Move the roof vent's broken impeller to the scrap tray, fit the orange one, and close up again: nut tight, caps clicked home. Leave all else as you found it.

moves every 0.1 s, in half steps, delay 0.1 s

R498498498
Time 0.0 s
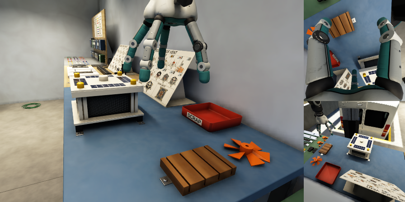C519 R509513342500600500433500575158t500410647i585472647m553573647r447573647l415472647e451368325

B504503500
B513510500
R500500502 B521517500
B522518500
B514511500
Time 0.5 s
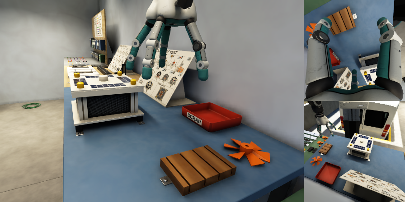C519 R511513349500600500433500575158t500410647i585472647m553573647r447573647l415472647e452368331

hold
hold
hold
hold
hold
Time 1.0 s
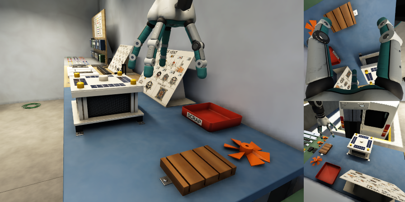C519 R511512351500600500433500575158t500410647i585472647m553573647r447573647l415472647e453368335

hold
hold
hold
hold
hold
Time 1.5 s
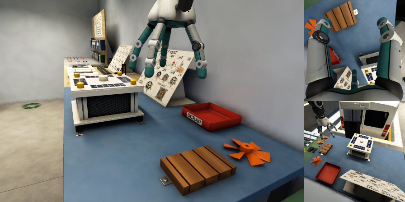C519 R511513352500600500433500575158t500410647i585472647m553573647r447573647l415472647e453368336

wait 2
Re494504499
R498496498e489508498
R498496498e485510496
Re483512495
Re483516495
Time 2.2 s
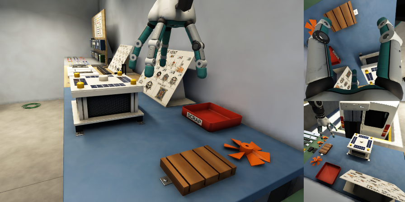C519 R511512352500600500433500575158t500410647i585472647m553573647r447573647l415472647e451369335

Re479518493
Re477520494
Re474524492
Re474526492
Re472528492
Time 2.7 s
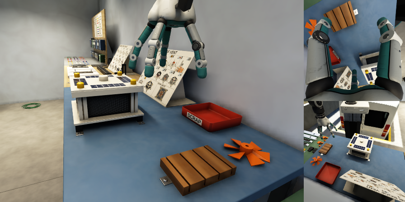C519 R511513352500600500433500575158t500410647i585472647m553573647r447573647l415472647e445374333

Re472528492
Re472528492
Re474530492
Re474532492
Re474532492
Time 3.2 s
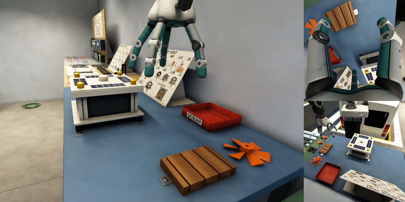C519 R511512352500600500433500575158t500410647i585472647m553573647r447573647l415472647e438382331

Re477532494
Re477532494
Re479532493
Re481530495
R500500498e485526496
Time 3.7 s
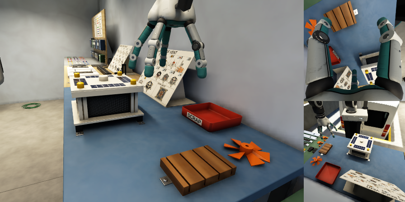C519 R511512352500600500433500575158t500410647i585472647m553573647r447573647l415472647e431390330

Re489522496
Re491518497
hold
R498500498e496510499
hold
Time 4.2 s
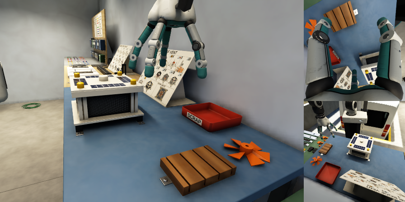C519 R511513352500600500433500575158t500410647i585472647m553573647r447573647l415472647e428395329

hold
hold
hold
R496500503t500502500i498501500m499498500r501498500l502501500
R495502509t500505500i495502500m497496500r503496500l505502500
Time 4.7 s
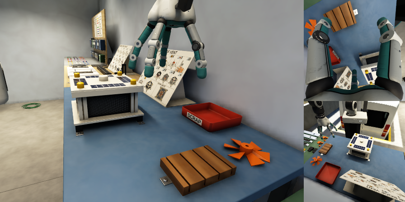C519 R511513352500600500433500575158t500410647i585472647m553573647r447573647l415472647e428396329

R490504516t500508500i492503500m495493500r505493500l508503500
R487504522500502500500t500510500i491503500m494492500r506492500l509503500
R482506529500514500500t500510500i490503500m494492500r506492500l510503500
R480508538500530500500t500507500i490503500m494492500r506492500l510503500
R475510547500538500500t500505500i490503500m494492500r506492500l510503500
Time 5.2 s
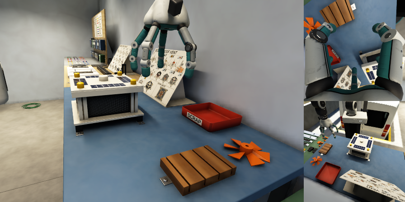C519 R508514358500600500439500579136t500424647i572477647m545561647r455561647l428477647e427396330

R472512551502540500500t500505500i490503500m494491500r506491500l510503500
R470514553502540500500t500506500i490503500m494491500r506491500l510503500
R471512555500540500500t500507500i490503500m494491500r506491500l510503500
R469512558500540500500t500508500i489504500m493491500r507491500l511504500
R469514558502542500500t500509500i489504500m493491500r507491500l511504500
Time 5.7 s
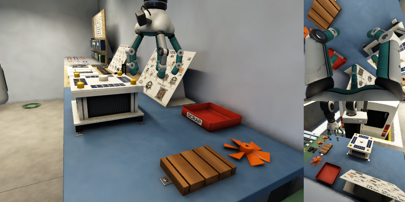C519 R501518373500600499472501596108t500433647i557481647m535548647r465548647l443481647e427397334

R469514558502542500500t500509500i489504500m493491500r507491500l511504500
R471512555502540500500t500509500i489503500m493491500r507491500l511503500
R471512555502540500500t500508500i489503500m493491500r507491500l511503500
R471512555502542502500t500509500i489503500m493490500r507490500l511503500
R471512555502542502500t500510500i489504500m493490500r507490500l511504500
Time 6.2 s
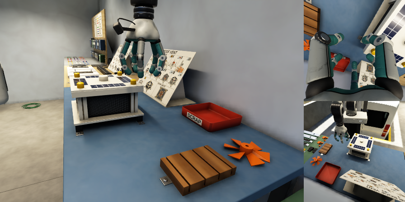C519 R493521389500600500510500600076t500447647i540487647m525535647r475535647l460487647e427398339

R472512553500540500500t500511500i489504500m493490500r507490500l511504500
R475512547500540500500t500511499i494502499m496495499r504495499l506502499
R478510540502538500500t500511499i494502499m497495499r503495499l506502499
R483506533502526500500t500511500
R486504525502514500500t500502500i496501499m497496499r503496499l504501499
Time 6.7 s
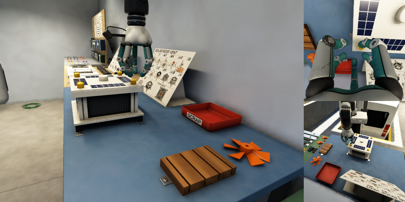C519 R487525403500600500544500590047t500465646i528491646m517524646r483524646l472491646e429400346

R490502516t500511495i482506492m489485492r511485492l518506492
R493500509t500502500i500500501m500500501r500500501l500500501
R496500503t500502501i504499502m503504502r497504502l496499502
Rt500497502i506498503m503505503r497505503l494498503
Rt500501501i504499501m502503501r498503501l496499501
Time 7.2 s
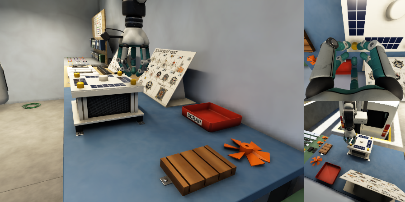C519 R485526406501600500548500588037t500471646i524492646m515520646r485520646l476492646e429401348

hold
hold
R500498498
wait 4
R501498496
R501496494
hold
hold
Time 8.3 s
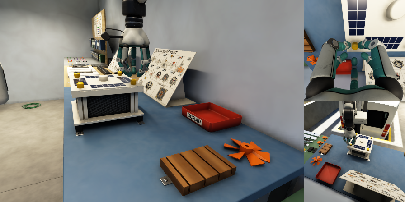C519 R485525406501600500548500588039t500472647i526492646m516522646r484522646l474492646e429400348

hold
R498510498t500504500i497501500m498498500r502498500l503501500
R497522496t500505500i495501500m497496500r503496500l505501500
R497528496t500506500
R497526496500500502500t500505500i495501500m497496500r503496500l505501500
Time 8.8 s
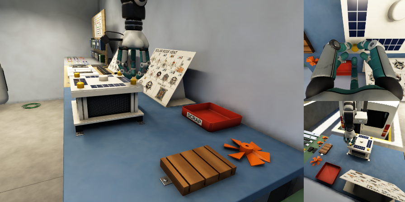C519 R485529406500600500548500588032t500476647i523492647m514520647r486520647l477492647e429401349

R497518496t500505500i495502500m497496500r503496500l505502500
R500512498500500500500t500505500i495502500m497496500r503496500l505502500
Rt500505500i495502500m497496500r503496500l505502500
Rt500506500i495502500m500500499r503496500l505502500
R499498496500502500500t500501500i499500500m501500500r500499500l505502500
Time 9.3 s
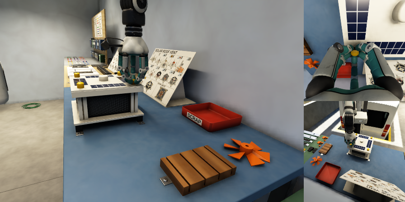C519 R485532406500600500548500588020t500483647i517494647m511515647r489515647l483495647e431402351

Rt500502499i498501499m499498499r501498499l502501499
Rt500510494i487504492m491487493r508488492l512503493
R500500498500502500500t500516491i478507487m486481487r514481487l519506487
Rt500516491i478507486m486481487r514481486l520506487
Rm486481486
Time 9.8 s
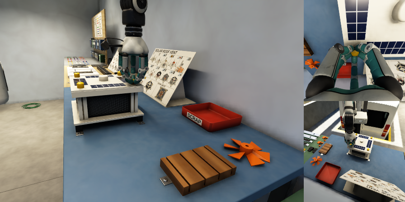C519 R485533406500600500549500587016t500485647i515495646m510514646r490513647l486495646e432403351

R499496496t500516491i479508486r514482486l520507487
R499492496t500516490i478508485r514481485l520507486
R499482496t500517489i477509484m485479484r515480483l522507484
R499472496502496500500t500519488i474509481m483477481r517478481l524508482
R501468494t500520487i472510480m482476480r518477480l525509481
R506470487m482475479
R518486461l525509481
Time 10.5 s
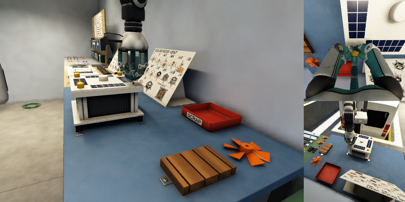C519 R485528406500600500548500588016t500486646i515495646m510515646r490513646l487495646e429401349

R529508432r518477479
R536528413
R536544411
R530566424
R523584442
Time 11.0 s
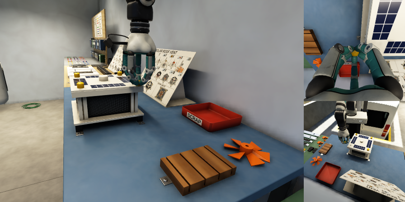C519 R492532389500600501548500588016t500486646i515495646m510515646r490513646l487495646e432400343

R516596459
R510600472
R505592483
R503580491
R501564496
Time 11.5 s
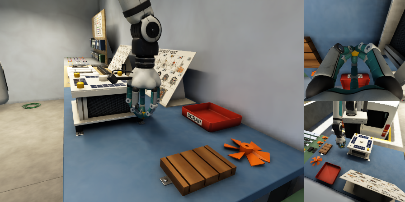C519 R496557379499600500547500588016t500486646i515495646m510515646r490513646l487495646e448409349

R499552496
R497536496
R498522498
hold
R500502498
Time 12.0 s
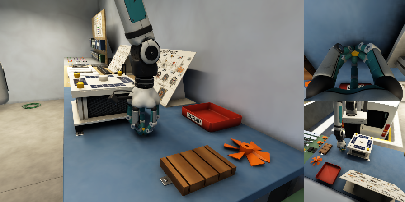C519 R496570378500600500548500588016t500486646i515495646m510515646r490513646l487495646e455417353

Ri472511479r519477480l524510482
hold
Rt500515491i478509486m486480485r515482486l519508487
Rt500505497i492503496m495493496r505493496l507502496
Rt500499500i500499500m499500500r500499500l500499500
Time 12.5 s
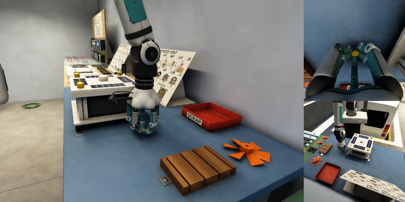C519 R496570378500600500548500588016t500486646i515495646m510515646r491513646l486496646e455417353

R500500498500502500500m500501500r500500499
Rt500500499i500500499r500500499l500500499
R500500498500502500500t500500499i501500499m500500499r500501499l500500499
Rt500498499i503500499m502502499r499502499l498499499
R500498498t500492500i507498500m504505500r496505500l493498500
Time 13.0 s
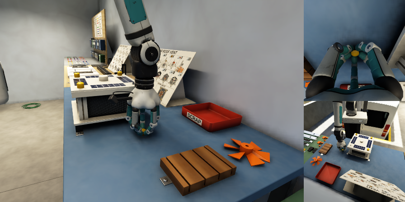C519 R496570378500600500549500587020t500484646i517494646m511516647r489515646l484495646e455417353

R500492498t500488500i509497500m507509499r494508500l489497500
R498480498500498500500m505506500l491497501
R498468498t500496500m502503500r498503500
R498446498500498500500m500500501
R496426499
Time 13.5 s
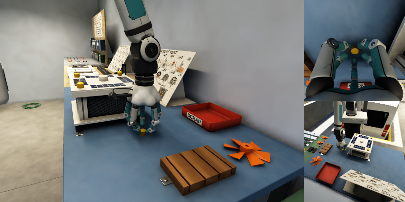C519 R496566379500600500548500588041t500472646i526491646m517524646r484522646l474491646e453415352

R488406500m499499500
R478398502
R462398504
R448404506
R430418507
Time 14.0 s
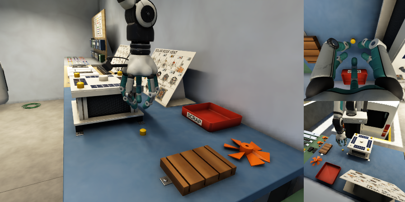C519 R491543379500600500548499588040t500472646i527491646m517523646r484522646l474491646e436402343

R414436508
R402454510
R395468513
R393478513
R394484511
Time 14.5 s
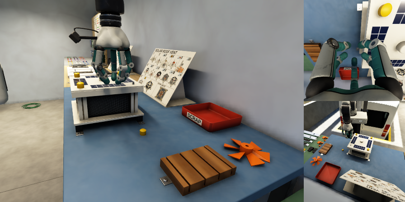C519 R468527383501600500548500588039t500472646i527491646m517523646r484522646l474491646e414394332

R404490510
R420496507
R444502505
R466506503
R486506502
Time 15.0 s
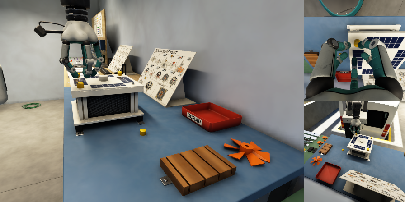C519 R445525386501600500548500588039t500472646i527491646m517523646r484522646l474491646e404393323

hold
hold
hold
hold
hold
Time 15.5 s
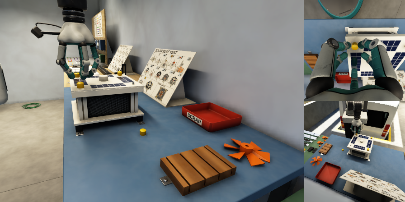C519 R444525386500600500548500588039t500472646i527491646m517523646r484522646l474491646e404393324

hold
hold
R502500500
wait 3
R500510498t500502500i498501500m498498500r501498500l502501500
R498520498t500504500i496501500m497496500r502497500l504502500
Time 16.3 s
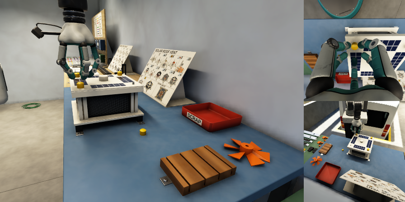C519 R444526386500600500548500588039t500472646i527491646m517523646r484522646l474491646e405393324

R498526498
R499526496t500504500i496501500m497496500r502497500l504502500
R499520496t500504500i496502500m497496500r502497500l504501500
R502512498500500500500t500504500i496502500m497496500r502497500l504501500
Rt500504500i496502500m497496500r502497500l504501500
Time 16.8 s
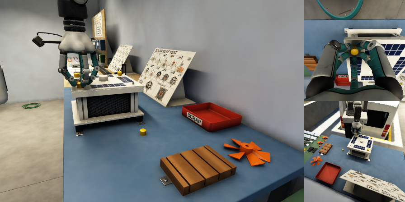C519 R443532386500600500548500588029t500478646i522493646m513518647r486518646l479493646e408393329

Rt500504500i496501500m497496500r502497500l504501500
R500498498500502500500t500504500i496501500m497496500r503497500l505501500
Rt500500501i496501500m500499499r503497500l505502500
Rt500499500i495501500m500500499r503497500l501500500
R502500498500502500500t500504498i495502498m496494497r502497498l506502497
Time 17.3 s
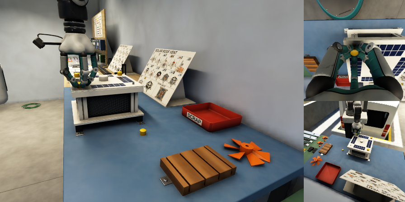C519 R443532386500600500548500588020t500482647i517494647m510515647r490515647l483495647e408393330

Rt500512494i484505490m489484490r509487491l517505490
Rt500519489i475508482m483477482r515479483l526508482
R500496498t500520488i472509479m482475479r516477481l529509479
R500492498t500520487r516478481
R502482498502498500500r516479481
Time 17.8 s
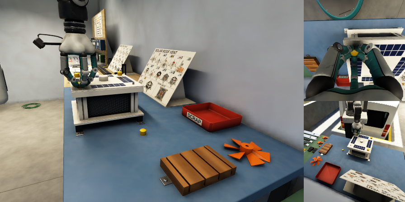C519 R443533387500600500549500587015t500484646i515495646m508513646r490512646l485495646e408393330

R501472496502496500500
R503470493
R510472488
R534490470
R556510448
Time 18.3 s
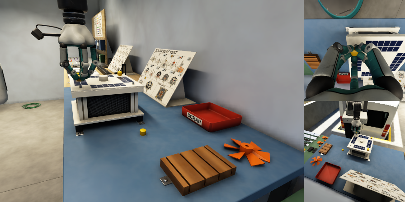C519 R445526385500600501548499588015t500484646i515495646m509513646r491512645l485495646e405393324

R568528434
R572540432
R565562439
R552582449i473508481m483475479r516479482l528510479
R537598464
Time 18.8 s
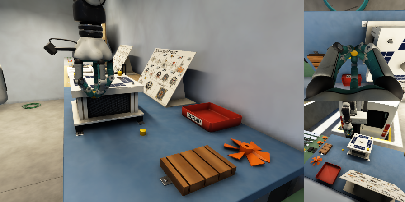C519 R461537369499600501548500588015t500484646i515495646m509513646r491512645l485495646e412393329

R523602478
R512596486
R507586491
R503570495i474509481l528508480
R500554498
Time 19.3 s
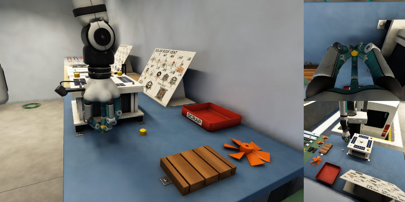C519 R466562364499600500548500588015t500484646i515494646m509512646r492513645l485496646e437402344

R500536498
R500522498
R500510498
hold
hold
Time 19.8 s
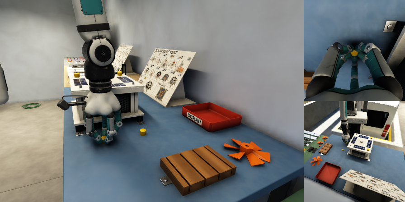C519 R466570365500600500548500588015t500484646i515495646m509513646r492513645l485496646e445409350

Rm481476478r514479483
hold
R497498496
hold
hold
hold
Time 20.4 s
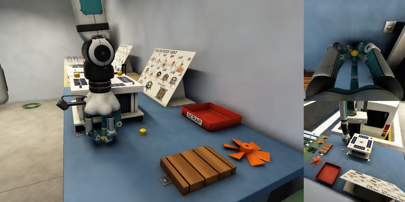C519 R466570364500600500548500588015t500484646i515495646m509513646r491513645l485495646e445408350

Rt500510495i486505492m490486491r508489493l515504491
Rt500499500i499500500m500499500r500499500l501500500
R500500498500502500500i501500500m500501500r500501500l499500500
Rr500500499
Rt500500499i500500499m500500499r500500499l500500499
R498500498500502500500t500499499i500500499m500500499r499500499l500500499
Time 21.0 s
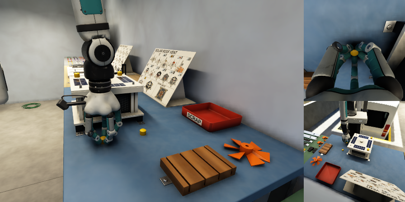C519 R466570364500600500548500588019t500482646i517494647m510514647r490514646l483495647e445408350

R500498498t500495500i504499500m503504500r497504500l495498500
R500494498500500500500t500490500i509497499m506509499r494508500l490496499
R500482498500498500500t500492501i509497500m506509500r494508501l490496500
R498468498500496500500m504505501r496505501l494498501
R500446498m502502501
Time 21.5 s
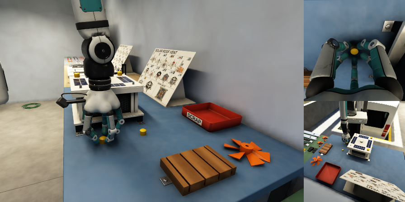C519 R466567364500600500548500588038t500473646i525491646m516522646r484522646l474491646e444407349

R500428498
R500410502
R500400510
R500396524i500501500
R498400539
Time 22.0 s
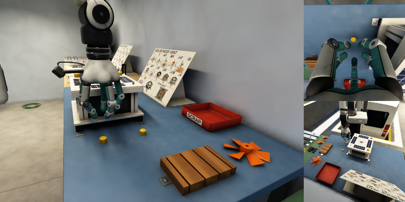C519 R466546366500600500547500588040t500472647i527491646m517523647r484523646l473491647e425397337

R499414559
R498428577
R499448591
R498464600
R499480606
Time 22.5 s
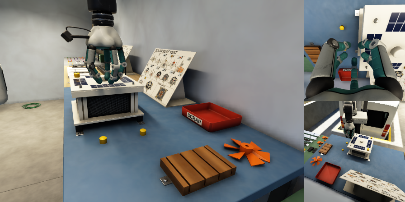C519 R466526385500600500548500588040t500472647i527492646m517523647r484523646l473491647e413394331

R499488608
R497494606
R497498606
R497500606
R497500606
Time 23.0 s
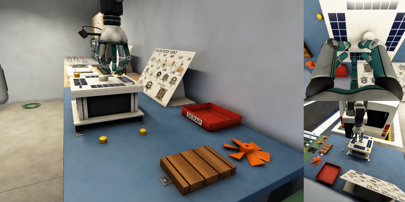C519 R465524414500600499547501588040t500472647i527492646m517523647r484523646l473491647e420398346

R497498604
R498498602
R498500589
R498502575
R499502553
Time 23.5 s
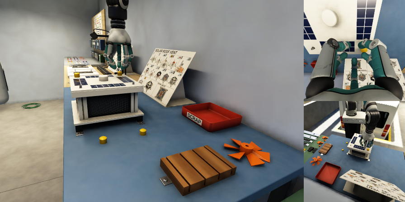C519 R465525441500600499547501588040t500472647i527492646m517523647r484523646l473491647e425406364

R499502533
R498500512
hold
hold
hold
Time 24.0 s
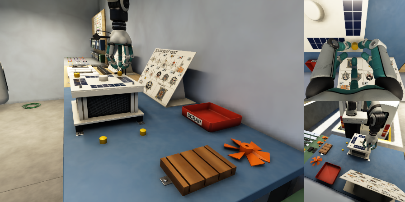C519 R465525448500600500547500588040t500472647i527492646m517523647r484523646l473491647e426410369

R502498498
hold
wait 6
R499508496t500504500i497500500m498497500r502498500l504501499
R497520496t500505500i496501500m497496500r503496500l506502499
R498526498t500505500i496501500m497496500l505502500
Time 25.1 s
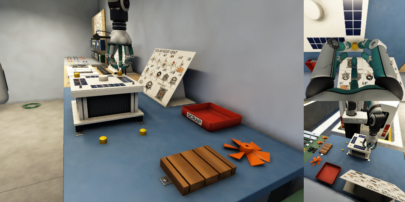C519 R465526448500600500547500588039t500473647i527492646m516523647r484522646l474491647e427410369

R498524498t500505500i496501500m497495500r503496500l504502500
R500518498t500505500i496501500m497495500r503496500l504501500
R500510498t500505500i496501500m496495500r503496500l505501500
R502504498t500505500i496501500m496495499r503496500l505501500
R499500496i496502500m496495499r503496500l505502500
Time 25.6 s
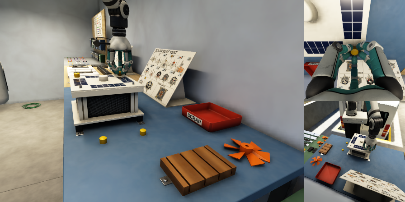C519 R465532448500600500547500588023t500481647i521493646m512516647r488516647l481494647e428412372

R499498496500502500500t500500499i496502500m499499500r503496500l505502500
Rt500499499i495502500r500499500l501500500
R500500498500502500500t500506497i495501497m495493496r504495496l506502496
Rt500514493i484505490m488484489r510485489l517506489
R501498496500502500500t500521489i475508482m483477481r516478482l527509481
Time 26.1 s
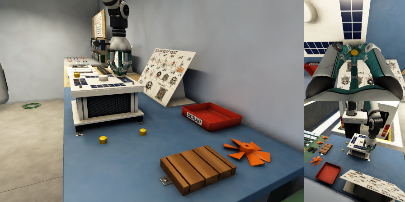C519 R465532448500600500548500587019t500482646i517494647m510514648r490514647l484495647e428412372

Rt500522487i473509480m482475478r518476479l529509479
R500496498r517477480
R500492498m482474478l527508480
R500482498502498500500
R500472498502496500500
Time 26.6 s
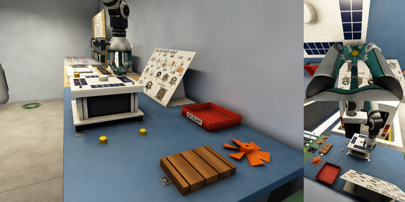C519 R465532448500600500549500587015t500485646i516495646m510514647r491512646l486496646e428412372

R496466499
R488472500
R461486510
R434502519
R413512526
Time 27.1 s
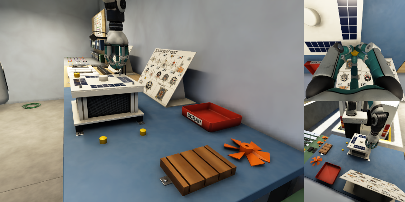C519 R459526450500600500548500588015t500485646i516495646m509514647r491512646l486496646e425410370

R405520528
R405532528i474510481
R411544527
R423562523
R436578517
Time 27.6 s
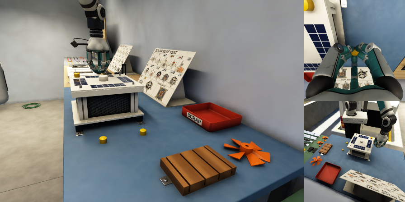C519 R435535458500600500548500588015t500485646i516495646m509514647r491512646l486496646e417413376

R455590511
R471592507
R482586503
R490576500
R496560499
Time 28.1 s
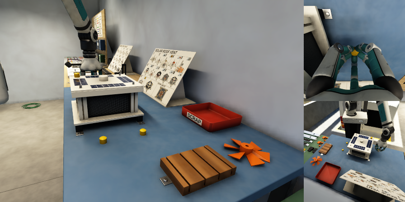C519 R426559461500600500548500588015t500485646i516495646m509514647r491512646l486496646e414424388

R500548498t500522486i474509482r517478481l526508481
R500532498
R499520496
R500508498
hold
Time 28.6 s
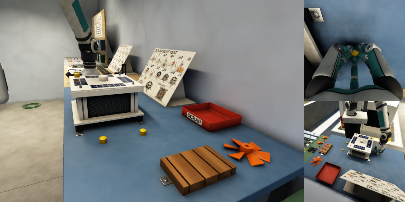C519 R426570461500600500548500588015t500485646i516495646m509514647r491512646l486496646e415431393

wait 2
Rt500511494i486505492m491485491r509488492l514504492
Rt500500501i499500500m500499500r500499500l501500500
R499498496500502500500t500499500i501500500m500501500r500501500l499500500
Rr500500499
Rt500500499i500500499m500500499r500500499l500500499
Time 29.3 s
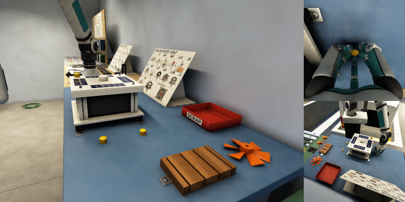C519 R426569461500600500548500588019t500483647i518495647m511515648r490514647l484495647e415431394

Rt500499499i501500499m500500499r500500499l500500499
R500498498500502500500t500495499i504499499m503503499r497503499l496498499
R502492498t500490500i509497500m506507499r494507500l490496500
R502482498500498500500t500490501i509497501m506508500r494508501l489496501
R500468498500496500500t500494501i505498501m504505500l493498501
R499446496m501502500
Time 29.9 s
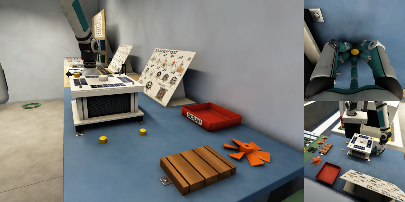C519 R426568461500600500549500587035t500474646i525493646m515521646r485520646l476492646e415430393

R499428494
R500410490
R499400484
R500394474
R499398460
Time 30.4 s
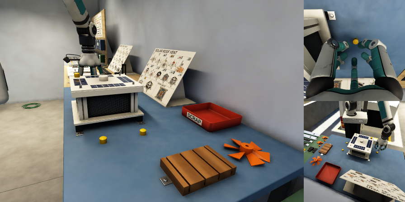C519 R426549460500600500548500588040t500472647i527492646m516523646r483523647l474492647e413418383

R499410441
R496424426
R496440414
R497454407
R498472411
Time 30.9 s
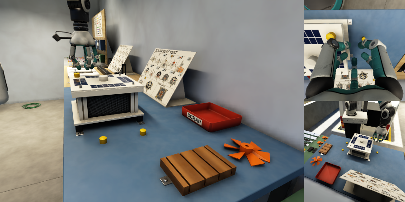C519 R425527444500600500548500588040t500472647i527492646m516523646r483523647l474492647e410403363

R496488426
R498504452
R500514476
R500512490
hold
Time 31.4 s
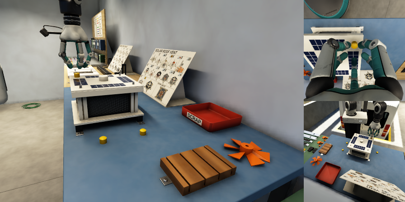C519 R424525428500600500548500588040t500472647i527492646m516523646r483523647l474492647e409397350

hold
hold
hold
R498510498t500504500i497501500m499497500r502497500l503501500
R498522498t500506500i495501500m498496500r503496500l505501500
R497528496t500506500m498496500r503496500
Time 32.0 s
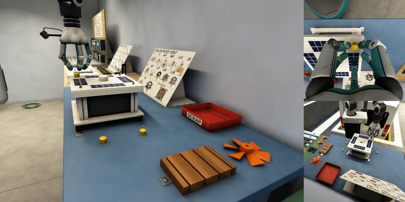C519 R423527428500600500548500588037t500474647i526492647m516522646r484522647l475492647e409398351

R497524496t500506500i495501500m497496500r503495500l505502500
R497518496t500506500i495501500m497496500r503495500l505502500
R500512498t500506500i495502500m497496500r504495500l505502500
Rt500506500i495502500m497496500r504495500l505502500
Rt500502500i495502500m497496500r504495500l505502500
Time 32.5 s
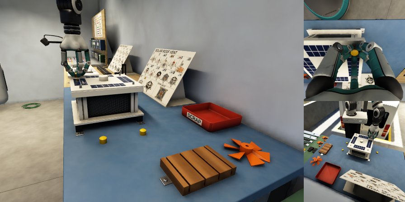C519 R423532428500600500548500588021t500483647i518494647m512516647r489515647l482494647e409399355

Rt500500499i495502500m497496500r501499499l506502500
R500500498500502500500t500507497i494502497m496495497r505493496l506502497
Rt500515492i483505489m490486490r512484488l517505489
Rt500522487i474508481m484479481r518476480l526508480
R502498498502502500500t500523485i473509479m483477479r519474477l528509478
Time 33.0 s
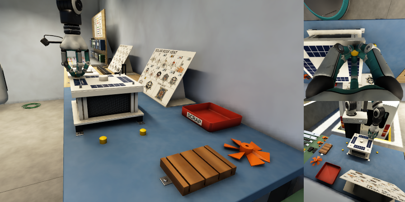C519 R423532428500600500549500587017t500485647i515495646m510514647r490513647l485495647e409399355

Rt500517491i480507487m487483487r514481485l520507486
R500494498t500516491i481507488m487484488r514481486l519506487
R500492498
R500482498500498500500t500517490i480507486m486483486r515480484l521506486
R500472500500496500500t500519489i477508484m484481484r516478482l523507484
R498466500t500517489i479507485m485482485r515479483l521507485
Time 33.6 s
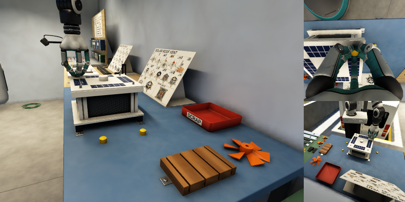C519 R423531428500600500549500587016t500485647i515495646m511514646r490513647l485495646e409399354

R495472507t500516491i481506488m487484487r514481486l519506487
R483490533
R470510562t500515491l519507487
R462530577
R461542581t500516490i480507486m486482486r515480484l521507486
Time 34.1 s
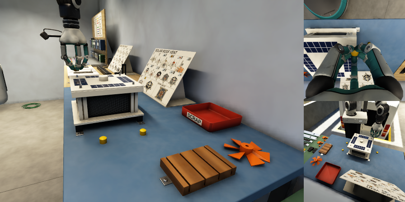C519 R420527435500600500548500588016t500485647i515495646m510514646r490513647l485495646e408400357

R465564569t500518489i477508484m485480484r517478482l523508484
R472582553t500520487i475508482m483478481r519476479l526509481
R481596535t500521487i474509481m482477480r519475478l527509480
R489598522
R494592511
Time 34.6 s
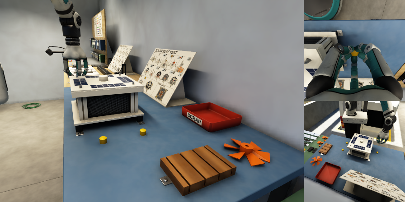C519 R412546452500600499548501588016t500486646i515495646m510514646r490513647l486496646e407413378

R496580503
R500566500
R500552498
R500534498t500518489i477508484m484480483r517478481l523508483
R499520496t500515492i482506488m487483487r515482486l519507488
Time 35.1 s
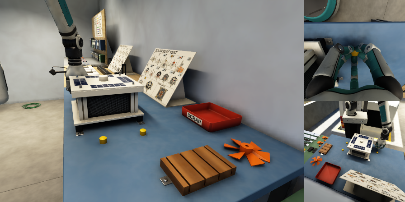C519 R411567454500600500548500588016t500486646i515496646m510514646r490513647l486496646e407425390

R502508498r515481485
Ri481506488
R500498498m486484487
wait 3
Rt500508496i490504494m493491494r508490493l510504494
Rt500499500i499500500m500499500r500499500l501500500
Ri501500500m500501500r500501500l499500500
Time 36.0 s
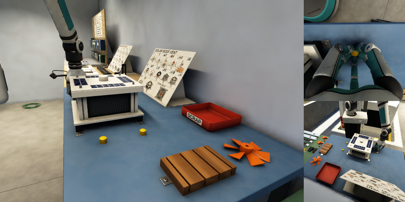C519 R411570454500600500548500588018t500485647i516495646m511514647r490514647l485495647e407427391

R499500496500502500500
Rt500500499i500500499m500500499r500500499l500500499
Rt500499499i501500499m500500499r500500499l499500499
R500496498t500494500i504498500m503504500r497503500l496498500
R502492498t500489500i509497500m505508500r495507499l491497500
R502482498t500489500i511496500m507510500r494509499l490496500
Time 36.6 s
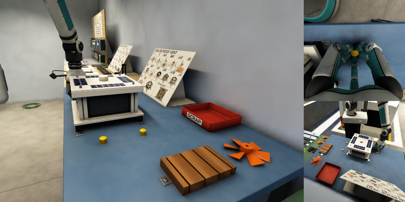C519 R411570454500600500549500587023t500482647i518494646m512516646r488516647l482495646e407426391

R500468498500498500500t500490499i511496500m507509500r494509499l489496500
R500446498t500491500i510497501m506508501r494508501l490496501
R501426496m503505500
R505408493i503499500m501502500
R509398490m499500500r499501500l499500500
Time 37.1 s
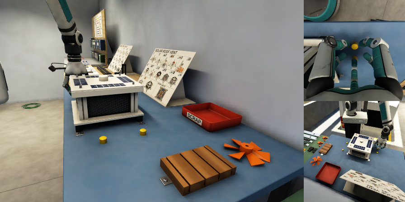C519 R411559454500600500548500588053t500466647i533489647m521529647r480528647l468489647e407420386

R516394485
R526398475
R543412463
R559428450
R571450440
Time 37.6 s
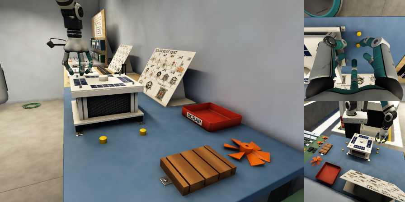C519 R417533449500600500548500588054t500465647i533489646m520529647r479528647l467489647e408407369

R578468433
R582478430
R582478430
R582482430
R580486432
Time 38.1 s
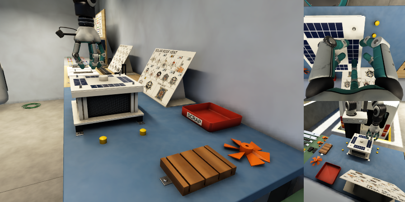C519 R437524432500600500548500588054t500465647i534489646m520529647r479529647l467489647e413399354

R571496440
R557504450
R537514468
R519516481
R507512491
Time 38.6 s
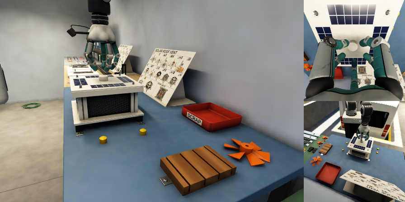C519 R453524418500600500548500588054t500465647i534489646m520529647r479529647l467489647e417397347

hold
hold
hold
hold
R500510498t500504500i497501500m498497500r502497500l504501500
R500522498t500505500i496501500m497496500r503496500l505502500
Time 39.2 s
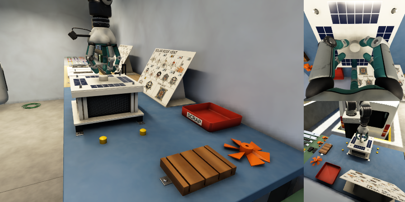C519 R454526417500600500548500588054t500465647i534489646m520529647r479529647l467489647e417398348

R498528498t500505500i496501500m497496500r503496500l505502500
R498526498t500505500i496501500m497496500r503495500l506502500
R499520496t500505500i496502500m497496500r503495500l506502500
R499512496t500505500i496502501m497495500r504495500l506502500
R499504496t500505500i496502501m497495500r504495500l506502500
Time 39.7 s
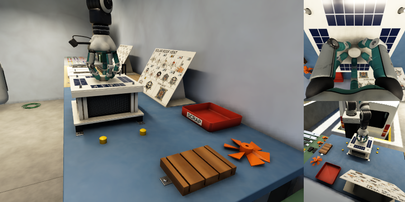C519 R454532417500600500548500588040t500473647i528491646m516523647r483522647l475492647e419399352

Rt500505500i495501500m497495500r504495500l506502500
Rt500501500i494502500m500499500r502497500l501500500
R500500498502502500500i494502499r501499499l501500499
R500500498t500508496i490503495m493490494r507490494l513504494
R500498498500502500500t500516492i481506489m487482489r513482488l523507487
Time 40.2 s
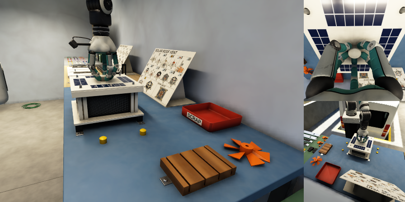C519 R454533417500600500548500588033t500476647i523492648m515520647r486519648l477493648e419400352

Rt500518491i477507486m485479486r516479485l526508485
R500492498t500514493i481506489m487483489r513483489l521507488
R499482496500498500500t500514493r512483489
R499468496500496500500t500515492i480507488r513482488l522507487
R502448498t500517491i477508486m485480486r514480486l524508485
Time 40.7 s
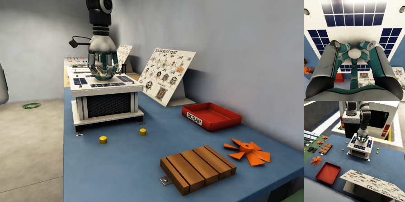C519 R454532417500600500548500587029t500477646i523493647m514519647r487518647l479493647e419399351

R500430498t500519490i475508484m484478484r516478484l527509483
R496422501t500519489i474508483r517477483l528509482
R490428512m483477484
R466452542
R441476570
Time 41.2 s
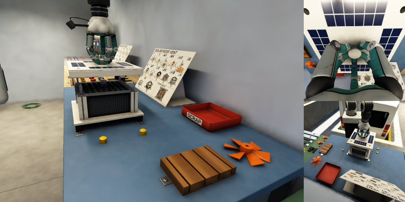C519 R453516418500600500547500588028t500478646i522493647m514519646r487518647l480494647e414396343

R427494587
R427502589
R427510587
R427514585502500502500
R427516585
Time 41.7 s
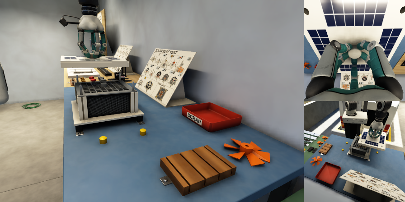C519 R436514441501600499547501588028t500478646i522493647m513519647r487518647l480494647e412400356

R429516585
R429518585
R429518587
R427518587
R429520585
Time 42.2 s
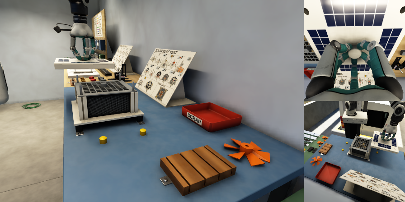C519 R417520465500600499547501588028t500478646i522493647m513519647r487518647l480494647e408410374

R430528582
R432538580
R437554573
R444568566
R456582554
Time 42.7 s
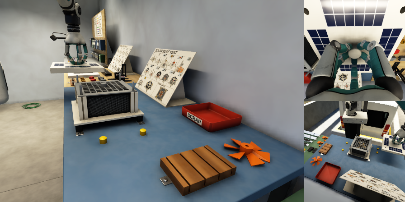C519 R398530487500600499547501588028t500478646i522493647m513519647r487518647l480494647e401428393

R464592542
R478592526
R488584512
R496568503
R500554500
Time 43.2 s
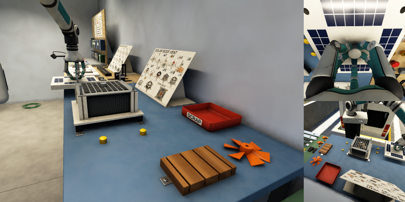C519 R390554498500600499547501588028t500478646i522493647m513519647r487518647l480494647e397450404

R502538498
R502524498
hold
R500498498
R499496496
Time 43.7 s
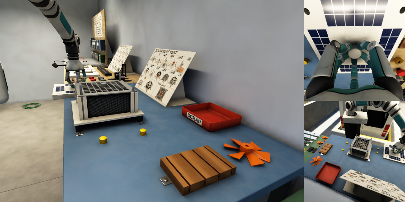C519 R390564498500600500547500588028t500478646i522493647m513519647r487518647l480493647e397456406

hold
R499498496t500514493i480507488m487482488r513482488l521508488
Rt500505498i493502497m495494497r505494497l508503497
R499498496500502500500t500499500i501500500m500500501r500501500l500499500
Rm500501500
Rt500500499m500500499r500500499l500500499
Rt500500499i500500499m500500499r500500499l500500499
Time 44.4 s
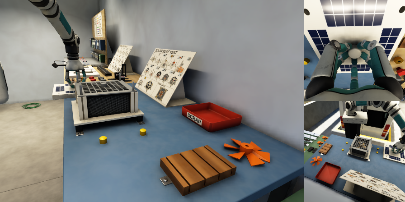C519 R390564498500600500548500588033t500476647i524492647m515521648r486519647l478493648e397456406

R502498498500502500500t500497499i502499499m501502499r498502499l498499499
R502496498t500493500i506498499m504505499r495506499l492497499
R500492498t500492501i507497500m505506500r495507500l490497500
R499480496500498500500t500495500i505498500m503504500r497505500l493498500
R501466494500496500500t500498500i502499500l497499500
R508446487
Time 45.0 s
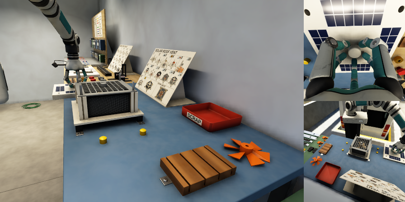C519 R390563498500600500548500587048t500468646i531490646m519526647r481526646l469490647e397455406

R518432477l501500500
R535430456
R552438435
R562452421
R565462416
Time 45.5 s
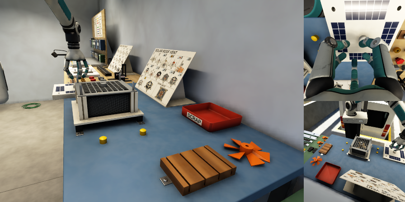C519 R397548490500600500547500588048t500468646i531490646m519526646r481526646l470490646e400437398

R567470414
R567472414
R569472414
R569472414
R567472414
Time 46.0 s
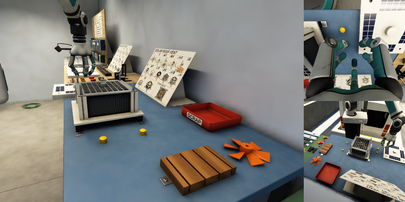C519 R414540467500600500547500588048t500468646i531490646m519526646r481526646l470490646e408418383

R567472414
R567472416
R567472416
R567474416
R569476414
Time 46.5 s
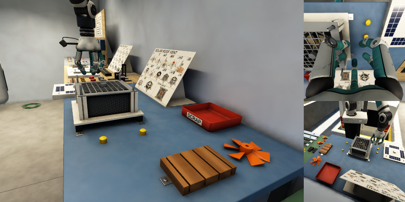C519 R432533445500600501547500588048t500468646i531490646m519526646r481526646l470490646e414406367

R569480414
R567486416
R559496426
R549506437
R532514458
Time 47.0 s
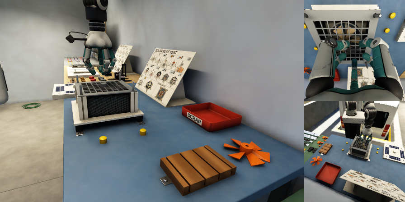C519 R450529423500600501547500588048t500468646i531490646m519526646r481526646l470490646e417399352

R517518477
R507512491
R501504496
hold
hold
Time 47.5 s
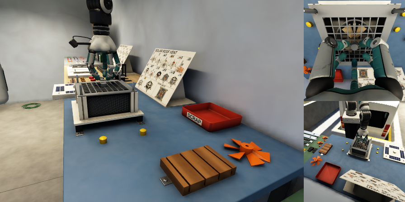C519 R454532417500600500547500588048t500468646i531490646m519526646r481526646l470490646e419399352

hold
R499510496t500503500i498501500m498498500r501498500l503501500
R499522496t500504500i496501500m498496500r502497500l504502500
R500526498t500504500m498496500r502497500l505502500
R500524498t500504500i496501500m498496500r502497500l505502500
R499518496t500504500i496501500m497496500r502497500l505501500
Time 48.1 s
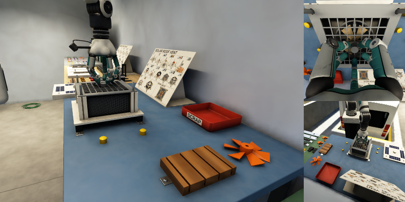C519 R454536417500600500547500588042t500471646i528491646m517523646r483524646l473492647e420401354

R499512496t500504500i496501500r502497500l505501500
Rt500504500i496501500m497496500r502496500l505501500
R502500498t500504500i496502500m497496500r502496500l505502500
R502498498500502500500t500504500i496502500m497496500r503496500l505502500
Rt500504500i496502500m497496500r503497500l505502500
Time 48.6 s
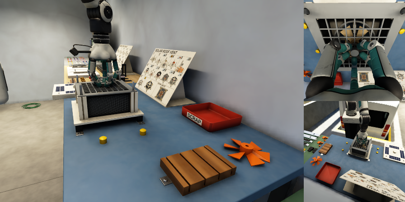C519 R454539417500600500547500588030t500478646i523492646m513518647r485519646l480493647e421402356

R500496498t500504500i496501500m497496500r503497500l505502500
R500492498t500504500i496501500m497496500r503496500l506502500
R499482496t500501500i495501500m500500499r503496500l501500499
R499470496502498500500t500499500i500500499r503496500
R499454496t500502499i497501499m497496498r501499499l506502498
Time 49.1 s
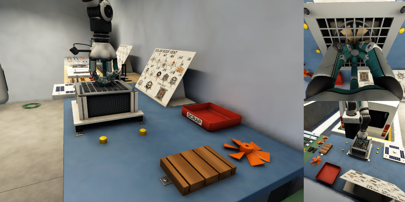C519 R454538417500600500548500588021t500482647i519494647m512516648r489515647l484495648e421401355

R500440498t500508497i490503495m492490495r505493495l514504494
R500442500t500513493i482506490m488483489r510486489l521507488
R499456508t500514492i480506488m487482487r512484488l521507486
R502476540i486505491
R506490574t500497503i505499504m503504504r498503503l497499503
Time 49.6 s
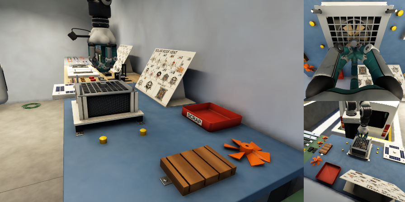C519 R454525418500600501547499588005t500488644i509496643m505507643r494509643l494498643e417398348

R508498596t500499503i503500504m501502504r499501503l499500503
R507498606t500501502i501501503r500500503
R508496610t500504500i497501501m498497501r502497501l504502503
R506496596t500506500i495502500m497496500r503495500l506502502
R504496552t500506499i494502500m496494501r504494499
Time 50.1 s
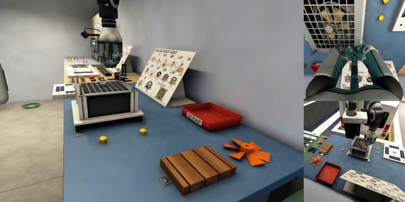C519 R456524443500600500547500588009t500487647i512496647m507509647r492511648l492498648e422406365

Rt500508498i493503501m495494501r505492500
Rt500505497i492503500m495493499r506491499l506502497
R499498496t500508496i491503494m494491494r506491493l510503495
Rm494491494
R499498496r506492492
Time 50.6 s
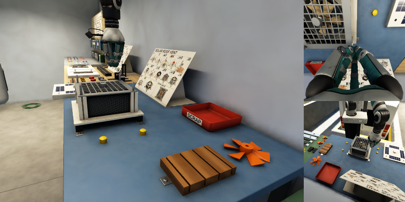C519 R457524450500600500547500588006t500488648i509496651m505508651r493510651l494498650e423409369

R500500486t500501498i499501496m498498497r502496496l501501499
R499504472t500490499i510498499m506509499r495506498l488496500
R498510450t500483499i518495499m513518500r491512498l479494498
R495514430t500484499m511515498r491512498l477493499
R493520410l485495498
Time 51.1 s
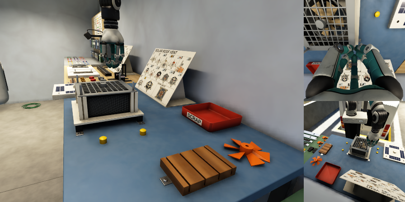C519 R457525445500600500547500588021t500480647i517495647m509514649r489515647l487496649e422407366

R493524398r497504500
R494524404t500500499
R493520420t500501500m501501500
R495514444
R498508464i500500499
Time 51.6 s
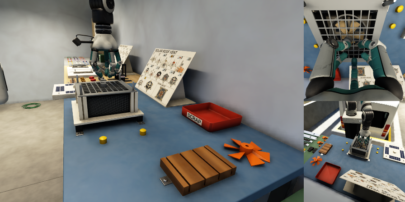C519 R454531422500600501547499588041t500471646i528491647m516523647r483523646l472492647e420400354

R499502480
hold
hold
hold
hold
R499510496t500504500i497501500m498496499r502498500l505501499
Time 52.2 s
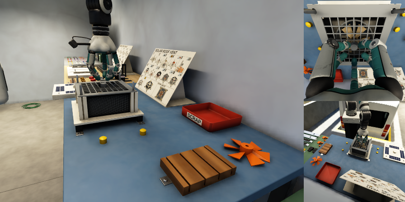C519 R454533417500600500547500588041t500471647i528491646m517524647r483523646l472491647e419399352

R501522496t500505500i496501500m497495499r503496500l506501499
R501528496t500505500i496501500m497495500l506501500
R499526496t500505500i496501500m497496500r503496500l504501500
R500518498500500500500t500505500i496501500m497496500r503496500l504502500
R500512498t500505500i496501500m497496500r503496500l505502500
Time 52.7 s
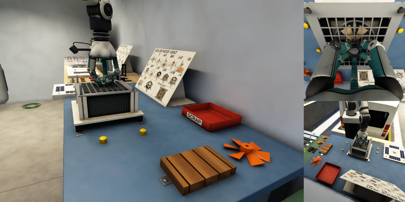C519 R454538417500600500547500588030t500477647i524492646m514519647r486519647l478493647e421401355

Rt500505500i496501500m497496500r503496500l505502500
Rt500500499i496501500m497496500r503496500l505501500
R499498496500502500500t500499500i496502500m500499500r503496500l505502500
Ri495502500r500499499l501500499
R499500496500502500500t500503498i496501498m496495497r503496497l505502497
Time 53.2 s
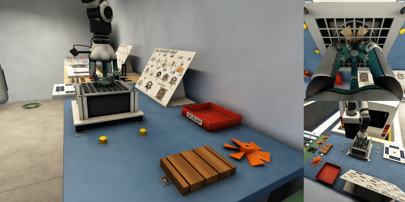C519 R454540417500600500548500588021t500480647i518494647m511515647r490515647l483494648e422402356

R500500498t500509496i489504493m491488493r507489493l513504493
R500498498t500513493i483506489m487483488r512484489l520506488
R500492498t500510495i486505492m490487491r509487492l516505491
R500482498r509488492
R500470498502498500500i486505492
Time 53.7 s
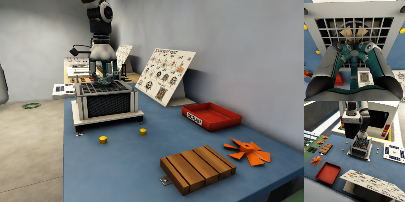C519 R454539417500600500549500587018t500482646i517494646m510514647r490513646l484495647e421402356

R499452496t500510495m490487491l516505491
R501440496500498500500t500511495i485505491m490485490r510487491l517506490
R500442500t500512493i483506489m488484488r511485489l519506488
R502456510t500514492i481507488m487482487r513483487l521507486
R502474540
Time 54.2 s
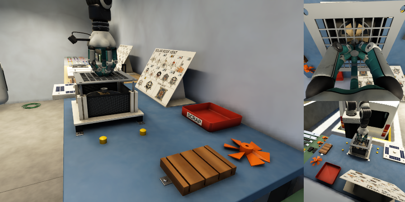C519 R454528417500600500547500588017t500482646i517494646m510513647r490513646l484495647e418398349

R506488574
R508496596
R507498606
R508496610
R508494610
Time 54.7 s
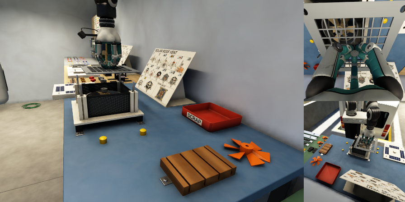C519 R456524437500600499547500588017t500483646i517494646m510514647r491513646l485495646e421404361

R508494610
R508496612
R508498612
R506502610
R507520604
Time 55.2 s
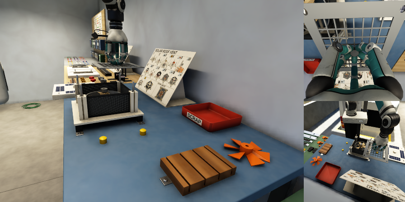C519 R458524468500600499547501588017t500483646i517494646m510514647r491513646l485495646e425419381

R507542594
R506570576
R503590556
R503604532
R503606516
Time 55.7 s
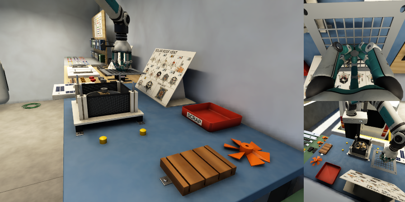C519 R460538491500600499547501588017t500483646i517494646m510514647r491513646l485495646e429446399

R501598506
R500586500
R500570498
R499556496i482506489m487481486l521505487
R499536496
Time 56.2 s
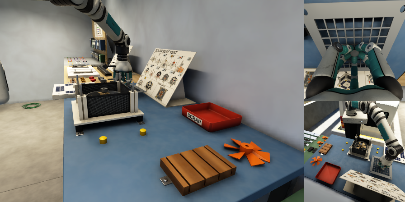C519 R460564494500600500547500588017t500483646i517494646m510514647r491513646l485495646e430462404

R501522496
R502510498
hold
R499498496
hold
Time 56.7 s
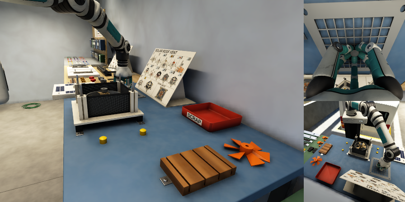C519 R461570494500600500547500588017t500483646i517494646m510513646r491513646l485495646e431466405

hold
Rt500510494i486505492m490486490r510487491l516505490
R499498496500502500500t500504498i495502497m496495497r503496497l506502497
Rt500499500i501500500m500501500r500501500l499500500
hold
R500500498500502500500t500499500m500500499r499500500
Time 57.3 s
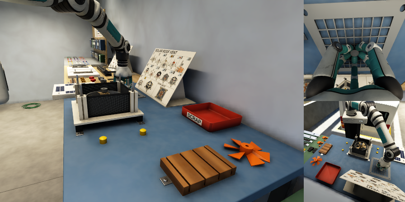C519 R460570494500600500548500588020t500481646i518494646m511515647r490514646l483495647e431466404

Ri501500500m500500499l499499500
R500498498t500497500i502499500m502502500r498502500l497499500
R499494496t500493500i507498500m505507500r495507500l492497500
R499482496500498500500t500489500i509497500m506509500r492512500l487496500
R499466496500496500500i508497500m506509500r493509500l488496500
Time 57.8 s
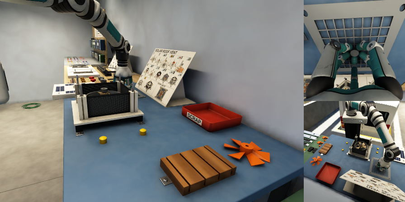C519 R460569494500600500549500587030t500476646i523492646m514518646r487518646l478493646e431466405

R499444492m503505500r496505500l494498500
R500428486
R500412476500510500500i501500500
R498406464500524500500
R496406450500554500500
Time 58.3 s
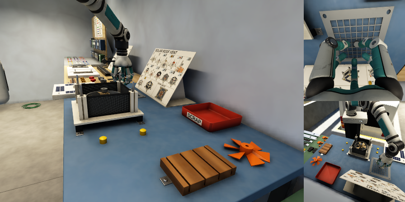C519 R460552490500600500552500586046t500469646i529490646m518525646r482525646l470490646e430453401

R496414436500582502500
R496426424500596502500
R494438414498598500500
R493450408498598500500
R494458404498600500500
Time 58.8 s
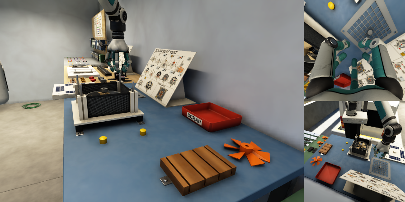C519 R459533472500600500597500525046t500469646i529490646m518525646r482525646l470490646e427427387

R494466400498600500500
R493472398500598500500
R493474398500598500500
R493478396498598502500
R493486396498598502500
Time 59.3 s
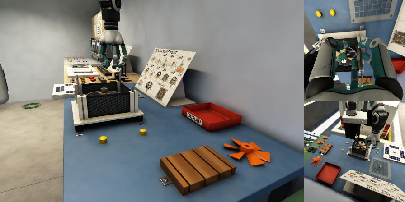C519 R457525445500600501579500438046t500469646i529490646m518525646r482525646l470490646e423408368

R493496398498598500500
R492514402498598500500
R493534410498598500500
R495550434500592500500
R498556460500578500500
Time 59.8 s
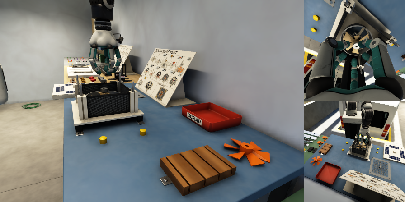C519 R454529420500600500500500400046t500469646i529490646m518525646r482525646l470490646e419400353

R499546480498546500500
R501532492498516500500
R499514496
R499504496
hold
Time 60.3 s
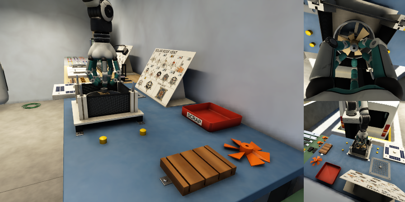C519 R454538417499600500472499404046t500469646i529490646m518525646r482525646l470490646e421401356

hold
R500508498t500501500i499501500m499499500r501499500l501500500
R500520498t500504500i496502500m497497500r502497500l504501500
R500526498
R500526498t500504500i496501500m498496500r502497500l504502500
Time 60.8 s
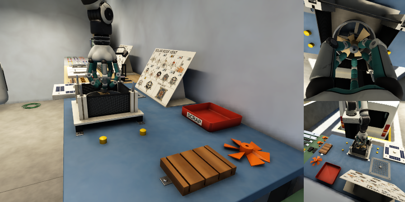C519 R454541417499600499472499404042t500471646i527491646m517523646r483523646l472491646e422402357

R500518498502502498500t500504500i495501500m498496500r502497500l504502500
R499510496t500504500m498496500r503497500l504502500
R499504496t500504500i495501500m497496500r503497500l504501500
Rt500504500i495502500m497496500r503497500l505501500
Rt500504500i495502500m497496500r502496500l505501500
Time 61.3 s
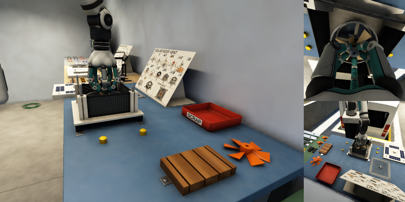C519 R454545417500600500472500404030t500477646i521493647m513518647r486519646l478493647e423404360

Rt500504500i495502500m497496500r502496500l505501500
R500498498500496500500t500499500i495502500m499500500r502496500l502501500
R500498498500488500500t500501500i498500499m499499499r500499500
R500498498500476500500t500506497i492502495m495493495r504495496l508503495
R500498498500464500500t500511495i485504491m491487492r508489492l515505492
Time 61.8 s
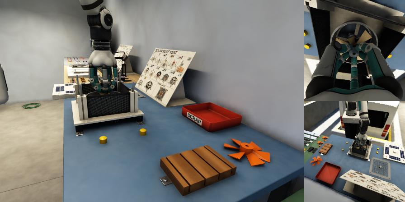C519 R454545417501600500477500403025t500479647i518495648m512517647r488516647l480493647e423404360

R500498498500444500500t500513493i481506488m489483489r511485490l519507489
R499496496500424500500i481505489r511486491
R499494496500408500500
R499494496500398502500r510487491l517508490
R499494496500394502500
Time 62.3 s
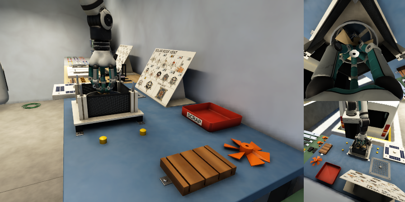C519 R454545417500600500541500409021t500481646i517496646m510516646r489515646l482493646e423404360

R499496496500394500500
R499496496500394500500
R499496496500394500500
R501496496500394500500i481504489r510488491l516509490
R501496496500394500500
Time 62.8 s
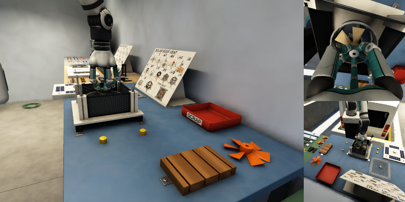C519 R454545417500600500599500483021t500481646i517495646m510516646r489515646l482493646e423404360

R501496496500394500500
R501496496500394500500
R501496496500394500500
R501496496500394500500
R501496496500392500500
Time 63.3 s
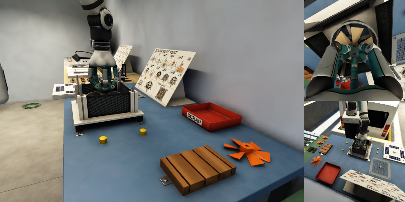C519 R454545417500600500569500572021t500481646i517495647m511515646r489515646l482494646e423404360

R501496496500392498500
R501496496500394498500
R502496498500394500500
R502496498500394500500
R502496498500394500500
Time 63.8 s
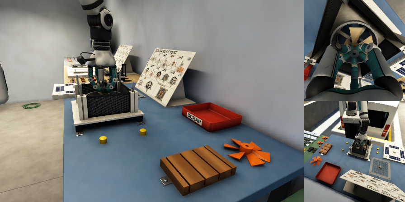C519 R454545417500600500479500598021t500481646i517495646m511516646r489515646l482494646e423404360

R502496498500394498500
R502496498500394498500
R502496498500392500500
R502496498500392500500
R502496498502394500500
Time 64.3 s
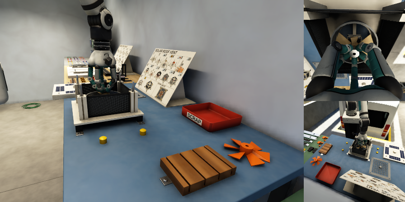C519 R454545417500600499407500536022t500481646i517495646m511516646r489515646l482494646e424404360

R502496498502394500500
R502496498500394500500
R500496498500402500500
R500496498500414500500
R500496498502434500500
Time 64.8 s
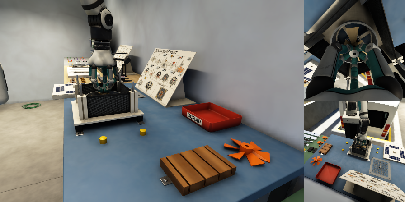C519 R454545417500600500415500447022t500481646i517495646m511516646r489515646l482494646e424404360

R500496498502454500500
R499496496500476500500
R500496498500492500500m490483489l516509490
hold
hold
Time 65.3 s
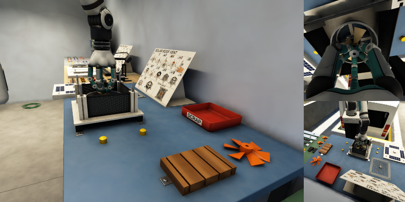C519 R454545417500600500434500425022t500481646i517495646m511515646r489515646l482494646e423404360

Rt500507496i489503494m494489494r505492495l510505494
R499496496500498500500t500501499i498501499m499498499r501498499l502501499
Rt500499500i501500500m500501500r499500500l499500500
R500498498500498500500r500501500
Rt500500499m500501500r500501500
Rt500499500i500500499m501500500l499500500
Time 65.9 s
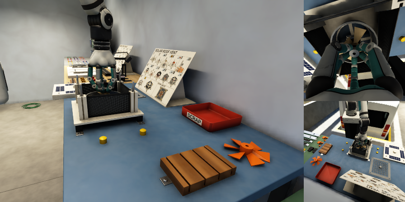C519 R454545417500600500435500424025t500479646i519495647m512517647r488517646l480493647e423404360

R499498496502508500500t500496499i503498499m502503499r498503499l496499499
R499498496502522500500t500496500i504498499m502503499
R502498498500546500500t500498500i503499500
R502498498500570500500i504499501r499501501l498499501
R500498498500588500500t500500501i502499501m501501501r499501501
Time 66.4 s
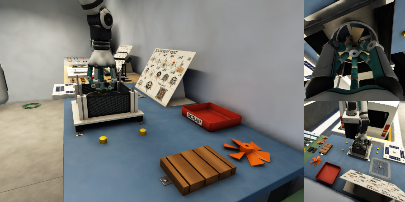C519 R454545417500600500423500436032t500475646i522493646m514520646r486520645l477493646e423404360

R499498496500598500500t500499501
R500498498500602500500
R500498498500602500500
R500498498500602500500
R499498496500604500500
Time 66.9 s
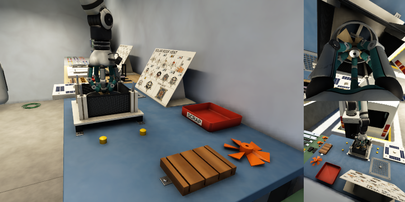C519 R454545417500600500402500519034t500475647i524492647m515521647r486520646l476492647e423404360

R499498496500604500500
R500498498502604500500
R500498498502602500500
R500498498500602500500
R502498498500604502500
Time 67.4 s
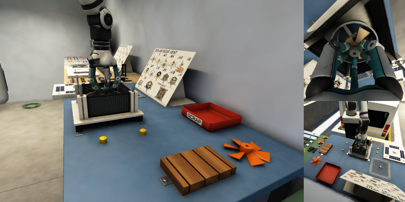C519 R454545417500600500459500591034t500475647i524492647m515521647r486520646l476492647e423404359

R502498498500604502500
R499498496500602500500
R499498496500602500500
R500498498500604500500
R500498498500604500500
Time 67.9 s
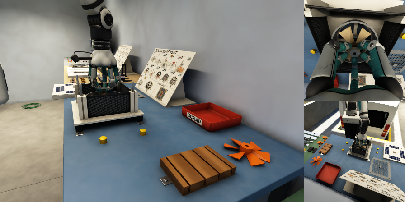C519 R454545417500600500550500587034t500475647i524492647m515521647r486520646l476492647e423404360

R500500498500602500500
R499498496502602500500
R499498496502604500500
R499498496500604500500
R500498498500604500500
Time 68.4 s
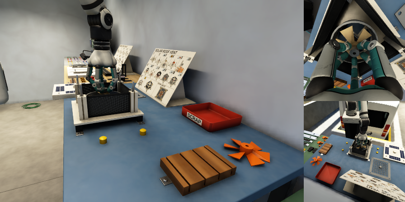C519 R454545417500600500600500509034t500475647i524492647m515521647r486520646l476492647e423404359

R500498498500602500500
R500498498500594500500
R502498498500582500500
R502498498502562500500
R499498496502540500500
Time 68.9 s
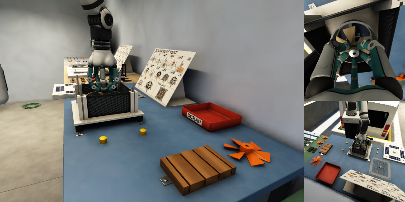C519 R454545417500600500571500429034t500475647i524492647m515521647r486520646l476492647e423404360

R499498496500520500500
R500498498
hold
hold
Rt500502500i498501500m499498500r500499500l502501500
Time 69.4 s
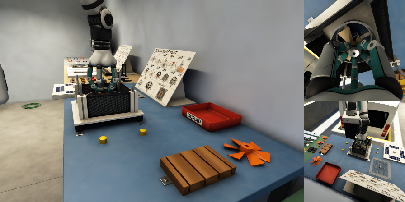C519 R454545417500600500556500417034t500475647i524492647m515521647r486520646l476492647e423404360

R499498496500498500500t500505500i495502500m497495500r502496501l505502500
R500498498500496500500t500505500i495502500l505502500
R500498498500492500500t500505500i494502500m497495500r503496500l506502500
R500498498500482500500t500500499i494502500m496495500r504495500l506502500
R499496496500470500500i499500499m496495499r501499499l501500499
R499496496502446500500t500504498i495501497m498496497r503496497l504502497
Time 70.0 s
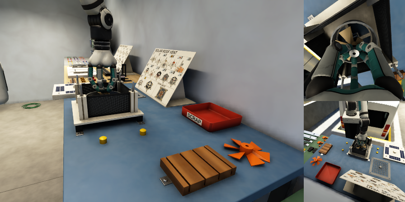C519 R454545417500600500562500421024t500479647i519494648m511516648r488517648l481494648e423404360

R499498496502424500500t500508498i490502495m496492495r506493495l509504495
R500498498500408500500t500512496i485504492m493488492r508489494l514506493
R500498498500400500500t500511495i484504491m492487491r508489493l514506492
R502498498500394500500m493486491r507489493
R501496496500394500500i485503492
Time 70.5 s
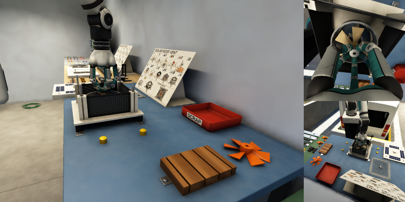C519 R454545417500600500598500480022t500481647i518495647m510516647r489515647l482494647e423404359

R502496498500394500500l513505493
R502498498500394500500
R499496496500392498500
R499496496500392498500
R499498496500394500500
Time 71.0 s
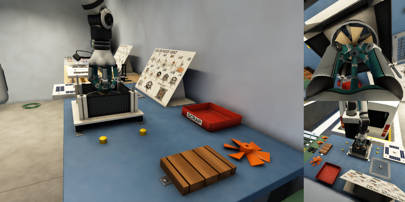C519 R454545417500600500571500570021t500480647i518495647m510516647r490515646l483494646e423404360

R501498496500394500500m494485492r506489494
R501498496500394500500
R499498496500394500500
R501498496500394500500
R501498496500392500500
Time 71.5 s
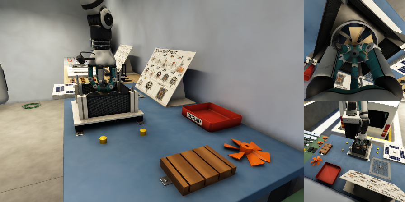C519 R454545417500600500482500598022t500481646i518495647m511516647r490516646l483494646e423404360

R501498496500392500500
R501498496500394500500m494484491r505488493
R499498496500394500500
R499498496500394500500
R501498496500394500500
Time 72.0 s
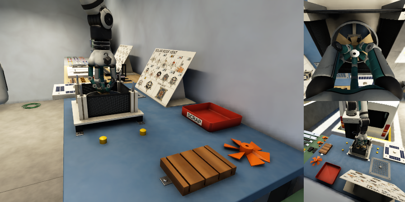C519 R454545417500600500408500539022t500481646i518495647m511516647r489516646l483494647e423404360

R501498496500392500500
R501498496500394500500
R502498498502404500500
R502498498502418500500
R501498496500438500500
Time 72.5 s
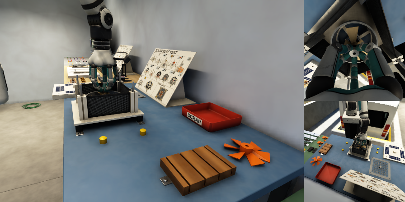C519 R454545417500600500415500448022t500481646i518495647m510516647r489515646l482494647e423404359

R502498498500458500500
R502498498500478500500i485503492m496484491r505488494
hold
hold
Rt500508496i489502494m496489494r504491496l510504495
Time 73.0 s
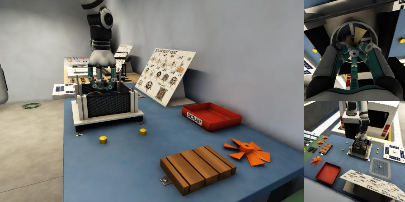C519 R454545417500600500437500422022t500481646i517495647m510515647r489515646l482494647e423404359

Rt500503499i496501498m499496498r501497499l504501498
R502498498500500500500t500499500i501500500m501500500r500500499l499500500
Rm501500500r500500499
R500500498500500500500t500499500m501500500r500500499
Rt500499500i501499500m501500500r499500500l500500499
R500498498500508500500t500497500i503499500m502502500r498502500l498499500
R499498496500522500500t500495499i506498499m504505499r497504500l494498499
R499498496500546500500t500497500i505498500m503504499l495498500
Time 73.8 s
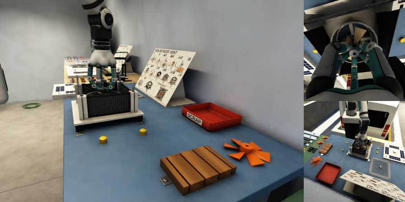C519 R454545417500600500435500424029t500477647i520494647m513518647r487518646l479494647e423404360

R500498498500570500500m502502500l497499500
R500498498500588500500i501499500
R500498498500598500500
R499498496500602500500
R502498498500604500500
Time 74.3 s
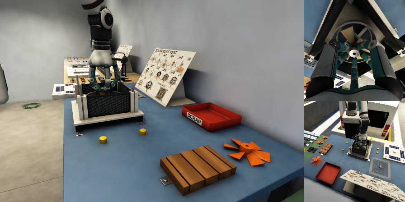C519 R454545417500600500401500487035t500475647i524492646m515521647r485521646l475492647e423404360

R502498498500604500500
R500498498500602500500
R499498496500602500500
R499498496500604500500
R500498498500604500500
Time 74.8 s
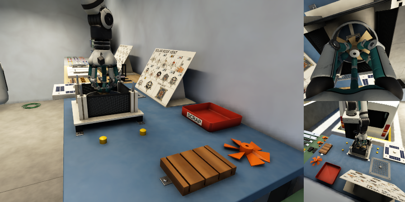C519 R454545417500600500432500573035t500475647i524492646m515521647r485521646l475492647e423404359

R500498498500602500500
R500500498500602500500
R499500496500604500500
R500498498500604500500
R500496498500604500500
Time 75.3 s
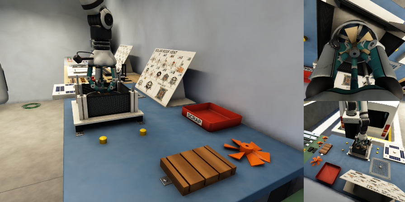C519 R454545417500600500521500598035t500475647i524492646m515521647r485521646l475492647e423404360

R500498498500602500500
R499498496502602500500
R501498496502604500500
R502498498500604500500
R500498498500602500500
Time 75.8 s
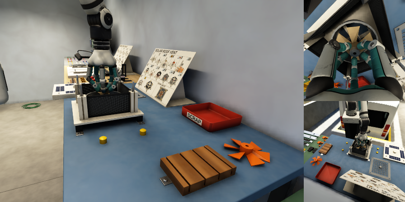C519 R454545417500600500592500540035t500475647i524492646m515521647r485521646l475492647e423403359

R500498498500602500500
R499498496502604500500
R500498498502602500500
R500498498500594500500
R500498498500582500500
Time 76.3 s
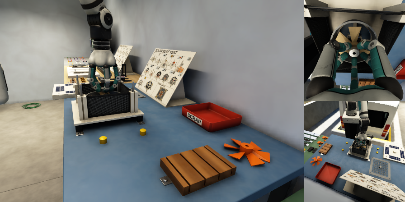C519 R454545417500600500586500450035t500475647i524492646m515521647r485521646l475492647e423404359

R499500496500562500500
R499498496500540500500
R500498498500520500500
hold
hold
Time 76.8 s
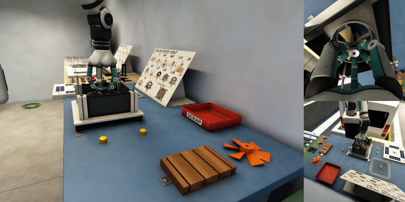C519 R454545417500600500559500419035t500475647i524492646m515521647r485521646l475492647e423404360

hold
R501498496t500504500i497501500m498497500r502497500l503501500
Rt500506500i496501500m497496500r503496500l505501500
R500498498502496500500i496502500m497495500
R500498498502492500500t500506500i496502500m497495500r503496500l505502500
R499496496500482500500t500500499i496502500m497495500r503496500l505502500
R499496496500470500500t500499499i495501500m496495500r500499500l503501500
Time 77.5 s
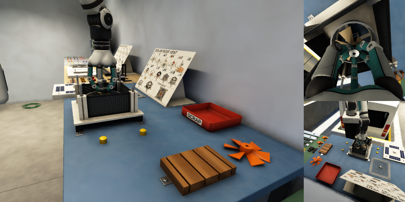C519 R454545417500600500561500421025t500480647i520494647m512516647r487517647l480493647e423404359

R499498496500446500500t500505498i497501498m497497498r502497498l504501498
R500498498500424500500t500510496i492502495m495493494r505494495l508503495
R500498498500408500500t500513495i488503493m493489492r508490494l512505493
R499498496500400500500t500513494i487503493m492487491r509489493l513505492
R501496496500396500500t500512495r508489493
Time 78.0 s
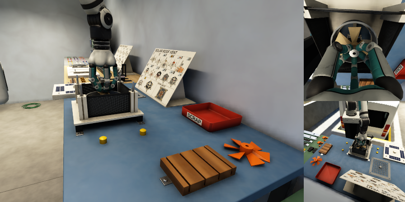C519 R454545417500600500594500465022t500481647i518495646m510515647r488516646l482494647e423403359

R501496496500394500500t500511495
R502496498500394500500l512504493
R502496498500394500500
R501496496500394500500
R501496496500394498500
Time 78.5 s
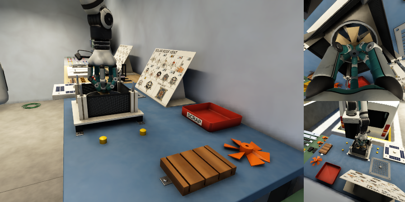C519 R454545417500600500582500557021t500481647i518494646m511515647r489516646l482494646e423404359

R502498498500394498500
R502498498500394500500
R502496498500394500500
R501496496500394500500
R501498496502394500500i488504493m493486491r506488493
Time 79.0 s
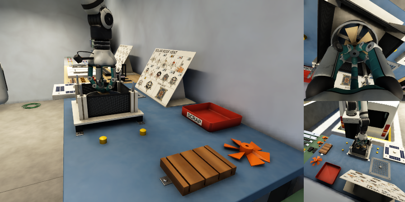C519 R454545417500600500499500600022t500481647i518494646m511515647r489516646l482495646e423404359

R502498498502394500500
R502496498500394498500
R500498498500394498500m493486492r507488493l512502494
R500498498500394500500
R502496498500394500500
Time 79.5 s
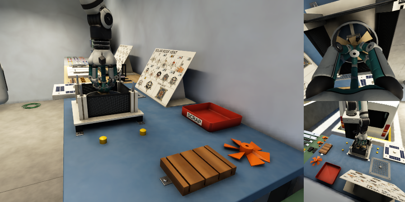C519 R454545417500600500417500555022t500482647i518495646m511515647r489516646l482495646e423404359

R502498498500394500500
R502498498500394500500
R501498496500396500500
R499498496502404500500
R499498496500418500500
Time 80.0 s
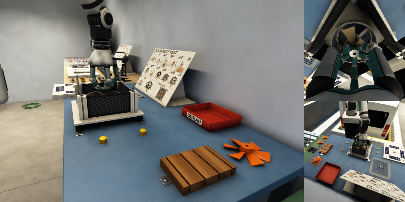C519 R454545417500600500407500462022t500482647i518495646m511515647r488516646l482494646e423404359

R502498498500438500500
R502498498500458500500
R499498496500478500500
hold
Rt500511494i489503494m494485492l512504493
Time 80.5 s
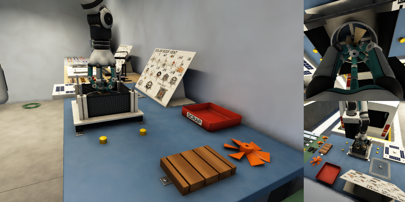C519 R454545417500600500437500422021t500481647i518495646m510515647r488516646l482494646e423403359

hold
Rt500509496i491502496m496489494r506491495l510503495
R502498498t500503499i497501499m498496498r502497499l503501499
Rt500499500i500501500m500501500r500501500l500499500
R502498498500498500500i501500500l499500500
Rm501500500r500500499
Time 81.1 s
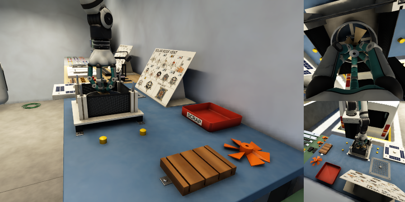C519 R454544417500600500438500422024t500480647i519494646m511516647r488517647l481494647e423403359

Rt500499499i501500499m501500499r499500499l500500499
Rt500497499i503499499m502502499r498502499l498499499
R500498498500508500500t500493500i505498500m504505499r497505500l495498499
R500498498500522500500t500495500i505498501m503504500l495498500
R499498496500546500500t500498500i503499501r499502501l497499501
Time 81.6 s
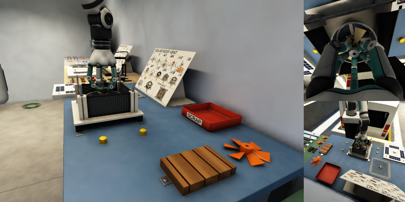C519 R454544417500600500435500424033t500475647i523493646m514519646r485521646l477493646e423404359

R499498496502570500500i501499501
R499498496502588500500r501499500
R500498498500598500500l501500500
R500498498500602500500
R500498498500602500500r500499500
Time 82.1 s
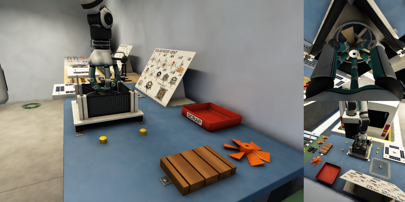C519 R454544417500600500401500487035t500474647i525492647m515521646r485521647l475492647e423403359

R500498498500602500500
R500498498500604500500
R500500498500604500500
R499500496502604500500
R499498496502602500500
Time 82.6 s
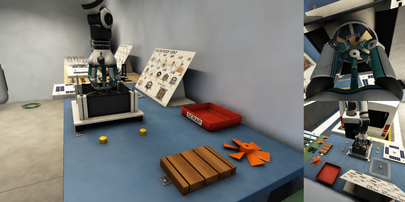C519 R454545417500600500432501573035t500474647i525492647m515521646r485521647l476492647e423404359

R499496496500602502500
R502498498500604502500
R502498498500604500500
R500498498500602500500
R500498498500602500500
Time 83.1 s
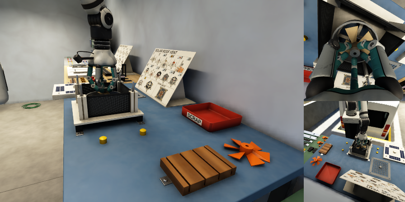C519 R454544417500600500520500598035t500474647i524492647m515521646r485521647l476492647e423404359

R500498498500604500500
R500498498500604500500
R500498498502602500500
R499498496502602500500
R499498496500604500500
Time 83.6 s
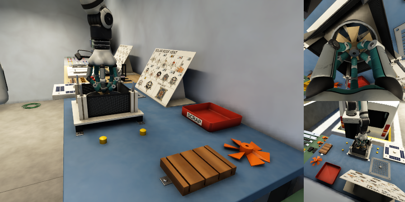C519 R454544417500600500591500541035t500474647i524492647m515521646r485521647l476492647e423404359

R500498498500604500500
R500500498500604500500
R499498496500602500500
R501498496502594500500
R502498498502582500500
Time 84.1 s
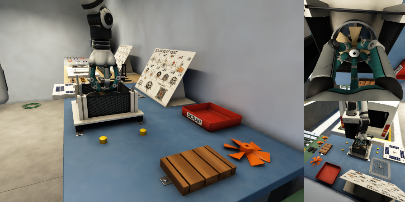C519 R454544417500600500587500450035t500474647i524492647m515521646r485521647l476492647e423404359

R500498498500562500500
R500498498500540500500
R500498498500520500500
hold
hold
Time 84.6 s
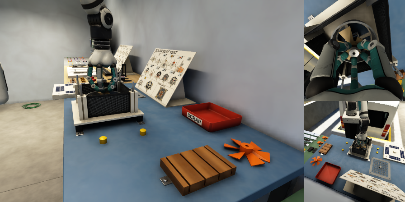C519 R454544417500600500559500419035t500474647i524492647m515521646r485521647l476492647e423404359

Rt500502500i498501500m500499500r501499500l502501500
R499498496500498500500t500505500i495502500m498496500r503496500l505502500
R499498496500496500500t500505500i495502500l505502500
R500498498500492500500t500505500i494502500m497496500r503496500l505502500
R500498498502482500500t500505500i494502500m497496500r503496500l506502500
R500496498502468500500t500500499i499500499r503496500l501500499
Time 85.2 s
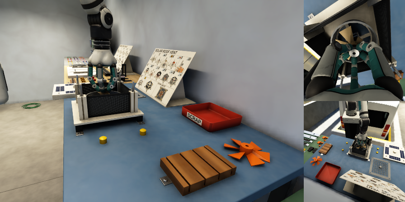C519 R454544417500600500563500422025t500480647i520494647m512517646r488517647l480494648e423404359

R501496496500446500500t500499500m497496500r500500499
R501498496500426500500t500505498i492501497m498497498r503496497l507502497
R500498498500408500500t500510496i487503494m495493495r507493495l512504495
R500498498500398500500t500513494i482505492m493490493r510489493l516505492
R500498498500396500500m493489493r509488493
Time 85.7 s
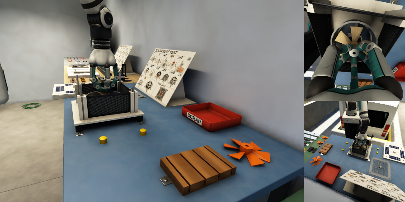C519 R454544417500600500597500475022t500481647i519495647m510515646r489515647l482495647e423403359

R499498496500396500500
R499498496500394500500i483504491
R499498496500394500500
R501498496500394500500
R501498496500394500500
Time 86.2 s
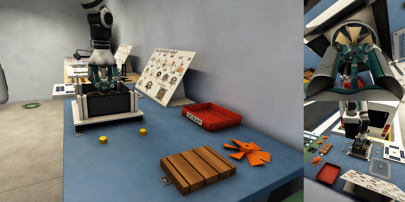C519 R454544417500600500576500565021t500481647i519495648m510515646r489515647l482495647e423403359

R501498496500394498500
R501498496500394498500m493488493l515502493
R501498496500394500500
R501498496500394500500
R501498496500394500500
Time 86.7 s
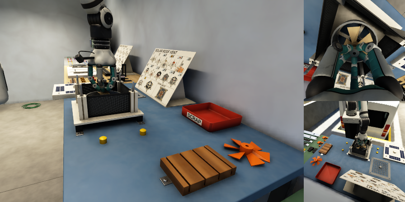C519 R454544417500600500489500599021t500481647i519495648m511515646r489515647l482495647e423403359

R501498496500394498500
R502500498500396498500
R502500498500394500500
R501498496500394500500
R501500496500394500500
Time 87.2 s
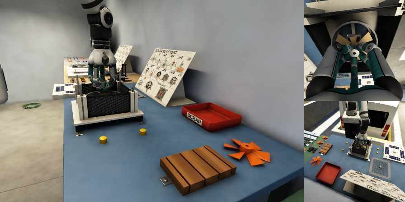C519 R454544417500600500411500547021t500481647i519495647m511515646r488515647l482495647e423403359

R502500498500394500500
R502498498500394500500
R500498498500396498500
R500498498502406498500
R501496496502418500500
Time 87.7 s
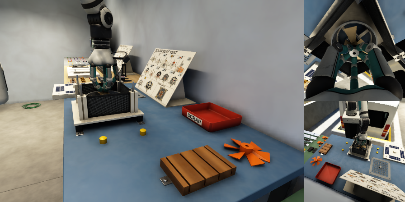C519 R454544417500600500411500454021t500481647i519495647m511515646r489515647l482495647e423403359

R501494496500438500500
R502494498500458500500
R502496498500480500500
R500498498500494500500i483503491m494488492r510489492l515501493
R500498498
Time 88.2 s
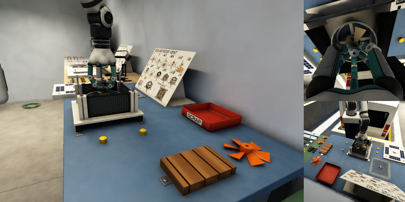C519 R454544417500600500437500422021t500481647i518495647m510515646r488515647l482495647e423403359

hold
R500496498
R500488498
R501478496500504500500t500509495i485503492m495491494r507491494l513500494
R501466494500522500500t500508496i487503493m496493495r506493495l511499495
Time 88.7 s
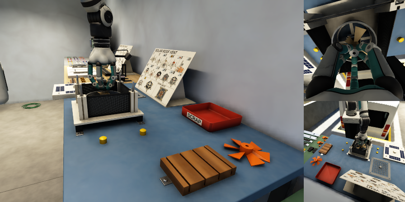C519 R454542417500600500437500422021t500481647i519494648m511514646r489515646l482495647e423403358

R504458489500546500500m496493496r506493496
R513460478500572500500t500510496i486503493m495492496r506492496
R522468462500592500500t500511495i484504492m494491495r507491495l513500494
R530480450500598500500i483504491m494490493r508490493l514500493
R535490442500600500500t500512494m493489493r508489493l515500493
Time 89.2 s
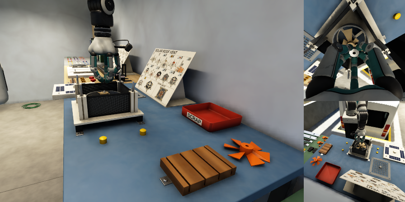C519 R457533412500600500404500470021t500481647i519494647m511514646r489515647l482494647e420399350

R537498439500600500500
R536504437500600500500m494490494
R536508437500600500500
R537510439500600500500
R535516440500598500500
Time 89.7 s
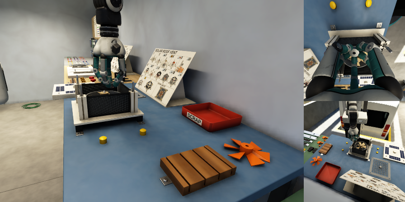C519 R467534396500600501419499559021t500481647i519494647m511514646r489515646l482494647e421397343

R535520440498598500500
R535526442498600500500
R533532444498600498500
R530540450500600498500
R527548455500596500500
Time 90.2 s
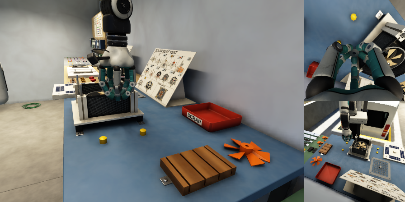C519 R476541381500600500497500600021t500481647i519494647m511514646r489515646l482494647e427398341

R522560460500576500500
R519570465500552498500
R514574473500528498500
R508572485
R503562491i482505491r507490494l515500493
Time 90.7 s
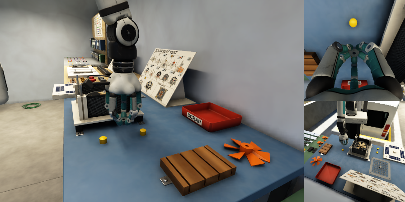C519 R481559372500600500548500588021t500481647i519494647m511514646r489515646l482494647e441405346

R501550496
R500534498
R500520498
R498508498
hold
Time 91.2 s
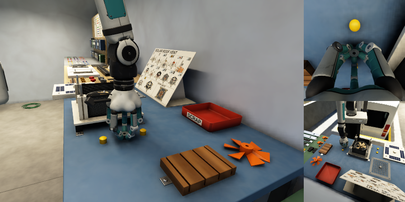C519 R481570372500600500547500588021t500481647i519494648m511514646r489515646l482494647e450412351

R500502498
hold
Rt500509495i486503493m496493496r505493496l511500495
Rt500503499i495501498m498498499r502498499l504500499
R498502498500502500500t500499500i501500500m501500500r500501500l499500500
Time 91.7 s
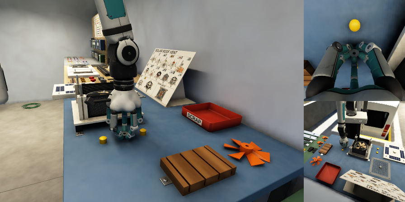C519 R481570372500600500547500588021t500481647i519494648m511514646r489515646l482494647e450412351

hold
Rt500499500m501500500r500500499
R500500498t500499500i501500500m500501500r499500500l500499500
R500498498500502500500t500497500i503499500m501503500r498502500l497499500
Rt500493499i507497499m504506500r496506500l493497499
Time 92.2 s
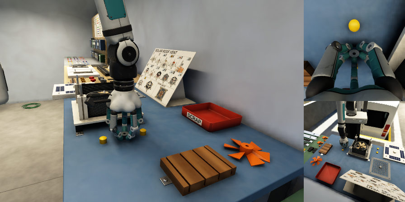C519 R481570372500600500548500588025t500478648i521494648m512516646r487516647l480494648e450412352

R500492498t500492499i508497499m506509500r495508500l491497499
R500482498500498500500t500491499i509496499m507510500r494509500l490497499
R498468498500496500500t500493500
R496448501t500496500
R495428505r499502500l498499500
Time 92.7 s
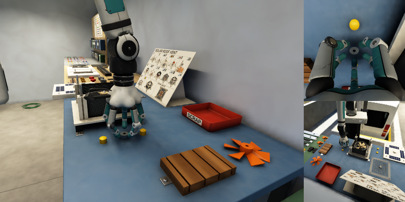C519 R481565372500600500547500588050t500467647i531490647m520527646r481526646l469490646e448410350

R490410516i501500500
R482402527
R472406541
R464418554
R457436570
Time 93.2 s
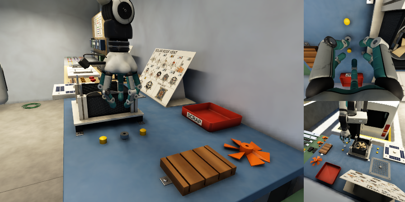C519 R476542379501600500547500588052t500466646i532489647m520528646r480527647l468490646e429399342

R448454581
R445472588
R444486590
R444498590
R445510588502500502500
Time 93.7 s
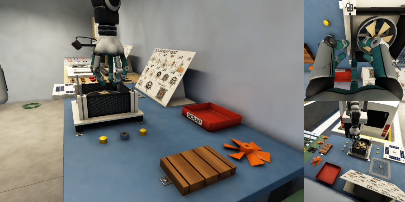C519 R463533402501600499547500588052t500466646i532489647m520528646r480527647l468490646e420397344

R455528570
R468540550
R482538527
R494530511
R498516500
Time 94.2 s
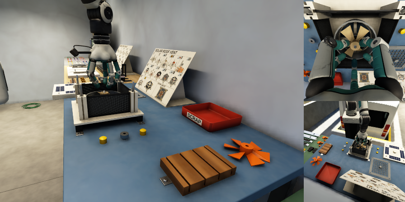C519 R454541417500600499547500588052t500466646i532490647m520528646r480527647l468490646e422402356

hold
hold
hold
hold
R500510498t500503500i497501500m499498500r502497500l503501500
R500522498t500505500i495502500m498497500r503496500l504501500
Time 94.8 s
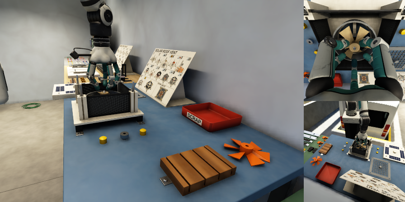C519 R454542417500600500547500588052t500466646i532490647m520528646r480527647l468490646e422403358

R500526498r503496500l504501500
R499526496t500505500i495502500m498497500r503496500l504501500
R499518496t500505500i495501500m498497500r503496500l504502500
R499512496t500505500i495501500m497497500r503496500l504502500
Rt500505500i495501500m497497501r503496500l505502500
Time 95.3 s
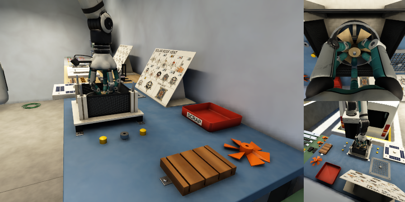C519 R454549417500600500547500588039t500473647i526492647m518524646r484522647l473491647e424405362

Rt500505500i495502500m498497501r503496500l505501500
R502498498500502500500t500505500i495502500m497496500r500499500l505501500
Rt500499500i499500500m497495500l505501500
R500498498i500500499m497495500r500500499l505502500
R500494498t500504498i494502497m498497498r503496498l504501498
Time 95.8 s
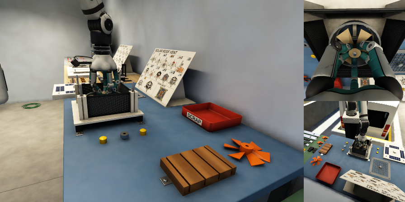C519 R454549417500600500548500588031t500478647i522493648m514519647r486520647l479493647e425405362

R500484498t500511496i486505494m493491494r508490495l511504494
R500472498500498500500t500513495i482506491m490487491r510486492l515505491
R500454498t500512495l515505491
R502438498r510487492
R504420497t500511494i483506490m490486491r511486491l516504491
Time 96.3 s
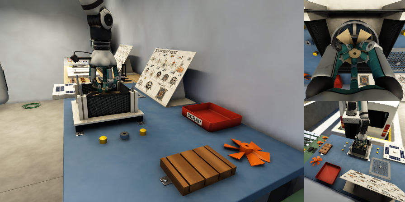C519 R454544417500600500547500588027t500480647i520493647m513518647r486518646l480494646e423403359

R513412496t500513493i480507489m489485490r512484490l518504490
R546420495t500511494i483507490m490486491r511486491l516504491
R580438495t500513493i481507489m489485490r512484490l518504490
R603462495t500514493i479508488m488483489r513483489l519505489
R608482492500500500500t500515492i478508487m487482488r514482488l520505488
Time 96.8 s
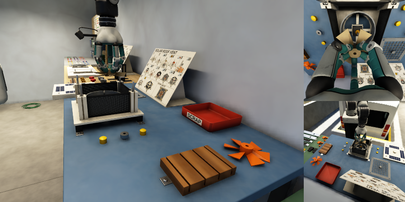C519 R463524416500600500547500588027t500480646i520493647m513518647r487518646l481494646e420398348

R608498492
R608504492m487483488
R608510492
R608512492
R608512492
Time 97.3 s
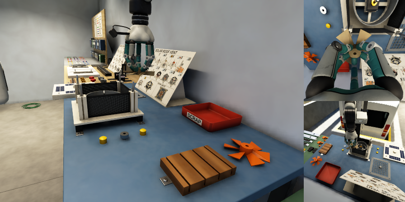C519 R492523415499600500547500588027t500480646i520493647m513518646r487518646l481494646e433404353

R608512492
R608514492
R608514492
R606514493i478509487
R606516493
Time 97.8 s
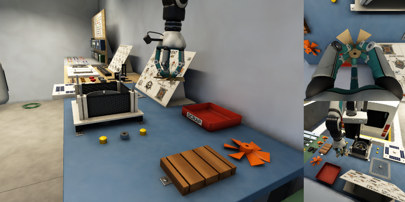C519 R521527413499600500547500588027t500480646i520493647m513518646r487518646l481494646e450416358

R606522493
R602530493
R596544494
R586554496
R564562496
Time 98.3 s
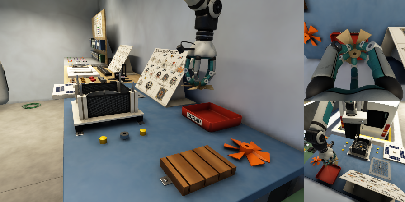C519 R549535411499600500547501588027t500480646i520493647m513518646r487518646l481494646e468436361

R540562498i478510486r515482487l520504489
R520550497
R508534499t500513494i481509489m489486491r513485490l517503492
R500516498t500511495i484508491m491488493r511488492l513502494
Rr512487491
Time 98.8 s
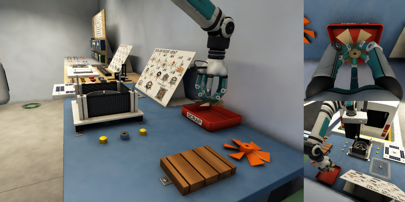C519 R560549411500600500547500588027t500480646i520494647m513518646r486518646l481494646e476452363

Rl514503493
hold
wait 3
R498498500
hold
hold
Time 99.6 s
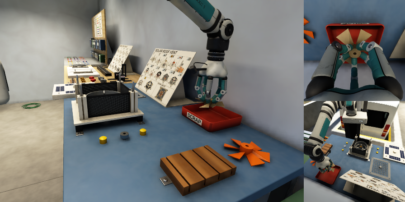C519 R560550411500600500547500588027t500480647i520494647m513519647r486518646l480494647e476452363

hold
R502506502
R509514505
R514524510
R516530512
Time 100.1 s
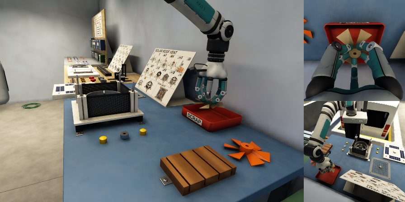C519 R561551412500600500547500588027t500480647i520494647m513519647r486518646l480494647e477455364

R509538507t500511494r513488491l513503493
R504542501
R500542498
R498540498
R498530498
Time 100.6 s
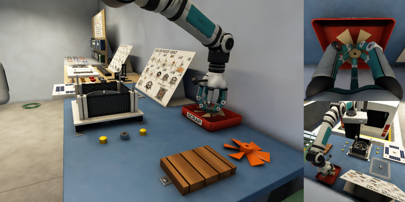C519 R563562414500600500547500588027t500480646i520494647m513519647r487519646l480495646e479467365

R500520498
hold
R498502498
Ri483509490m491488493r513487491l513501494
hold
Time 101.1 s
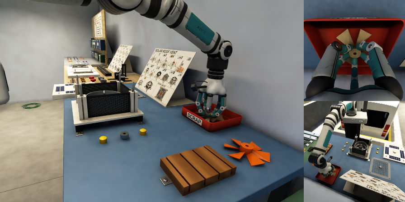C519 R563567414500600500547500588027t500480646i520494647m513519647r487519646l481495646e479470365

Rt500509495i487507492m492490494r510489492l510501495
Rt500503499i495503498m497497499r504496498l504501499
Rt500499500i501500500m500501500r500501500l499500500
R498500498500502502500
Rt500499500m500500499r500501500
R497500496500502500500i501500500m501500500l499500500
Rt500497500i503499500m502502500r498502500l497499500
R498498498t500493500i507498500m504505500r495506500l492497500
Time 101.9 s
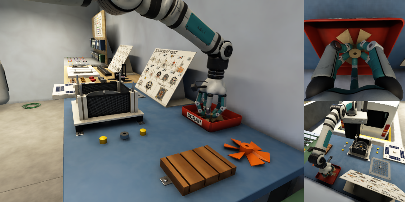C519 R563567414500600500548500588032t500478647i523493647m515520647r486521647l479495647e479471365

R498494498t500490500i509497500m505508500r493509500l488495500
R498482498t500491500r492511500l487494500
R499468496500498500500m502503500r496505500l494497500
R499450494i502499499r499500500l499499500
R501440484r502497500
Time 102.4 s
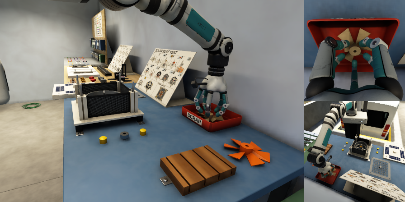C519 R563563413500600500548500588054t500467647i532490647m520528647r478531646l466489646e479468365

R506446450
R514460415
R517476396
R517490394
R517502394
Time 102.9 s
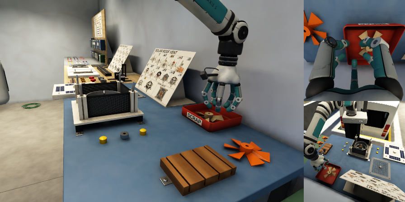C519 R566552395500600500548500588052t500466647i532490646m520528647r480528646l467489646e479453357

R517506394
R517508394
R517508396
R516510402
R514508413
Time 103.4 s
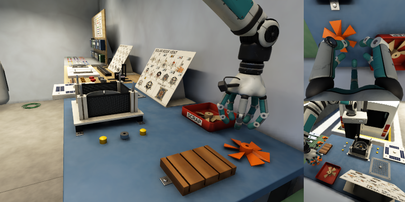C519 R571555368500600500548500588052t500466647i532490646m520528647r480528646l467489646e482447344

R509512442
R504516473
R499522494
R498522498
R498514500
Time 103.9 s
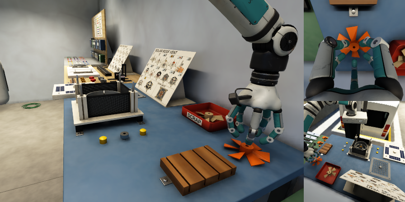C519 R573560357500600500548500588052t500466647i532490646m520528647r480528646l467489646e484449338

hold
hold
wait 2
R500510498t500502500i499500500m498497499r501499500l501500500
R500520498t500505500i496501500m497495499r503496500l504501500
R500526500t500505500m497495500
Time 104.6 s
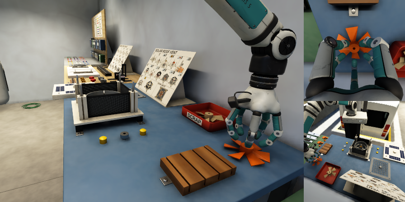C519 R573562357500600500548500588051t500467647i532489646m519527647r480527646l467489646e485451339

R502524500t500505500i496502500m497496500r503496500l504502500
R500518500t500505500i496502500m497496500r503496500l504502500
R498510498t500505500i496501500m497496500r503496500l504502500
R498504498t500505500i496501500m497496500r503496500l504501500
Rt500505500i496501500m497496500r503496500l505501500
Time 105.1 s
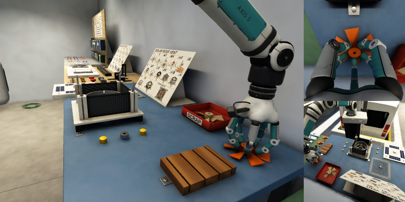C519 R573568357500600500548500588035t500475647i526492646m515520647r484522646l473492646e486455339

R498498500t500505500i496501500m497496500r503496500
R498498500500502500500t500500499i496501500m500500499r503496500l505501500
R498498500t500500499i499500500m500500499r500500499l505502500
R498494498r500500499l505502500
R498482498t500505498i495502498m496495498r504495497l504501498
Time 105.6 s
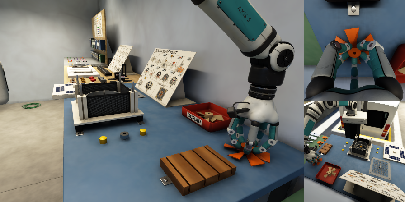C519 R573568357500600500548500588030t500477647i523492647m514519647r487518647l479493647e486455339

R496468501500498500500t500511495i486505493m491488493r509487493l511504493
R492450503t500515493i479507489m487482489r513482489l519506488
R487436506t500516492i479507488m487482488r514482488l520506488
R470422513t500515492
R451416522l519506489
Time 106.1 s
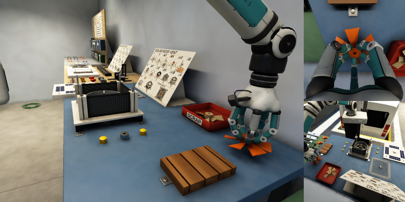C519 R572558358500600500548500588026t500479646i521492646m513518646r487517646l481494646e484448339

R430420532
R417432538
R409444541
R404454546
R400464547
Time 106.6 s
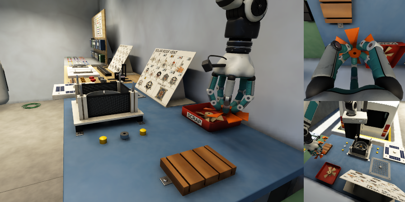C519 R554540366500600500548500588026t500479646i521492646m513518646r487517646l481494646e469426341

R400468547
R400470547
R400472547
R400472547i480508488m487482488l518505489
R400472547
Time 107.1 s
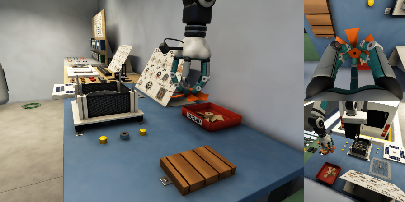C519 R528531380500600500548500588026t500479646i521492646m513518646r487517646l481494646e452411344

R400472545
R400472545
R400472547
R400472547
R400472545
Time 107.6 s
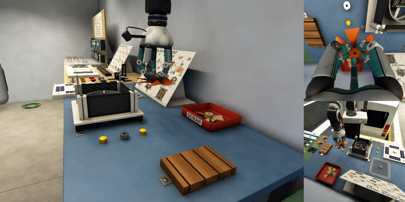C519 R502524393500600500548500588026t500479646i521493646m513517646r487517646l481494646e435402345

R400472545
R402476546l518504490
R400482547
R400496547
R404512544
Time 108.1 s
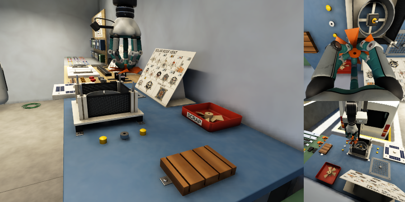C519 R475518406500600500548500588026t500479646i521493646m513517646r487517646l481494646e421397343

R415542538
R430564532
R455574520
R477570510
R490554502
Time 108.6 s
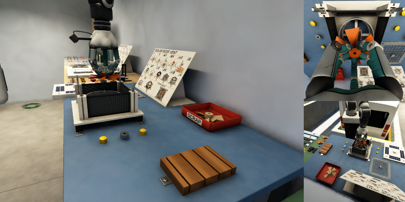C519 R455530416500600499548501588026t500479646i521493646m513517646r487517646l481494646e419399350

R496536499
R500516498m486482487r515483487
hold
hold
hold
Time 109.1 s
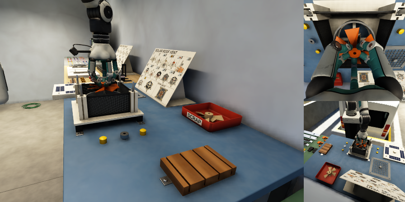C519 R454539417500600500548500588026t500479646i521493646m513518646r487517646l481494646e421402356

Rr515483488l517504491
hold
R501498496
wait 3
R502502498
R502508498
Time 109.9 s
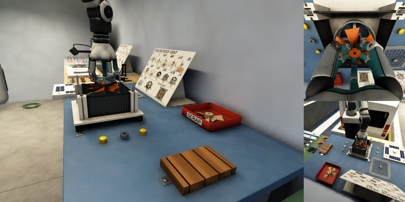C519 R454539417500600500548500588026t500479646i521493646m513518646r487517646l481494646e421401356

R501514496
R499516496
R500520498
R500524498
R500526498
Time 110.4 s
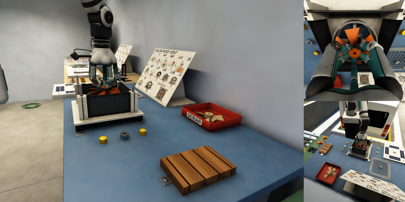C519 R454544417499600500548500588026t500479646i521493646m512518646r487517646l481494646e423403358

R499524496
R499516496
R499510496t499515492r516483487l517503491
hold
R500500498
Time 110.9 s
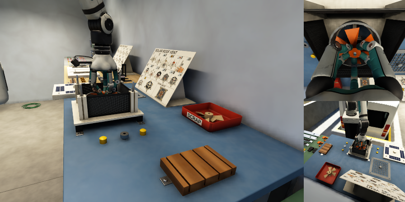C519 R454549417500600500548500588026t500479646i521493646m513518646r487517646l481494646e425405362

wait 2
Rt499512494i485506492m490486491r512487491l513503494
Rt500504498i495502497m496495497r504495497l504501498
Rt500499500i501500500m500501500r500501500l499500500
R499498496502502500500
Rt500499500m500500499r500501500
R502498498500502500500i501500500m500500499l500499500
Rt500497500i502499500m501502500r499502500l498498500
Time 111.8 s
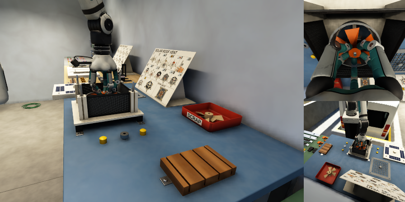C519 R454549417500600501548500587030t500477646i523492647m514520647r486519647l479494647e425405362

R500494498t500493500i507498500m504505500r496506500l492497500
R499482496500498500500t500493500i507498500m504506500r496506500
R499466496500496500500i504499500m503504500
R501448494
R506436487
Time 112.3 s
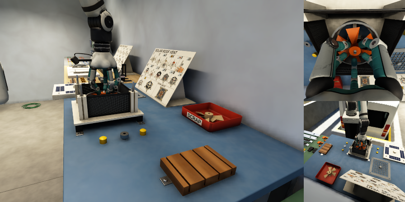C519 R454546417500600500548500588044t500470647i530490647m518525646r482524647l472491647e424404360

R525442457
R545458428
R556478410
R558496406
R559510403
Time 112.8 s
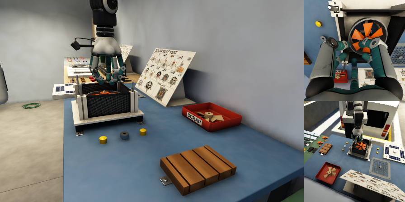C519 R462534404499600501547500588045t500469647i530490647m518525646r482525647l471490647e421398346

R560518405
R556532408
R551548415
R543568428
R533584444
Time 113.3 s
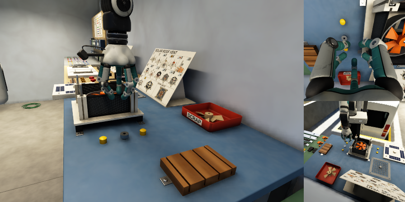C519 R476540380499600501547500588045t500469647i530490647m518525646r482525647l471490647e427398340

R521586466
R510578484
R501558494
R499536496
R500516498
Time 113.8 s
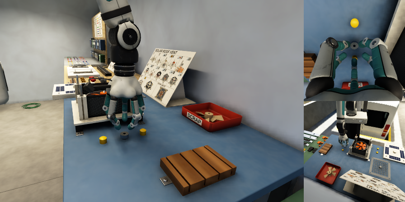C519 R481561372499600500547500588045t500469647i530490647m518525646r482525647l471490647e444407347

hold
hold
hold
R498510498t500503500i496501500m498497500r503497500l503501500
R498522498t500505500i495502500m498496500r503496500l505502500
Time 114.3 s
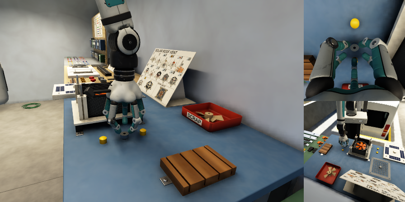C519 R482563372500600500547500588045t500470647i529490647m518525646r482525647l471490647e445408348

R500528498t500505500i495502500m498496500r503496500
R500526498t500505500i495502500m497496500r503495500l505502500
R497520496t500505500i495502500m497496500r503495500l505502500
R498512498t500505500i495502500m497496500r503495500l505502500
R500504498t500505500i495502500m497496500r504495500l505502500
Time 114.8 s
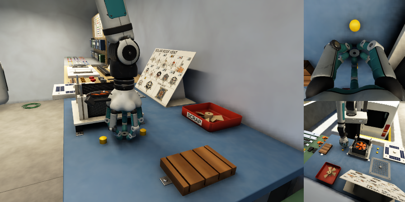C519 R481570371499600500547500588030t500478647i522493647m514519647r486518647l478493647e450412351

Rt500505500i494502500m497496500r504495500l505501500
R500498498500502498500t500500499i499500500m497496500r501499500l506501500
Rt500499500i499500499m498498500r501499499l501500500
R500498498t500505498i492502496m497495497r505493496l506502497
R500494498t500510496i487504493m494492494r508489493l511504493
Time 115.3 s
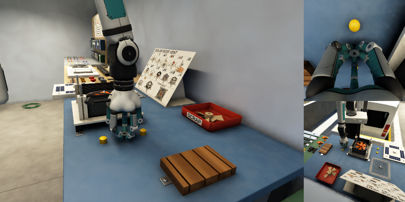C519 R481570372500600500548500588024t500479647i520494648m512516647r488516648l481494648e450412352

R500484498t500512495i483506491m491488492r511486491l515505491
R498472498502498500500
R498456500t500510495l514503492
R496440503i485505492
R490422512500498502500
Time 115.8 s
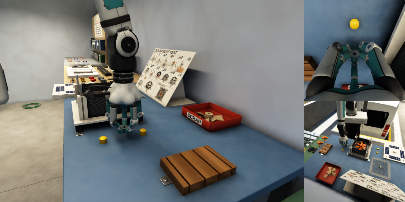C519 R481563372501600501547499588021t500482647i519494647m511515646r489515647l482495647e446408349

R483412521498490502500
R480420530498456500500
R478436536500420500500
R474450541500402500500
R473456545500400500500
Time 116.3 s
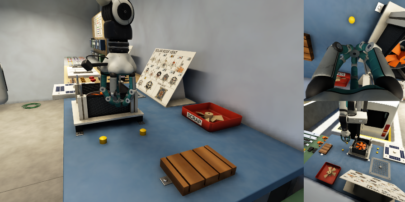C519 R476543379500600500509500600021t500482647i519494647m511515646r489515647l483495647e430399342

R469462548500400500500
R466468550500398502500
R464474554500398502500
R465480556500398500500
R465484556500400500500
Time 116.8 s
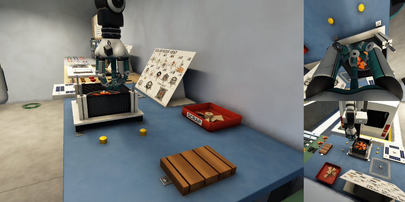C519 R468535394500600500425500566021t500482647i519494647m511515646r489515647l483495647e422397342

R463486557500400502500i485506492m491490493l514502493
R463492557502398502500
R465498556502398500500
R466506550500400500500
R471514543500400500500
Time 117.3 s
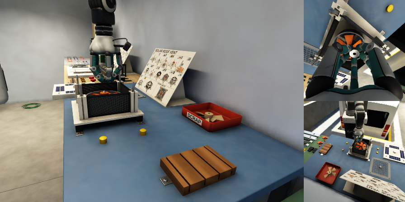C519 R458533410501600500402501479021t500482647i519494647m511515646r489515647l483495647e420398347

R479524534502408502500
R485532523502420502500
R491532510502452500500
R494524503t500511494r512488491l513503493
R498512498500498500500
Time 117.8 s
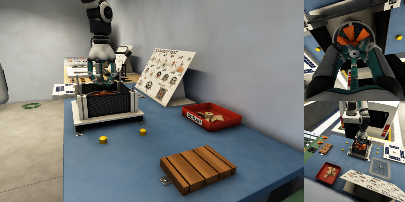C519 R454540417500600500436500423021t500482647i519494647m511516646r489515647l483495647e421402356

hold
hold
hold
R500504498
R500508500
R500510500
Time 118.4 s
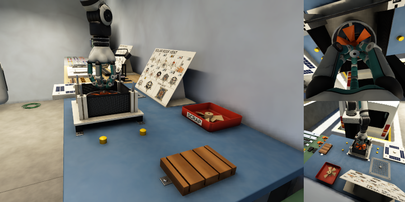C519 R454542417500600500436500423021t500482646i519494647m511516646r489515647l482495647e422402358

R502508498502502500500
R499506496502508500500
R499504496500514500500
R499504496500526500500
R501502496500544500500
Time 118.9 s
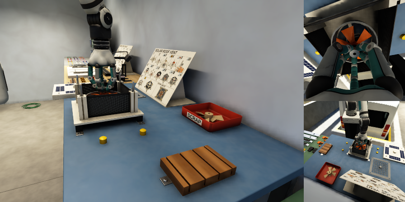C519 R454545417500600500430500429021t500482646i519494647m511515646r489515647l482495647e423403359

R501500496500566500500
R501500496500584502500
R499500496500598502500
R499500496500604500500
R499500496500604500500
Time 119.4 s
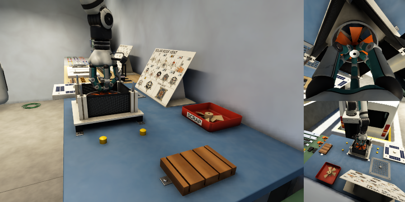C519 R454545417500600500400500492021t500482646i519494647m511515646r489515647l482495647e423404359

R499500496500604500500
R499500496500606500500i485507492r512487491l513502494
R499500496500606500500
R499500496500606500500
R499500496500604500500m491491494
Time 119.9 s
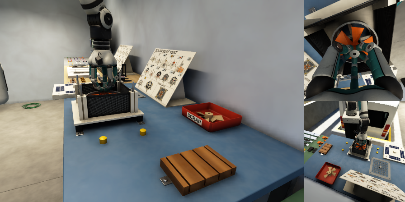C519 R454545417500600500437500577021t500482646i519495647m511516646r489515647l482495647e423403359

R499500496500604502500
R499500496500606502500
R500500498500606500500
R500500498500604500500
R500500498502604500500
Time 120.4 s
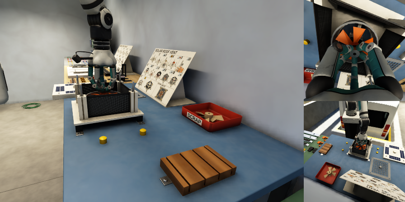C519 R454545417500600500528500596021t500482646i519495647m511516647r489516647l482495647e423404359

R500500498502606500500
R500500498500606500500
R502500498500604502500
R502500498500604500500
R502500498500606500500
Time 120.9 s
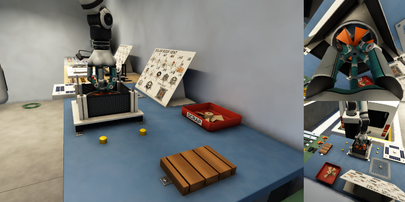C519 R454545417500600500595500532021t500482646i519495647m511516647r489515647l483495647e423404359

R502500498502606500500
R502500498502606500500
R502498498500604500500
R502500498500604500500m491490493l512501494
R501500496502606500500
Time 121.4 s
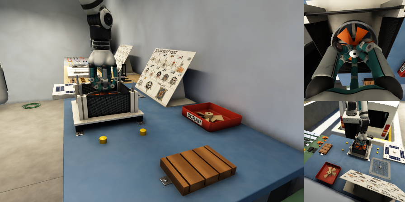C519 R454545417500600500580500440021t500482646i519495647m511516647r489515647l482495647e423404359

R501498496502606500500
R501498496500604500500
R501500496500596500500
R501498496500586500500
R501498496500566500500
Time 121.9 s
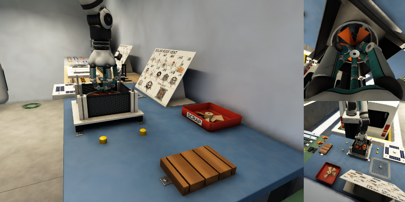C519 R454545417500600500500500400021t500482646i519495647m511515646r489515647l482495647e423404359

R501500496500546500500
R501498496500526500500
hold
Ri485507491m491491494r512487490l512502494
hold
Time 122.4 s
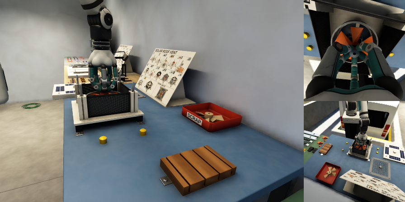C519 R454545417500600500470500404021t500482646i519495647m511515646r489515647l482495647e423404359

Rt500510495i487506493m492493495r511489492l510502495
Rt500504498i494503497m497497498r505495497l504501498
R501498496500500500500t500499500i501500500m501500500r501500500l500499500
Rr500501500
Ri501500500m501501500l500500499
R499498496500500500500t500500499r500501500l499500500
Rt500498500i502499500m501502500r499502500l498500500
R500498498500494500500t500494500i505498500m503505500r496506499l494498500
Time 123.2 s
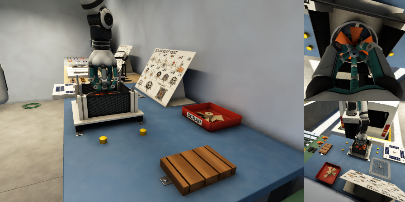C519 R454545417500600500470500405025t500480647i520494647m512517647r487517648l480494647e423404359

R502498498500482500500t500494499i504498499m502504500r497504499l495498499
R500498498500458500500t500497500m502502500l497498499
R500498498502434500500
R500498498502416500500
R501498496500404500500
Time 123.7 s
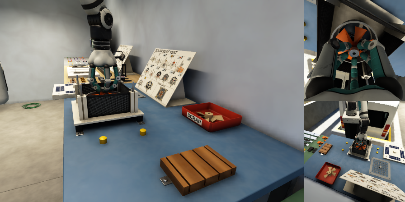C519 R454545417500600500499500400035t500474647i525492646m515520647r485521647l475492646e423404359

R500498498500398498500r501500500
R500498498500396500500
R500498498500396500500i499500500
R501498496500396500500
R499498496500396500500
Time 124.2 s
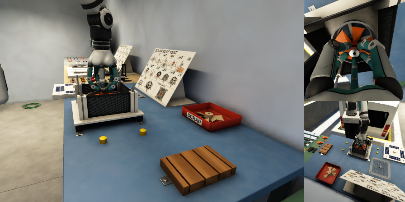C519 R454545417500600500579500439035t500474647i525492646m515520647r485521647l475492646e423404359

R500498498500396500500
R500498498500396500500
R500498498500396500500
R500498498500396500500
R500498498500396500500
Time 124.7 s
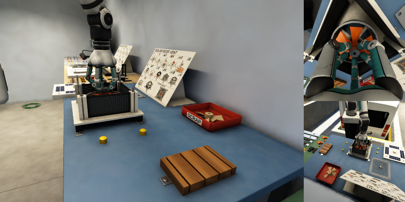C519 R454545417500600500596500529035t500474647i524492646m515520647r485521647l475492646e423403359

R499498496500396500500
R499498496500396500500
R502498498500396500500
R502498498500396500500
R500498498500396500500
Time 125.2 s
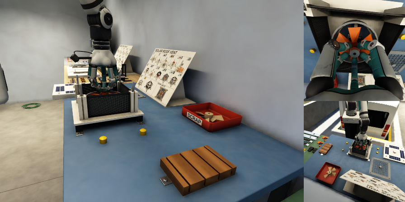C519 R454545417500600500531500595035t500474647i524492646m515520647r485521647l475492646e423403359

R500498498500396500500
R500498498500396500500
R499500496500396500500
R499500496502396498500
R500498498502396498500
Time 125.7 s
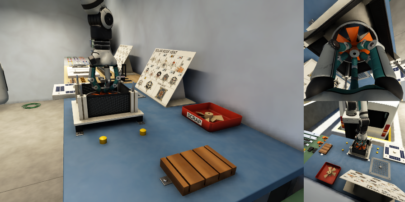C519 R454545417500600500440500580035t500474647i524492646m515520647r485521647l475492646e423404359

R500496498500396500500
R500498498500396500500
R499498496500404500500
R499498496500414500500
R500498498500434500500
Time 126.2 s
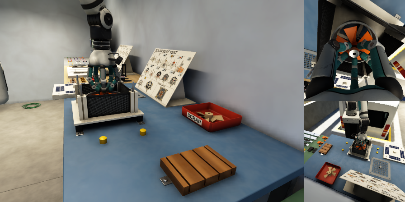C519 R454545417500600500400500498035t500474647i524492646m515520647r485521647l475492646e423403359

R502498498500454500500
R502498498500476500500
R500498498500492500500
hold
hold
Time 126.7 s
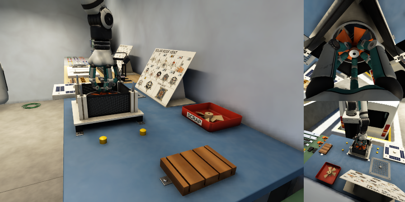C519 R454545417500600500407500462035t500474647i524492646m515520647r485521647l475492646e423404359

Rt500502500m499499500r500498500
Rt500505500i496502500m497496500r503496500l504501500
R499498496502504500500t500505500r503495500
R499498496502508500500t500506500i495502500m497496500r503495500l504502500
R501498496500518500500t500505500i495501500m497496500r503495500l505502500
R502500498500532500500t500501500i495501500m497496500r504495500
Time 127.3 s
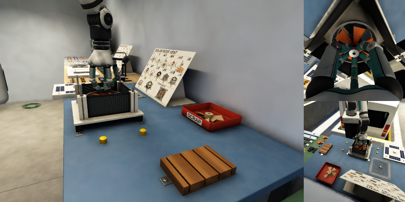C519 R454545417500600501406500465025t500479647i520494647m512517647r488517647l479493647e423403359

R500502498500554500500t500500499i495502500m499499499r501499499l500499500
R500502498500574500500t500505497i495502497m496495496r504494495l505501497
R500502498500592500500t500510496i491503494m492492494r507490493l510503495
R500500498500602500500t500512494i487504491m490488492r509486491l515504492
R500500498500606500500t500511495l514504493
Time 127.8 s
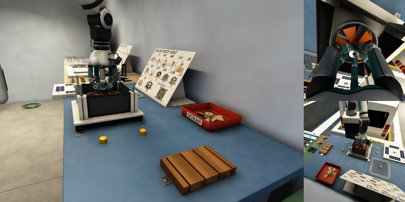C519 R454545417500600500402500519022t500481647i518494647m512515647r489516647l480494646e423404360

R500500498500606500500i488504493l513504493
R502498498500606500500m489489492
R502498498502606500500r508486492
R502498498502606500500
R502498498500606502500
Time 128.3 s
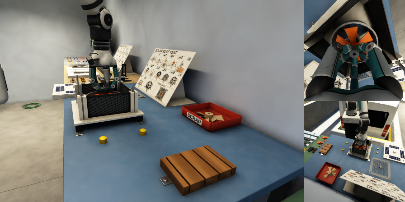C519 R454545417500600500461500592021t500482647i517495646m512514646r489516647l481494646e423404360

R502498498500606502500
R502498498500606500500
R501498496500606500500
R501498496500606500500i487503493m488490493l512505494
R501498496502606500500
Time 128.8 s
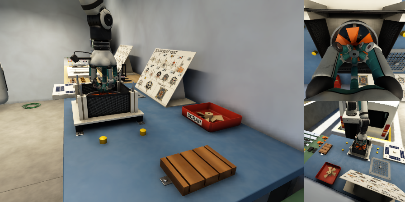C519 R454545417500600500554500584021t500482647i517495646m512514646r489516647l481494646e423404360

R501498496502606500500
R501498496500608500500
R501498496500608500500
R501498496500606500500
R501498496500606500500
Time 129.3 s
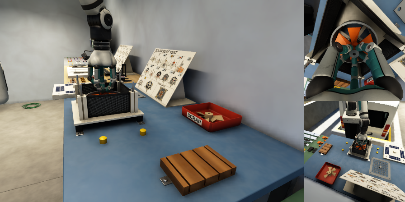C519 R454545417500600500600500502021t500482647i517495646m512514647r489515647l481494646e423404360

R501498496500606500500
R499498494502606500500
R499498494502606500500
R499498496500606500500
R499498496500604502500
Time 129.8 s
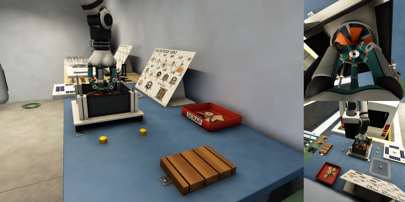C519 R454545417500600500557500418021t500481647i517494646m511514647r489515647l481494646e423404360

R499498496500596500500
R499498496500586500500m488491492l513506493
R499498496500564500500
R499498496500544500500
R499498496500524500500
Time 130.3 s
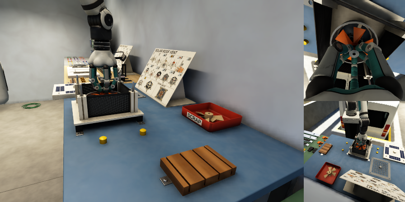C519 R454545417500600500480500402021t500481647i517495646m511514647r489515647l481494646e423404360

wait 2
Rt500509496i490502495m490492494r506489494l510505494
R499496496t500503498i496501498m496497498r502496498l504502498
Rt500499500i501500500m500501500r500501500l499500500
R499496496500502500500
Rm500501500r500501500
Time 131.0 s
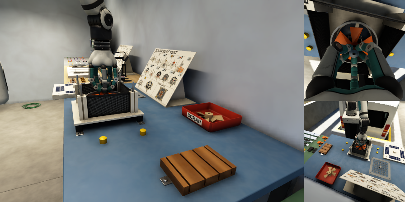C519 R454545417500600500470500405023t500480647i518494646m512515647r488516647l480493647e423404360

R500498498t500500499i501500500m500501500r499501500l500500499
R500498498500492500500t500498499i502499499m501502499r498502499l498499499
R500498498500478500500t500494499i506498499m504505499r497504499l494498499
R500498498502454500500i505498500m503505500l495499500
R500498498502430500500t500497500i503499501m502503500l498500501
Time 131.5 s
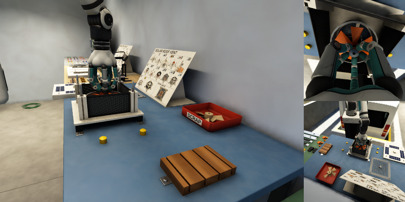C519 R454545417500600500476500403029t500477646i521493646m513517646r487518646l477492646e423404360

R500498498500412500500l501500501
R500498498500402500500t500501500
R502498498500396500500l501500500
R501498496500396500500
R499498496500396500500
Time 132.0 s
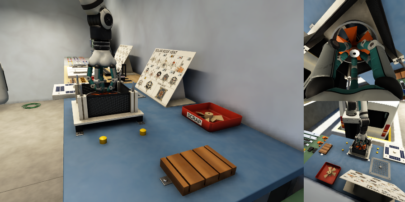C519 R454545417500600500553500415035t500474646i524492647m515520646r485521646l476492647e423404359

R500498498500396500500
R500498498500396500500
R500498498500396500500
R499498496500396500500
R500498498500396500500
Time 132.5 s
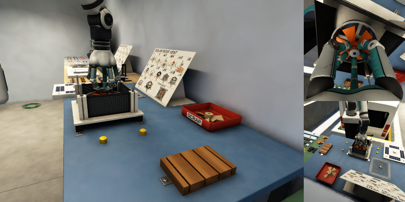C519 R454545417500600500600500495035t500474646i524492647m515520646r485521646l476492647e423404360

R500498498500396500500
R500498498500396500500
R501498496500396500500
R501498496500396500500
R500498498500396500500
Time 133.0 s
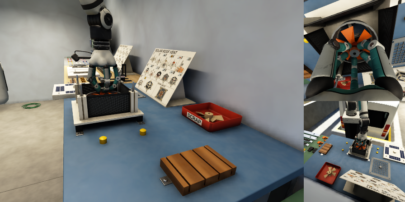C519 R454545417500600500561500579035t500474646i524492647m515520646r485521646l476492647e423404359

R500498498500396500500
R500500498500396500500
R500500498500396500500
R500498498500396500500
R499496496500396500500
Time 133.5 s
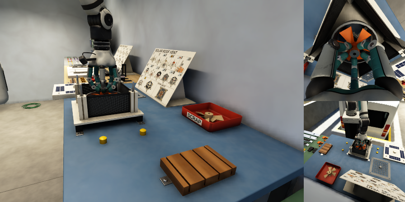C519 R454545417500600500471500596035t500474646i524492647m515520646r485521646l476492647e423404360

R499498496500396500500
R500498498500396500500
R500498498502396500500
R500498498502398500500
R501498496500406500500
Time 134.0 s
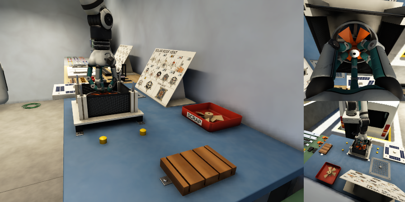C519 R454545417500600500405500531035t500474646i524492647m515520646r485521646l476492647e423404359

R502498498500418500500
R500498498500438500500
R500498498500458498500
R499498496500480500500
R499498496500494500500
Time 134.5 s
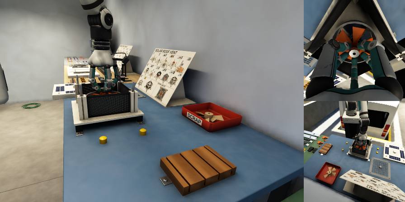C519 R454545417500600500406500465035t500474646i524492647m515520646r485521646l476492647e423404360

hold
hold
Rt500501500i498500500m499500500r501499500l502501500
R500498498502502500500t500504500i495501500m497497500r503496500l505502500
R500498498502504500500t500504500l505502500
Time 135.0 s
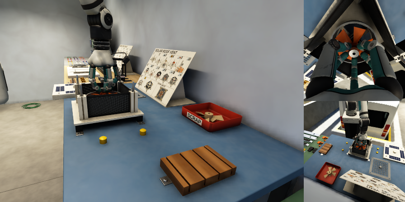C519 R454545417500600500407500463034t500475646i523492647m515520646r485520646l476492647e423404360

R500498498500508500500t500504500i495502500m498496500r503496500l505502500
R500498498500518500500t500504500i495502500m498496500r503496500l506502500
R499500496500532500500t500504500i495502500m497496500r503496500l501500499
R499502496500554500500t500501499i497501498m498498499r501498499l504501498
R499504496500574500500t500505497i492503495m495495496r504493496l509503495
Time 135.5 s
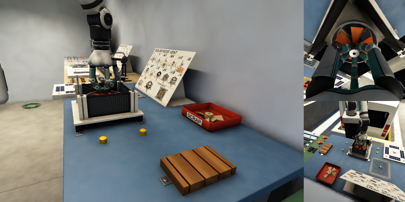C519 R454545417500600500402500481024t500480647i518494648m512516647r489516647l480494647e423404359

R500502498500592502500t500508495i488505492m493491493r507489492l514504492
R502500498500602502500t500509495i487505492m492490493r507488492l515504492
R501500496500606500500r507489493
R499500496500606500500t500508496i488505493
R500500498500606500500r506488493
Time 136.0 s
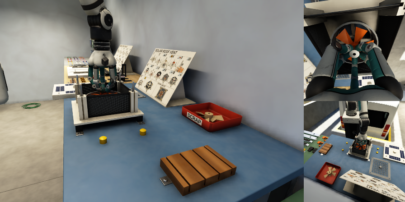C519 R454545417500600500423500564022t500481645i517494646m511516646r490516646l482495646e424404360

R502498498500606500500
R500498498500606500500
R499498496502606500500
R501498496502606500500
R501498496500606500500
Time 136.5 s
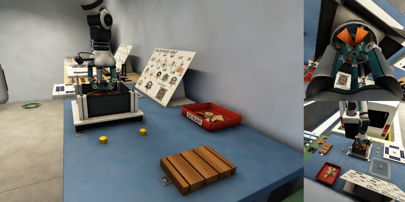C519 R454545417500600500509499600022t500481646i517494646m511516646r489516646l482494646e423404360

R502498498500606500500
R502498498500604500500
R501498496500604500500
R501498496502606500500l513504493
R501498496502606500500
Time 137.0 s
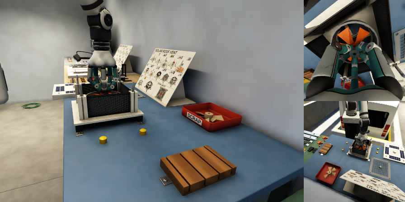C519 R454545417500600500587500549022t500481646i517494646m512516646r490516646l483494646e423404360

R501498496500606502500
R501498496500606502500
R501498496500606500500
R499498496500606500500
R499498496500606500500r505488494l512504494
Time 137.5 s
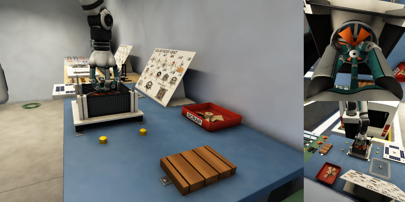C519 R454546417500600500589500455022t500480646i517494646m512515646r490515646l483494646e424404360

R501498496500606500500
R499498496500606500500
R499498496500604500500
R499498496500596500500
R499498496500584500500
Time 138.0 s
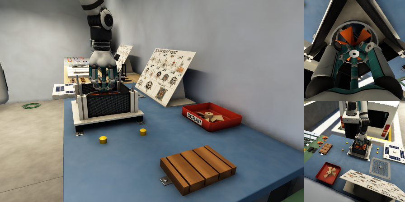C519 R454546417500600500514500401022t500480646i517494646m511515646r489515646l482494646e424404360

R499498496500564500500
R499498496500544500500
R499498496500524500500
hold
hold
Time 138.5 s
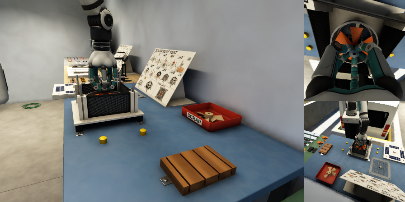C519 R454546417500600500470500405022t500480646i517494646m511515646r489515646l482494646e424404360

Rt500507497i490505495m495492495r504490495l510504495
R499496496500500498500t500503499i496502498m498497498r502496498l504501498
Rt500499500i501500500m500501500r500501500l499500500
R500496498500500500500
Rm500501500r499501500
R502498498t500500499i500500499m501501500l499500500
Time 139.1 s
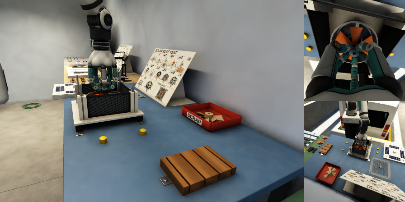C519 R454545417500600500470500405025t500478646i519493647m512517646r489516646l481493647e423404360

R502498498500492500500t500498500i502499500m502502500r498502500l498499500
R500498498500478500500t500497500i503499500l497499500
R499498496500454500500l498499499
R499498496500430500500t500499500i503499500m501501500r498502500l497499500
R500498498500412500500m501501500
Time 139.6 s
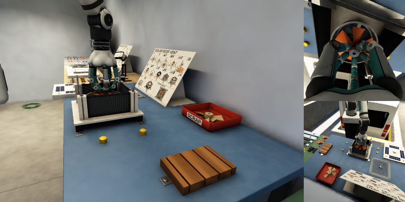C519 R454545417500600500487500401030t500476646i521492646m514519646r487518646l478492647e423404360

R500498498500402500500t500499500i502500500m501502500r499502500
R500498498500398500500l499500500
R500498498500398500500
R500498498500398500500
R501498496500396500500
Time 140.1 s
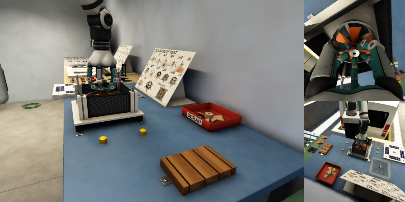C519 R454545417500600500568500427034t500475646i524492646m515520646r485520646l476492647e423404360

R501498496500396500500
R500498498500398500500
R500498498500398500500
R500498498500396500500
R500498498500396500500
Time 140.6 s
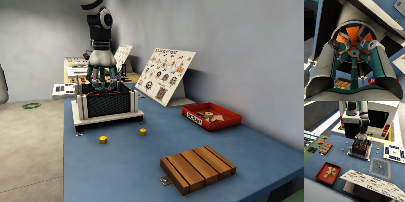C519 R454545417500600500599500513034t500475646i524492646m515521646r485521646l476492647e423404360

R500498498500396500500
R500498498500398500500
R501498496500398500500
R501498496500396500500
R500498498500396500500
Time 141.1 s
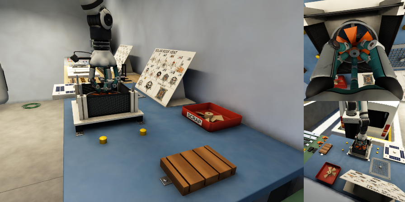C519 R454545417500600500547500588034t500475646i524492646m515521646r485521646l476492647e423404360

R500498498500398500500
R500500498500398500500
R500500498500396500500
R500498498500396498500
R499496496500396498500
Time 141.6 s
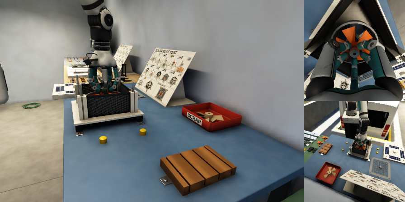C519 R454545417500600500455500590034t500475646i524492646m515521646r485521646l476492647e424404360

R499498496500398500500
R500498498500406500500
R500498498500418500500
R500498498500440500500
R499498496500460500500
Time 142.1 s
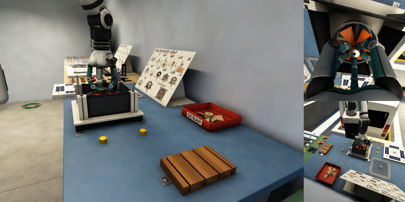C519 R454545417500600500403500523034t500475646i524492646m515521646r485521646l476492647e423404360

R499498496500478500500
hold
hold
R502498498502502500500t500501500i499500500r501499500l502501500
Rt500504500i496501500m498497500r502496500l505502500
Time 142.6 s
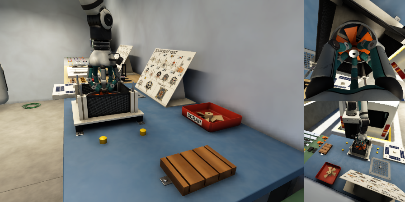C519 R454545417500600500400500503034t500475646i524492646m515521646r485521646l476492647e423404360

R500498498500504500500
R500498498500508500500t500504500i496502500r503496500l505502499
R500498498500518500500t500504500i496502500m498497500r503496500l506502499
R499500496500532500500t500504501i496502500m498497501r503496500l501500500
R499500496500554500500t500504501i497501500m498497501r500500499
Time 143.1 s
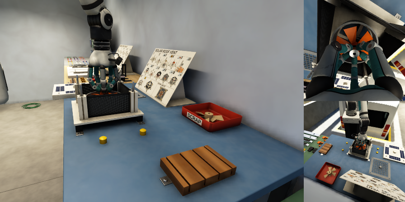C519 R454545417500600500401500511025t500480646i520494647m513518646r488517647l480494647e423404360

R499502496500576500500t500502499i496501498m498498499r502496498l505501498
R499502496500592500500t500506496i492503495m495494495r506491495l511504495
R500502498500600500500t500509494i487504493m492490492r509486492l515505492
R500500498500604500500i488504493m492490492
R500500498502606500500
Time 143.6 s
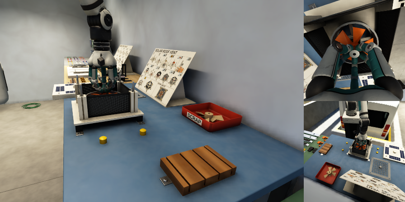C519 R454546417500600500431500573022t500482646i517494646m512516646r489516647l482494647e423404360

R500498498502606500500l513505493
R500498498500606502500m491491494r507488493
R502498498500606502500l512506493
R502498498502606500500
R500498498502606500500
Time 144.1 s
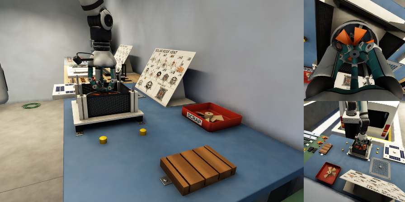C519 R454546417500600500521500598022t500482646i518494646m512516646r490516646l483494646e424404360

R500498498500606500500
R502498498500606502500
R502498498502606500500
R502498498502606500500
R502498498500606500500
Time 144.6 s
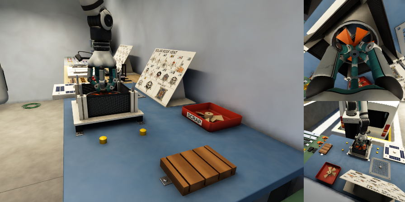C519 R454546417500600500593500537022t500481646i518494646m512516646r490516646l483494646e424404360

R501498496500606500500
R501498496502606500500t500509495r506487493
R501498496502606500500
R501498496500606500500
R502498498500606500500i489508494m490493494r503486494l512503494
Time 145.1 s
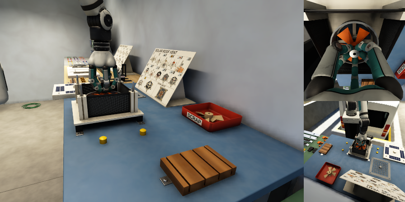C519 R454546417500600500583500444022t500481646i517492646m513515646r492516646l482496646e424404360

R499498496500606500500t500510495i491512494r500484494l513499494
R499498496502604500500i493514494m491495495r498483493l514497494
R499498496502596500500i493515494l515496494
R499498496500586500500i493516494r497482493l515494493
R500498498500564500500
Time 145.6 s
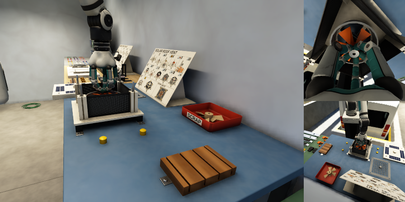C519 R454546417500600500505500400021t500481646i515489646m512514645r494517646l481499646e424404360

R500498498500544500500m491496496l516492493
R500498498500524500500
R501498496m488496495l516491494
Ri492517493m487496494r504486493l516491493
hold
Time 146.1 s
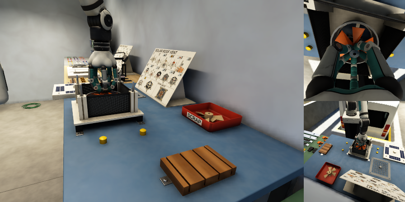C519 R454546417500600500471500404021t500482646i516489646m514514645r488514646l482498646e424404360

R499498494500500500500m487496494r505486492l512502493
R499496496500482500500i490507494m488496495r506486492l510508495
R499494496500464500500i490503495r507486492l509509495
R499492494500460500500i489501495r507487492l509510494
R499492494500464500500i489499495r509488492l508512494
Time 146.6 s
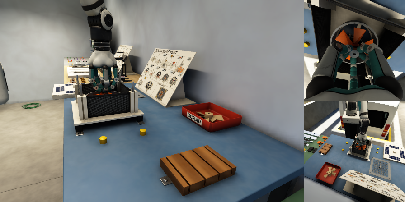C519 R454546417500600500484500401021t500482646i518500645m511515645r486513647l486488646e424404360

R499492494500476500500t500509495i489497495m491494495r511489492l508514494
Ri490495496r513490492l507516494
Ri489494496m493492495l506517495
Ri489493496m493491494r514490491l506518494
R500496498t500505497i493499497m495493496r510491494l507510496
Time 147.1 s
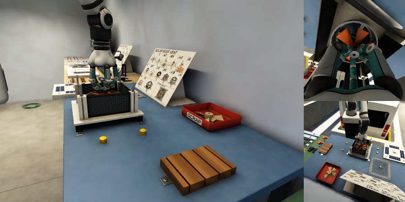C519 R454545417500600500501500400022t500484645i516499645m509517646r484514647l485489646e423404359

R500498498t500502499i497499499m498497499r504497498l502504499
R500500498500500500500t500499500i500501500m500500499r500499500l500499500
Ri501500500m500500499r500500499l499500500
R500500498500502500500t500499500m500500499
Rt500499500i501500500m500501500r500501500l499501500
Rt500497500i503499499m502503500r499502500l497500499
Rt500496500i504498499m503504500r497504500l495499499
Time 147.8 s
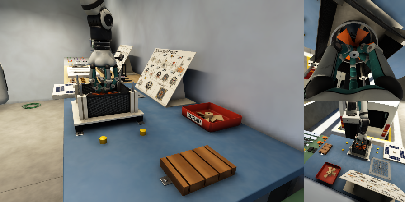C519 R454545417500600500500500400025t500482645i519500646m510518646r483515647l484488646e423404360

R499498496502502500500m502503500r498503500
Rt500499500i502499500m500501500l498500500
Rt500499500i502497501m500499500r501502500l497502501
Rt500498501i502496502m501499501r503502500l497503501
Rt500497501i502496502m502499501l497504501
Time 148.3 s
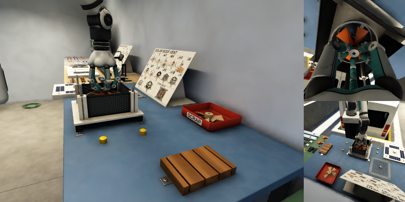C519 R454545417500600500499500400033t500478645i522498645m512522646r481519647l479488646e423404359

Rt500499501i500497501m502499501r504499499l499504501
Rt500504500i496499500m499496500r505496499l503504500
Rt500504500i495500500m498496500
R500498498500502500500t500504500i495501500m497496500r504496500l505502500
Rt500504500i495501500m497496500r503496500l504501500
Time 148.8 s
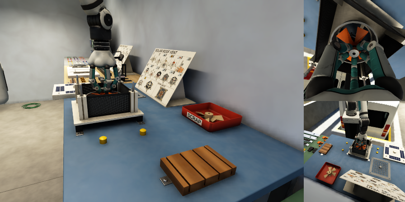C519 R454545417500600501499501400027t500479646i521494647m513518647r487517647l479493646e423404360

Rt500499500i499500500m497496500r503496500l500499500
R499498496500502500500t500499500m498497500r500500499l499499500
Rt500506497i491503496m496493496r505493496l509503496
R500500498t500513494i483506491m491488491r510487491l517506491
R500504498t500515493i481506489m490486490r511485490l520507489
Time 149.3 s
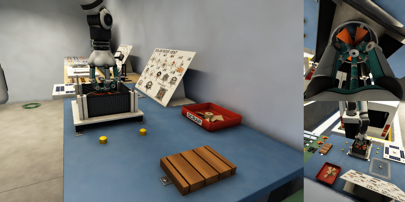C519 R454545417500600500497500400022t500479647i519494647m511515647r488515647l480493647e423404359

R500508498m490487490l519505490
R502510498t500514493i481505489m489486489r512485489l519505489
R501514496t500514492i479505488m488484488r513483488l521505488
R499514496
Ri479504488m488485489r513484488
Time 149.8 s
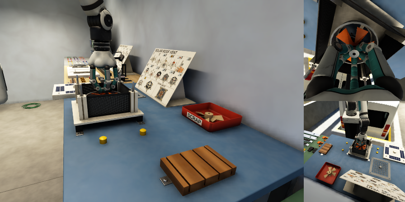C519 R454546417500600500497500400020t500481646i518495646m510514646r489514646l482495646e424404360

R500506498i479506487m488484488r513483488l521506488
R500500498
R500500498
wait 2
R502496498500502500500t500507497i489503495m494491495r507491495l511503495
R502494498t500501500i499500500m500499500r500499500l501500500
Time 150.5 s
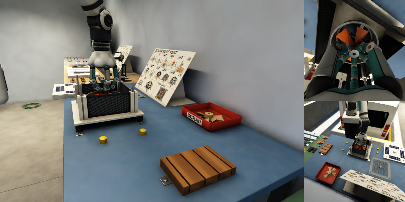C519 R454546417500600500497500400020t500481646i518496646m511514646r489514646l482495646e424404360

Rt500499500i501500500m500501500r500500499l500500499
Rm500500499r500500499l500500499
R499496496500502500500t500499499i500500499m500500499r500500499l500500499
Ri501500499m501500499r500500499l500500499
R500498498500502500500t500496499i504499499m502503499r498503499l497499499
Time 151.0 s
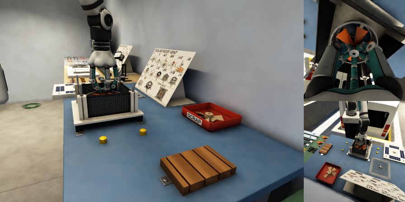C519 R454545417500600500495500400024t500479646i520495647m512516646r488516647l479495647e423404360

Rt500496500m502503500r498503500l496498500
Rt500498500i503499500l497499500
R499498496i502499501m501502501r499502501l499499501
Rt500500501i501498501m501502501
Rl500499500
Ri498499500m499499500r501499500l502500500
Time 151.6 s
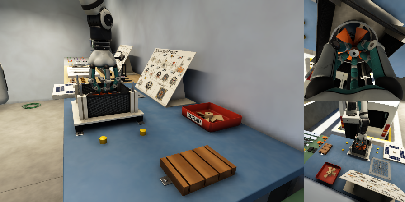C519 R454545417500600500495500400033t500475647i524492647m514520647r486520647l476493646e423404360

Rt500504500i495501500m497496500r503496500l505501500
R500498498500502500500t500505500
Rt500505500i495502500m497496500r503496500l505501500
Rt500505500i495502500m497496500r503496500l503501500
R499498496502502500500t500501499i499500499m499499499r501499499l502500499
Rt500504497i494502496m496495496r504495496l507502496
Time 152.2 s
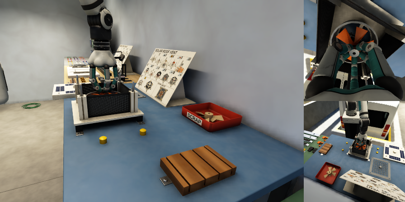C519 R454545417500600500494500400023t500480648i519494648m512516647r488516648l480494648e423404360

R500500498500502500500t500508496i489503494m493491494r507491494l512503494
R502498498t500511495i486505493m492489493r508489493l514504493
R502494498i486504493l514504493
Rt500510495i487504493
R500492498
Rl514503493
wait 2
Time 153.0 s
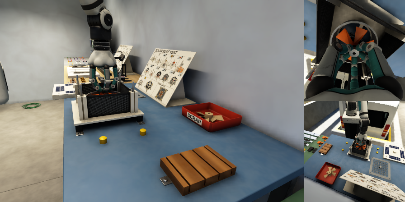C519 R454545417500600500492500400021t500481647i518494646m511515646r489515646l481495647e423404360

R500496498t500505498i493502497m496495497r504495497l507501497
R500496498500502500500t500501500i499500500m500499500r500499500l501500500
Rt500499500i501500500m500501500r500501500l499500500
R502498498500502500500r499500500
Rt500499499i501500499m500500499r500500499l499500499
R499498496500502500500m501501499r499501499l499499499
R499496496t500495500i504498500m503504500r497504500l496498500
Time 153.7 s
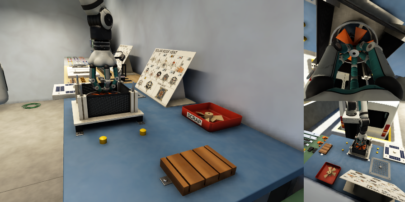C519 R454545417500600500491500400025t500479647i520494647m512516647r488517647l479495647e423404360

R499492496t500492500i507497500m505507500r495507500l493497500
R500482498500498500500l494497500
R500468500500490500500
R501446508502464500500l499499500
R502428522500434500500
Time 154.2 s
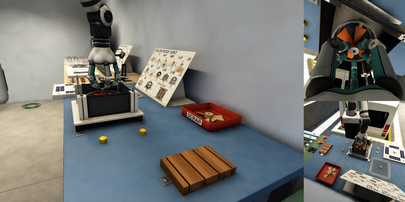C519 R454542417500600500493500400041t500471646i526491646m517523646r483523646l473491646e422402358

R502428550500414500500
R505440578500408500500
R508464598500406500500
R507484606498404500500
R508500610500404500500
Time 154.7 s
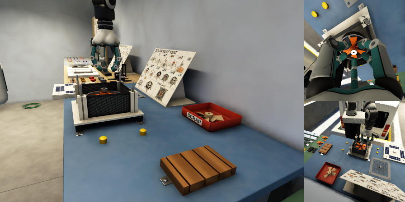C519 R455526433501600500563500422042t500471646i527491646m517523646r483524646l472491646e420403359

R508510610502406500500
R508516608502406500500
R507520606500406500500
R507526604500404500500
R507534602502404500500
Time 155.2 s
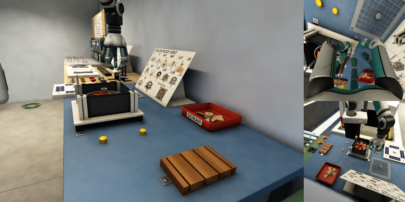C519 R458529463500600499600500499042t500471646i527491646m517523646r483524646l472491646e425418380

R506544598502406502500
R507556590502406502500
R506574574502410500500
R503586558504420499500
R502588534504450499500
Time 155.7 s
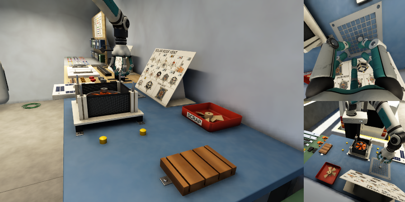C519 R460543489500600499566501575042t500471646i527491646m517523646r483524646l472491646e429445398

R502578514
R502556502
R500534498502500500500
R499516496
hold
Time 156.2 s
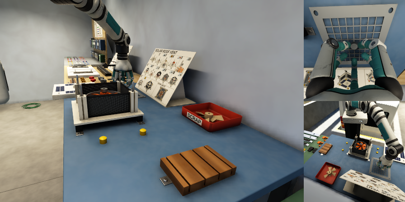C519 R460562494500600500547500588042t500471646i527491646m517523646r483524646l472491646e430461403

hold
hold
R502508498t500503500i497501500m498498500r502498500l503501500
R502520498t500505500i496501500m497497500r503496500l505501500
R499528496i496501500l505501500
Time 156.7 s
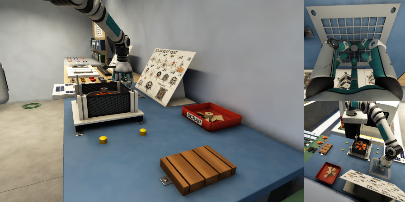C519 R460564494500600500547500588039t500473646i526492646m516522646r483523646l474492647e430461404

R499524496t500505500i496501500m498497500r503496500l505502500
R500516498t500505500i496501500m498497500r503496500l505502500
R500510498t500505500i496502500m498497500r503496500l505502500
R499504496t500505500i496502500m498496500r503496500l505502500
R499500496500502500500t500505500i496502500m497496500r503496500l505502500
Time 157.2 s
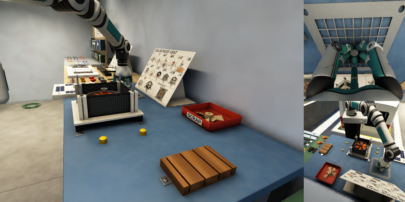C519 R460569494500600500547500588026t500480647i520494646m513518646r488517647l481494647e431466404

Rt500499500i495501500m497496500r503496500l505502500
Rt500498500i495501500m497496500r500499500l501500500
R499498496500502500500t500505498i495501498m497496498r503495497l506502497
R499498496t500512495i487504492m492490492r508488492l514504491
R499496496t500516492i481507487m488484487r513483487l522507486
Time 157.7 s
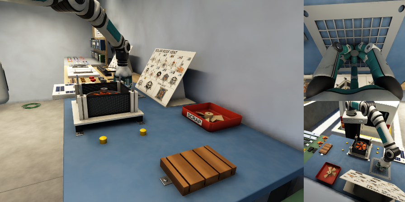C519 R460569494500600500549500587020t500483646i517494647m511515647r489515647l483495647e431466404

R502492498t500510495i486505491m491488492r510487491l516505491
R502482498500498500500
R500470498500496500500m492489492
R499452496
R499434496t500511494i486505491m491488491l516505490
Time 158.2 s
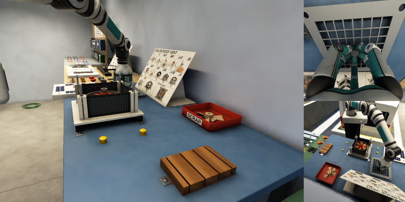C519 R460566494500600500547500588018t500484646i516495646m511514646r490514646l484495647e431464404

R499412494502502500500t500512493i484506490m490486490r511485489l518505489
R498400488t500514492i482506488m489485489r512483487l520506487
R498392478i481507488m488484488r513482487l521506487
R498394466
R498400448498502500500
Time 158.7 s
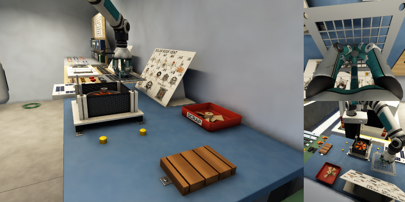C519 R460542491500600501548499588018t500484646i516495646m511514646r490514646l484496646e429448399

R495412432
R494432414
R494454400
R492470390500502500500
R492480388
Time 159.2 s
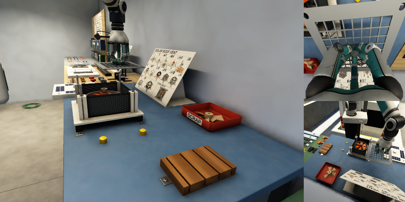C519 R458524470500600501549499587018t500484646i516495646m511514646r490514646l485496646e426422384

R492482388
R492484388
R493486386
R493490386498502500500
R492498390
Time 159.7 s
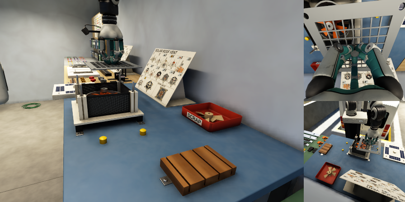C519 R456520440500600501550499587018t500484646i516495646m511514646r490514646l485496646e421405362

R493508396t500515491i482508488m488485489r512482487
R494520412498502500500
R497530434
R498532462
R499526482
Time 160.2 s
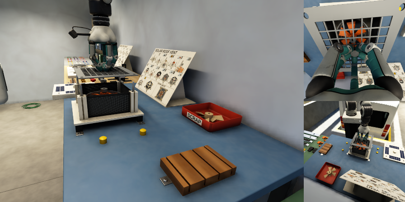C519 R454525418500600501551499586018t500484646i516495646m511515646r490514646l485496646e417398348

R499514492
hold
hold
hold
R500500498500502500500
R500506498500506500500
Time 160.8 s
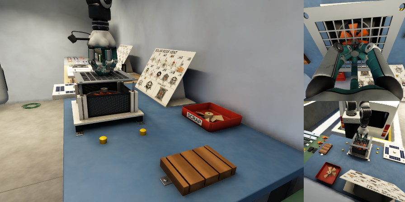C519 R454528417500600500551500586018t500484646i516495646m511515646r490514646l485496646e418398349

R500512498
R499516496
R499522496
R499528496i483508489
R502528498
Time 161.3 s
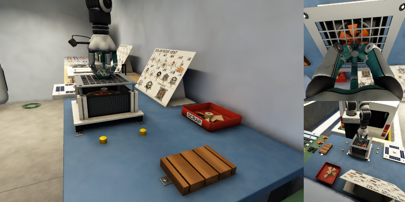C519 R454532417500600500553500585018t500484646i516495646m511515646r490514646l485496646e419399352

R502526498
R500520498
R500514498
hold
hold
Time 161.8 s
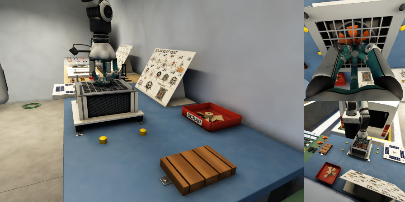C519 R454539417500600500553500585018t500485646i516495646m511515646r490514646l485496646e421401356

hold
R499498496
Rt500512494i487506493m491488493r510486491l515505491
Rt500504498i495502498m497496498r503495497l505502497
Rt500499500i500500499m500500499r499500500l500499500
R500498498500502500500i500500499m500500499l500499500
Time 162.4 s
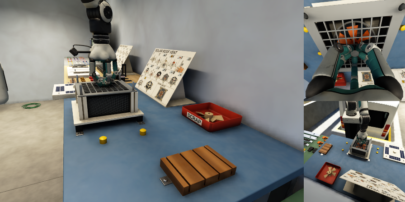C519 R454539417500600500553500585019t500484646i517495647m511515646r490515647l484496647e421401356

Rt500499499i501500499m500500499r500500499l500500499
Rm500501500l499500500
R500498498502502500500t500497500i503499500m501502500r499502500l498499500
R500496498t500492500i506498500m504506500r496506500l492497500
R499492496t500489500i509497500m506508500r494508500l490496499
R499480496500498500500t500489501i511496501m507510501r493509500l489496500
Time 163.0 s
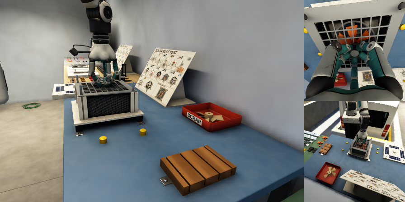C519 R454539417500600500555499584027t500479646i521494646m513518646r488518646l480494647e421401356

R496468501500496500500t500490501i510496501m506509501r494508500l490496500
R483458519m504505500
R468456540500498500500m501501500
R449468561
R435484575500498502500
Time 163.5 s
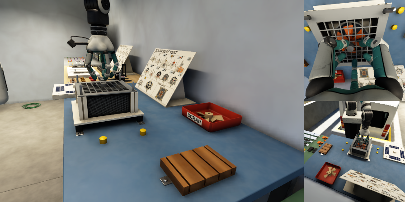C519 R450531421501600501553499585053t500465647i533489647m521529646r480528646l467489646e418400353

R430500582500498502500
R431508584500498500500
R430512582500498500500
R430514582502498502500
R430516582502498502500
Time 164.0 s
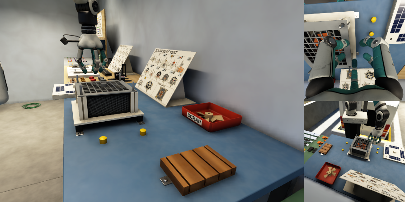C519 R433531444501600499552500586053t500465647i533489647m520528647r480528646l467489646e414405366

R430516582
R431516584502498500500
R432516582
R432518582502498502500
R430518582
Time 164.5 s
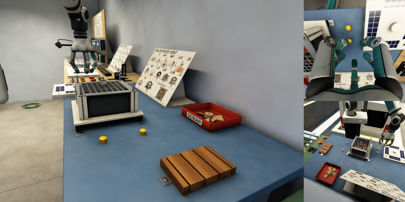C519 R415536467501600500550500586053t500465647i533489647m520528647r480528646l467489646e408417382

R430520582502498502500
R432524582502496500500
R432532582
R435542575
R454552554502498502500
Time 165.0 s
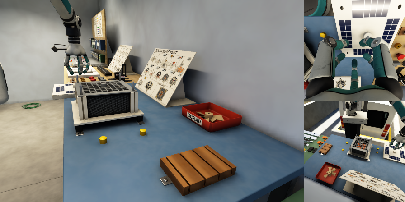C519 R397543490501600500548500588053t500465647i533489647m520528647r480528646l467489646e400436398

R476556528
R491548510
R498534500
R500516498
hold
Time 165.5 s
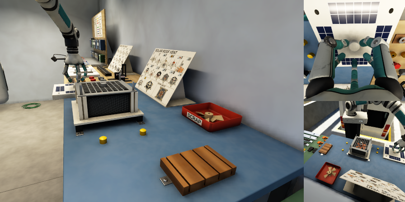C519 R390556499500600500548500588053t500465647i533489647m520528647r480528646l467489646e397451405

R502496498500500500500
R501496496
hold
R500500498t500502500i498501500m499498500r500499500l501501500
R500508498t500506500i495502500m497496500r502496500l504502500
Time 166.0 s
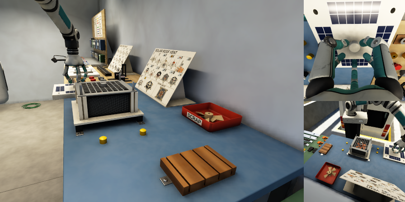C519 R390557498500600500548500588053t500465647i533489647m520528647r480528646l467489646e397452405

R499520496i495502500m497496500
R499526496t500506500i495502500m497496500r503496500l504501500
R499526496t500506500i494502500m497496500r503497500l505501500
R501518496t500506500i494502500m497496500r503497500
R501510496t500506500i494502500m497496500r503496500l505501500
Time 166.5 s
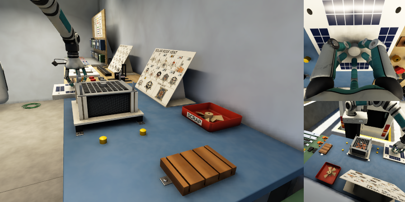C519 R390562498500600500548500588040t500473647i527492647m516523647r483524646l472491646e397455406

Rt500501500i494502500m497496500r503496500l505502500
Ri499500499m500499500r503496500l505502500
R500500498500502500500r503496500l505502500
Rt500503499i496501498m498497499r501499499l501500499
Rt500510496i485505494m492489494r506491495l510503495
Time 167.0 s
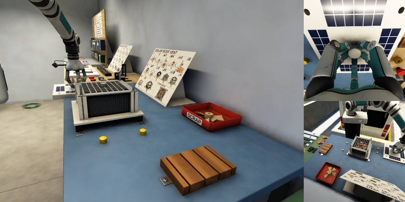C519 R390564498500600500548500588033t500476647i524492647m515520647r486520647l478493647e397456406

Rt500517492i476508488m486481488r512484489l519507489
R499496496500502500500t500515492i478507488m487483488l519506489
R501492496t500516492i477508487m487481488r513483488l521507488
R502482498502498500500t500515492
R500468498502496500500t500514492i479507488m488482488r512484489l519506489
R499450496t500516491i476508486m487480486r514482487l521506487
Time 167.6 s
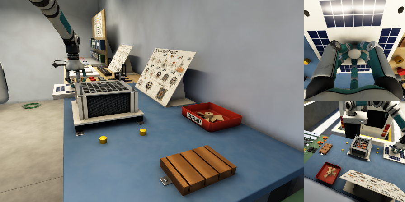C519 R390563498500600500549500587029t500478646i521493647m513519647r486519646l479493646e397455406

R503432493t500518490i474509484m485478484r515480485l524507485
R510416486i473509483m484477483r516479484l525507484
R517404477
R525402466500502500500l524507485
R533404454
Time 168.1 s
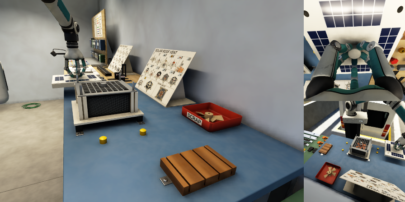C519 R392546496500600501548499588029t500478646i521493647m513519646r487519646l479493646e398442401

R545416442
R554428432
R558442424
R562454421498502500500
R565464416
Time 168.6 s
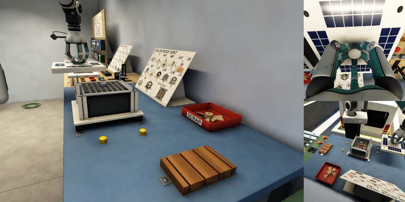C519 R404526481500600501548499588029t500478646i521493647m513519646r487519646l479493646e403421386

R567472416
R567474414
R567474414
R567474414500502498500
R569476414
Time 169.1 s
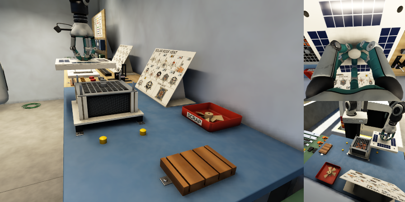C519 R421519458499600501549500587029t500478646i521493647m513519646r487519646l479493646e409406369

R567476416
R567478416
R567482414
R569486414498502500500
R567498416
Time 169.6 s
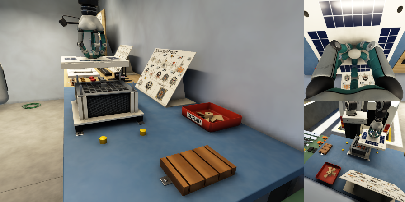C519 R439514436500600501550499587029t500478646i521493647m513519646r487519646l479493646e413398352

R562510421
R549528437
R535538456
R518538475
R508526489
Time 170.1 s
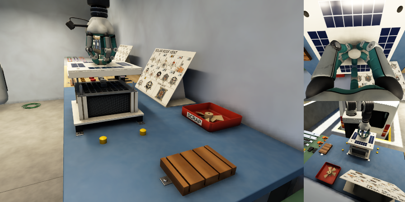C519 R453519418499600500551500586029t500478646i521493647m513519646r487519646l479493646e415396344

R501512496i474510483m485477483
hold
hold
hold
R500500498
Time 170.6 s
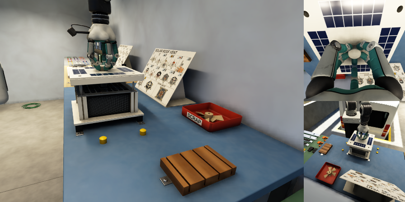C519 R454523417500600500551500586029t500478646i521493647m513519646r487519646l479493646e416397346

R498506498500502500500
R497512496
R499514496
hold
R500500498
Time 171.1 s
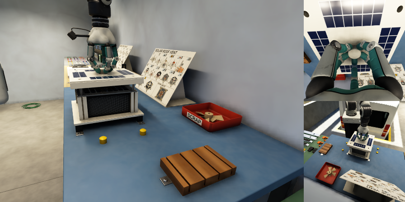C519 R454526417500600500551500586029t500478646i521493647m513519646r487519646l479493646e417398348

hold
hold
R499506496
R499518496
R500524498
R502520498
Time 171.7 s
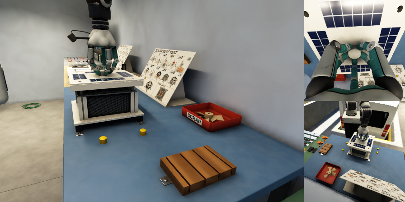C519 R454529417500600500551500586029t500478646i521493647m513519646r487519646l479493646e418398349

R499514496
R499508496
R499502496
hold
hold
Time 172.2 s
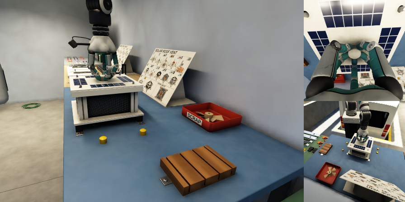C519 R454533417500600500551500586029t500478646i521493647m513519646r487519646l479493646e419399352

R500498498t500514492i480508488m488482488r512484489l519505489
Rt500505498i493503497m496494497r504494497l507502497
R500498498502502500500t500499500i501500500m500501500r500501500l499500500
hold
R500498498500502498500m500500499r500500499
Rt500499499i500500499m500500499r500500499l500500499
R500496498t500497500i502499500m501502500r498502500l498499500
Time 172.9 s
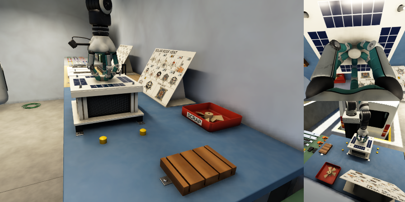C519 R454533417500600500552500585033t500476647i523493647m514520647r486521646l477493646e419399352

R501492496t500493500i508498500m504505500r496505500l493497500
R501482496t500493500i508497499m504505500r495506500l492497500
R501472496500498500500i505498499r497504500l495498500
R505462491500496500500i502499500
R516462483
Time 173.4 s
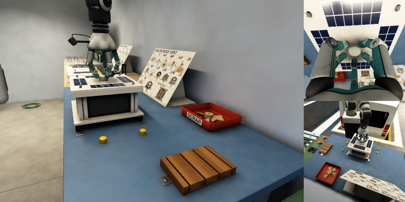C519 R454530417500600500552500585047t500469646i530490646m518525646r481526646l470490646e418398350

R544474458
R572490434500498502500
R586502421
R588510421
R585514425500498498500
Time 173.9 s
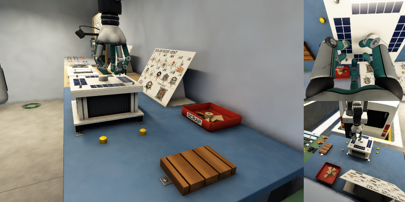C519 R467525405499600501550500586048t500468646i531490647m519526646r481526646l470490646e420397343

R579518428
R576528431
R572542434498498498500
R562560443
R549576455
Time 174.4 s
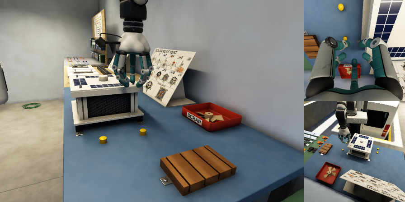C519 R488532386499600501549500587048t500468646i531490647m519526646r481526646l470490646e429399341

R534590470500498498500
R517596483
R507588493
R501574496
R498552498
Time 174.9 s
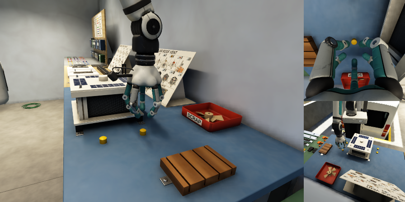C519 R496555379499600500548500588048t500468646i531490647m519526646r481526646l470490646e446408348

R498532498
R498514498
hold
hold
hold
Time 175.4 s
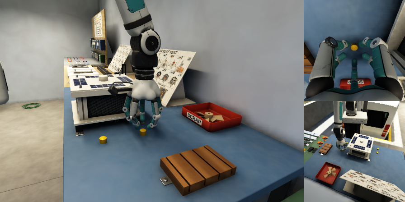C519 R496563379500600500548500588048t500468646i531490647m519526646r481526646l470490646e451413351

R500510498500498500500t500501500i499500500m499499500
R500522498t500504500i495501500m497496500r502497500l504501500
R500528498500500500500t500504500
R500524498t500504500i495502500m497496500
R500518498t500504500i495502500m497496500r502497500l504501500
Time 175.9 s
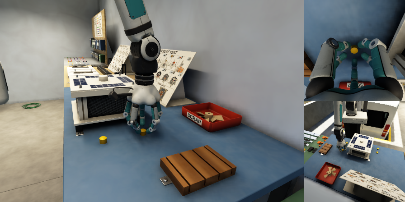C519 R496568379500600500547500588041t500472646i527491647m516523646r483524646l473491646e453415353

R500510498t500504500i495502500m497496500l504501500
R500506498t500504500i495502500m497496500r502497500l504502500
Rt500504500i495502500m497496500r502497500l504502500
R500498498500502500500t500504500i495502500m497496500r502497500l504502500
Rt500504501i495502500m497496500r502497501l504501501
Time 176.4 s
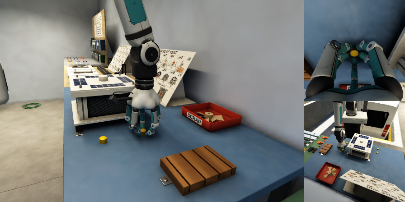C519 R496570379500600500548500588029t500478646i520494647m512517647r485520646l478493646e455417354

Rt500504501i495502500m497496500r502497501l504501501
R500498498500502500500t500505500i494502500m497495500r503496500l505501500
R500496498t500506500i494502500m497495500r503495500l506502500
R500494498t500501499i499500499m500499499r503495499l502501499
R500486498502498500500r503495500
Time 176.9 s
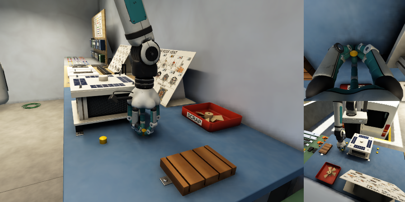C519 R496570379500600500549500587019t500483648i515496648m509513648r489516647l482494648e455417354

R500476498502496500500t500508496i489503494m493491494r505493496l511503494
R498458498t500514493i481506490m489485490r508488491l518505490
R498442500r509488490l518506490
R497424505r509488491
R495410509m490486491
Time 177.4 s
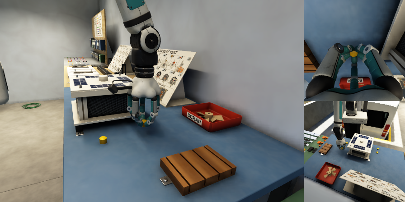C519 R496559379500600501547499588016t500484647i513496647m509512647r490514646l483494647e450412350

R491402518t500513493i482505489m489485490r509487491l519506490
R484402529t500515492i480506487m488483488r511485489l521506488
R479408546t500516491i478506486m487481486r512484488l523507486
R475418559i477506485r512483487
R469434570t500516491
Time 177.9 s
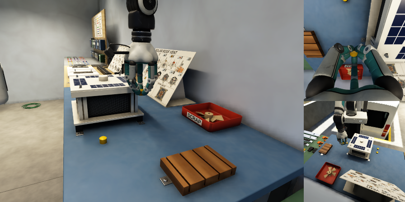C519 R492535388501600501547499588016t500485647i513496647m508512647r490514646l483494647e434401344

R466452575
R471474568
R476494554
R485510531
R494516511500500500500
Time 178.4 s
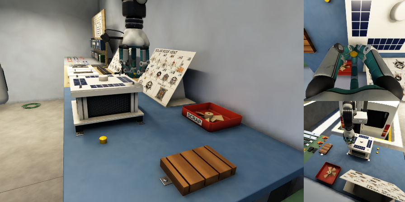C519 R485527405500600500547500588015t500485647i513496647m508512647r490514646l483494647e429400347

R498512500
hold
hold
hold
R497502496
R495506497
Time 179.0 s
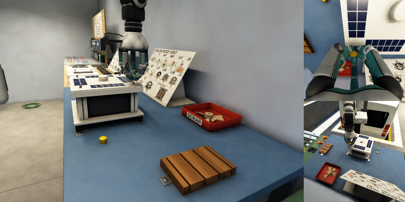C519 R485529406500600500547500588015t500485647i513496647m508512647r490514646l483494647e430401349

R498512498
R500514498
R500516498
R499518496
R501516494
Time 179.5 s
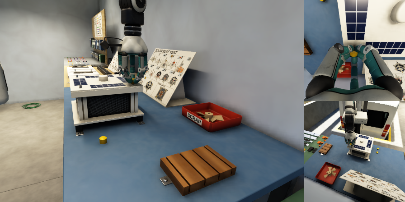C519 R484533407500600500547500588015t500485647i513496647m509512647r490514646l483494647e431402351

R501512494
hold
hold
R501502494
R501494494
R501494494
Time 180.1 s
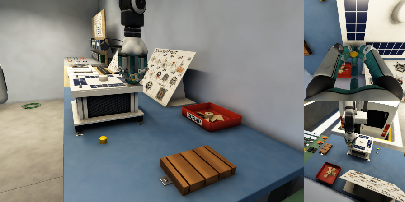C519 R484533407500600500547500588015t500485647i513496647m509512647r490515646l483495647e431403351

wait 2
R501496494t500508496i488503494m493490494r506490495l512504494
R501498494500502500500t500499500i499500500m500499500r500499500l501500500
Ri501500500m500500499r500500499l499500500
Rm500500499r500500499
Rt500500499i500499499m500500499r500500499l499499499
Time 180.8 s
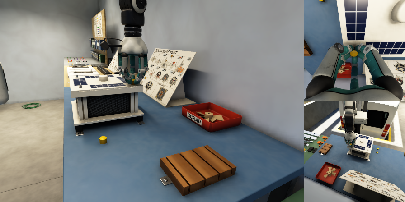C519 R484533406500600500548500588020t500483647i515496648m510514648r489516647l482494648e431402351

R499498496500502500500t500499499i500499499r499500499
R499496496t500495500i504498499m502503499r497503499l496498500
R499492496t500492500i510495499m505507499r494507500l493498500
R499482496500498500500t500490500i512495499m507510498r493509500l492497499
R499472496500496500500i508497500m505507500r495505501l495498500
R496464487t500497500m502503500r498501500
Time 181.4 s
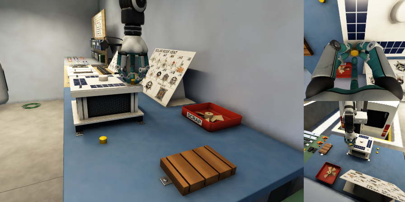C519 R484531406500600500548500587035t500475646i523492646m515520646r484523646l476492647e431402350

R489462471m500500501r501499500l499500500
R476476439r502498500
R465498410
R459518399
R462530403
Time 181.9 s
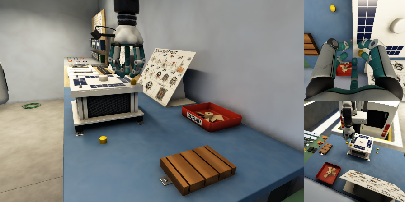C519 R479525395500600500547500588040t500472647i527491646m517523647r483523646l473491646e423397340

R463540411
R466548414
R469560422
R473572432
R480584451
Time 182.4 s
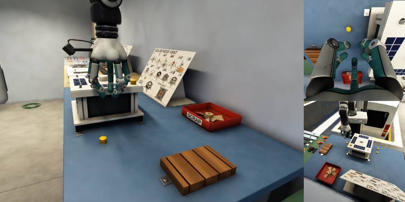C519 R469537372500600501547499588040t500472647i527491646m517523647r484523646l473491646e419395333

R487588468
R493582485
R499568494
R500548498
R500530498
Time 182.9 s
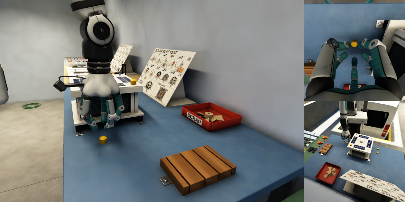C519 R466559364500600500547500588040t500472647i527491646m517523647r484522646l473491646e435401343

R500514498
hold
hold
hold
R500510498t500503500i497501500m498497500r501498500l503501500
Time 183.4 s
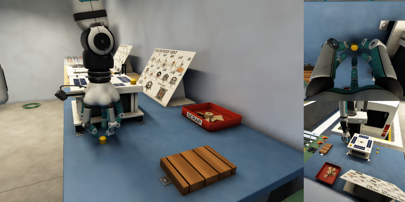C519 R466563364500600500547500588040t500472647i527491646m517523647r484522646l473491646e439404346

R498522498t500505500i496501500m497496500r502497500l504501500
R498526498t500505500i495501500m497496500r502497500l504501500
R500524498t500505500i495502500m497496500r502497500l504501500
R500518498t500505500i495502500m497496500r502497500l504502500
R500512498t500505500i495502500m497496500r502496500l504502500
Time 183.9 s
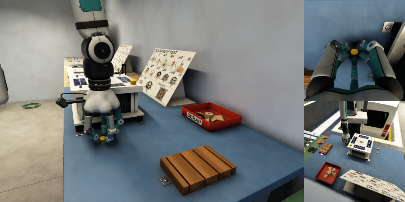C519 R466569364500600500547500588029t500479647i521493647m513518647r486519646l478493646e444407349

Rt500505500i495502500m497495500r503496500l504502500
Rt500505500i495502500m497495500r503496500l505501500
R500498498500502500500t500501500i495502500m499499499r503496500l505501500
Rt500499500i499500500r501500500l505501500
R500498498t500505498i495501497m496494497r503496498l504501498
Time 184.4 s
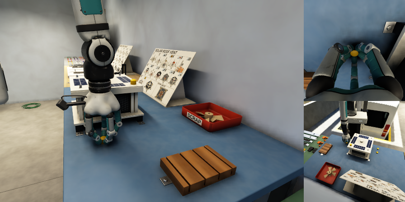C519 R466570364500600500548500588020t500483647i516495648m511515647r489515647l483495647e445408350

R500494498t500511495i487504492m491487493r507490493l511504493
R499486496t500513493i483505490m489485490r509487491l515505490
R497476496500498500500t500511494i485505491
R498458498l514504492
R498442500
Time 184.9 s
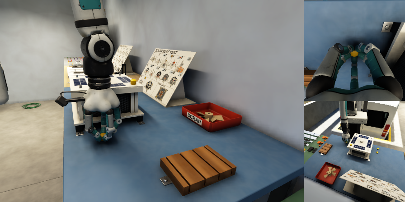C519 R466566364500600500547500588017t500485647i515495646m510513647r490514646l484495646e443407348

R496424503
R491410506t500512494i484505491m489485490r509487492
R484400513
R475400520t500513492i483506489m487483488r510486490l517505490
R463410534t500515491i481507487m486482486r512484488l519506488
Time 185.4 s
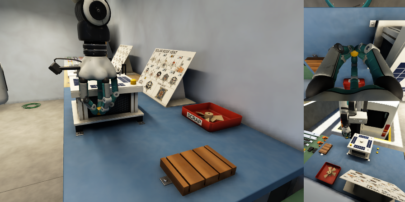C519 R463544367500600500547500588016t500485647i515495647m510513647r490514646l484495646e422396336

R451422545i480507487m486481485
R440440556
R435458561
R440478556
R453492546
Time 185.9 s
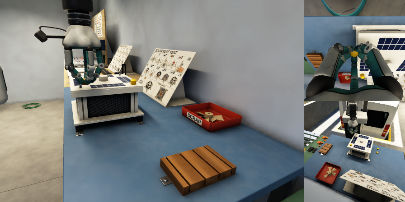C519 R449527380501600500547500588016t500485646i514496646m510513647r490514646l484495646e405393324

R470506529
R484516515
R495512505t500513493i484505490m487483488r511486490l516505490
Rt500511494i487504492m489485490r509488492l513504492
hold
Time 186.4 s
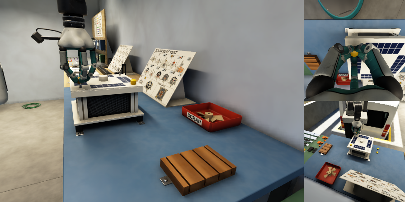C519 R443529386500600500547500588016t500485646i514495646m510513647r490514646l484495646e406393326

R500500498502500500500
hold
hold
R502502498
R501506496
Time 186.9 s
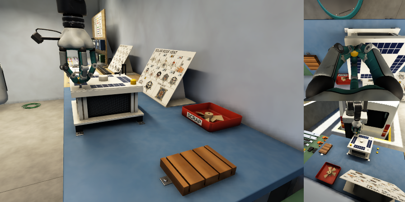C519 R443529386500600500547500588016t500485647i515495646m510513647r490514646l484495646e406393326

R501512496
R500514498
R500516500
R502516498i487505493m488485489l513504493
R502514498
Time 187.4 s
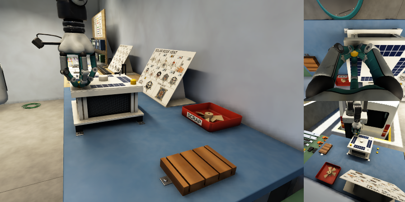C519 R443533386500600500547500588016t500485647i515495646m510513647r490514646l484495646e408393329

R502512498i486505492m487484488
Rt499513492i484506490m486482486r511486490l515505491
Rt499515491i482507489m485481485r512485489l517506490
R502502498m485480484r512484488l518506489
R502494498
R502494498
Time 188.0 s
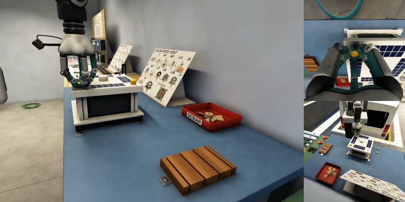C519 R443533386500600500547500588016t500485646i514495646m509513647r490514646l484495646e408393330

R502494498t499513492i485506491m487482486r511486490l515505491
Rt499515492i483506490m486480485r512485489l517506490
Rt499516491i482507489m485480484r512484488l518506489
Rt499512494i486505492m488484489r510488492l514505493
R502496498t500504498i495502498m496494497r503496498l505502498
Rt500499500i501500500m500501500r499500500l500500499
R502498498500502500500l499500500
Rt500500499i500500499m500500499r500500499l499500499
R500498498500502500500t500499499i500500499m500500499r500501499
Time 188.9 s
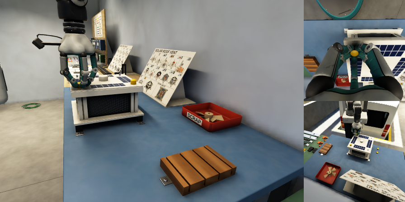C519 R443533386500600500548500588020t500483647i517495647m511515647r489515647l483494647e408393329

Rt500497499i502499499m501502499r498502499l497499499
Rt500493499i507498499m504506499r496506500l494498500
R502494498t500490500i510497500m506508500r494508501l491497501
R502482498500498500500t500493501r496506501l493498501
R498468500m502503501
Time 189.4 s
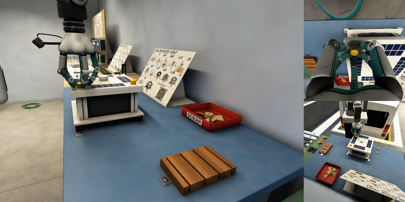C519 R443532386500600500549500587036t500474646i524492646m515521646r484521646l476492646e408393329

R489456518500498500500
R478450540
R467462568
R458480588
R453498599
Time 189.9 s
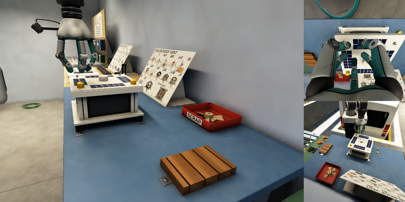C519 R438522397501600500547500588040t500472647i527491646m516523647r483523647l473492647e405393326

R452508601
R451512599
R451512597
R451516597
R451520597
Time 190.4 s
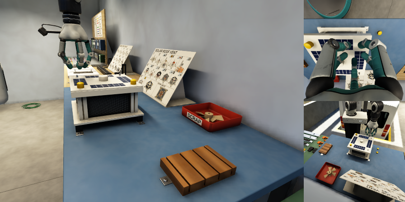C519 R425524425501600499548500588040t500472647i527491646m516523647r483523647l473492647e408396345

R453530595
R456542590
R461558581
R467574570
R477590548
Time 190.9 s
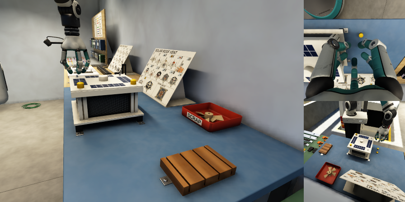C519 R413535449501600499547500588040t500472647i527491646m516523647r483523647l473492647e407406369

R488600526
R495596509
R498582500
R501560496
R501538496
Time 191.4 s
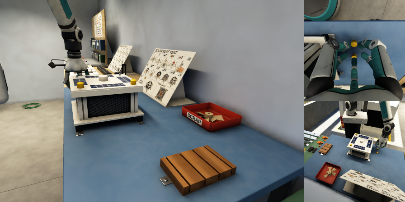C519 R411559455500600499547500588040t500472647i527491646m516523647r483523647l473492647e407420386

R502518498
hold
hold
hold
R499508496t500504500i497501500m497496500r502497500l504501500
R499520496t500506500i496501500m496495500r503496500l505501500
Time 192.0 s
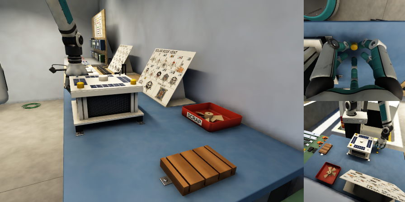C519 R411563455500600500547500588039t500473647i527491646m516522647r483523647l473492647e407423388

R497526496t500506500i496501500m496495499r503496500l505501500
R497524496t500506500i495501500m496495499r503496500l505502500
R499518496t500506500i495501500m497495500r503496500l505502500
R502510498t500506500i495502500m497496500r503496500l505502500
Rt500506500i495502500m497496500r503495500l506502500
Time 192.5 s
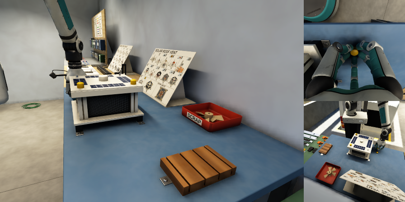C519 R411569455500600500547500588022t500482647i520493647m511515647r488517647l481494647e407426391

R499500496500502500500t500501500i495502500m499499500r503495500l506502500
Rt500500499i495502500m500499499r501499499l501500499
Ri495502500
R500498498t500505498i496501498m496495497r504494497l507502497
R500494498t500511495i489504493m491488493r509487493l516505493
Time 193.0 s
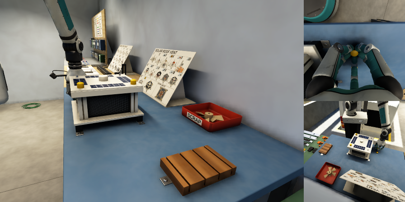C519 R411570455500600500548500588020t500483647i515495648m511515647r489516647l482494647e407427391

R500486498t500515492i483506488m487483489r513482488l522507488
R499474496500498500500t500512494i486505491m489486491r511485490l518506490
R501456496
R501440496
R503424491r510485490
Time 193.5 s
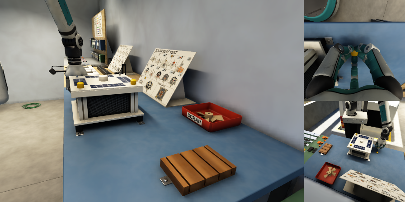C519 R411563454500600500547500588017t500485647i514495646m510513647r490515647l484495648e407423389

R504410487
R511400478t500512493i486505491m489486490r511484489l518507489
R515400467t500514492i484506489m487485488r512482488l520508487
R523408452t500515492i482506488m486483487r513480487l522508486
R528420439t500515491i481507487m485482486r514480485l523508485
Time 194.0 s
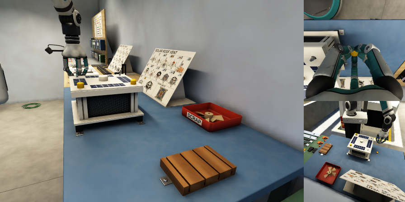C519 R413539449500600500547500588016t500485647i514495646m510513647r490515647l484495647e407410374

R535434427
R536450423i482507488
R533474428
R527494441
R517510465t500513493i485506490m487485489r511482488l520508487
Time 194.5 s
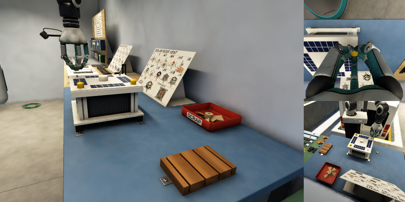C519 R422526431500600500547500588016t500486647i514495646m510513647r490514647l484495647e408399354

R508516485t500511494i487505492m489488491r510485490l517507489
R503512495
Rr510484490l517507490
hold
R499498496
hold
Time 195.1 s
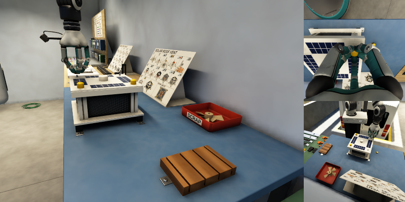C519 R423529428500600500547500588017t500486647i514495646m510514647r489515648l484495647e409398353

R497502496
R495508497
R497512496
R499514496
R501516496
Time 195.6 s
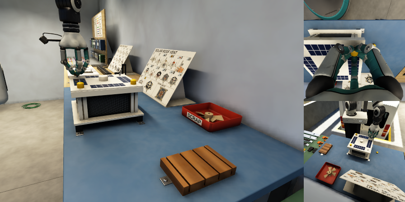C519 R423531428500600500547500588017t500486647i514495646m510514647r489515648l484495647e409399354

R499516496m488486490r512483489l519507489
R499512496t500513493i485506490m486485488r513481487l520508487
R499514496t499514492i483506489m485483487r514480485l522509485
Ri482507488m485482486r514479485l523509485
Rt500515491i481506488m487481486r514480486l523507486
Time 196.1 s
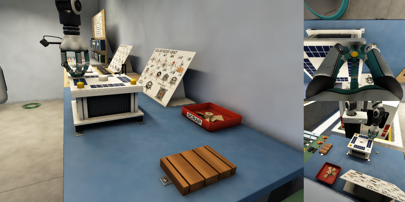C519 R423533428501600500548500588016t500486646i514496646m510514647r489514647l485495647e409399355

R499504496
R499496496
R499496496
hold
R499496496
hold
hold
R499494496
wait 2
Rt500508496i490503494m493490494r508490493l512504493
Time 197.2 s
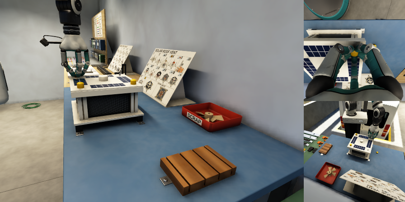C519 R423533428500600500548500588016t500486646i514495646m510513647r489514647l485495647e409399355

R499496496t500499500i499500500m500499500r500499500l501500500
R499498496500502502500i501500500m500501500r499500500l499500500
Rr499500500
R499498496500502500500t500500499i500500499m500500499r500500499l500500499
Rt500499499i501499499m500500499r500500499l499499499
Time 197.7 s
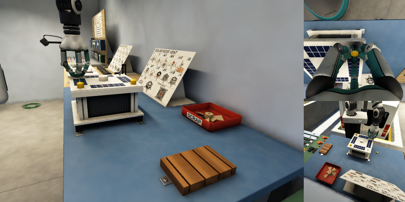C519 R423533427500600500548500587021t500484647i516495647m511515648r488516648l483495648e409399355

R500496498t500494499i504498499m503503499r497503499l495498499
R500492498t500491500i508497500m505506499r495506499l492497499
R500482498t500490501i510497501m506508499r494507499l491497500
R500470502500498500500i507498501m503505500r497504500l494498500
R501460516
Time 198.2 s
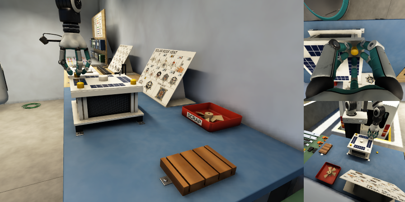C519 R423530427500600500549500587038t500474647i524492646m516522646r483522646l475492646e409399354

R502460536500498500500
R504480564r501500500
R506506584
R507532592
R507550590
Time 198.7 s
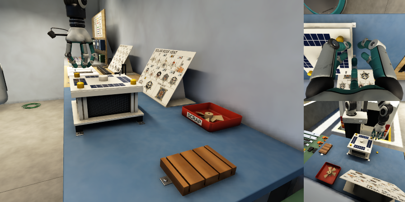C519 R424526443500600499548501588040t500472647i526491647m517523646r483523647l473491646e410402360

R506568576
R506582560
R503592542
R500598526
R500590512
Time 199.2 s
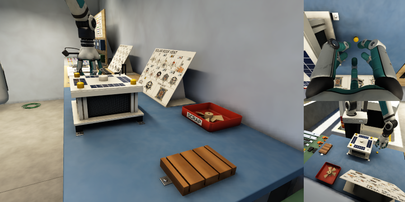C519 R425547460500600499548501588040t500472647i526491647m517523646r484523647l473491646e413417382

R501574504
R502552498
R499532496
R500514498
R499504496502500500500
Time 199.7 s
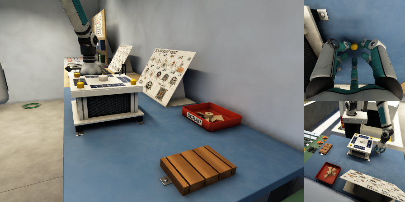C519 R425563462500600499548500588040t500472647i526491647m517523646r484523647l473491646e414427391

hold
hold
R500508498t500502500i498501500m499499500r501498500l501500500
R499520496t500506500i495502500m498496500r503496500l504501500
R499526496m498496500r503496500
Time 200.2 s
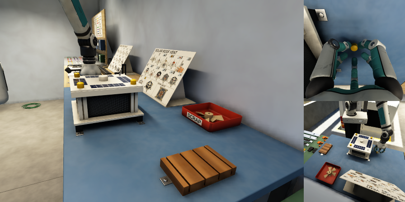C519 R425565462500600500548500588038t500473647i525492647m516522646r484522647l474491646e414427391

R500522498t500506500i495502500m497496500r503495500l505501500
R500518498t500506500i495502500m497497500r503495500l505502500
R500510498t500506500i495501500m497496500r503495500l505502500
Rt500506500i495501500m497496500r503495500l505502500
Rt500506500i495502500m497496500r504495500l505502500
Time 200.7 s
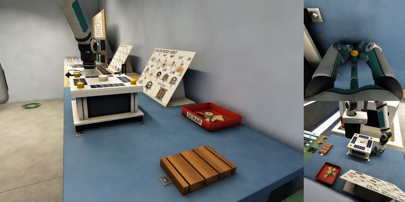C519 R425570462500600500548500588022t500483647i518494647m512517647r488516647l481494647e414431394

R499498496500502500500t500501499i495502500m497496500r501499499l505502500
Ri499500500m500499500l505502500
Rt500506497i494502496m497496497r505493496l505501497
R502494498t500513495i487504492m492489493r510486492l512503493
R500486498t500517491i479507487m487483487r514480487l519506487
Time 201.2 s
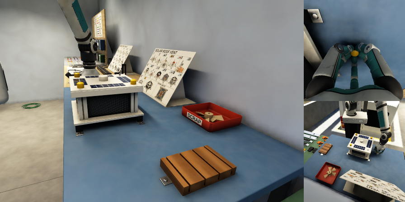C519 R425570461500600500548500588018t500485647i515495647m511515647r489515647l484495647e414431394

R500474498500498500500t500517490i478507486m486482486r515479485l520506486
R502460498l519506487
R504444497m487482487
R507426495
R511414492
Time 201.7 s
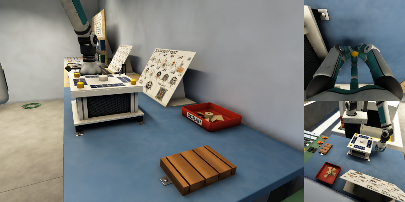C519 R426560461500600500548500588016t500486647i514495646m511514646r489514647l485496646e414426390

R522406488
R534406486
R552412481
R563424478
R577440473
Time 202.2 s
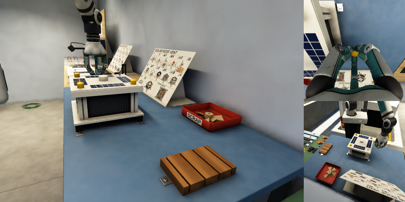C519 R435536458500600500548500588016t500486647i514495646m511514646r490514647l485496646e416414378

R586454470
R590468467500500500500
R588478467
R576488471t500516491i480508487m486482487r515480486l519506488
R561496478
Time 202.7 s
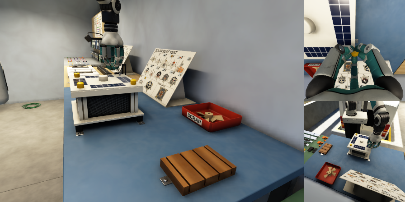C519 R457527450500600500548500588016t500486647i514495646m511514646r490514647l485496646e423410371

R538506486
R519510493
R507506495
hold
hold
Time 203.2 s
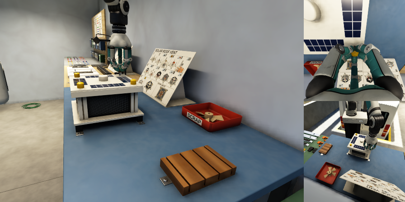C519 R465529448500600500548500588017t500487647i514496646m510514647r490514648l485496646e427411370

hold
R499504496
R497508494
R497512494
R499514496
R499516496m485482486r516480485l518507488
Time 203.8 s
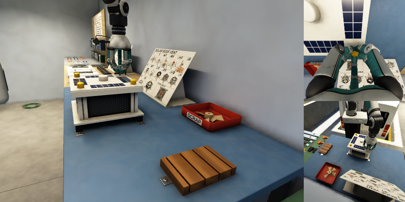C519 R464531447500600500548500588017t500487647i514496646m510514647r490514648l485496646e427411371

R499514496
R500512498
R500514498
hold
hold
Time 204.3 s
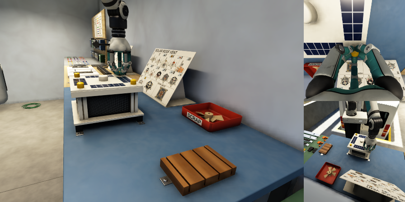C519 R464533447500600500548500588016t500486647i514496646m510514646r490514648l485496646e428412372

R501504496
R501496496
R501496496
hold
hold
R502494498
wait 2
Rt500508496i489504494m492491494r509490493l509504495
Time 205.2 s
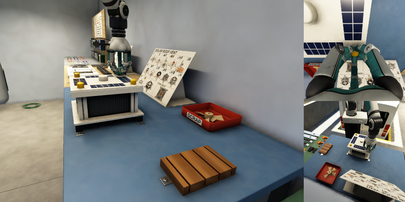C519 R464533447500600500548500588017t500486647i515495647m511515647r490515648l485496646e427412371

R501496496t500501500i499500500m499500500r500499500l501500500
R501498496500502500500t500499500i501500500m500501500r500501500l499500500
hold
R500498498500502500500t500499499i500500499m500500499r500500499l499500499
Ri500500499m500500499r499500499
R500496498t500495499i504499499m502504499r497503499l496499499
R499492496t500491499i508497499m505507499r495506499l492497500
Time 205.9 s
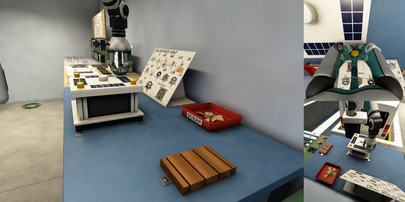C519 R464533447500600500549500587022t500484647i517495647m512516647r488516647l483495646e427412371

R499482496t500489500i510496500m506509500r494507500l489496501
R499470496500498500500t500489500i511496500m507509500r494508500l488496501
R499450496t500490500i510497500m506509500r494508500l488496500
R495434493500498500500t500490500i510497500m506509500r494509500l489496500
R476424480t500489500i511497500m507509500r494509500l489496500
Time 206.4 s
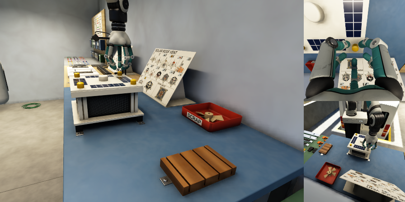C519 R464525447500600500548500588051t500467646i531490646m521529646r480527647l468490646e426410369

R457424460t500491500i509497500r495507500l492497500
R440436445
R429452437m500501500l499500500
R427462435m499499500
R427466437
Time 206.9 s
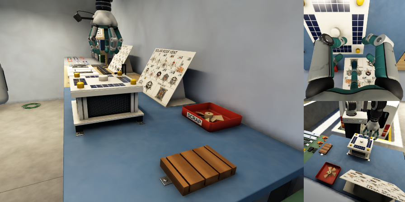C519 R450508435500600500548500588071t500457646i541487646m526536646r475535647l459487646e417399353

R436472444
R448476452
R464482465
R478490477
R490496487
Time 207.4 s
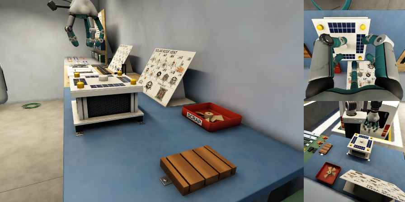C519 R436502424500600500548500588070t500457646i541487646m525535646r475535647l459487646e408394337

hold
R500498498
hold
hold
hold
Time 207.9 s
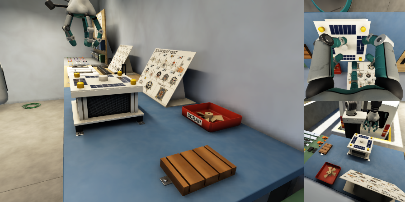C519 R435502423500600500548500588070t500457646i541487646m525535646r475535647l459487646e408394336

hold
hold
hold
hold
hold
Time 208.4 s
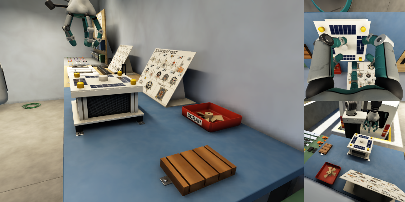C519 R435502423500600500548500588070t500457646i541487646m525535646r475535647l459487646e408394336

done
